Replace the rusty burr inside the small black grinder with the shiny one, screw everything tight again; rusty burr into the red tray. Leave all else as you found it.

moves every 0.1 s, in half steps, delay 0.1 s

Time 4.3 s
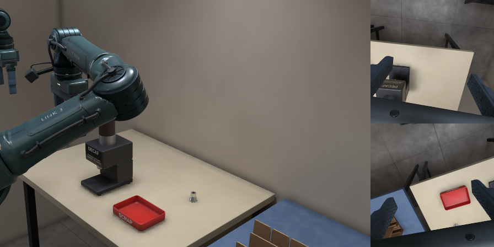C520 R433598506500600501437500577110e473554444 L359599590500600501436500577110e293545553

hold
B503502504
B512507516
B525515532
B537522546
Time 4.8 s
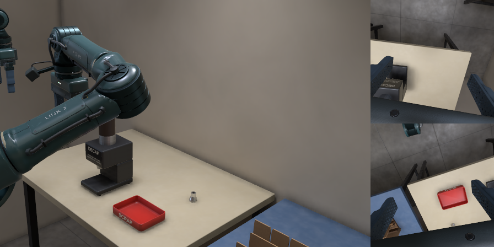C520 R432598514500600501433500574110e476554454 L355599593500600501433499574110e291545555

B545528558
B550532566
B553534569
B552534567
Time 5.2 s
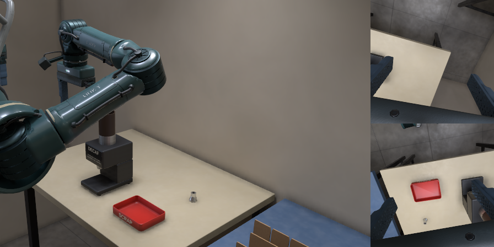C520 R426598549500600501421500561110e480554498 L336599613500600501420499561110e280545563

B548531562
B541526554
B531519541
B519512525
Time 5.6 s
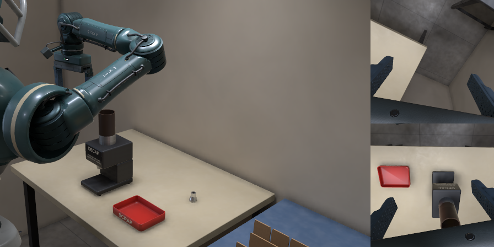C520 R416599579500600500412500548110e477554536 L316600628500600501412500547110e269545569

B507505510
hold
hold
hold
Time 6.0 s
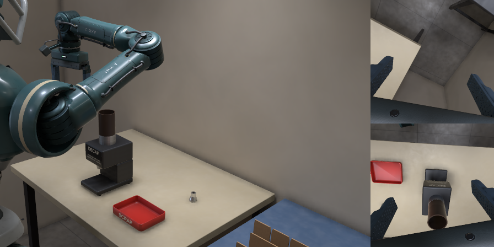C520 R414598581500600501411500546110e476554540 L314599628500600501411500545110e268545569

hold
hold
hold
R501500501500508500500
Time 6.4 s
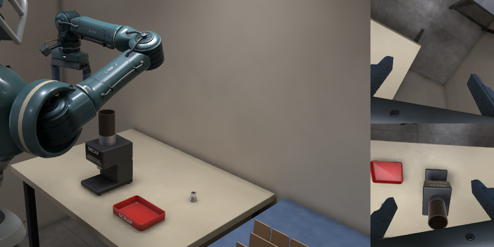C520 R414598581500600501411500546110e476554540 L314599628500600501411500546110e268545569

R505504509500546500500
R509508519500586500500
R516510529500608500500
R521512535500612500500e492480494
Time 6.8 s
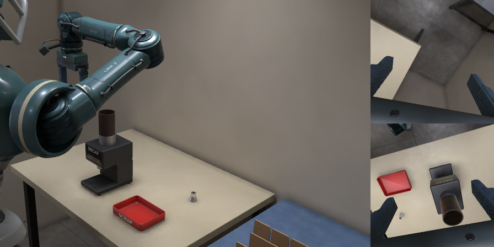C520 R416600585500600500446500584110e476552540 L314599629500600501411500545110e268545569

R523514539500612500500e492482494
R523514539500612500500e490486498
R524516540500612500500e489488502
R523516542500612500500
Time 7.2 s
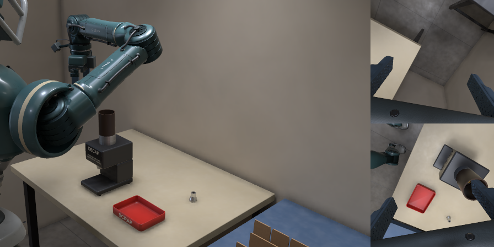C520 R421603593500600500525500597110e473549539 L314599629500600501411499545110e268545569

R523516542500612500500
R524514540500612500500
R524514540500614500500
R524516540500614500500e478490509
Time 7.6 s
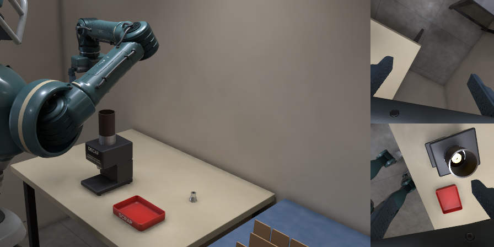C520 R426606602500600500587500548110e470548541 L314599629500600501411499545110e268545569

R525516542501612499500e476490512
R521514540500610497500e476494512
R520514536500612500500e477496513
R517512530500612500500e477494511
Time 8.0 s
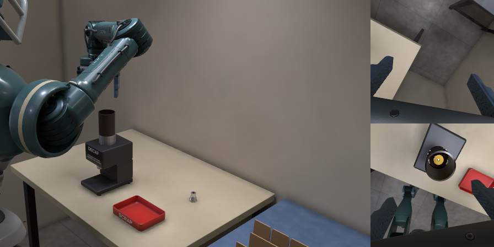C520 R431609610500600500595500470110e465547544 L314599629500600501411500545110e268545569

R512508522500602500500e480492508
R508504514500586500500
R504502507500550500500
R503500503500518500500
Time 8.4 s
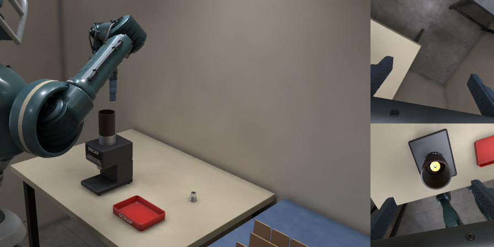C520 R433610613500600500561500421110e462545545 L314599629500600501411499545110e268545569

hold
R499500499500500500500
hold
hold
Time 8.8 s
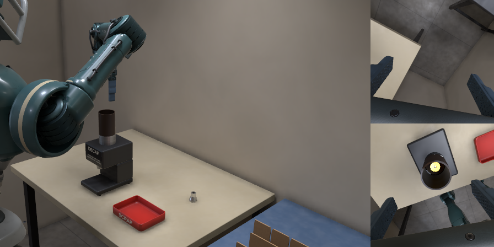C520 R433610613500600500560500420110e462545545 L314599629500600501411500545110e268545569

R507526499499542499469
R513556496499582499500
R512586495500600500500
R510598496500602500500e508530514
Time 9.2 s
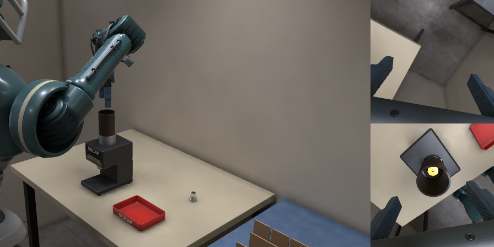C520 R435621613500600500518500402088e462546546 L314599629500600501411500545110e268545569

R506594497499604499500e513544520
R501576499499600499500
R499554499500594500500
R500534500500578500500
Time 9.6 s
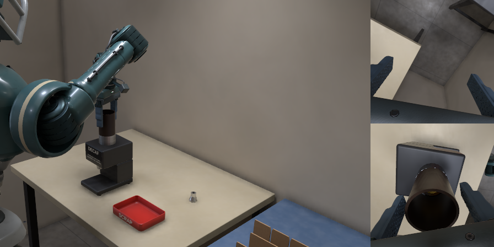C520 R436637612500600500448500414079e463553549 L314599629500600501411499545110e268545569

R500514500500546500500
R500504500500518500500
R500500500
hold
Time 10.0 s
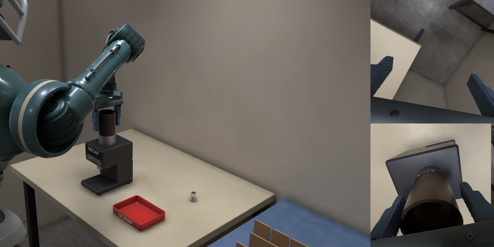C520 R436639612500600500431500427079e461552550 L314599629500600501411500545110e268545569

R500500500500498500460
R500500500500500500460
R500500500500500500460
R500500500500500500460
R500500500500500500460
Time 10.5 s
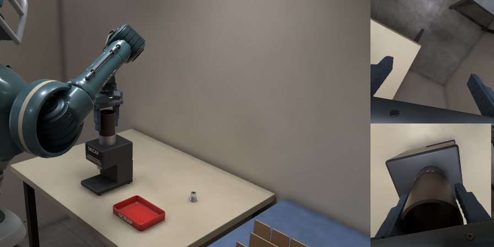C520 R436639613500600500431500427059e461552550 L314599629500600501411500545110e268545569

R499500499500500500490
R499500499499496501490
R499500499500478500490
R499500499500456500500
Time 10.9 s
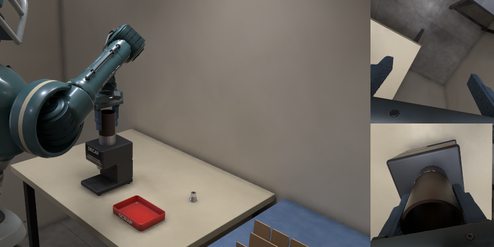C520 R436639613500600500433500426059e462552550 L314599629500600501411500545110e268545569

R499500499500432500500
R499498499500412500500
R499498499500396500500
R499498499500386500500
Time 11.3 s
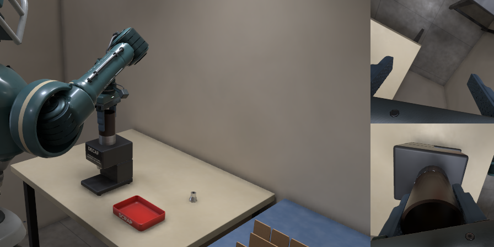C520 R436639613500600500479500402059e465556549 L314599629500600501411500545110e268545569

R499498499500384500500
R499498499500382500500
R499498499499382501500
R499498499499382501500
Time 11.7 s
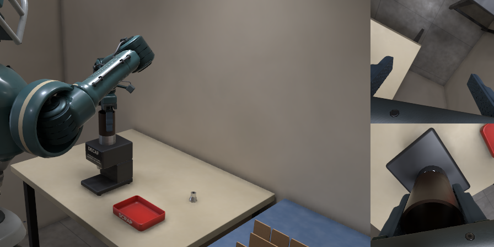C520 R436639613501600500558500418059e469561549 L314599629500600501411500545110e268545569

R499498499499384501500e510516499
R499498499499384501500
R499498499499384501500
R499498499499384501500
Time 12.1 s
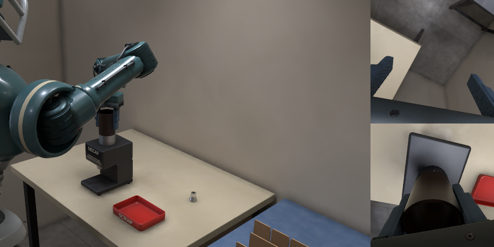C520 R436639613501600500599499489059e471565549 L314599629500600501411500545110e268545569

R499498499499384501500
R499498499499384501500
R499498499499384501500e506512500
R499498499499382501500
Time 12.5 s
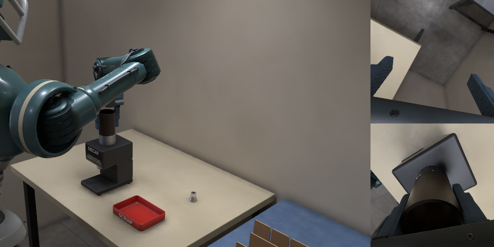C520 R436639613501600501575499566059e473568549 L314599629500600501411500545110e268545569

R499498499499382501500
R499498499499384501500
R499498499499384501500
R499498499499384501500e503510500
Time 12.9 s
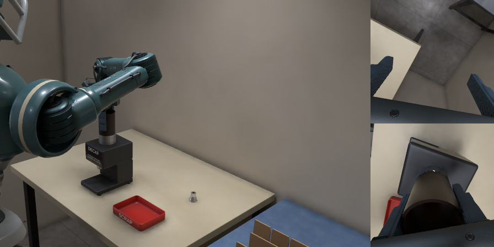C520 R436639613501600501500499600059e474571549 L314599629500600501411499545110e268544569

R499498499499384501500
R499498499499384501500
R499498499499382501500
R499498499499384501500
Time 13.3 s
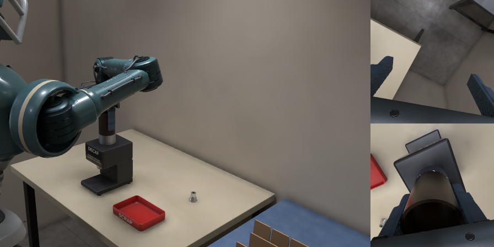C520 R436639613500600501425500566059e475574549 L314599629500600501411500545110e268545569

R499498499499386501500e501504499
R499498499499394501500
R499498499499430501500
R499498499499472501500
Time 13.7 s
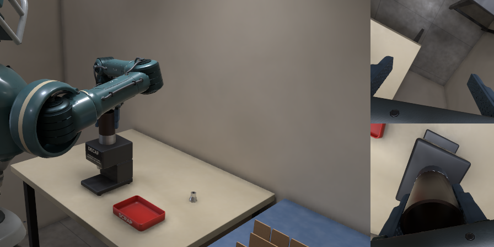C520 R436639613500600501400500495059e475575549 L314599629500600501411500545110e268545569

hold
hold
R499498499499500501510
R499498499499506501500
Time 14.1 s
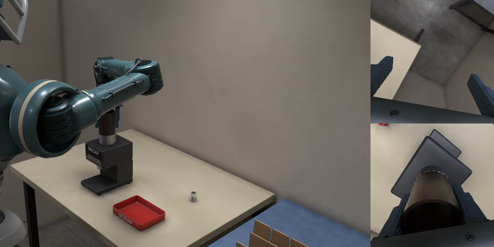C520 R436639613500600501401500490059e475575549 L314599629500600501411500545110e268545569

R500500500500532500500
R501502501499562499500
R500500500499590499500
R500500500500608500500
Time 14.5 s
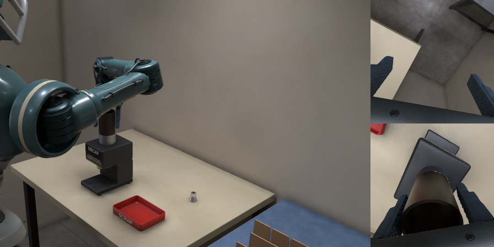C520 R436639612500600500402500520069e475574549 L314599629500600501411499545110e268545569

R500500500500616500500
R501500499500618500500e497486500
R500500500500618500500
R500500500500620500500
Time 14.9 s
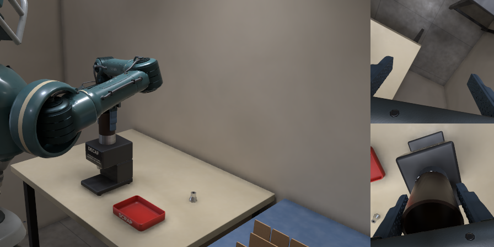C520 R436638612500600500449500586069e474572549 L314599629500600501411499545110e268544569

R500500500500618500500e494484500
R500500500500618500500
R500500500499618499500
R500500500500618500500
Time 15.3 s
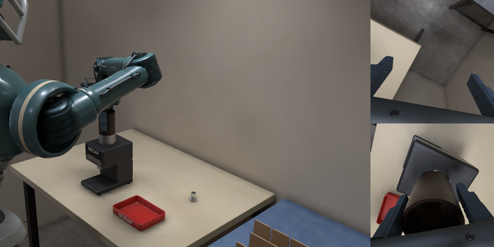C520 R436639612500600500531500595069e473569549 L314599629500600501411500545110e268545569

R499500501500618500500
R500500500500618500500e492480500
R500500500500618500500
R500498500500620500500
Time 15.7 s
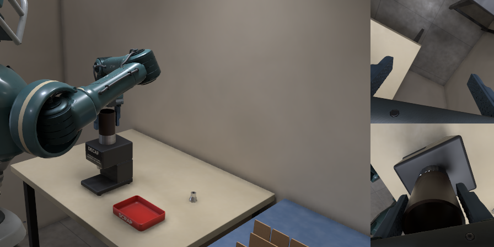C520 R436639613500600500592500538069e472566549 L314599629500600501411500545110e268545569

R500500500499618499500
R500500500499608499500
R500500500500568500500
R500498500500528500500
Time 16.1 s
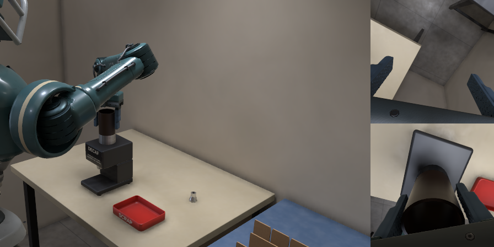C520 R436639612500600500592500461069e470563549 L314599629500600501411500545110e268545569

hold
R500502500500500500500
hold
R500500500500500500460
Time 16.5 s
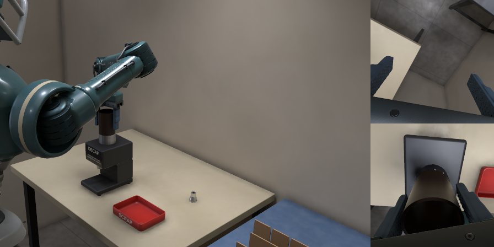C520 R436639612500600500590500456069e470563549 L314599629500600501411500545110e268545569

R500500500500498500460
R500500500500492500460
R500500500500466500490
R500500500501436501490
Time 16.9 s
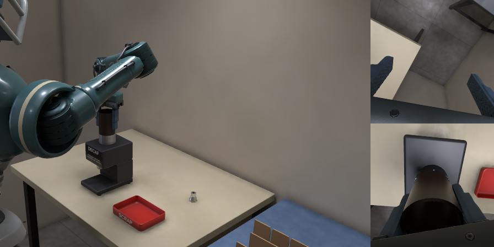C520 R436639612500600500592500461058e470563549 L314599629500600501411499545110e268545569

R499500501501408501490e507510499
R499500501501388501500
R499500501501380501500
R499500501500378503500
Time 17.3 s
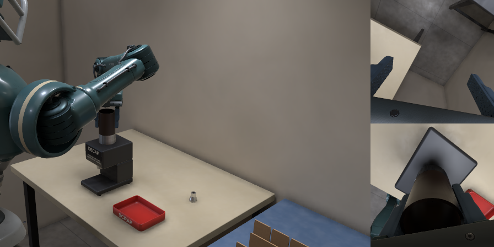C520 R436638612501600500596499529058e472566549 L314599629500600501411499545110e268545569

R499500501500378503500
R497500500500378503500e507514499
R497500500500378503500
R497500500500378503500
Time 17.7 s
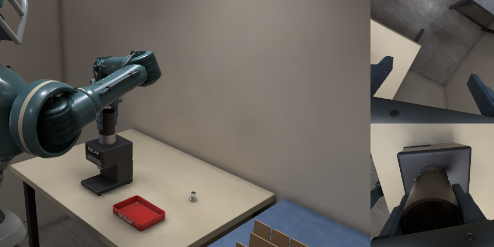C520 R436638613501600500539499592058e473569549 L314599629500600501411500545110e268545569

R497500500500378503500
R497500500500378503500
R497500500499378501500e503510500
R499500499499380501500
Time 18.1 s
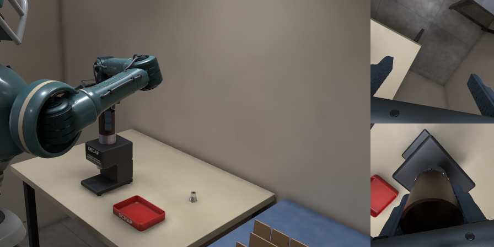C520 R436638613501600501453500589058e475573549 L314599629500600501411500545110e268545569

R499500499499380501500
R499500499499378501500
R499500499499378501500
R499500499499386501500e501504499
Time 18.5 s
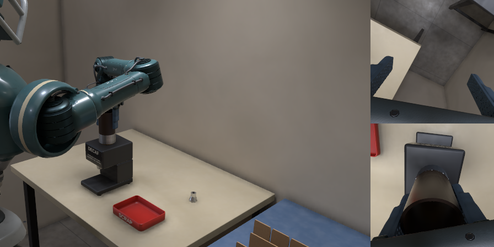C520 R436638613501600501402500521058e475575549 L314599629500600501411500545110e268545569

R500500497499428501500
R500502497499472501500
hold
hold
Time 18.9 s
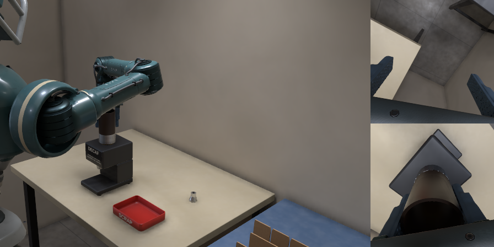C520 R436638613500600501403501478058e475575549 L314599629500600501411500545110e268545569

R500502497499502501510
R500502497499508501500
R500500500499532501500
R500500500500560500500
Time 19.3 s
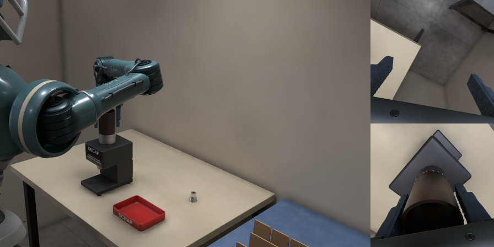C520 R436638612500600501402500480068e475575549 L314599629500600501411500545110e268545569

R500500500499588499500
R500500500499606499500
R500498500500612500500
R500500500500614500500
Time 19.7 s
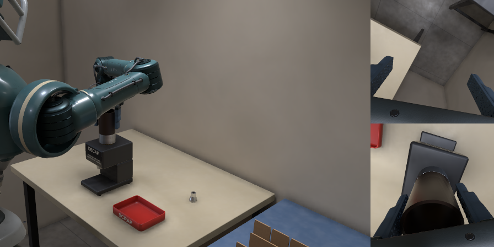C520 R436638612500600500411500546068e475574549 L314599629500600501411500545110e268545569

R500500500500614500500e496488501
R499500501500612500500
R500500500500614500500
R500500500500614500500e494482500
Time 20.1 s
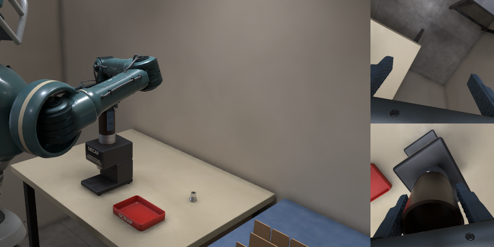C520 R436638612500600500472500596068e474572549 L314599629500600501411500545110e268545569

R500498500500616500500
R500500500500614500500
R500500500500614500500
R500500500500614500500
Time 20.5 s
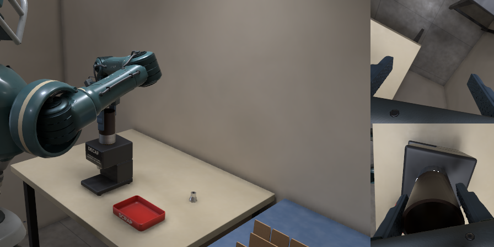C520 R436638613500600501552500585068e473568549 L314599629500600501411499545110e268545569

R500500500499614499500
R500500500499612499500
R500500500500614500500e490480501
R500500500500606500500
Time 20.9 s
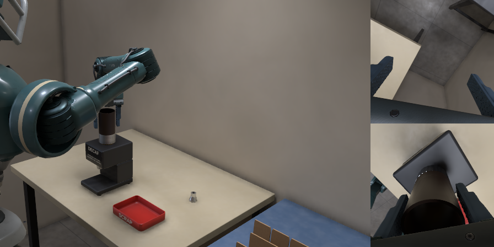C520 R436638613500600500598500519068e472565549 L314599629500600501411500545110e268545569

R500500500500568500500
R500500500500528500500
R500500500
hold
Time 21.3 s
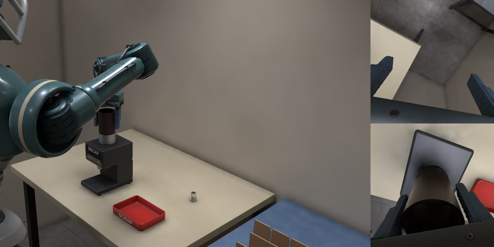C520 R436638613500600500598500478068e471564549 L314599629500600501411500545110e268545569

R500500500500498500460
R500500500500498500460
R500500500500492500460
R499500499499468501460
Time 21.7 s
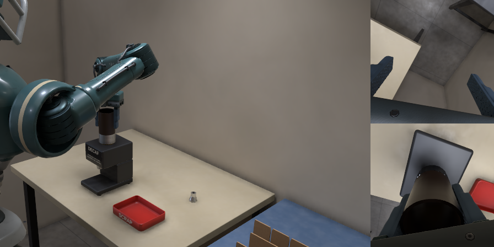C520 R436638612500600500598500481058e471564549 L314599629500600501411500545110e268545569

R499500499499440501490
R499500499500414500490
R499500499500396503490
R499498501500388503500e506514500
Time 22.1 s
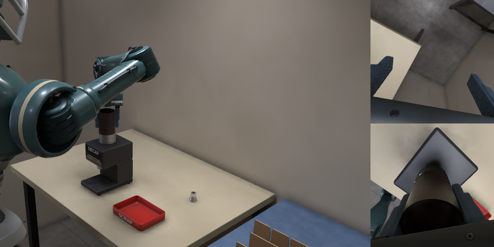C520 R436638612501600500596499527058e472566549 L314599629500600501411500545110e268545569

R497498500500384503500
R497498500500386503500
R497498500500386503500
R497498500500388503500
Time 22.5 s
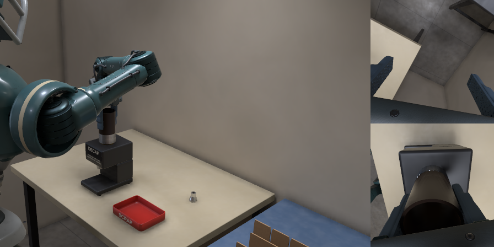C520 R436638613501600500536499593058e474570549 L314599629500600501411500545110e268545569

R499498499500384503500e506508497
R499498499500386503500
R499498499500386503500
R499498499500386503500
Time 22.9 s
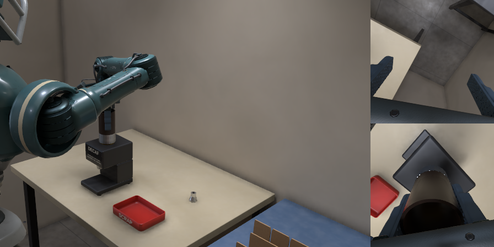C520 R436638613501600501456500590058e474572549 L314599629500600501411500545110e268545569

R499498499499386501500
R499498499499386501500
R499498499499386501500
R499498499499386501500e501504499
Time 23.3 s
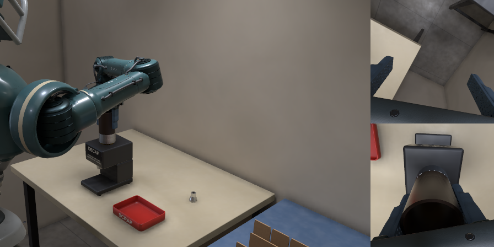C520 R436638613501600501408500538058e475574549 L314599629500600501411500545110e268545569

R499496499499392501500
R500494500499432501500
R500492500499474501500
hold
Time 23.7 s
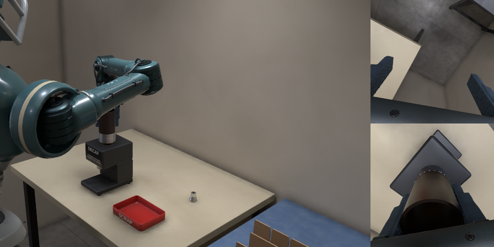C520 R436637613500600500403500478058e475575549 L314599629500600501411500545110e268545569

hold
hold
R500480500500550500500
R500458500500598500500
R501438499499618499500
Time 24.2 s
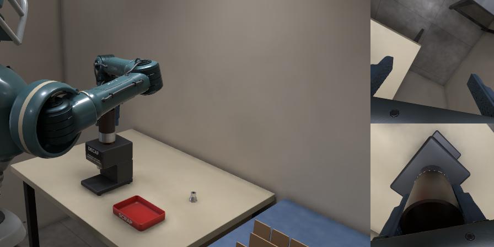C520 R436634613500600500400500501058e475573549 L314599629500600501411500545110e268545569

R503430497499620499500
R517428498499620499500e499450484
R537436493500620500500e508452479
R561458489500622500500
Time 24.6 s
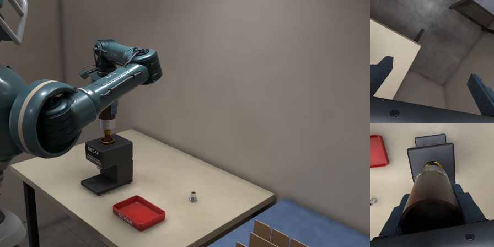C520 R438620612500600500436500577058e475563546 L314599629500600501411500545110e268544569

R576484484500622500500
R581508484499622499500
R578526484499620499500
R570544487499620499500e526504473
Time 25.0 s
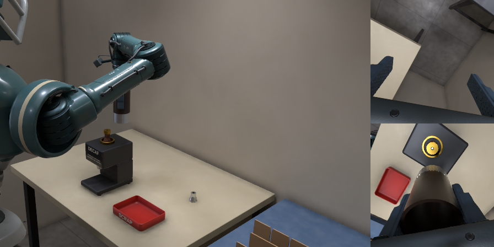C520 R454618609500600500519500598058e482562538 L314599629500600501411500545110e268545569

R561556487500620500500e523508478
R553566489499620499500e519514485
R544572492499614499500e516520491
R534576493501574499500e514526495
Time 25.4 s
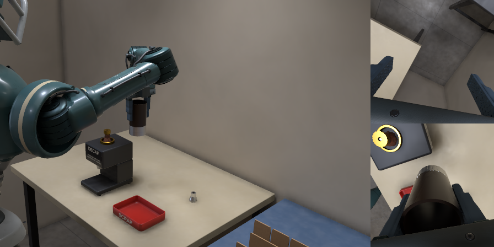C520 R466631606500600499587500549058e486565535 L314599629500600501411499545110e268544569

R529580493501532499500e513534499
R524580494500508500500e508538506
R520582498
R514582498
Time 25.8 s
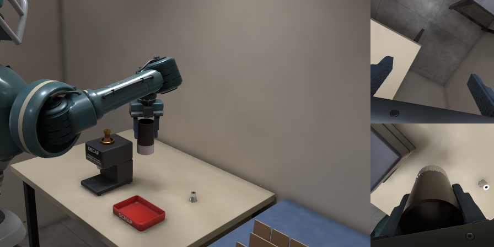C520 R472648605500600500596500526058e488572535 L314599629500600501411500545110e268545569

R510586496
R509584497
R507582499
R504574499
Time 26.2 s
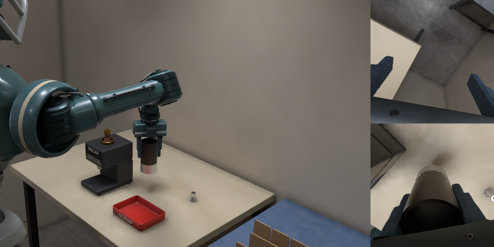C520 R475666605500600500596500527058e488582538 L314599629500600501411500545110e268545569

R501566499
R500554500
R500542500
R500526500
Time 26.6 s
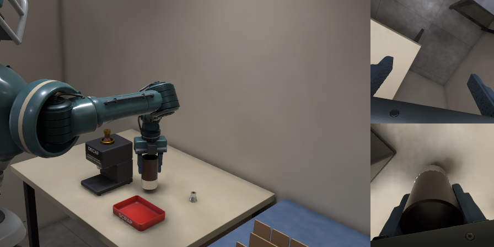C520 R475680604500600500596500527058e486590540 L314599629500600501411500545110e268545569

R500514500
hold
hold
hold
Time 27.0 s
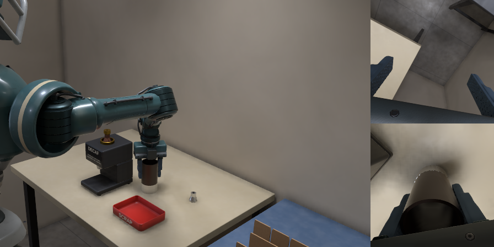C520 R475682605500600500596500527058e486591540 L314599629500600501411500545110e268545569

R500500500500500500500
hold
hold
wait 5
R500500500500500500521
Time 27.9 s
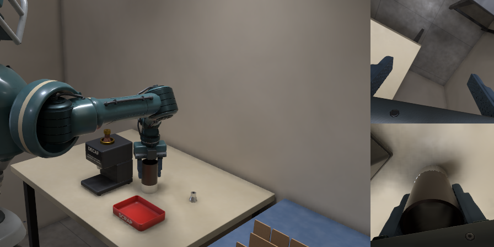C520 R475682605501600500596499527058e486591540 L314599629500600501411500545110e268545569

R500502500
R499504499
R499504499
hold
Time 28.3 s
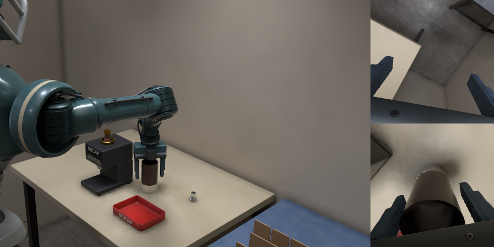C520 R475682604501600500596499527079e486591540 L314599629500600501411500545110e268545569

hold
R500496500
R500480500
R500462500
R501442501
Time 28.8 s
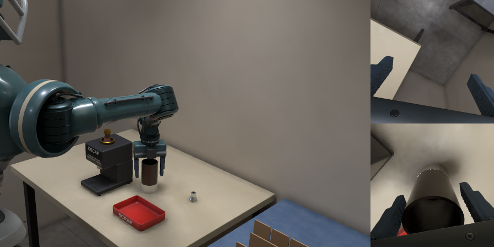C520 R475679604501600500596499527079e487588539 L314599629500600501411500545110e268545569

R500432500
R499422501
R494422500
R483424502
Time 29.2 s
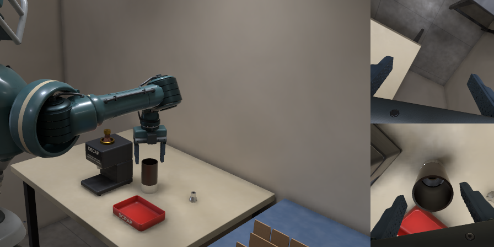C520 R474663604501600500596499527079e489580536 L314599629500600501411500545110e268545569

R470430506499512501500
R457434510499554501500
R447440511500594500500e475452518
R440448512500616500500
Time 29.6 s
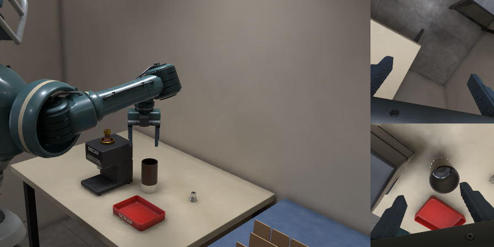C520 R466649606500600500600500491079e486571538 L314599629500600501411499545110e268545569

R437454512500620500500
R434460512497622500500
R432462515497622500500
R429466514500622500500e451458527
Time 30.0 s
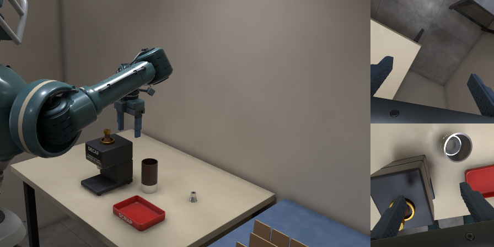C520 R452640609500600500557500418079e479563543 L314599629500600501411499545110e268545569

R430472513500622500500
R436480510500624500500
R447488511499618499500
R461496509500608500500
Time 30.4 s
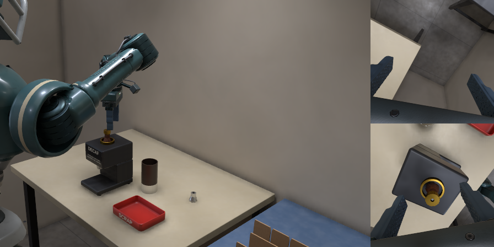C520 R440636611500600500484500401079e471557546 L314599629500600501411499545110e268544569

R477502505500590500500
R490502501499552501500
hold
R500502500500502500500
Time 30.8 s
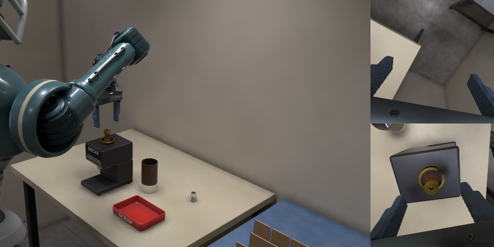C520 R436636612500600500436500423079e464554549 L314599629500600501411499545110e268544569

hold
hold
R501526501500500500460
R501550501500500500460
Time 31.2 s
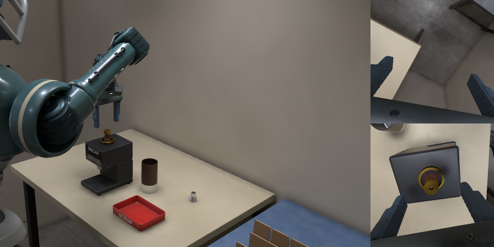C520 R436637612500600500436500423076e464555549 L314599629500600501411500545110e268544569

R501552501500502500460
R501532501
R499514501
hold
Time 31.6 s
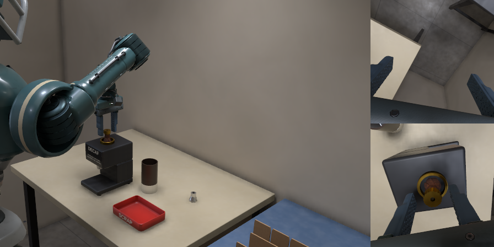C520 R436645613500600500436500423040e464558551 L314599629500600501411500545110e268544569

hold
hold
R501500499500500500464
hold
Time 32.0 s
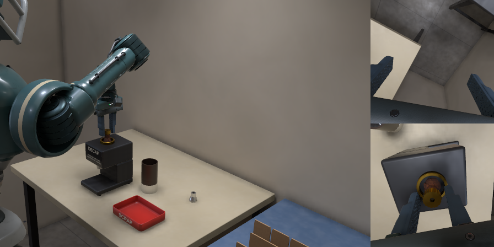C520 R436645613500600500436500423031e464558551 L314599629500600501411500545110e268544569

R500500500
hold
R500500500500488500500
R500500500500468500500
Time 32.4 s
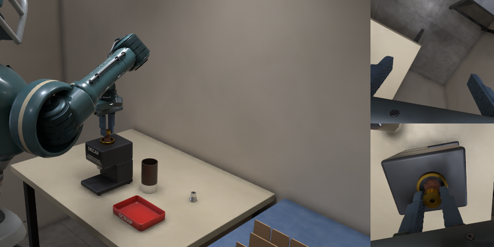C520 R436645613500600500438500422024e465559551 L314599629500600501411500545110e268544569

R500500500500446500500
R500500500501424501500
R500500500501406501500
R500500500501394501500
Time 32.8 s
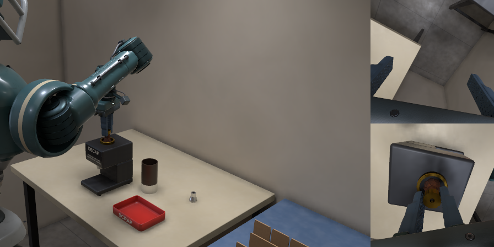C520 R436645613500600500485500401024e467562551 L314599629500600501411500545110e268544569

R500500500500388500500
R500500500500384500500e510516499
R500500500501382501500
R500500500501384501500
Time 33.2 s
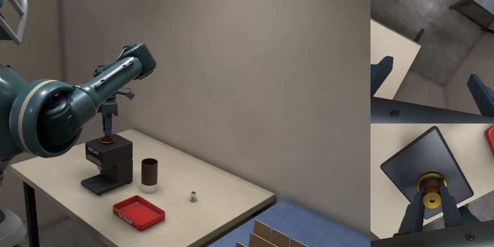C520 R436645613500600500554500416024e469565551 L314599629500600501411500545110e268545569

R500500500501384501500
R500500500501384501500
R500500500501384501500
R500500500501386501500e507512499
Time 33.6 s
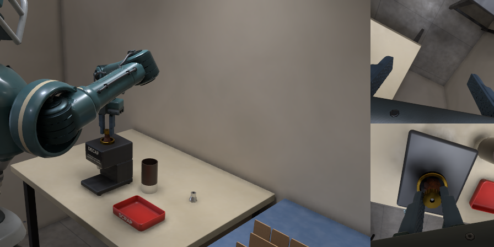C520 R436645613501600500600499494024e472569550 L314599629500600501411500545110e268545569

R500500500500384503500
R500498500500382503500
R500498500500384503500
R500498500501384501500
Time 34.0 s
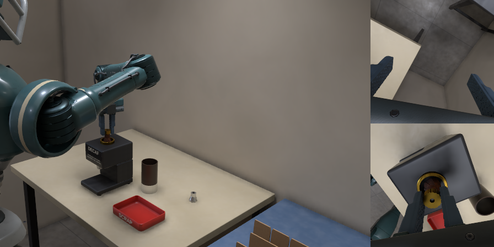C520 R436645613501600500571500571024e473572550 L314599629500600501411500545110e268545569

R500498500501386501500
R500498500500386503500e503508500
R500498500501384501500
R500498500500384500500
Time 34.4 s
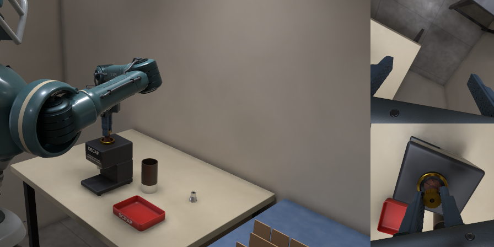C520 R436645613500600500495500600024e474575550 L314599629500600501411500545110e268545569

R500498500500384500500
R500498500501382501500
R500498500501384501500
R500498500501384501500e501502499
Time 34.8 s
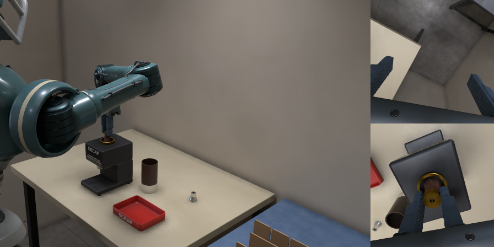C520 R436645613500600500422500563024e475578550 L314599629500600501411500545110e268545569

R500498500501384501500
R500498500501382501500
R500498500501410501500
R500498500501454501500
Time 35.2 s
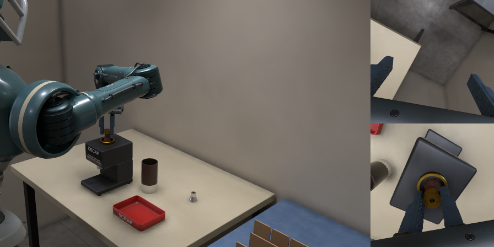C520 R436645613500600500400500490024e475579550 L314599629500600501411500545110e268545569

hold
hold
hold
R500498500500502500510
R500498500500508500508
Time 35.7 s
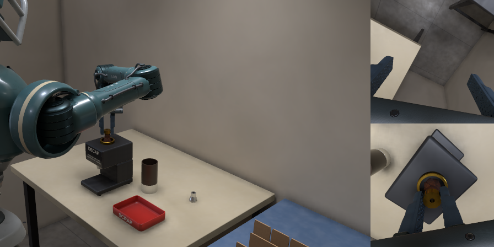C520 R436645613500600500401500485024e475579550 L314599629500600501411500545110e268545569

R500500500500532500500
R500502500500562500500
R500502500500592500500
R500500500500610500500
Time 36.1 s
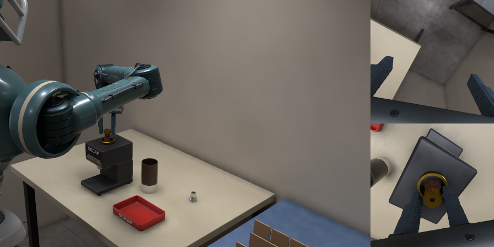C520 R436645613500600500401500516032e475578550 L314599629500600501411500545110e268545569

R499500501500618500500e497486500
R499500501500620500500
R500500500500620500500
R499500499500620500500
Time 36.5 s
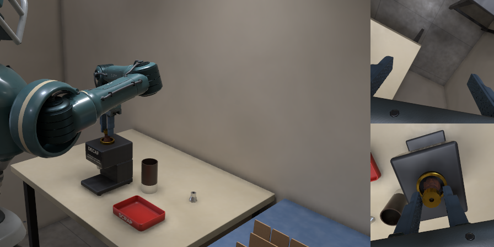C520 R436645613500600500447500585032e474576550 L314599629500600501411499545110e268544569

R499500499500620500500
R500500500499620501500e496482498
R500500500499620501500
R500498500499620499500
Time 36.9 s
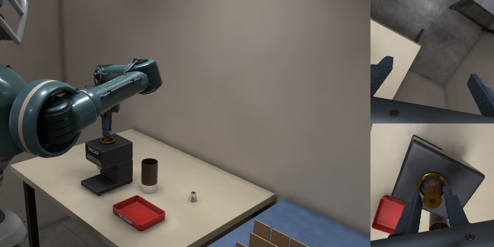C520 R436645613500600500530500595032e474573550 L314599629500600501411500545110e268545569

R500500500499620499500
R500500500500620500500
R500500500500620500500
R500500500499620499500
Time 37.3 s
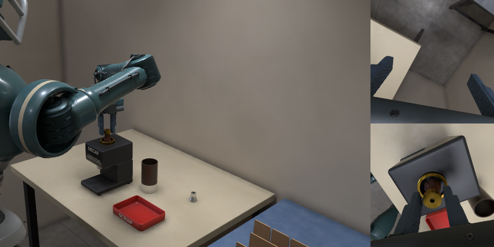C520 R436645613500600500592500539032e473571550 L314599629500600501411500545110e268545569

R500500500499620499500
R500500500500618500500e490478501
R500500500500620500500
R500500500499620499500
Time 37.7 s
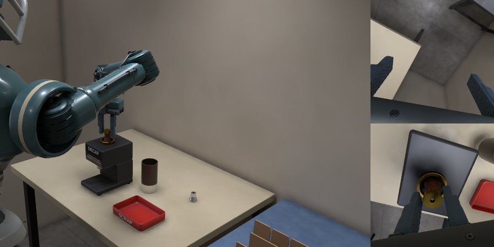C520 R436645613500600500589500454032e471567550 L314599629500600501411499545110e268545569

R500500500499620499500
R500500500500620500500
R500500500500620500500
R500500500499618499500
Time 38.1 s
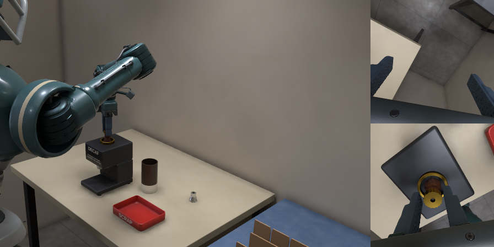C520 R436645613500600500522500403032e468563551 L314599629500600501411499545110e268545569

R500498500500620500500e480474502
R500500500500612500500
R500500500499572501500
R500500500499528501500
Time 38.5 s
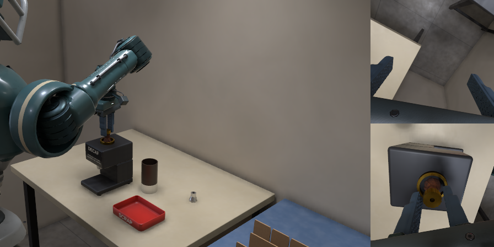C520 R436645613500600500445500416032e465559551 L314599629500600501411500545110e268545569

hold
hold
R500500500500498500468
R500500500501492499500
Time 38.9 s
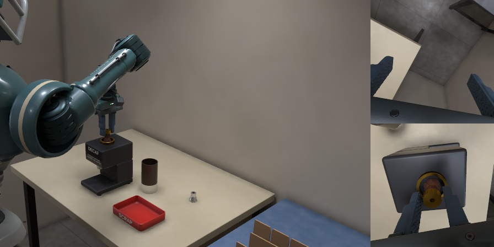C520 R436645613500600500441500420032e465559551 L314599629500600501411500545110e268545569

R500500500501466499500
R500500500500436500500
R500500500500408500500
R500500500500390500500
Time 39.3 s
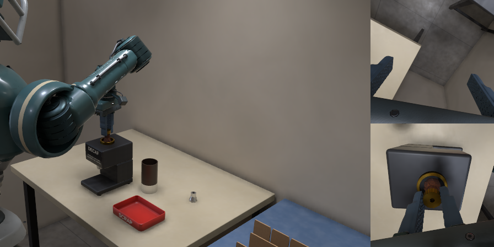C520 R436645613500600500469500405024e467561551 L314599629500600501411500545110e268545569

R500500500500382500500
R500500500500380500500
R500500500501380501500
R500500500500378503500
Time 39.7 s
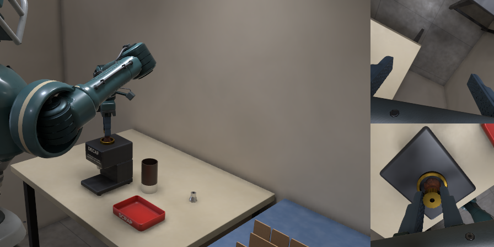C520 R436645613501600500551500414024e470566550 L314599629500600501411500545110e268545569

R500500500501380501500e507514502
R500500500501380501500
R500500500501382501500
R500500500501380501500
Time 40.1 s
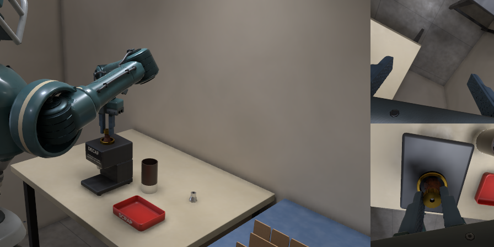C520 R436645613500600500599500484024e472569550 L314599629500600501411500545110e268545569

R500500500501380501500
R500500500501380501500
R500500500501380501500
R500500500500378503500e504510499
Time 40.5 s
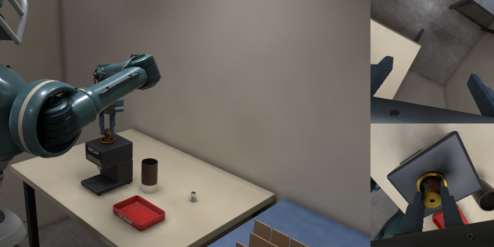C520 R436645613501600500577499564024e474573550 L314599629500600501411500545110e268545569

R500500500499380501500
R500500500500380500500
R500500500500380500500
R500500500500380500500
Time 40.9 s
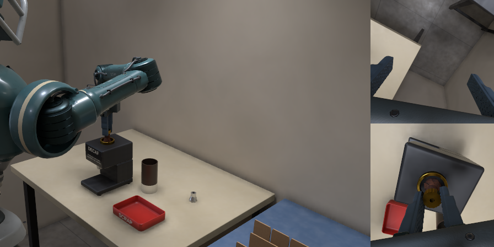C520 R436645613500600500511500599024e474574550 L314599629500600501411500545110e268545569

R500500500501380501500
R500500500501378501500e504508499
R501500499500378500500
R501500499500378500500
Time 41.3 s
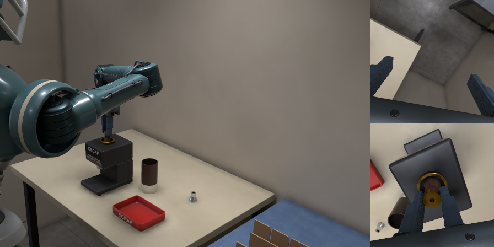C520 R436645613500600500424500565024e475577550 L314599629500600501411499545110e268544569

R501500499501380501500
R501500499501388501500
R501500499500428500500
R501500499500472500500
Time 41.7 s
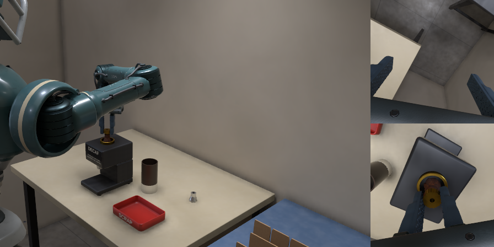C520 R436645613500600500401500489024e475579550 L314599629500600501411500545110e268545569

hold
hold
R501500499500502500510
R501500499499508501508
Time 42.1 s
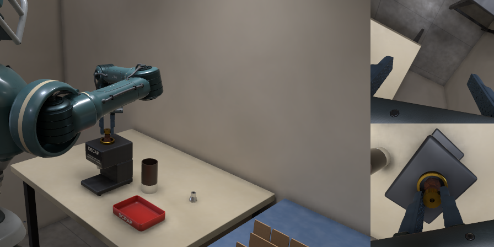C520 R436645613500600500401500484024e476579550 L314599629500600501411500545110e268545569

R500500500499534501500e499490499
R499500501500564500500
R497500500500592500500
R499500499500610500500
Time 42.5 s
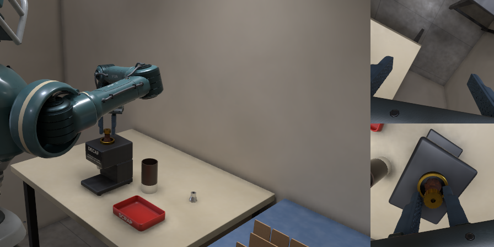C520 R436645613500600500401500516032e475578550 L314599629500600501411500546110e268545569

R500500500499618499500
R500500500499620499500
R500500500500620500500
R500500500500622500500e497486500
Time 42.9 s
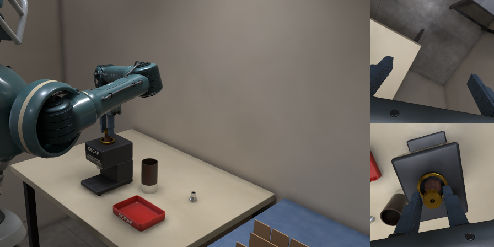C520 R436645612500600500446500584032e475576550 L314599629500600501411500545110e268545569

R500500500500620500500
R499500501500620500500
R500500500499620499500
R501500501499620499500
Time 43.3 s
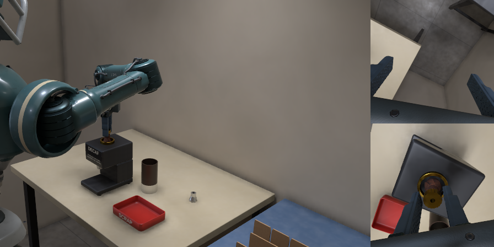C520 R436645613500600500530500596032e474574550 L314599629500600501411499545110e268545569

R500500500500620500500e493482501
R499500501500620500500
R500500500500620500500
R500500500500620500500
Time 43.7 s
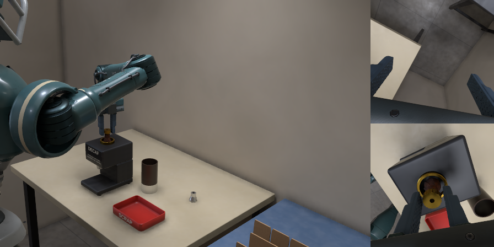C520 R436645613500600500592500539032e472571550 L314599629500600501411500545110e268545569

R500500500500620500500
R500500500499622499500
R500500500499620499500e487476501
R500500500500618500500
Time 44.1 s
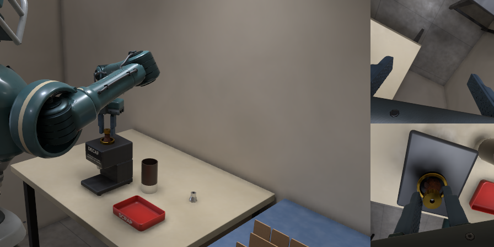C520 R436645613500600500589500455032e471567550 L314599629500600501411500545110e268545569

R500498500500620500500
R500500500500620500500
R499500501499620499500
R500500500497620500500
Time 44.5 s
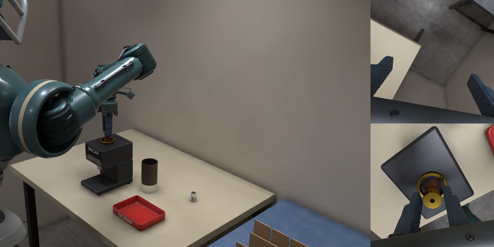C520 R436645613500600500524500403032e468563551 L314599629500600501411499545110e268545569

R500498500500622500500
R500500500500612500500
R500500500500570500500
R500500500500526500500
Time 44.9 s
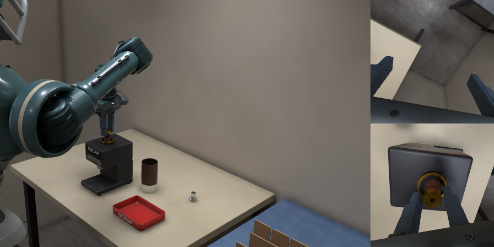C520 R436645613500600500445500416032e466560551 L314599629500600501411499545110e268545569

hold
hold
R500500500500498500468
R500500500500492500500
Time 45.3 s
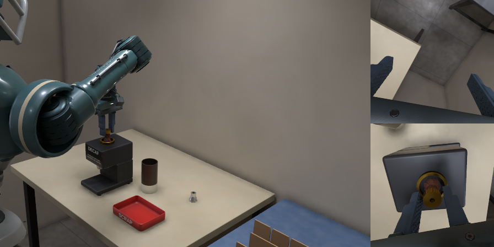C520 R436645613500600500441500419031e466560551 L314599629500600501411500545110e268545569

R500500500500468500500
R500500500500438500500
R500500500500408500500
R500500500500390500500e511518500
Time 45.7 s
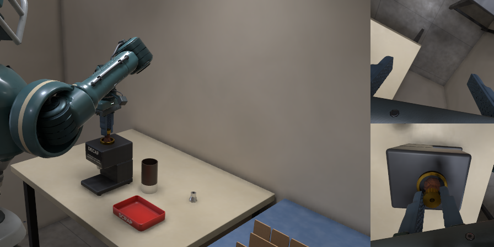C520 R436645613500600500469500405024e467562551 L314599629500600501411500545110e268545569

R500500500500380500500
R501500501501380501500
R501500501501380501500
R501500501501380501500
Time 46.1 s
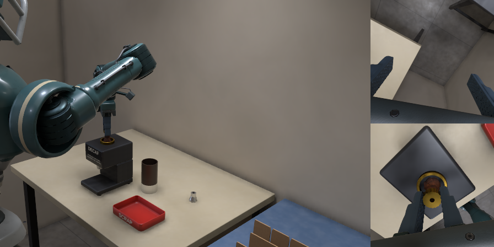C520 R436645613500600500542500409024e469565551 L314599629500600501411500545110e268545569

R500500503501378501500e507512499
R500500503501380501500
R500500503501382501500
R500500503501382501500
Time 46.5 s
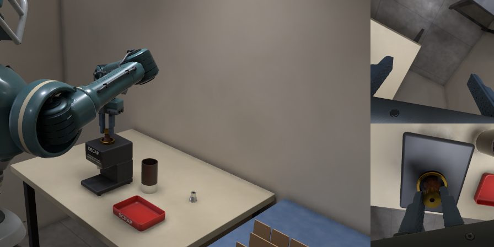C520 R436645612500600499599499484024e472569550 L314599628500600501411499545110e268545569

R500500503501380501500
R500500503501380501500
R499500501500380503500
R499500501500380503500e504510499
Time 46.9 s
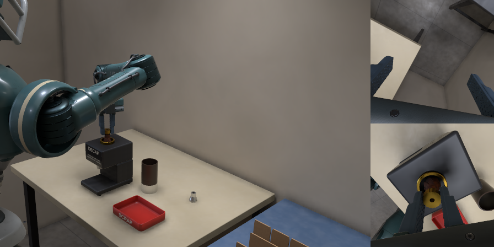C520 R436645612501600500576499565024e473573550 L314599629500600501411499545110e268545569

R499500501500378503500
R499500501500380503500
R499500501500380503500
R499500501500380503500
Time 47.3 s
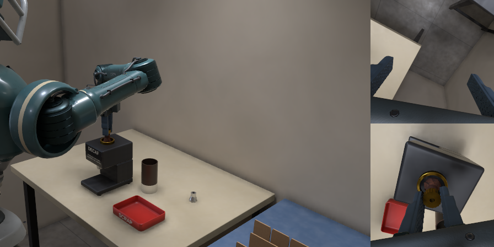C520 R436645613501600500500500600024e474575550 L314599629500600501411500545110e268545569

R499500501501378501500
R499500501501378501500e501502499
R499500501500380500500
R499500501500380500500
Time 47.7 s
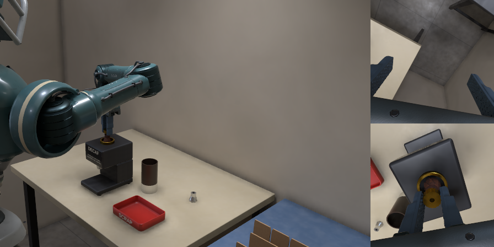C520 R436645613500600500423500564024e474577550 L314599629500600501411500545110e268545569

R499500501501380501500
R500498500501386501500
R500500500501428501500
hold
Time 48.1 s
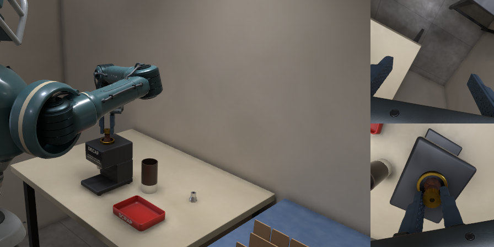C520 R436645613500600500401500488024e475579550 L314599629500600501411500545110e268545569

hold
hold
R500500500499502501510
R500500500499508501508
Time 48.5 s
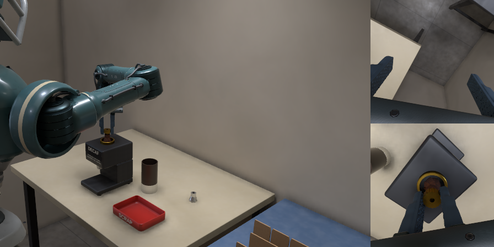C520 R436645613500600500401500483025e475579550 L314599629500600501411500545110e268545569

R500500500500534500500
R499500499500564500500
R500498500500592500500
R500500500500612500500e499484499
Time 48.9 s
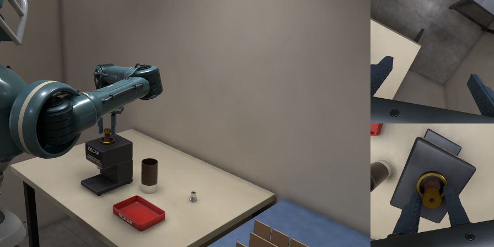C520 R436645613500600500403500525034e475579550 L314599629500600501411500545110e268545569

R500500500500620500500
R497500500499622499500
R500500500499622499500
R500500500500622500500
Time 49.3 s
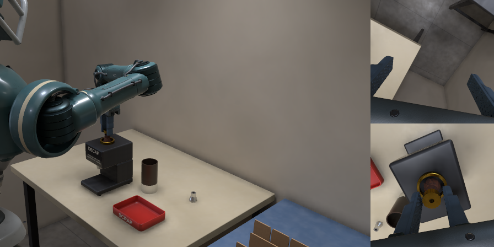C520 R436645613500600500456500590032e474576550 L314599629500600501411500545110e268545569

R500500500500624500500
R500500500500622500500
R499500501500624500500e494482500
R500500500500620500500
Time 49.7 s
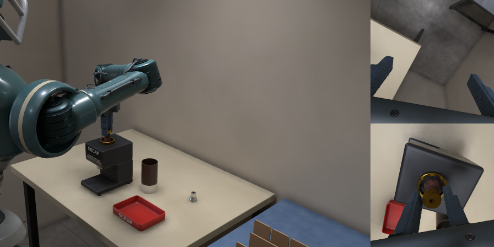C520 R436645613500600500542500591032e474574550 L314599629500600501411500545110e268545569

R500500500499622499500
R500500500499624499500
R500500500500622500500
R500500500500622500500
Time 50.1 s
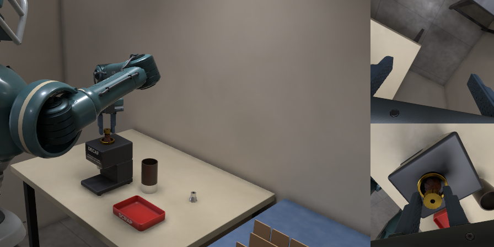C520 R436645613500600500597500525032e472571550 L314599629500600501411500545110e268545569

R500500500500622500500
R499500501499622499500e487476501
R500500500499622499500
R500498500500622500500
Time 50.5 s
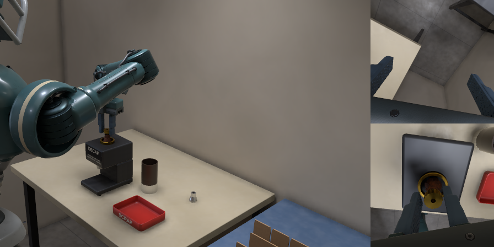C520 R436645613500600500581500441032e470567551 L314599629500600501411499545110e268545569

R500500500500622500500
R500500500500614500500
R500500500499574499500
R500500500499528499500
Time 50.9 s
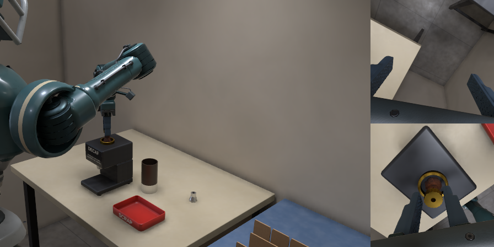C520 R436645613500600500519500402032e469564551 L314599629500600501411500545110e268545569

R500500500500504500500
hold
hold
R500500500500498500468
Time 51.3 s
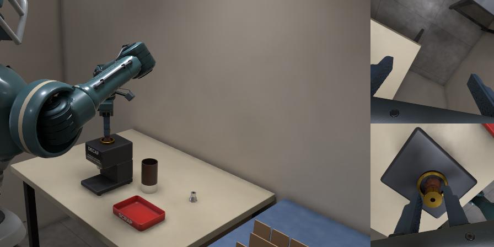C520 R436645613500600500517500401032e468564551 L314599629500600501411500545110e268545569

R500500500500492500500
R500500500500466500500
R500500503501436501500
R500500503501406501500
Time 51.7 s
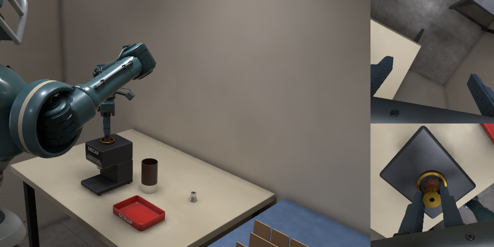C520 R436645612500600500540500408024e469565551 L314599629500600501411500545110e268545569

R500500503501386501500
R500500503501378501500
R500500503501376501500e507512499
R498500504501376501500
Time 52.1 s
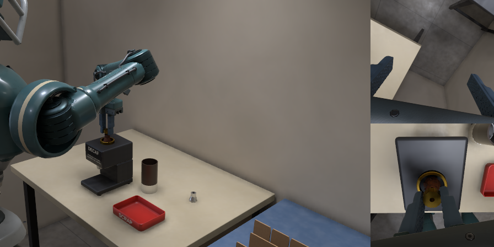C520 R436645612500600499595500469023e471569550 L314599629500600501411499545110e268545569

R498500504501376501500
R498500504503376503500
R498500504503374503500
R498498504501374501500
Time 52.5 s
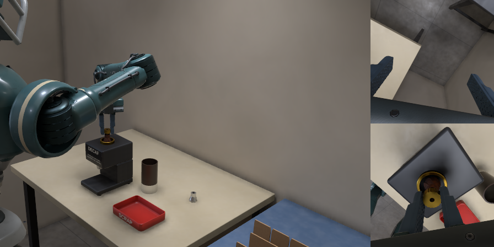C520 R436645612501600500584500554023e473572550 L314599629500600501411499545110e268545569

R497498503501376501500
R497498503500376503500e503510500
R497498503500376503500
R497498503500374503500
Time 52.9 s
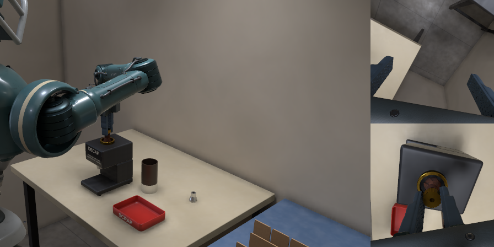C520 R436645613501600500511500599023e474575550 L314599629500600501411499545110e268544569

R497498503500376503500
R496498501501376501500
R497498500501376501500e503504497
R497498500501376501500
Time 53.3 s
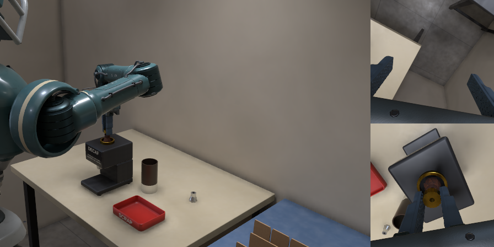C520 R436645613500600500429500571023e475577550 L314599629500600501411500545110e268545569

R497498500501376501500
R497498500501376501500
R499498501500384500500
R500498500500426500500
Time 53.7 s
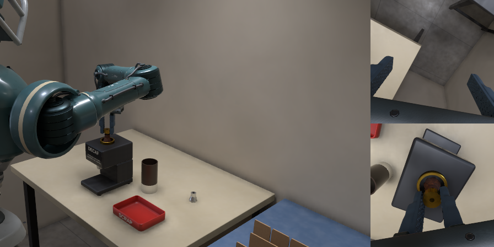C520 R436645613500600500400500491023e475579550 L314599629500600501411500545110e268545569

hold
hold
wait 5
R500496500500500500510
R500496500500506500509
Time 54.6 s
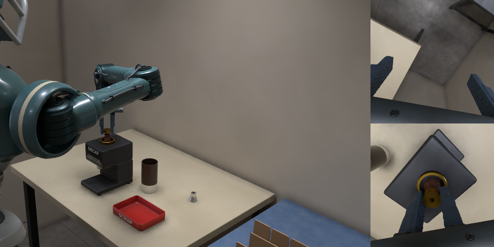C520 R436645613500600500402500479023e475579550 L314599629500600501411500545110e268545569

R500498500500534500500
R500502500500564500500
R500502500500594500500e499486499
R500500500500612500500
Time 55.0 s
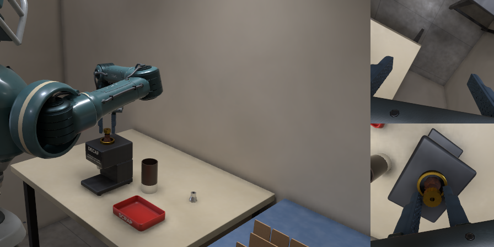C520 R436644613500600500401500510032e475578550 L314599629500600501411500545110e268545569

R500500500500622500500
R500500500499622501500
R500500500499620501500
R500500500499622499500
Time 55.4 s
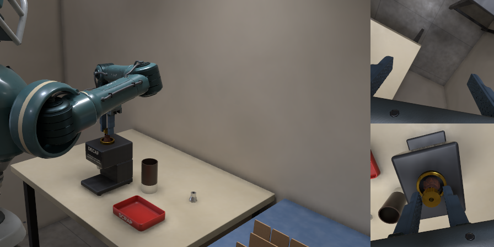C520 R436644613500600500443500582032e475576550 L314599629500600501411500545110e268545569

R499500499499624499500
R499500499500622500500e496484501
R500500500500620500500
R500500500499620499500
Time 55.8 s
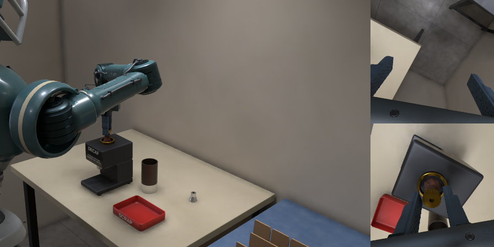C520 R436644613500600500528500596032e474573550 L314599629500600501411500545110e268545569

R500502500499622499500
R500500500500622500500
R500498500500622500500e494482500
R501500499500620500500
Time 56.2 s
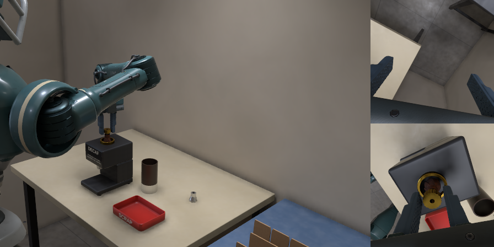C520 R436644613500600500592500539032e473571550 L314599629500600501411500545110e268545569

R500500500499620499500
R500500500499622499500
R499500501500624500500
R499500501500622500500e487476501
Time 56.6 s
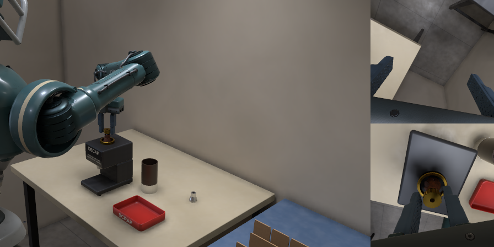C520 R436644613500600500589500454032e471568550 L314599629500600501411500545110e268545569

R500500500499622499500
R500498500499614499500
R500500500500572500500
R500500500500528500500
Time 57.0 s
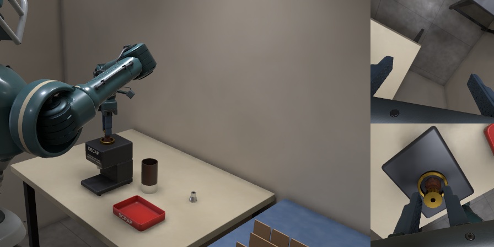C520 R436644613500600500526500403032e469564551 L314599629500600501411500545110e268545569

hold
hold
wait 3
R500502500
hold
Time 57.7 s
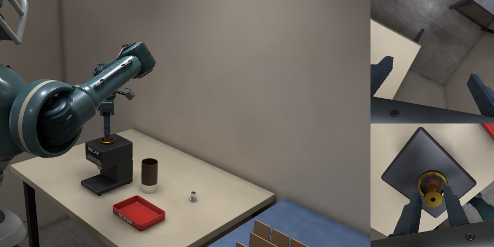C520 R436644613500600500521500402032e469564551 L314599629500600501411500545110e268545569

hold
hold
R500500500500498500468
R500500500500492500500
R500500500500468500500
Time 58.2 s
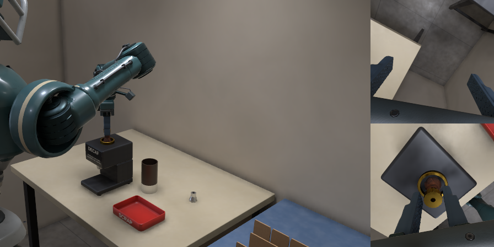C520 R436644613500600500523500403024e469564551 L314599629500600501411500545110e268545569

R500500503501440501500
R501500501501412501500
R500500503501394501500
R499500501501386501500
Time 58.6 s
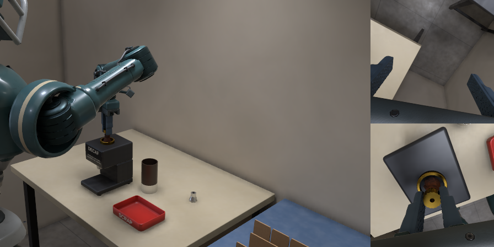C520 R436644613500600500573500431022e471567550 L314599629500600501411500545110e268545569

R499498501501386501500
R499498501501384501500
R499498501501384501500
R499498501501384501500e506508497
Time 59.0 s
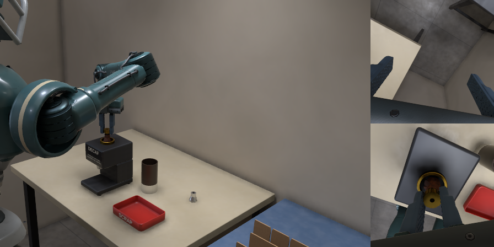C520 R436644613501600500600499507022e472571550 L314599629500600501411500545110e268545569

R499498501501384501500
R499498501500386503500
R499498501500386503500
R499498501500384503500
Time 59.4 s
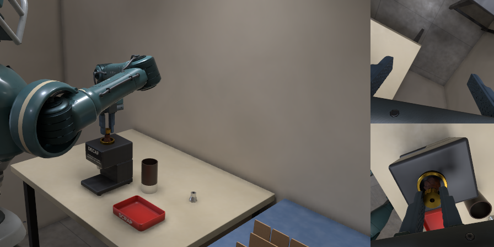C520 R436644613501600500562500579022e473573550 L314599629500600501411500545110e268545569

R499498501500386503500
R499498501500386503500
R499498501500384503500e503508500
R499498501500382503500
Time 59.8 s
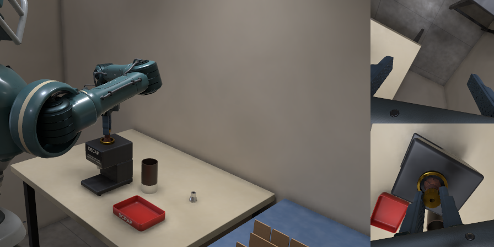C520 R436644613501600500494500600022e474575550 L314599629500600501411499545110e268545569

R499498501500384503500
R499498501500386503500
R500496500500386503500
R500496500501384501500e503500497
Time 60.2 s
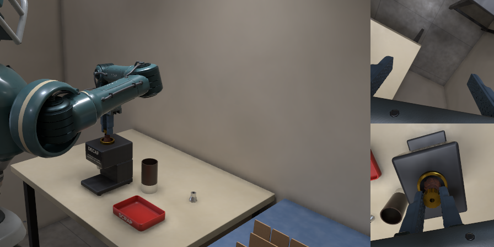C520 R436644613500600500416500554022e475578550 L314599629500600501411499545110e268544569

R500496500501392501500
R500494500501430501500
R500494500
R500496500499496499500
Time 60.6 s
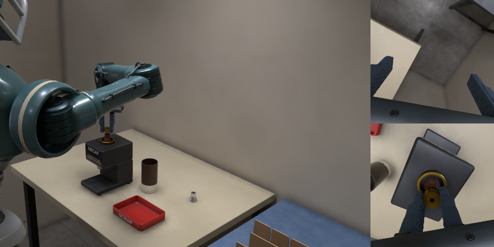C520 R436643613500600500400500505022e475578549 L314599629500600501411500545110e268545569

hold
R500500500500500500500
hold
R500498500500502500500
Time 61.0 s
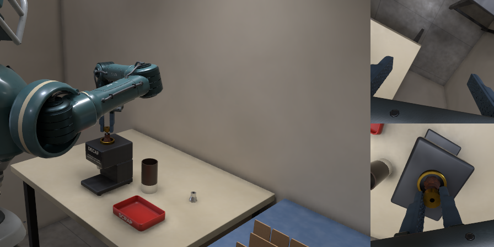C520 R436643613500600500400500505022e475578550 L314599629500600501411500545110e268545569

R500490500500514500500
R501482501500526500500
R510482510500532500500
R520490522500534500500
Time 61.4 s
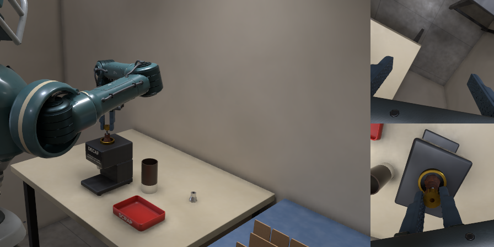C520 R437640613500600500402500520022e475576550 L314599629500600501411500545110e268545569

R530510532500534500500
R534532537500534500500
R529546531500534500500
R520548522500534500500
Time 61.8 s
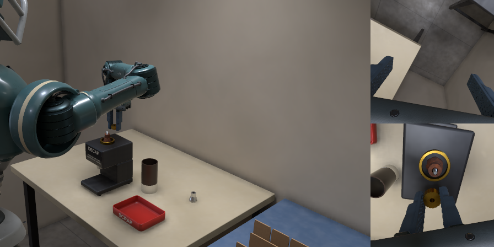C520 R443645620500600500410500544022e472580552 L314599629500600501411499545110e268545569

R510544510500534500500
R503536503500532500500
R500524500501530499500
R500514500501526499500
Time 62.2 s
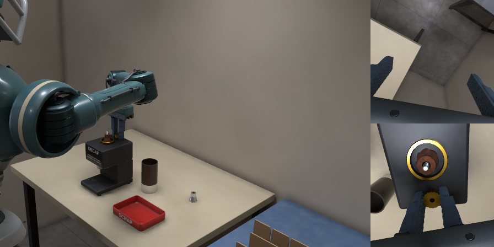C520 R444653622500600500421500562022e471584553 L314599629500600501411500545110e268545569

R500504500500514500500
hold
hold
R500500500500500500500
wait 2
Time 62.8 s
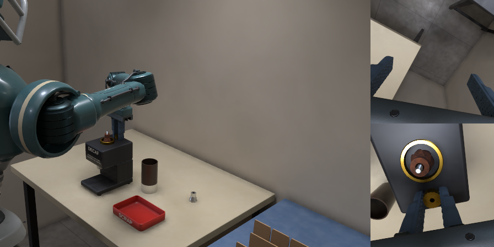C520 R444653622500600500428500569022e471584553 L314599629500600501411500545110e268545569

hold
R500500500500500500514
R500502500
R500504500
hold
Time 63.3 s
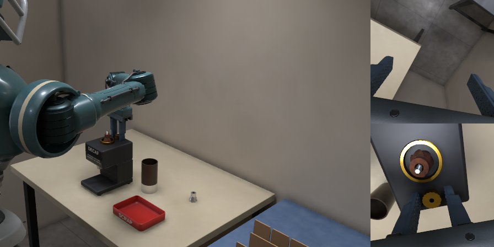C520 R444653622500600500428500569036e471584553 L314599629500600501411500545110e268545569

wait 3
R501490499
R500472497
R490452490
R477446475
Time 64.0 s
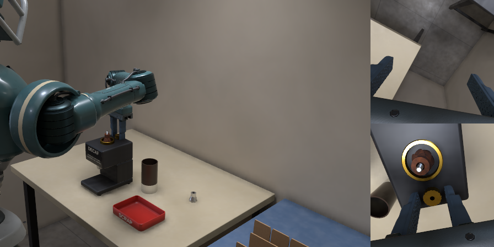C520 R444649621500600500428500569036e472581552 L314599629500600501411500546110e268545569

R465454462
R458470455
R469500466499500501500
R486528485
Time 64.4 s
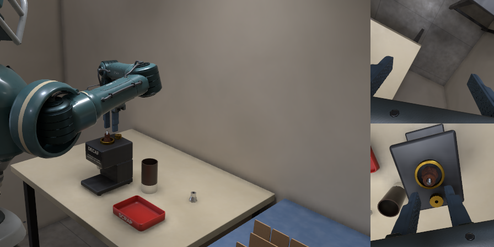C520 R437641614500600501428500569036e475577550 L314599629500600501411500545110e268545569

R497538497
R500528500
R500514500
hold
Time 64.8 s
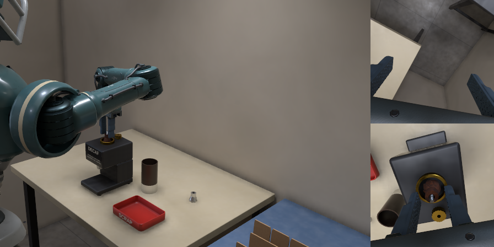C520 R436648613500600500428500569036e475580550 L314599629500600501411500545110e268545569

hold
R500500500500500500464
hold
R500500500
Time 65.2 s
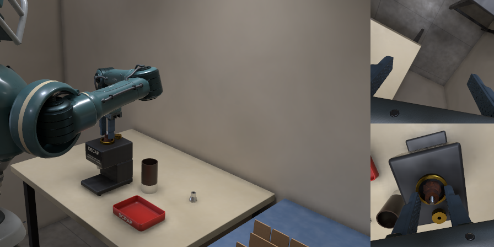C520 R436648613500600500428500569026e475580550 L314599629500600501411500545110e268545569

hold
hold
hold
R500498500
R500480500500490500500
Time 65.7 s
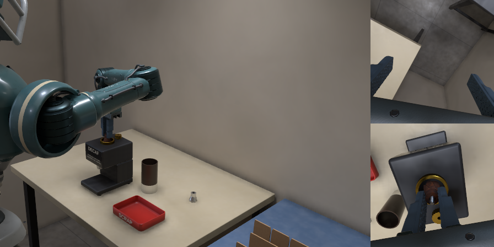C520 R436648613500600500428500569018e475580550 L314599629500600501411500545110e268545569

R500456500500480500500
R501426499500476500500
R504406493500474500500
R524428464500472500500
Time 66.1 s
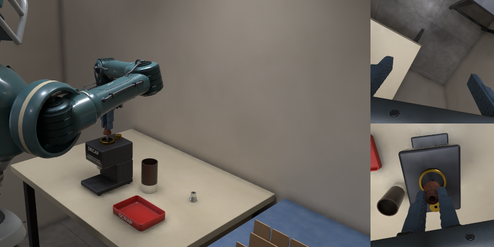C520 R436634612500600500417500556018e476573548 L314599629500600501411500545110e268545569

R546476427500472500500e562480440
R561528407500474500500e576502423
R563562406499474501500
R557582411497474500500
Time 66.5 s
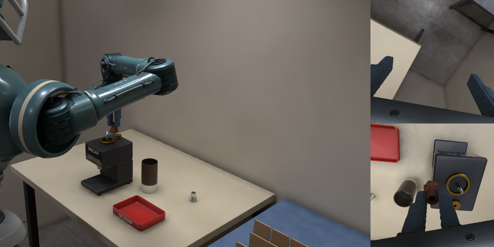C520 R447636595500600501408500539018e490573534 L314599628500600501411500546110e268545569

R551588417499474499500
R550590418500472500500
R551592420500472500500
R549594424500474500500e531536433
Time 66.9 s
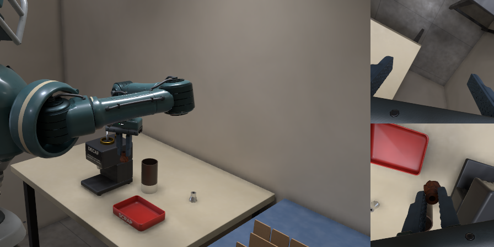C520 R458656578500600500402500520018e500582518 L314599629500600501411500545110e268545569

R548594425500474500500
R542586431500474500500
R536574442500474500500
R527554458500476500500
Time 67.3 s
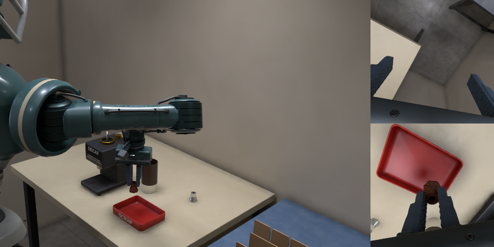C520 R467674564500600500400500501018e504589506 L314599629500600501411499545110e268544569

R518538472500478500500
R509520486500486500500
hold
hold
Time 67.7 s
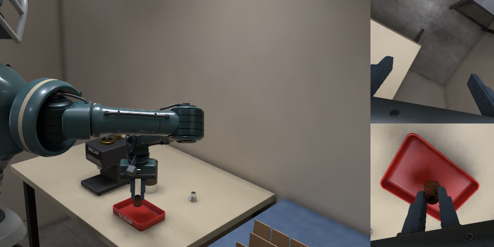C520 R469679560500600500401500490018e505591502 L314599629500600501411500545110e268544569

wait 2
R500498500
R500500500
R500522500
R500546500
R500552500
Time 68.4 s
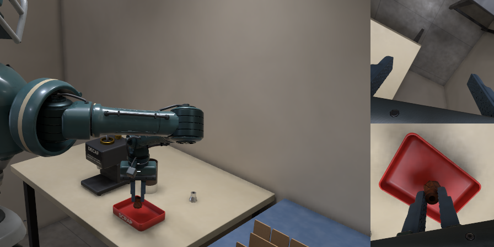C520 R469682560500600500400500490018e504592503 L314599629500600501411500545110e268544569

R500540500
R499526499
R500514500
R500506500
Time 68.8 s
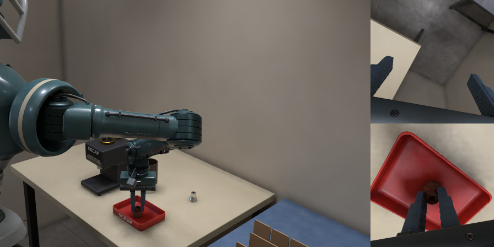C520 R469690560500600500400500490018e503596505 L314599629500600501411500545110e268544569

hold
hold
R500500500
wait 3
R500502500500500500524
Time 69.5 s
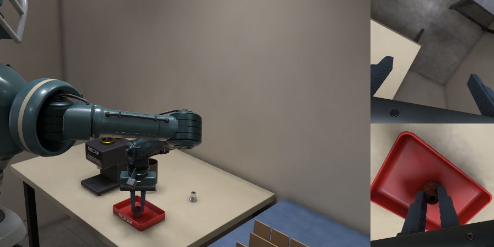C520 R469690560500600500400500490018e503596505 L314599629500600501411500545110e268544569

R500504500
hold
hold
hold
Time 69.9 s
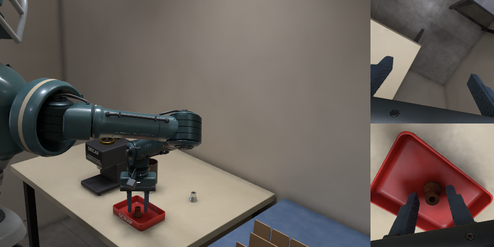C520 R469690560500600500400500490042e503596505 L314599629500600501411500545110e268544569

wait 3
R500490500500504500500
R501464501500518500500
R517444512500530500500
R551442534500536500500
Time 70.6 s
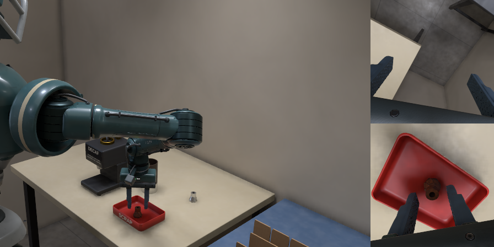C520 R471684561500600500400500502042e504594503 L314599629500600501411500545110e268544569

R583454554500536500500
R601472567500536500500
R608488572499536499500
R609498573499536499500
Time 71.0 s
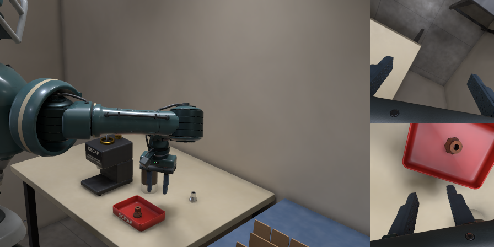C520 R490677573500600500404500528042e504592506 L314599629500600501411499545110e268544569

R604504570500536500500
R591506560500536500500e480508554
R575508548501534499500
R553506536501530499500
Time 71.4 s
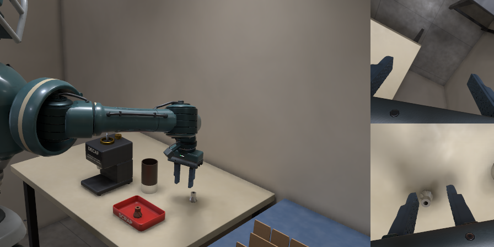C520 R510677586499600500414500552042e500594517 L314599629500600501411499545110e268544569

R532506522500524497500
R515502510
hold
R500500500500500500500
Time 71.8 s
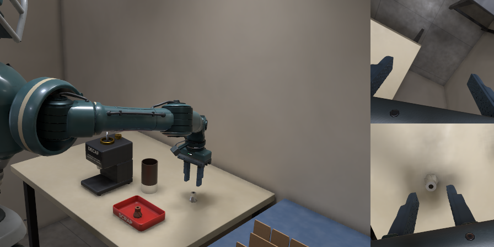C520 R514678589500600500421500561042e498595521 L314599629500600501411500545110e268544569

R500500500
hold
R501508499500500500493
R504526502
R507542504
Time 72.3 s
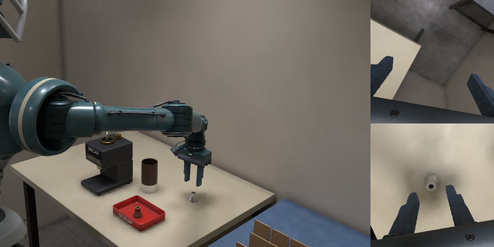C520 R514679589500600500421500561035e498597522 L314599629500600501411500545110e268544569

R506548503
R503542500
R500530500
R500518500
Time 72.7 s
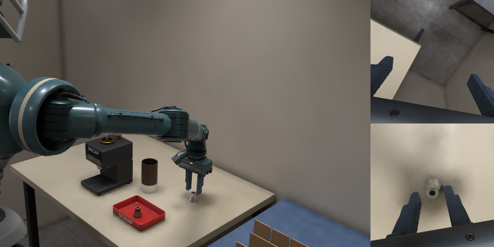C520 R515688589500600500421500561035e495602525 L314599629500600501411499545110e268544569

R501508501
hold
hold
hold
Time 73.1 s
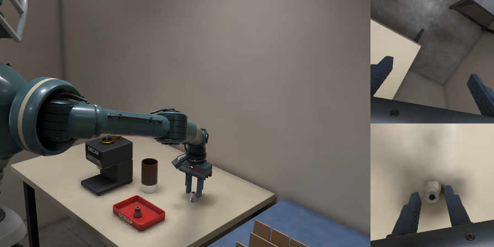C520 R515690589500600500421500561035e495603525 L314599629500600501411499545110e268544569

R500500500500500500465
hold
hold
hold
hold
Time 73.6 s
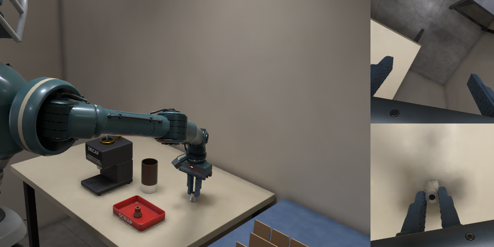C520 R515690589500600500421500561018e495603525 L314599629500600501411499545110e268544569

hold
R500492500
R499476499500502500500
R493454501
R479434506500502500500
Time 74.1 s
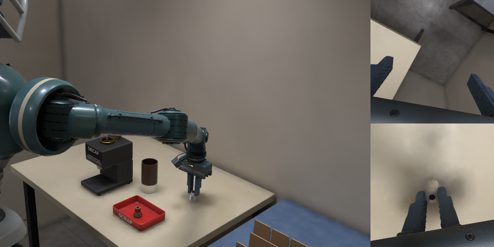C520 R515688589500600500421500561018e495601524 L314599629500600501411499545110e268544569

R457420513500504500500
R436414519
R418416524
R407420526500502500500
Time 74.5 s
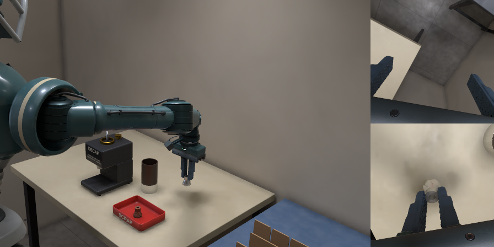C520 R505670593500600500422500563018e498590522 L314599629500600501411499545110e268544569

R400426528500504500500
R399430529499504501500e485460531 Le501500499
R397434530e477460537
R397436530500502500500
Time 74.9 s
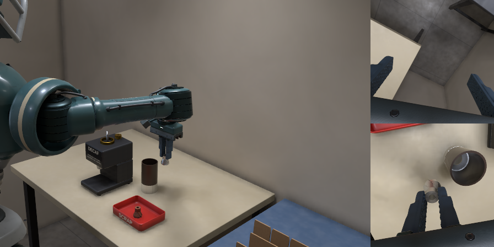C520 R487657598501600500424500565018e496584526 L314599629500600501411499546110e268544569

R394438530500504500500
R394442530
R390444532500502503500
R390450532500502500500
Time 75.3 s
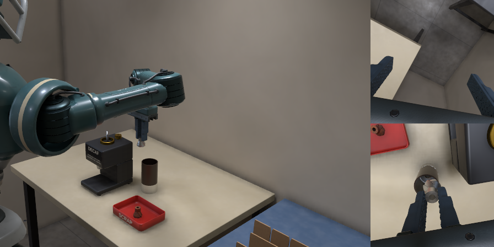C520 R462642605500600500425500566018e488576537 L314599629500600501411499545110e268544569

R394456530500504500500
R404466526
R426480520501504501500
R453498514
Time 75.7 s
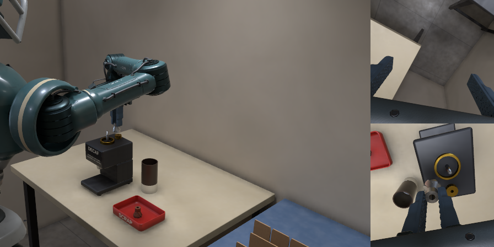C520 R441634611500600500427500568018e477573547 L314599629500600501411499545110e268544569

R474508508e483498514
R491508503
R499502501500500500500
hold
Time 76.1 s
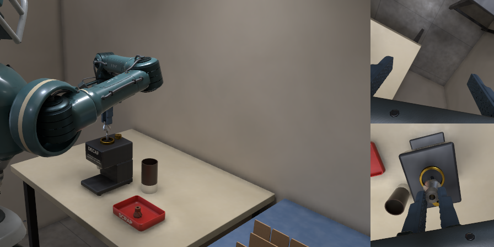C520 R436635613500600500428500569018e475573549 L314599629500600501411500545110e268544569

hold
R500502500
R503506500
R504510502
R503512500
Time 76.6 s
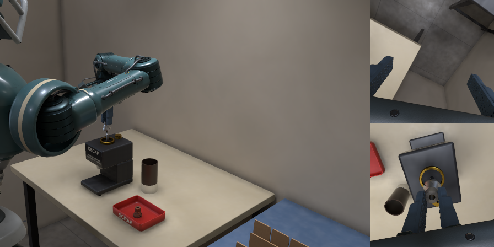C520 R436636613500600500427500569018e475574549 L314599629500600501411500545110e268544569

R500510500
R500510500
R500510500
R500512500
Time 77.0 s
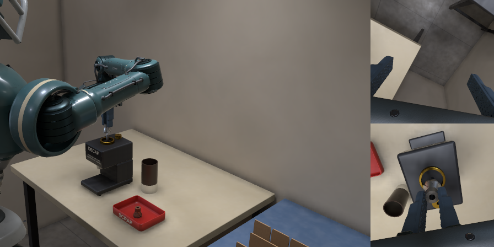C520 R436638613500600500428500569018e475574549 L314599629500600501411500545110e268544569

R500512500
R500512500
R500510500
R500510500
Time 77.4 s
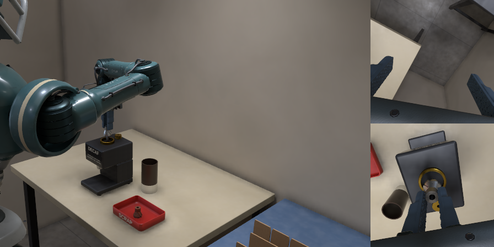C520 R436641613500600500427500569018e475576549 L314599629500600501411500545110e268544569

R500510500
R500512500
R500512500
R500512500
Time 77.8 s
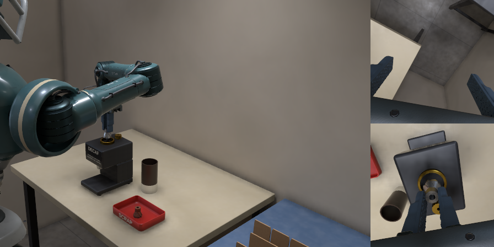C520 R436643613500600500427500569018e475577550 L314599629500600501411500545110e268544569

R500510500
R500510500
R500510500
R500510500
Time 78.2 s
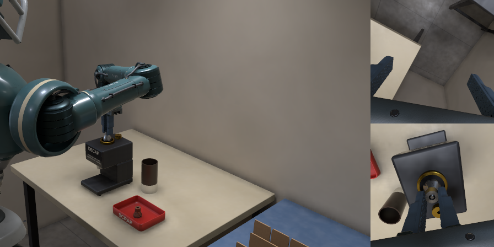C520 R436645613500600500427500569018e475579550 L314599629500600501411500545110e268544569

R500510500
R500512500
R500510500
hold
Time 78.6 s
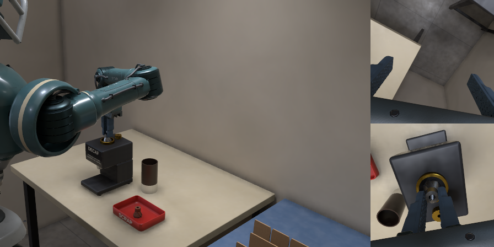C520 R436647613500600500428500569018e475580550 L314599629500600501411500545110e268544569

hold
R500500500
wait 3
R500500500500500500520
R500502500
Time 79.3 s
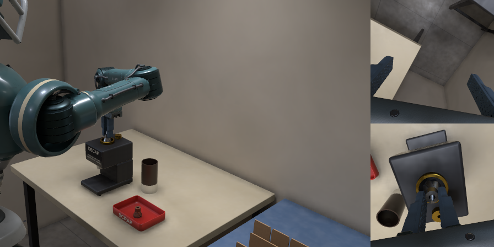C520 R436647613500600500427500569019e475580550 L314599629500600501411500545110e268544569

R500504500
hold
hold
hold
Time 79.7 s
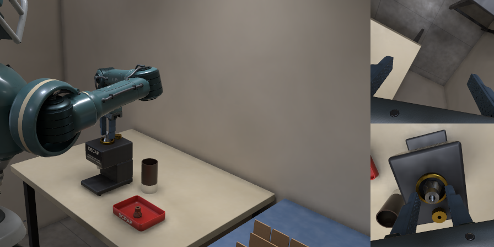C520 R436648613500600500428500569038e475580550 L314599629500600501411500545110e268544569

hold
R500484500
R500458500
R514454515
R535470538
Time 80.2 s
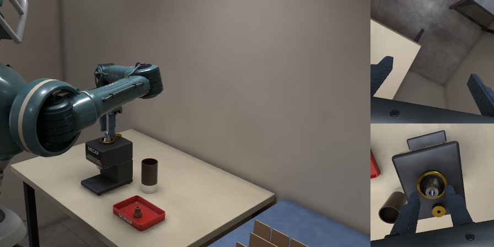C520 R437641614500600500427500569038e475577550 L314599629500600501411500545110e268544569

R542492545
R533504538
R518506522
hold
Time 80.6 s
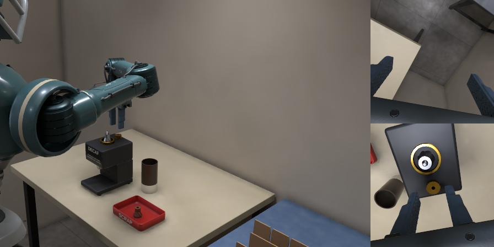C520 R444641621500600500427500569038e472579552 L314599629500600501411499545110e268544569

R501500501
hold
hold
R500496500
R500490500
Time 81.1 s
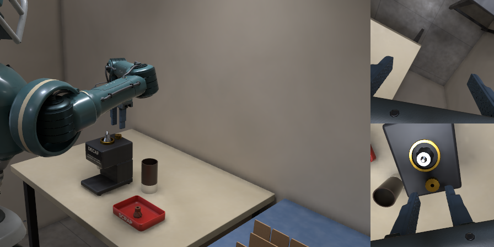C520 R444641622500600500427500569038e472578552 L314599629500600501411500545110e268544569

R500508500
R500540500
R500558500
R500554500
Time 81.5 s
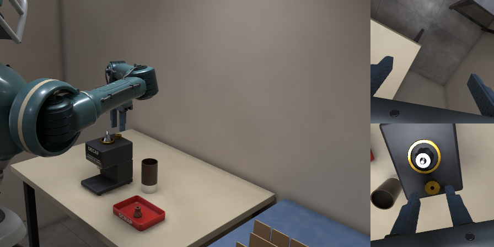C520 R444647622500600500427500569038e472582553 L314599629500600501411500545110e268544569

R500538500
R500526500
R501514501
hold
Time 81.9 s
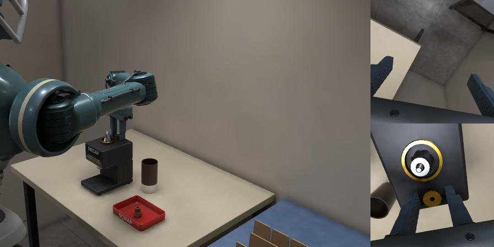C520 R444653622500600500427500569038e471585553 L314599629500600501411500545110e268544569

hold
R500500500500500500462
hold
hold
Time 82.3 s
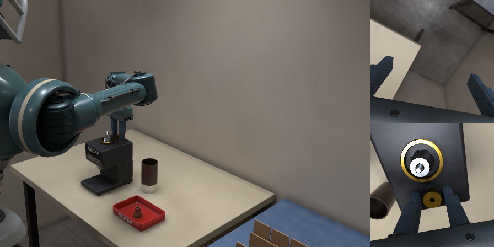C520 R445653622500600500427500569024e471585553 L314599629500600501411500545110e268544569

hold
hold
R500488500
R500472500
R492454491500480500500
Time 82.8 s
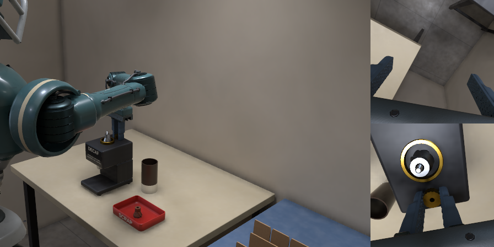C520 R444652622500600500427500569022e472584553 L314599629500600501411500545110e268544569

R477444475500448500500
R466446463500418500500
R462462459499398501500
R470484468499394501500e509488492
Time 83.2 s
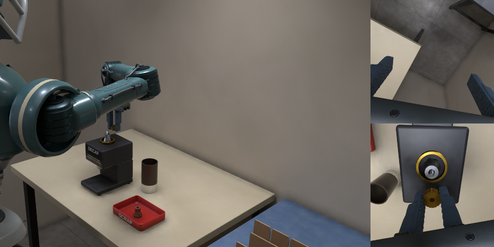C520 R439641616500600500405500532022e475578550 L314599629500600501411500545110e268544569

R482502481500400500500
R493508493500430500500
R497506497499468501500
hold
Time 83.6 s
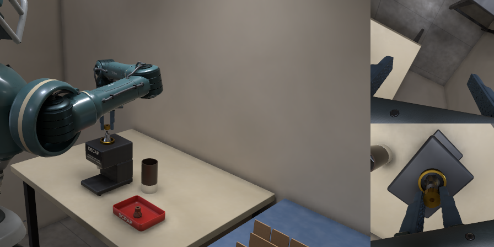C520 R436641613500600500404500473022e475578550 L314599629500600501411500545110e268544569

R500500500500500500500
hold
R501502501
R501506501
R501510501
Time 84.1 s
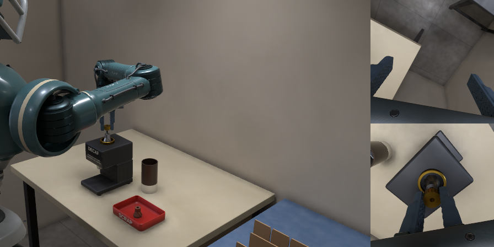C520 R436642613500600500404500472022e475579550 L314599629500600501411500545110e268544569

R500510500
R500510500
R500510500
R500510500
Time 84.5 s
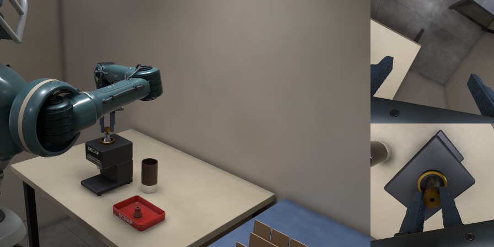C520 R436644613500600500404500472022e475580550 L314599629500600501411500545110e268544569

R500510500
hold
hold
R501508501500508500500
R501508501500548500500
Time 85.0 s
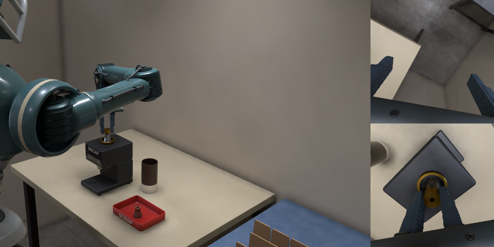C520 R436644613500600500404500473022e475580550 L314599628500600501411499545110e268544569

R501506501500592500500
R501506501500616500500
R500506500499620499500
R500506500499620499500e497488500
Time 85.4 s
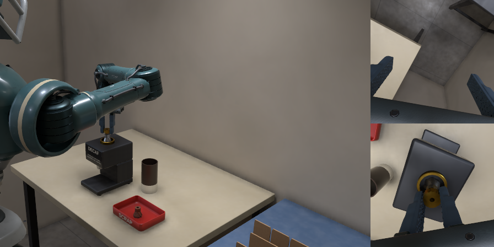C520 R436644613500600500406500535022e475580550 L314599628500600501411499545110e268544569

R500506500499622499500
R499506501499620499500
R499506501499620499500
R499506501499620499500
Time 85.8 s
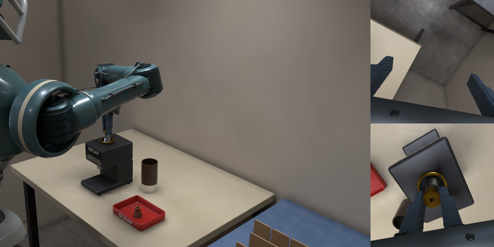C520 R436644613500600500466500594022e475577550 L314599628500600501411500545110e268544569

R499506501499622499500
R499506501499620499500
R499506501499620499500
R499506501499622499500e493488504
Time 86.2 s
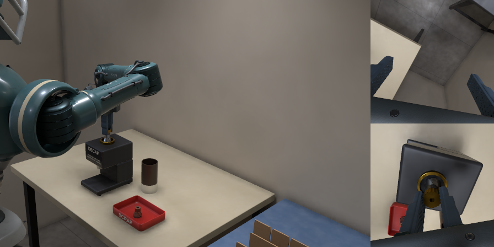C520 R436644613500600500549500587022e475576550 L314599628500600501411499545110e268544569

R500504503499622499500
R498504504500620500500
R498504504500620500500
R500504503500620500500e493488504
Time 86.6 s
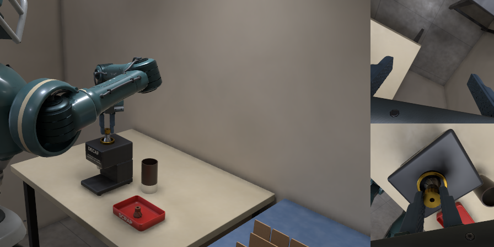C520 R436644612500600500598500520022e474573550 L314599628500600501411499545110e268544569

R500504503500622500500
R500504503499620499500
R500504503499620499500
R500504503500620500500e490480501
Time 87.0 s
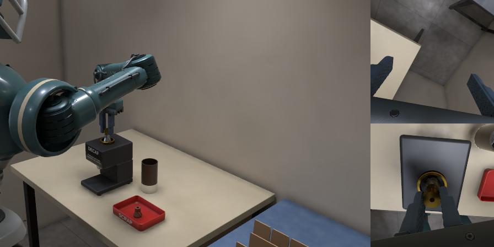C520 R436644612500600500579500438022e473571550 L314599628500600501411499545110e268544569

R500504503500622500500
R500504503499622499500
R500504503499620499500
R500504503499620499500
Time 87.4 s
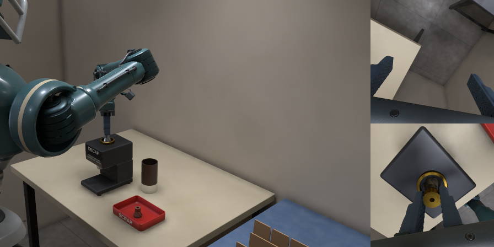C520 R436644613500600500504500400022e471567550 L314599628500600501411500545110e268544569

R501504501499612499500
R501504501500574500500
R501502501500530500500
hold
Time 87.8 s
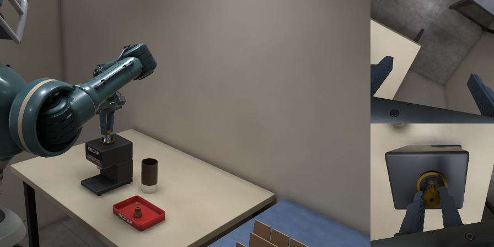C520 R436644613500600501444501417022e469564551 L314599629500600501411500545110e268544569

hold
R500500500
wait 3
R500502500500500500510
R501502501499494501500
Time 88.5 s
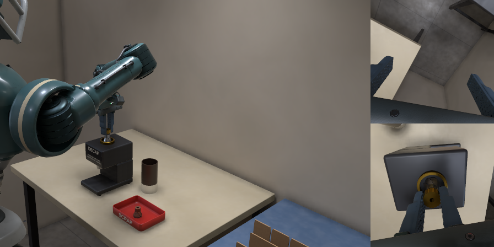C520 R436644613500600501443501418022e469564551 L314599629500600501411500545110e268544569

R501504501499468501500
R500502500500436500500
R499500499500408500500
R500498500500390500500
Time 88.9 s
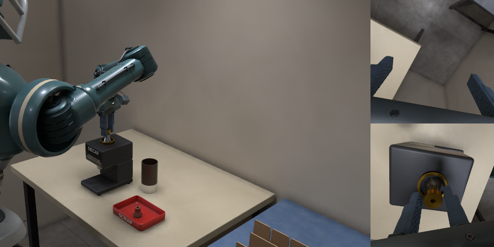C520 R436645613500600500481500402032e470567551 L314599629500600501411500545110e268544569

R500500500501382501500
R500500500501380501500
R500500500500380500500
R499500501500380500500
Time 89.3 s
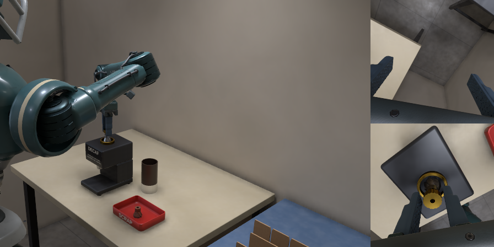C520 R436645613500600500562500422032e472571550 L314599629500600501411499545110e268544569

R500500500501382501500
R500500500501380501500e504508499
R500500500501380501500
R500500500500380500500
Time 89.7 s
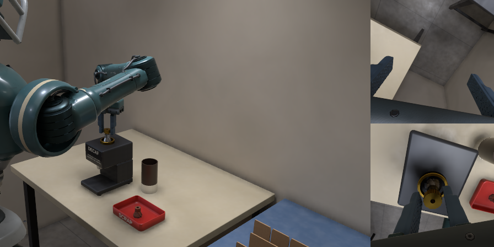C520 R436645613500600500600500496032e473573550 L314599629500600501411500545110e268544569

R500500500500380500500
R500500500501380501500
R500500500501380501500
R500500500500380500500
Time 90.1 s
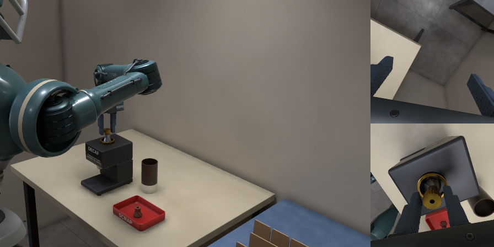C520 R436645613500600500568500574032e474576550 L314599629500600501411500545110e268544569

R500500500500380500500e500502500
R500500500501380501500
R500500500501380501500
R500500500500380500500
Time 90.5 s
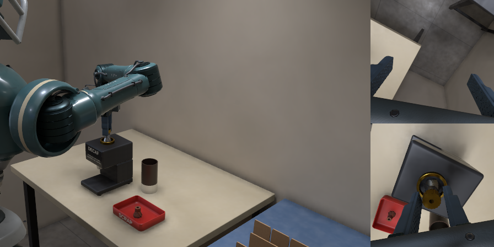C520 R436645613500600500488500599032e475577550 L314599629500600501411500545110e268544569

R500500500500380500500
R500500500500380500500
R500500500500378500500
R500500500500378500500
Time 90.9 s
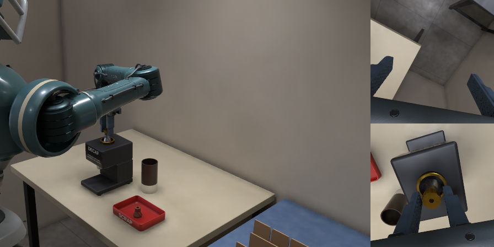C520 R436645613500600500416500554032e475580550 L314599629500600501411500545110e268544569

R500500500500382500500e500502500
R500500500500388500500
R500498500500426500500
R500500500
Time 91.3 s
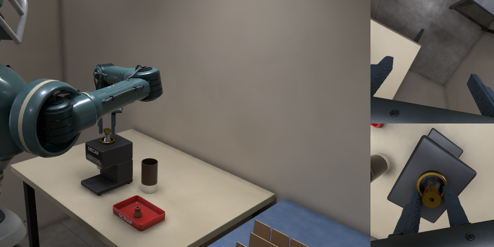C520 R436645613501600500401501484032e475580550 L314599629500600501411500545110e268544569

hold
hold
R500500500499502501468
R500500500499508501500
R500500500500532500500
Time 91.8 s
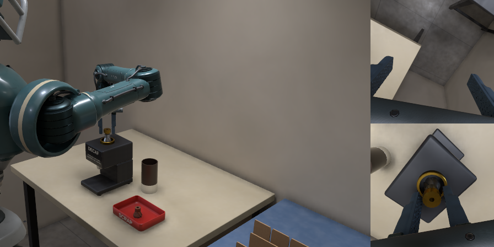C520 R436645613500600499401500483025e475581550 L314599629500600501411500545110e268544569

R500500500500562500500
R500500500500590500500
R500500500500610500500
R500500500499620499500e499486499
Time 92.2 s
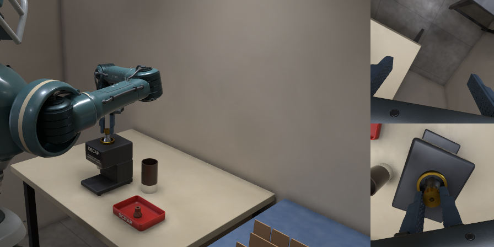C520 R436645613500600500405500532022e475580550 L314599629500600501411499545110e268544569

R497500500499620499500
R497500500499620499500
R497500500499620499500
R497500500499620499500
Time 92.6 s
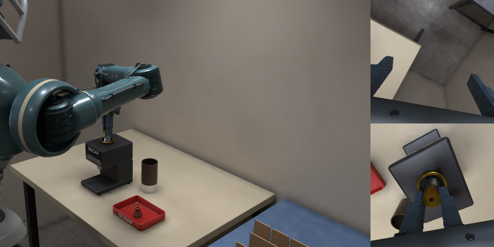C520 R436645613500600500464500593022e475578550 L314599629500600501411499546110e268544569

R499500501499620499500
R497500503499618499500
R497500503499618499500
R497500503500620500500e494486503
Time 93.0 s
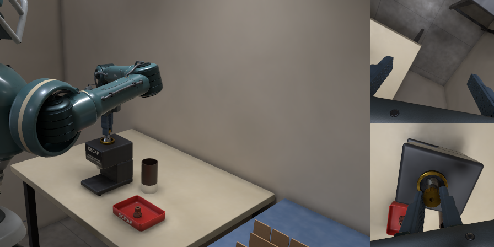C520 R436645612500600500548500588022e475576550 L314599628500600501411499545110e268544569

R497500503500620500500
R498500504500620500500
R498500504500620500500
R498502504499618499500
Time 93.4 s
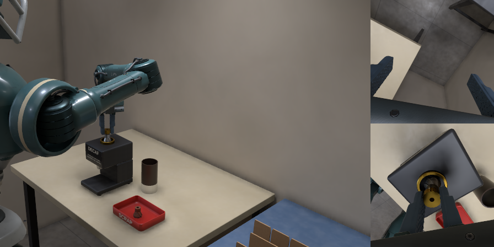C520 R436645612500600500595500531022e474574550 L314599628500600501411499545110e268544569

R498502504499618499500e490486504
R498502504500620500500
R501502504500620500500
R501502504499622499500
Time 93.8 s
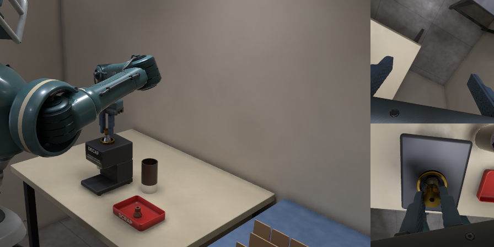C520 R436645612500600500579500439022e473571550 L314599628500600501411500545110e268544569

R501502504499620499500e489480502
R501502504499620499500
R503502503499620499500
R501502501499620499500
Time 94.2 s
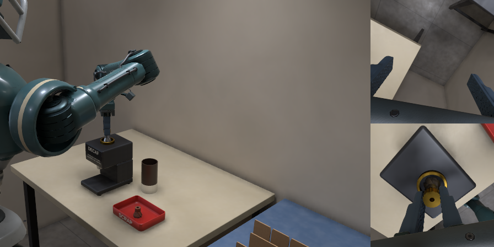C520 R436645613500600500504500400022e471567550 L314599628500600501411499545110e268544569

R501502501499612499500
R501502501497572500500
hold
hold
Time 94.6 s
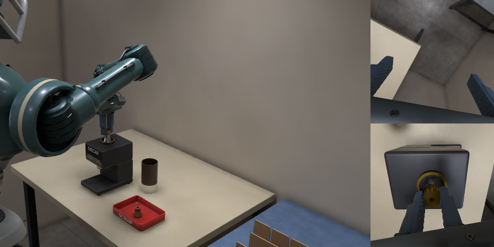C520 R436645613500600501445500416022e470565551 L314599629500600501411499545110e268544569

hold
R501502501500500500510
R501502501500494500500
R500500500499466499500
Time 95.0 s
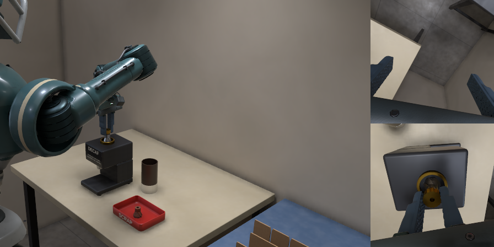C520 R436645613500600501444500417028e470565551 L314599629500600501411500545110e268544569

R500498500500436500500
R500500500499408501500
R501502499499392501500
R500502500501382501500
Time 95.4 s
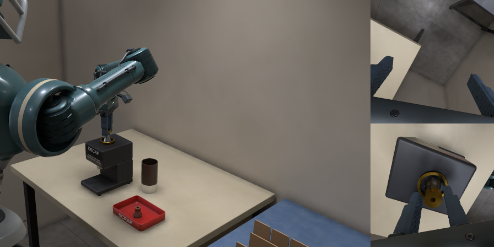C520 R436645613500600499502499400032e471568551 L314599629500600501411500545110e268544569

R500500500501380501500
R499500499501380501500
R500500500500380500500e501510501
R500500500500380500500
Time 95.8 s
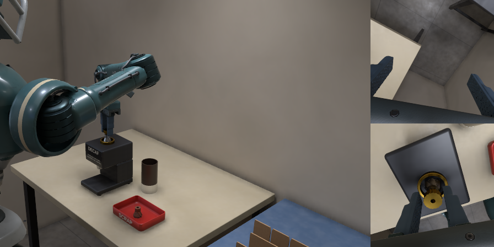C520 R436645613500600499578500437032e473572550 L314599629500600501411500545110e268544569

R500498500501382501500
R500500500501380501500
R500500500501380501500
R500500500501380501500
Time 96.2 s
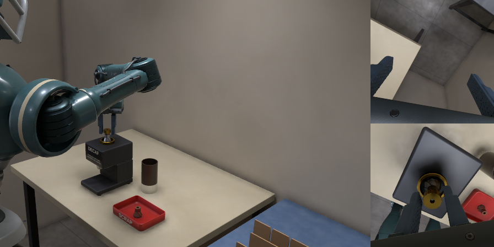C520 R436645613500600500598500519032e474575550 L314599629500600501411500545110e268544569

R500500500501380501500
R500502500501380501500e501502499
R500500500500380500500
R499498501500378500500
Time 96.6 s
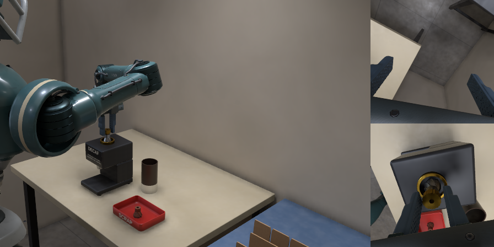C520 R436645613500600500550500587032e474576550 L314599629500600501411500545110e268544569

R497500500501378501500
R500500500501380501500
R501500499501380501500
R500500500500380500500
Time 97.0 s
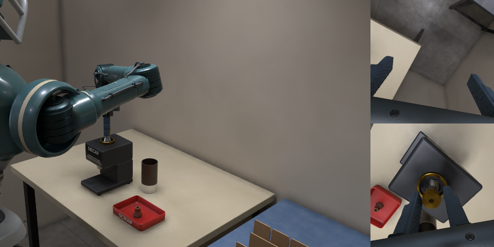C520 R436645613500600500476500597032e475578550 L314599629500600501411500545110e268544569

R500502500500380500500
R500500500501380501500
R501500501501380501500e503500497
R500500500500380500500
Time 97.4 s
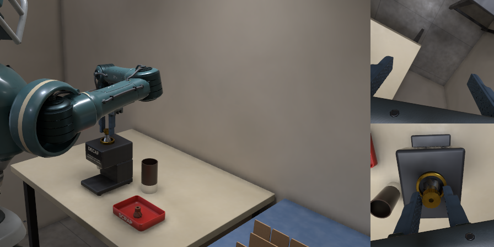C520 R436645613500600500406500534032e475580550 L314599629500600501411499545110e268544569

R500500500500390500500
R500502500500428500500
hold
R500500500500494500500
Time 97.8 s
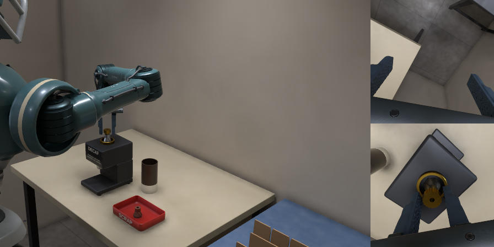C520 R436645613500600500402500482032e475581550 L314599629500600501411499545110e268544569

hold
hold
R500498500500502500468
R500498500500508500500
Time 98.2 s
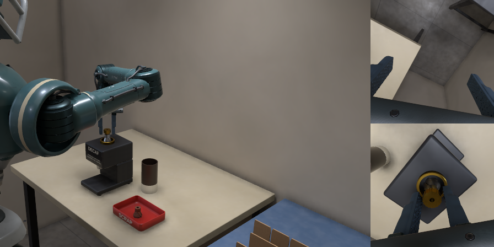C520 R436645613500600500402500481032e475581550 L314599629500600501411500545110e268544569

R500500500500534500500
R500500500500564500500
R500500500500592500500
R500500500500610500500
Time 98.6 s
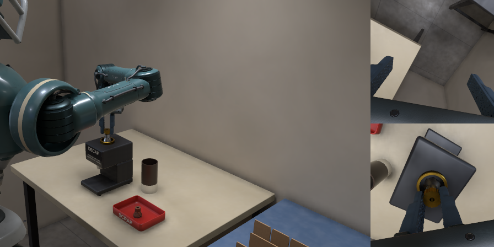C520 R436645613500600500403500523022e475580550 L314599629500600501411500545110e268544569

R499500499499618499500
R497500500499620499500e496488501
R497500500499620499500
R497500500499620499500
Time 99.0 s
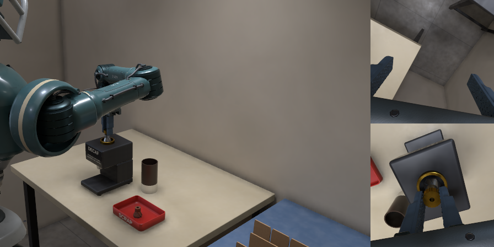C520 R436645613500600500454500589022e475579550 L314599629500600501411499546110e268544569

R497500500499620499500
R497500500497622500500
R497500503499620501500
R497500503500620500500e494486503
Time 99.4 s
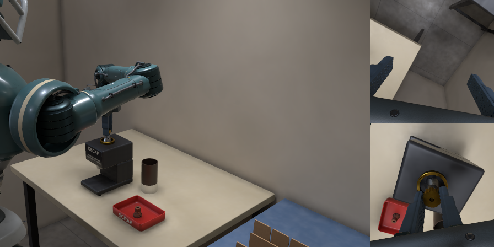C520 R436645612500600500538500592022e475577550 L314599628500600501411499545110e268544569

R497500503500620500500
R497500503500620500500
R498500504497620500500
R498500504497620500500
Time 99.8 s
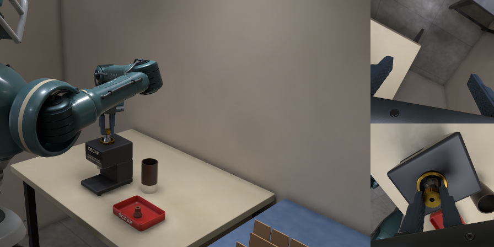C520 R436645612500600500595500531022e474575550 L314599628500600501411499545110e268544569

R498500504500620500500e493482501
R498500504501620499500
R500500506499622499500
R500500506499620499500
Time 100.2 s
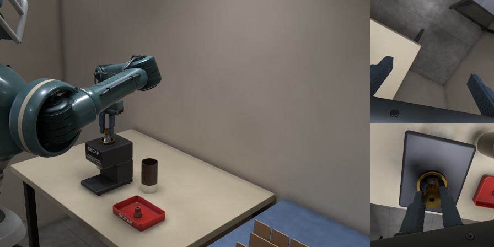C520 R436645612499600500585500447022e473572550 L314599628500600501411500545110e268544569

R501500504500620497500
R501500504500622497500
R501500504499622499500
R503500503499622499500
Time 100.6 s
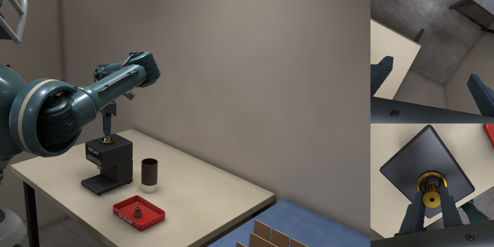C520 R436645613499600500525500403022e472570550 L314599629500600501411500545110e268544569

R503500503499620499500
R501500501499614499500e484476504
R501500501499572499500
R501500501497528500500
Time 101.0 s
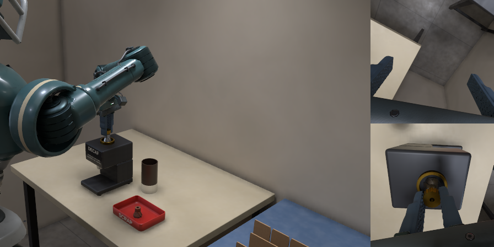C520 R436645613500600501445501417022e470565550 L314599629500600501411499545110e268544569

hold
hold
R501500501499498499510
R501500501499492499500
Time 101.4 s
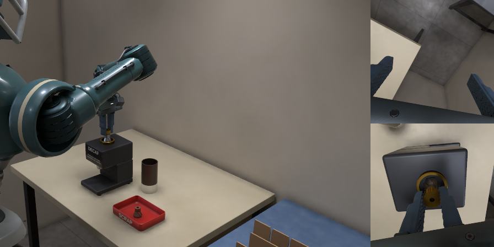C520 R436645613500600500443500418023e470565551 L314599629500600501411499545110e268544569

R501500501500466500500
R499500499499436501500
R500500497500406500500
R500500500500388500500
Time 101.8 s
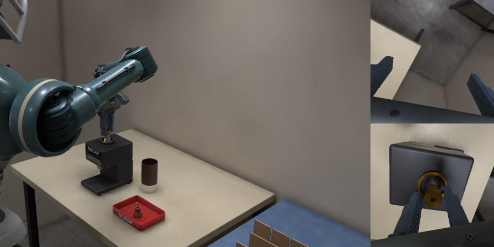C520 R436645613500600500481500402032e471567551 L314599629500600501411500545110e268544569

R500500500501380501500
R500500500501378501500
R500500500500378500500
R500500500500378500500
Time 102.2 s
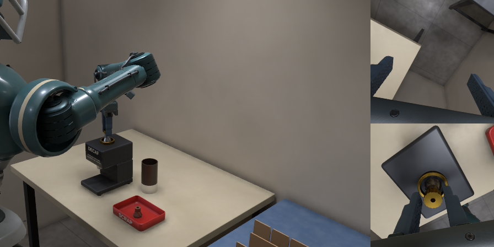C520 R436645613500600500563500422032e473571550 L314599629500600501411500545110e268544569

R500500500501378501500
R500500500501378501500
R500500500500378500500e501504499
R500500500500376500500
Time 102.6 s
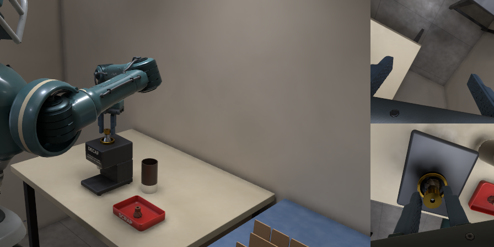C520 R436645613500600500600500500032e474574550 L314599629500600501411499545110e268544569

R500500500501378501500
R500500500501378501500
R500500500501378501500
R500500500500378500500
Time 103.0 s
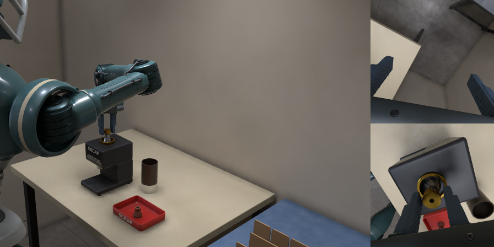C520 R436645613500600500563500577032e474576550 L314599629500600501411500545110e268544569

R500500500500378500500
R500500500501378501500
R500502500501378501500e503502497
R500500500501378501500
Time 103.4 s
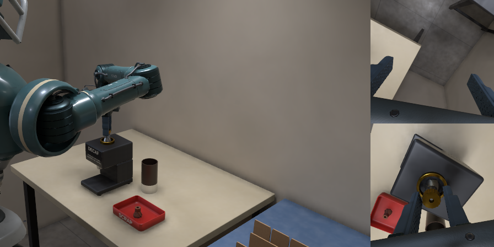C520 R436645613500600500481500598032e475578550 L314599629500600501411500545110e268544569

R500500500500378500500
R500500500500388500500
R500500500500428500500
R500500500500472500500
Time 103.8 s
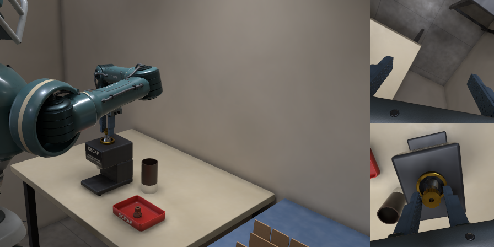C520 R436645613500600500419500559032e475580550 L314599629500600501411500545110e268544569

hold
R500500500500500500500
R500500500500500500468
hold
R500500500500508500500
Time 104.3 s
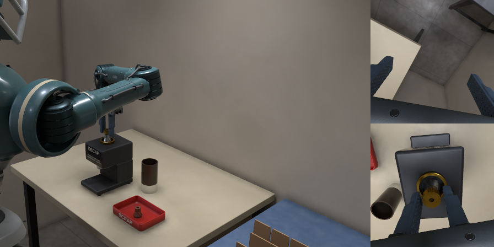C520 R436645613500600500418501557023e475580550 L314599629500600501411500545110e268544569

R499500501501534501500
R499500501500564500500
R499500501500594500500
R499500501500612500500
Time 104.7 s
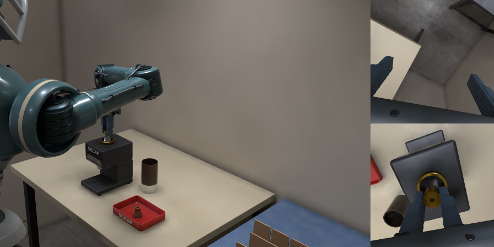C520 R436645613500600500449500586022e475579550 L314599629500600501411499545110e268544569

R499500501500620500500
R499500501500620500500e497484500
R499500501499622499500
R499500501499622499500
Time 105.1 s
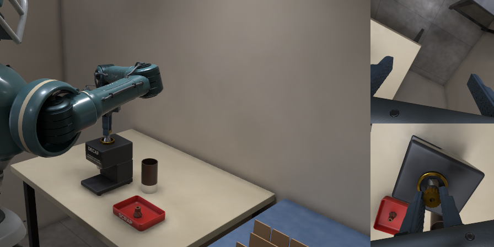C520 R436645613500600500522500598022e475578550 L314599629500600501411499545110e268544569

R499500501499622499500
R499500501499622499500
R500500503500622500500
R500500503500622500500
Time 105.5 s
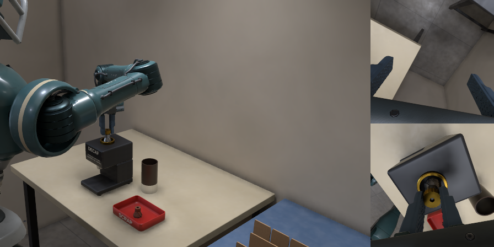C520 R436645612500600500594500535022e474575550 L314599628500600501411499545110e268544569

R500500503500622500500
R500500503499622499500e491484503
R500500503497624500500
R500500503499624501500
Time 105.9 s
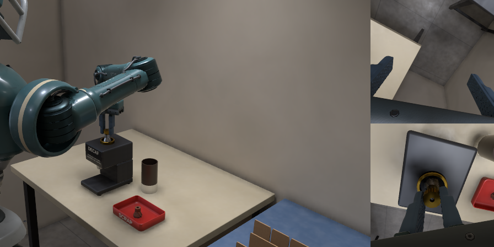C520 R436645612500600500587500450022e473572550 L314599628500600501411500545110e268544569

R500500503500622500500
R500500503499622499500
R500500503499622499500e487480504
R500500503499624499500
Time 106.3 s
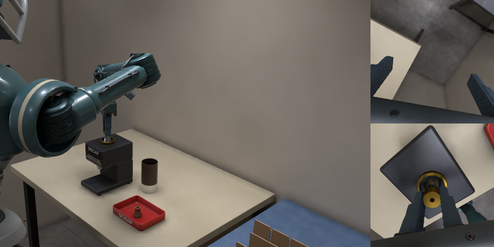C520 R436645613500600500517500401022e472569550 L314599628500600501411499545110e268544569

R500500503499622499500
R500500503499612499500
R500500503499574499500
hold
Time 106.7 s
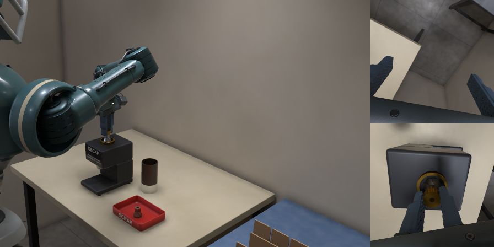C520 R436645613500600500445500416022e470566551 L314599628500600501411499545110e268544569

hold
R501500501500500500500
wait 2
R500500503500498500510
R500500503500492500500
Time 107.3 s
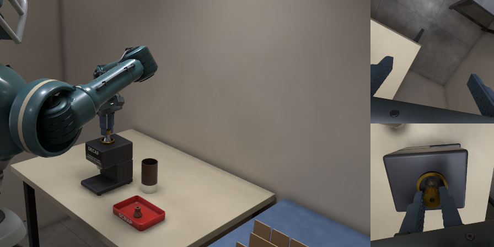C520 R436645613500600500443500418024e470566551 L314599629500600501411499545110e268544569

R500500500499466501500
R499502499499436501500
R500500500500406500500
R500500500503388500500
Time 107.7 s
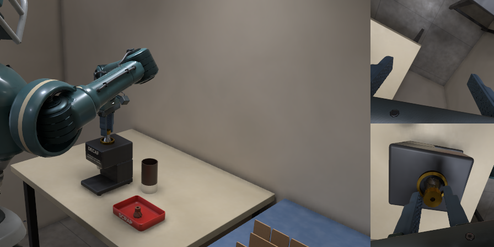C520 R436645613500600500482500402032e471568551 L314599629500600501411500545110e268544569

R500500500501380501500
R501502499500380500500
R501500501500378500500e503510500
R500500500501378501500
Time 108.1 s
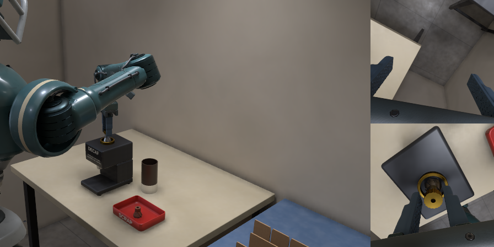C520 R436645613500600500564500423032e473572550 L314599629500600501411500545110e268544569

R500500500501378501500
R500500500501378501500
R500500500500378500500
R500500500501378499500
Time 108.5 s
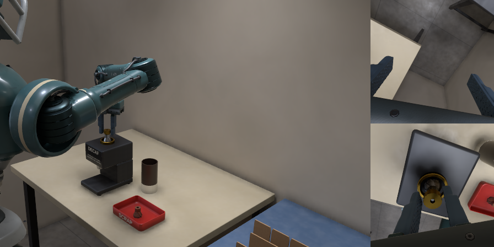C520 R436645613500600500600500500032e474575550 L314599629500600501411500545110e268544569

R500500500503376500500
R499500499501378501500e503506500
R500500500500378500500
R500500500500378500500
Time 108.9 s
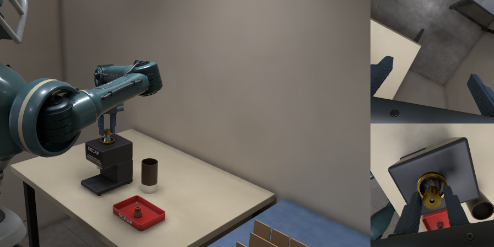C520 R436645613500600500564500577032e474576550 L314599629500600501411499545110e268544569

R500500500500376500500
R500500500501380501500
R500500500501378501500
R500500500500378500500
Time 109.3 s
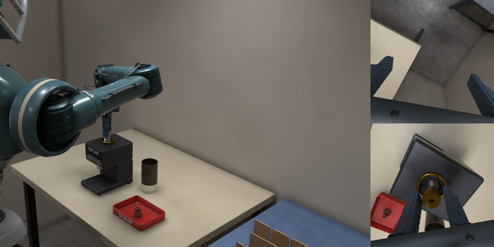C520 R436645613500600500481500598032e475579550 L314599629500600501411500545110e268544569

R500500500500376500500e499502501
R500500500500386500500
R500500500500428500500
R500500500500472500500
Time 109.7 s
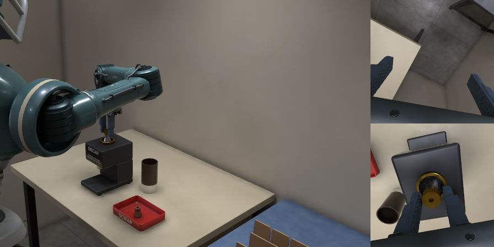C520 R436645613500600500419500559032e475580550 L314599629500600501411500545110e268544569

hold
R500500500500500500500
hold
R500500500500500500468
hold
R500500500500508500500
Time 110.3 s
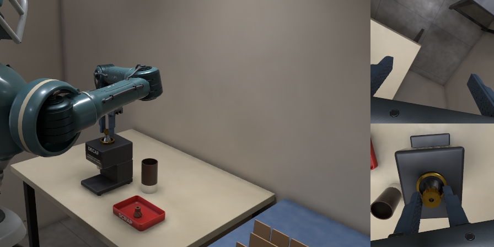C520 R436645613500600500418500557024e475580550 L314599629500600501411500545110e268544569

R499500501500534500500
R499500501500562500500
R499500501500590500500
R499500501500610500500
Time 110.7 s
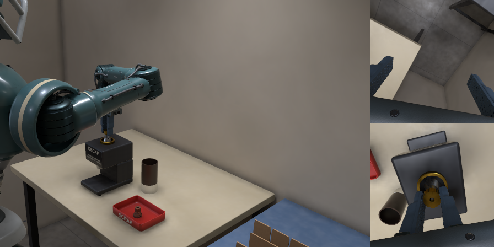C520 R436645613500600500439500579022e475579550 L314599629500600501411499545110e268544569

R499500501500620500500
R499500501500620500500e497486500
R499500501499620499500
R499500501499620499500
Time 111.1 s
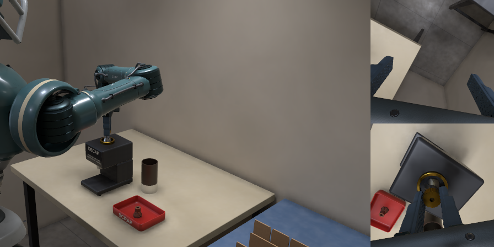C520 R436645613500600500518500598022e475577550 L314599628500600501411499545110e268544569

R499500501500620500500
R497500503500622500500
R497502503499620501500
R498502504499620501500
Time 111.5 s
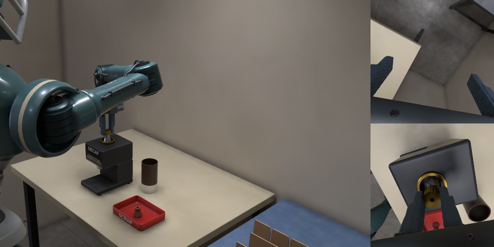C520 R436645612500600500587500550022e474576550 L314599628500600501411499545110e268544569

R500502503499618501500e491484505
R500502503500620500500
R500502503499620499500
R500502503499618499500
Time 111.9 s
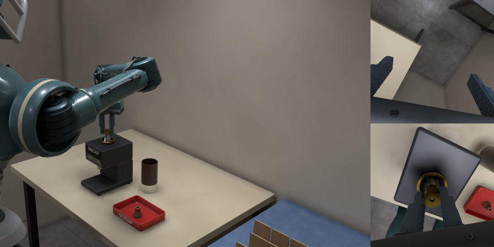C520 R436645612500600500594500466022e473572550 L314599628500600501411499545110e268544569

R500502503500612500500
R500502503500604500500
R500502503499586499500
R500502503499568499500
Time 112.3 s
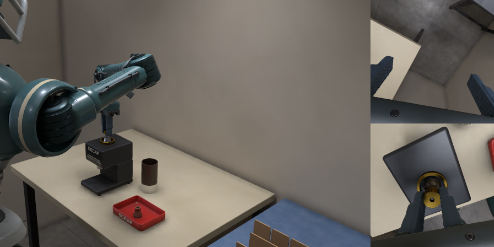C520 R436645613500600500544500410022e472570550 L314599628500600501411499545110e268544569

R500502503500544500500
R500502503500526500500
hold
R500502503500506500500
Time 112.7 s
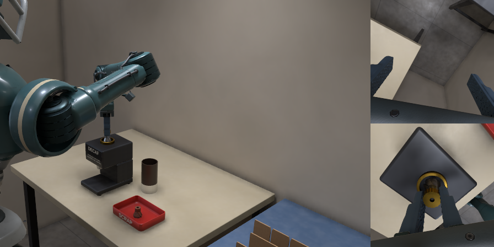C520 R436645613500600500518500402022e472570550 L314599628500600501411499545110e268544569

hold
hold
R500500500500500500500
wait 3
R500500500500500500540
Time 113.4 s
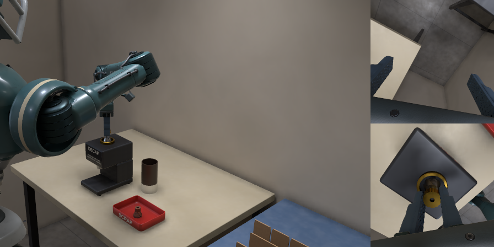C520 R436645613500600500517500401022e472570550 L314599629500600501411500545110e268544569

R500500503500500500540
R500500503500500500540
R500502500500500500540
R500500500500500500540
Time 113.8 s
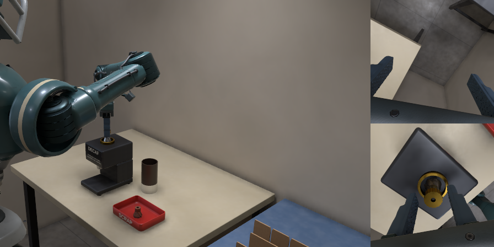C520 R436645613500600500517500401053e472570550 L314599629500600501411500545110e268544569

R500500500500500500535
hold
hold
hold
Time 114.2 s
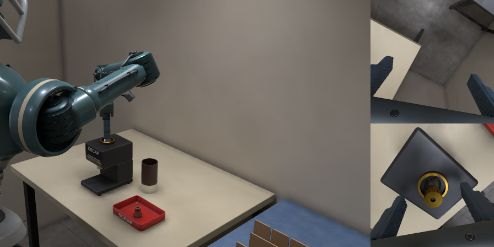C520 R436645613500600500517500401088e472570550 L314599629500600501411500545110e268544569

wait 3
R500498500500498500500
R503478500500474500500
R510452499500444500500
R544448492500426500500
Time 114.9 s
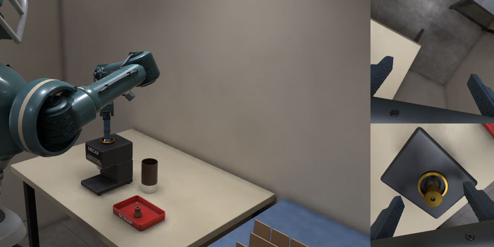C520 R436642613500600500529500404088e473568549 L314599629500600501411500545110e268544569

R584464482500422500500
R615490477501418501500
R624516475500418500500
R616550474500420500500
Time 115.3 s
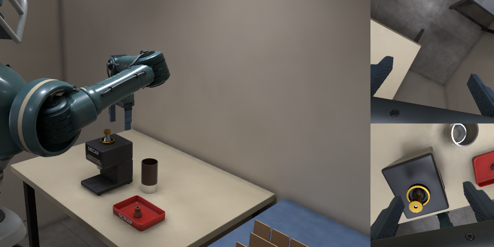C520 R454637609500600501576501435088e485570539 L314599629500600501411500545110e268544569

R601574479500420500500
R571586486500420500500
R546586490500420500500
R523570495500426500500e503532500
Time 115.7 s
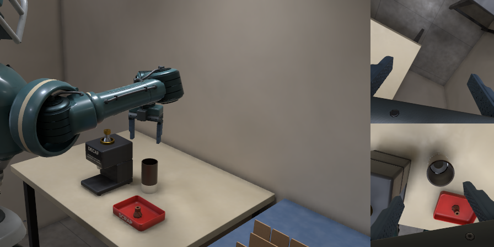C520 R473652605500600500599500488088e491580534 L314599629500600501411500545110e268544569

R510548499501436499500
R500526500501458499500
R499510501500482500500
hold
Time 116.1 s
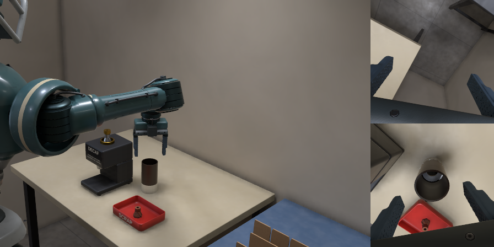C520 R475661604500600500597500525088e491583535 L314599629500600501411499545110e268544569

R500500500
R499500499500502500492
R500516500
R500538500
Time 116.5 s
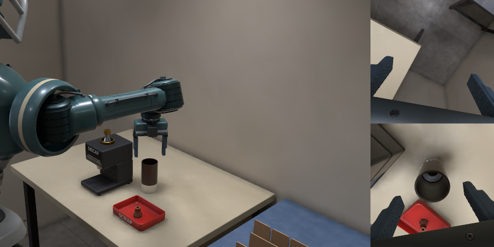C520 R475661605500600500597500526081e490584535 L314599629500600501411500545110e268544569

R500560500
R500572500
R500570500
R500558500
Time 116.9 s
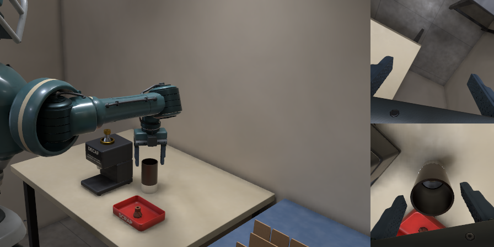C520 R475674604500600499597500526080e488591537 L314599629500600501411500545110e268544569

R500538500
R500526500
R500512500
hold
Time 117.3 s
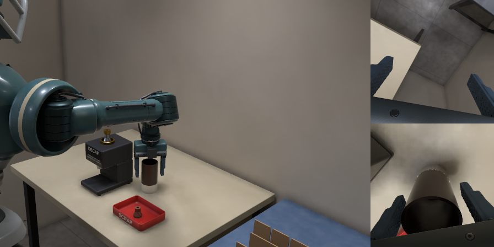C520 R475682605500600500597500526080e487595538 L314599629500600501411499545110e268544569

R500500500
hold
R500500500500500500460
R500500500500500500460
R500500500500500500460
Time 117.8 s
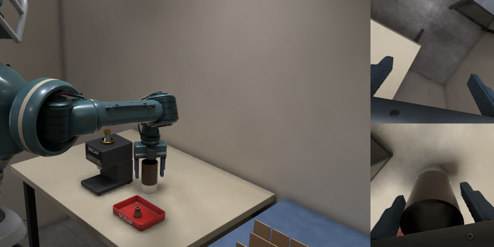C520 R475682605500600500597500526072e487595538 L314599629500600501411500545110e268544569

R500500500500500500460
R500500500500500500460
R500500500500500500490
R500498500500496500490
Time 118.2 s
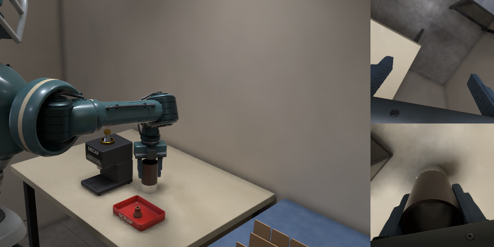C520 R475682605500600500597500526058e487595538 L314599629500600501411500545110e268544569

R500482500501468501490
R500460500501430501500
R499432501500406500500
R496414501501402499500
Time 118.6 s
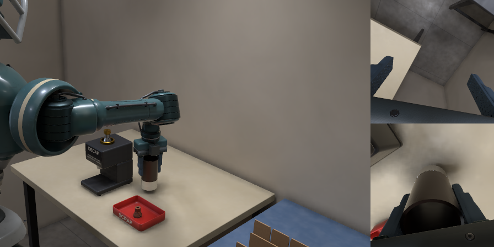C520 R475674604500600500577500564058e489591536 L314599629500600501411499545110e268544569

R491398503501402501500
R486388502500400500500e506442492
R477388505500400500500e499442499
R469390507500400500500
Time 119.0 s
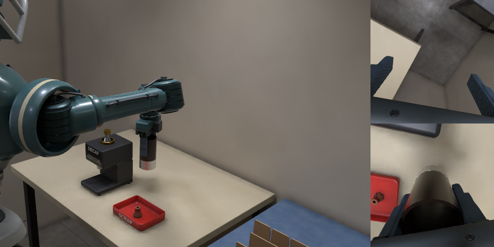C520 R472652605500600500516500599058e491580534 L314599629500600501411500545110e268544569

R459394508500402500500
R449398510500402500500
R436408513500402500500
R424416516500400500500
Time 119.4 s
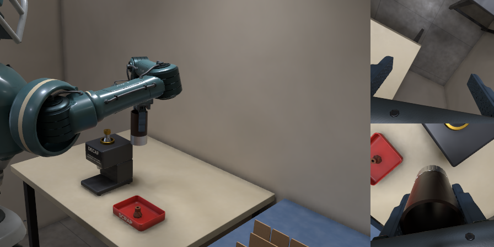C520 R461631607500600500447500585058e487572537 L314599629500600501411499545110e268544569

R413434518500402500500
R403452519500402500500
R409482519500402500500e453494541
R422510516501402501500e462502533
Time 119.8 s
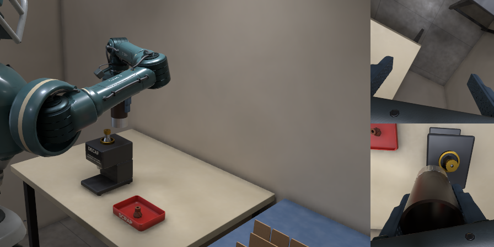C520 R443621611501600500404501530058e478568545 L314599629500600501411499545110e268544569

R452528510501408501500
R479530503500420500500
R496520501500448500500
hold
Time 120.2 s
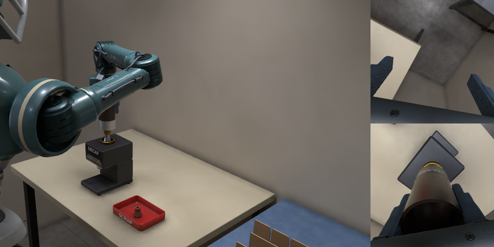C520 R436626613500600500403500475058e475571549 L314599629500600501411499545110e268544569

R500500500
R500500500500500500500
hold
hold
hold
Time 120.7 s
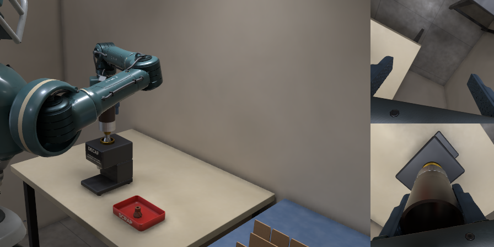C520 R436627613500600500404500473058e475572549 L314599629500600501411499545110e268544569

R499502499
R499506499
R501510499
R500510500
R500510500
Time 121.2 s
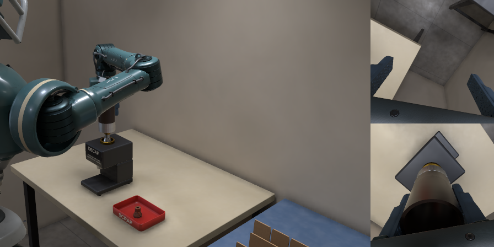C520 R436628613500600500404500473058e475573549 L314599629500600501411500545110e268544569

R500510500
R500510500
R500510500
R500510500
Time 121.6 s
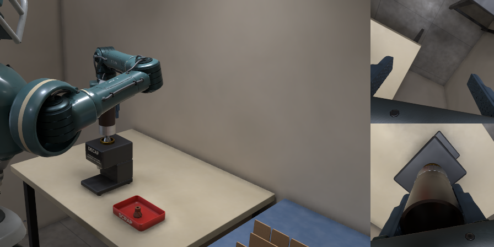C520 R436631613500600500404500473058e475574549 L314599629500600501411500545110e268544569

R500510500
R500510500
R500510500
R500510500
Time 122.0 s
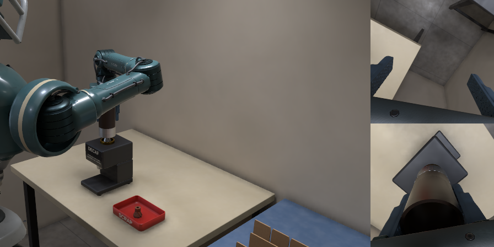C520 R436633613500600500404500473058e475575549 L314599629500600501411500545110e268544569

R500510500
R499510499
R499510499
R500510500
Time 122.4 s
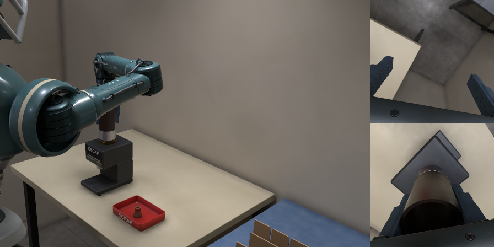C520 R436635613500600500404500473058e476576549 L314599629500600501411500545110e268544569

R500510500
R500510500
R500510500
hold
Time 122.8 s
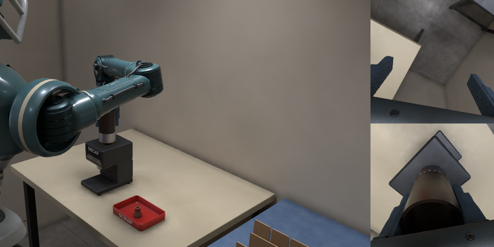C520 R436638613500600500404500473058e476577549 L314599629500600501411500545110e268544569

hold
hold
R500504500499548501500
R500504500499596501500
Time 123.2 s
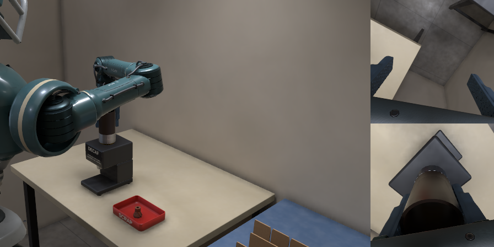C520 R436638613500600501401501485058e476577549 L314599629500600501411499545110e268544569

R500504500499618501500
R500504500499618501500
R500502500499620501500e497486500
R500502500499620501500
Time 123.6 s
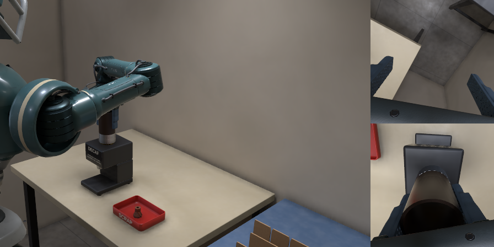C520 R436638613501600501423500564058e475575549 L314599629500600501411500545110e268544569

R500502500499620501500
R500502500499618501500
R499502501499618501500
R499502501499620501500
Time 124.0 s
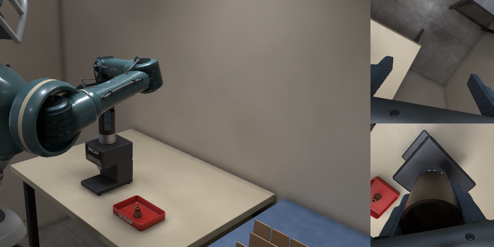C520 R436638613501600501498499600058e475574549 L314599629500600501411500545110e268544569

R499502501499620501500
R499502501499618501500e494488503
R499502501499620501500
R499502501499620501500
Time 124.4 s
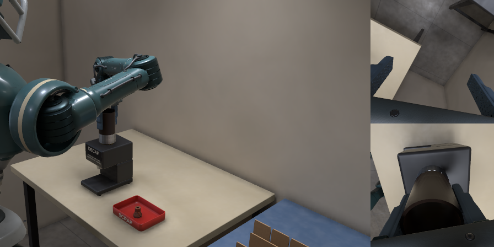C520 R436638613501600500575499567058e474571549 L314599628500600501411499545110e268544569

R499502501499620501500
R499502501499618501500
R499502501499618501500e493486501
R499502501499618501500
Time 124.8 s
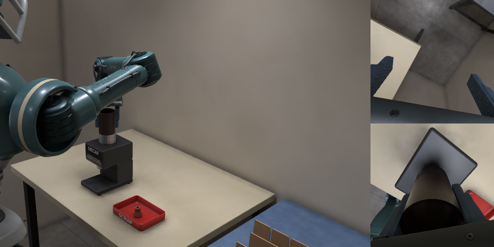C520 R436638613501600500599499487058e473568549 L314599628500600501411499545110e268544569

R499502501499620501500
R499502501499620501500
R499502501499618501500
R499502501499618501500e487478501
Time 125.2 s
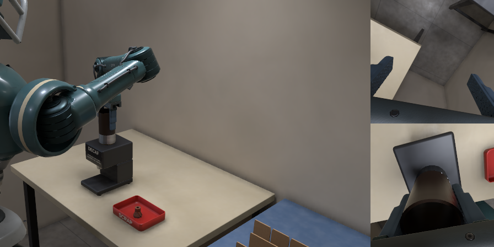C520 R436638613500600500555500416058e472565549 L314599629500600501411500545110e268544569

R499502501499618501500
R499502501499620501500
R499502501499618501500
R499502501499610501500
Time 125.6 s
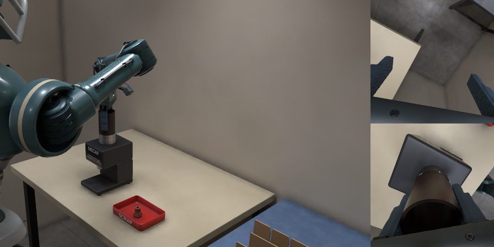C520 R436638613500600500483500401058e469562549 L314599628500600501411499545110e268544569

R499500501499572501500
R499500501499528501500
hold
hold
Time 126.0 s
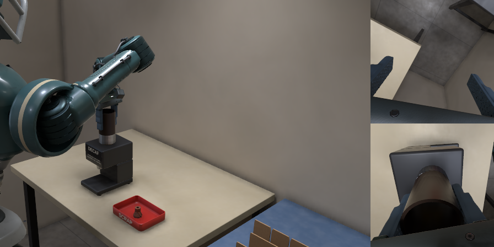C520 R436639613500600500443501418058e468559549 L314599629500600501411499545110e268544569

R499502501499498501510
R499502501499492501500
R500500500500468500500
R500500500500440500500
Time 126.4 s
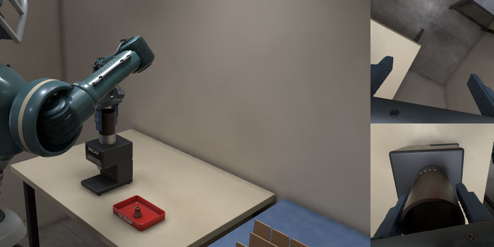C520 R436639613500600500451500413068e468560550 L314599629500600501411500545110e268544569

R501500499500414500500
R501500499500398500500
R500500500501388501500
R500500500500386500500
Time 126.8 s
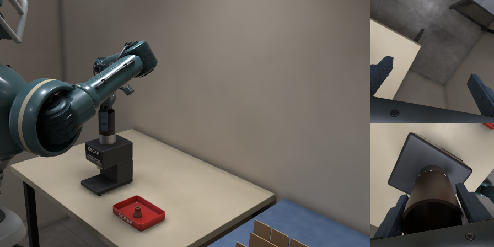C520 R436639613500600500519500402068e471564549 L314599629500600501411500545110e268544569

R500500500500388500500
R500500500500388500500
R500500500501388501500
R500500500501388501500e506510500
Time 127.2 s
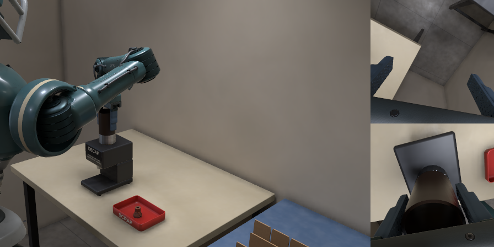C520 R436639613500600500585500447068e473568549 L314599629500600501411500545110e268544569

R500500500500388500500
R500500500500388500500
R500500500500388500500
R501498501501388501500
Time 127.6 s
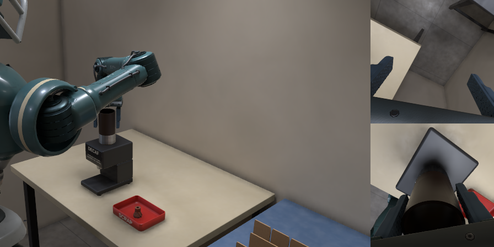C520 R436639613500600500597500525068e473570550 L314599629500600501411500545110e268544569

R500500500501388501500
R500500500501388501500
R500500500500388500500
R500500500500394500500e501504499
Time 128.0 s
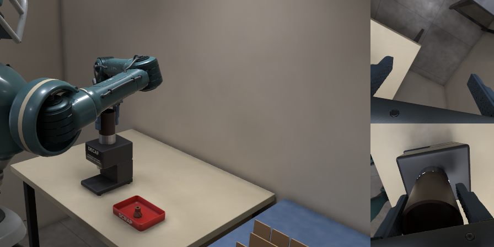C520 R436638613500600500549500587068e475573549 L314599629500600501411500545110e268544569

R500500500500432500500
R500500500500474500500
hold
hold
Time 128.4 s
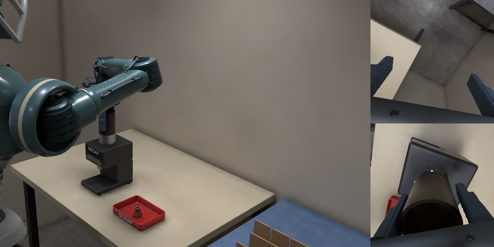C520 R436639613500600500520500598068e474573550 L314599629500600501411500545110e268544569

R500500500500502500460
R500500500501508501460
R500500500500532500460
R501500501500560500460
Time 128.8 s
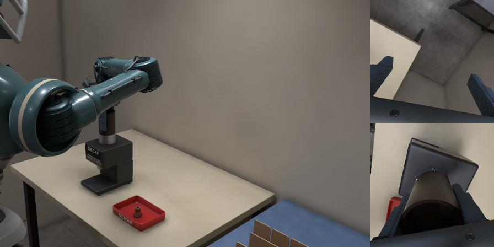C520 R436639613500600501529500596058e475573549 L314599628500600501411499545110e268544569

R500500500499586499490
R500500500499606499490
R500500500497614500490
R500500500497612500500e491484503
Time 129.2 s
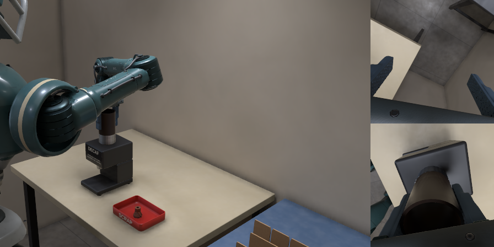C520 R436639613500600501584499554058e474571549 L314599629500600501411499545110e268544569

R500500500497612500500
R500500500497614500500
R500500500497614500500
R500500500499614501500
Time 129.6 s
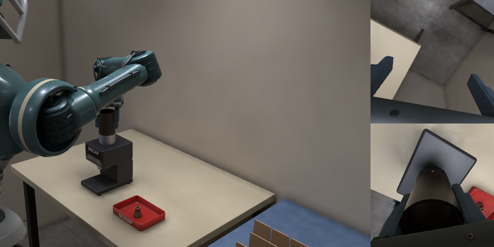C520 R436639613501600501597500475058e473568549 L314599629500600501411499545110e268544569

R499500501497612503500
R499500501497614503500
R499500501497614503500e489484502
R499500501497614503500
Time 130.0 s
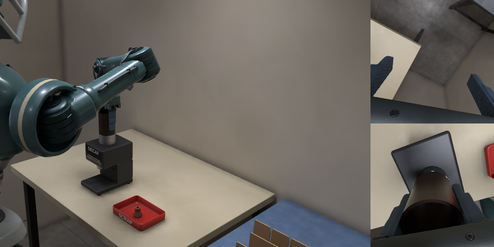C520 R436639613501600501548500412058e471565549 L314599628500600501411499545110e268544569

R499500501499612501500
R499500501500614503500
R499500501500614503500
R499500501500606503500
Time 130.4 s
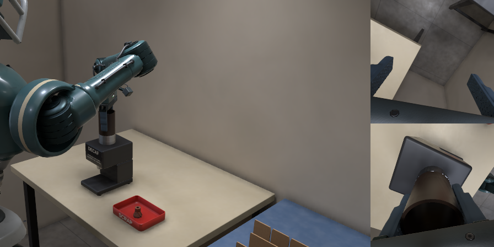C520 R436639613501600500479501402058e470562550 L314599629500600501411500545110e268544569

R499500501500568503500
R497500503500528503500
hold
hold
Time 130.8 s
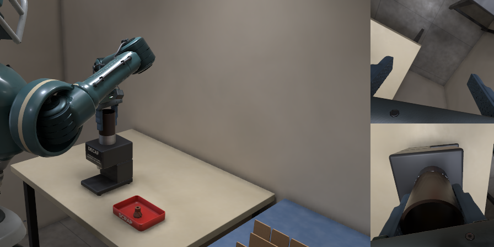C520 R436639613501600500441501419058e468560550 L314599628500600501411499545110e268544569

R499500501500498503510
R499500501500492503500
R499500501500468503500
R500500500500440503500
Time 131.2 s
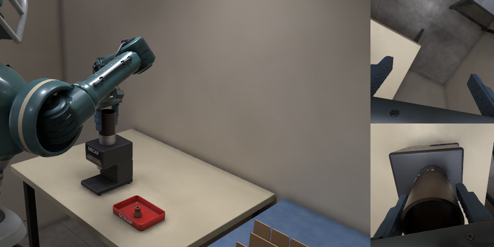C520 R436639613500600500449500414068e469561550 L314599629500600501411500545110e268544569

R500500500500414500500e507510499
R500500500500396500500
R500502500500388500500
R501500499501388501500
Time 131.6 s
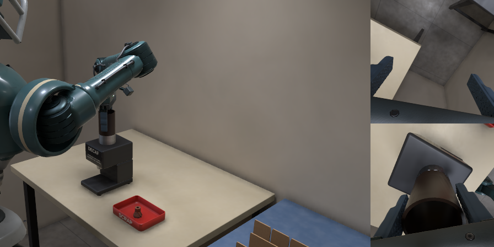C520 R436639613500600500516500401068e470564550 L314599629500600501411500545110e268544569

R500500500501390501500
R500500500500390500500
R500500500500390500500
R500500500501388501500
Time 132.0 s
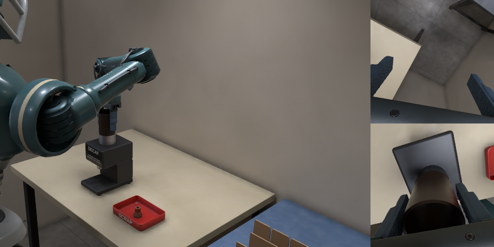C520 R436639613500600500582500443068e472568550 L314599629500600501411500545110e268544569

R500500500501388501500e504508499
R501500499501388499500
R500500500501388499500
R500500500500388500500
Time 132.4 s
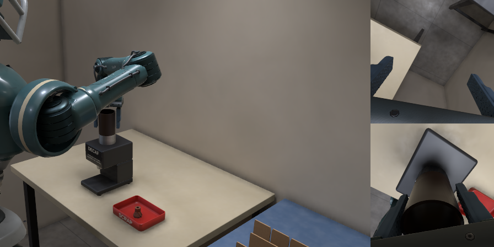C520 R436639613500600500598500521068e474570549 L314599629500600501411500545110e268544569

R500500500501390501500
R500500500501388501500
R500500500500388500500
R500500500500396500500
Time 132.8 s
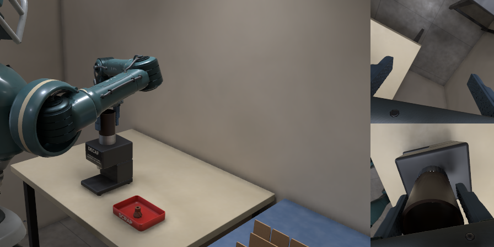C520 R436639613500600500552500585068e475573549 L314599629500600501411500545110e268544569

R500502500500434500500
R500500500500476500500
R500500500500496500500
hold
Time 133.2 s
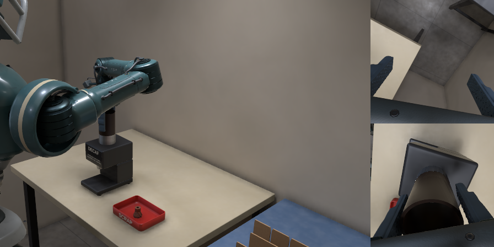C520 R436639613500600500525500597068e475574549 L314599629500600501411500545110e268544569

R500500500500500500460
R500500500500502500460
R500500500500508500460e499490499
R500500500500534500460
R500500500500562500490
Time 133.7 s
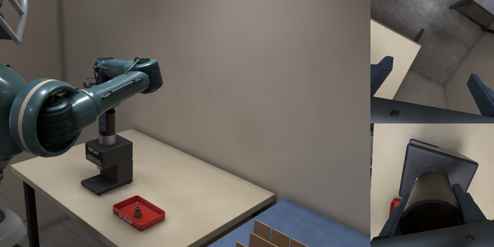C520 R436639613500600500527500596058e475574549 L314599629500600501411499545110e268544569

R500500500499590501490
R500500500499608501490
R500500500497616500500
R500500500497620500500
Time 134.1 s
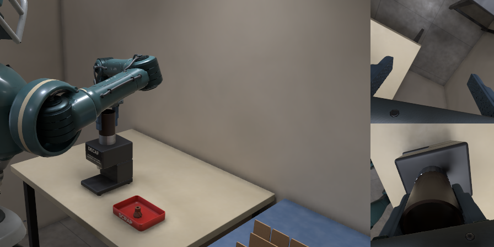C520 R436639613500600501577499564058e474572549 L314599629500600501411499545110e268544569

R500500500499620501500
R500500500499618501500e491482503
R499500501499618501500
R499500501499618501500
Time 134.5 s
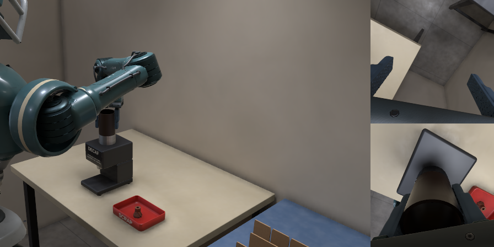C520 R436639613500600501599500484058e473569549 L314599629500600501411500545110e268544569

R499500501499620501500
R499500501499618501500
R499500501499620501500
R499500501499618501500
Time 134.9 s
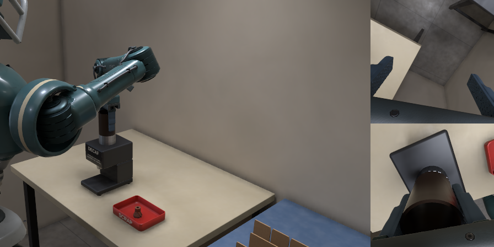C520 R436639613501600501552500415058e472566549 L314599629500600501411499545110e268544569

R499500501499610501500
R499500501499602501500e487482501
R499500501500586503500
R499500501500566503500
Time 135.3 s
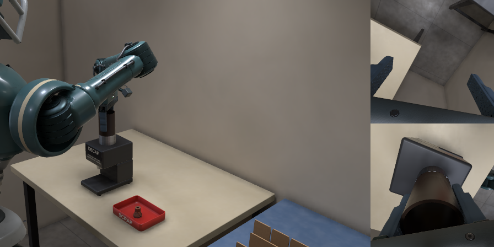C520 R436639613501600500467501405058e469561550 L314599629500600501411500545110e268544569

R497500503500544503500
R497500503500526503500
R497500503500514503500
hold
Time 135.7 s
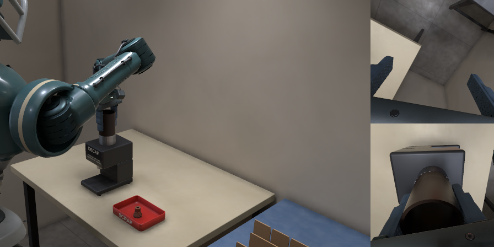C520 R436639613501600500446501416058e468560550 L314599628500600501411499545110e268544569

hold
R500500500500498500500
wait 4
R500500500500508500500
R500500500499514501500
R500500500499516501500
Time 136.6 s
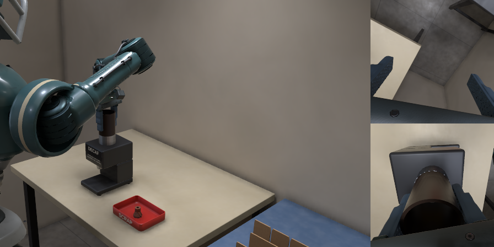C520 R436639613501600500445501416058e468560550 L314599629500600501411499545110e268544569

hold
R500500500
hold
R500500500499512501540
R500500500499512501540
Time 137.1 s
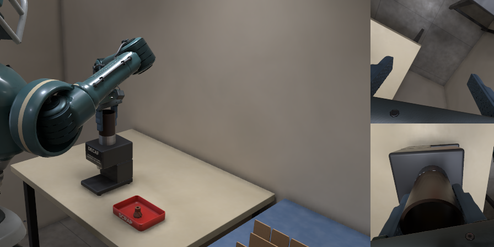C520 R436639613501600500444501417058e468560550 L314599629500600501411500545110e268544569

R500500500500510500540
R500500500500504500539
hold
hold
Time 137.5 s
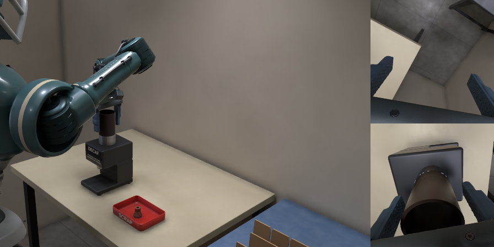C520 R436639613500600500440500420094e468560550 L314599629500600501411500545110e268544569

hold
hold
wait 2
R499496499
R499478499
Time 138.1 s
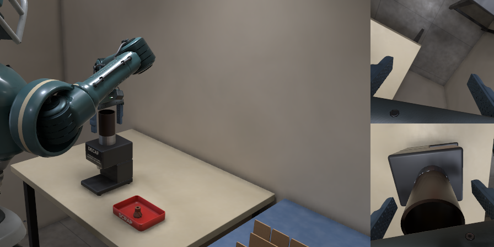C520 R436639613500600500440500420110e468560550 L314599629500600501411500545110e268544569

R500452500
R501426501
R504410499
R524410488
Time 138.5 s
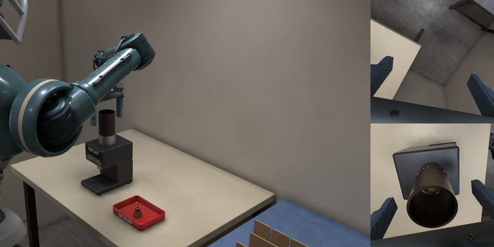C520 R436628613500600500440500420110e468554547 L314599629500600501411500545110e268544569

R546424476
R559448470
R562468470
R549484476
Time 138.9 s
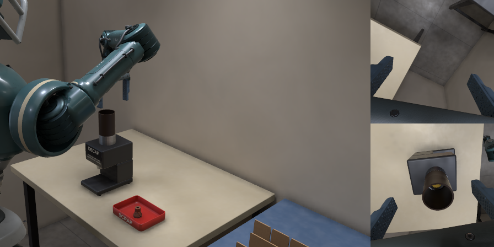C520 R445614608500600500440500420110e475549538 L314599629500600501411500545110e268544569

R532490484
R516496493
R506500497
hold
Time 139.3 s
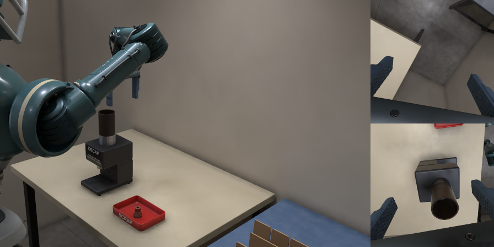C520 R451612605500600500440500420110e478548535 L314599629500600501411500545110e268544569

hold
hold
hold
hold
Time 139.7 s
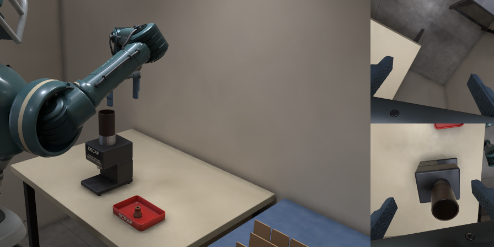C520 R451612605500600500440500420110e478548535 L314599629500600501411500545110e268544569

hold
hold
hold
hold
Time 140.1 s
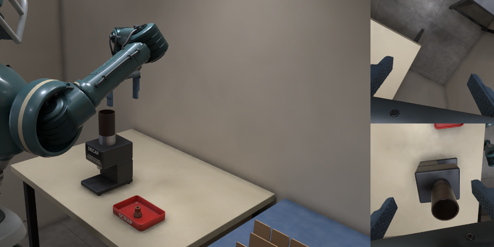C520 R451612605500600500440500420110e478548535 L314599629500600501411500545110e268544569

done
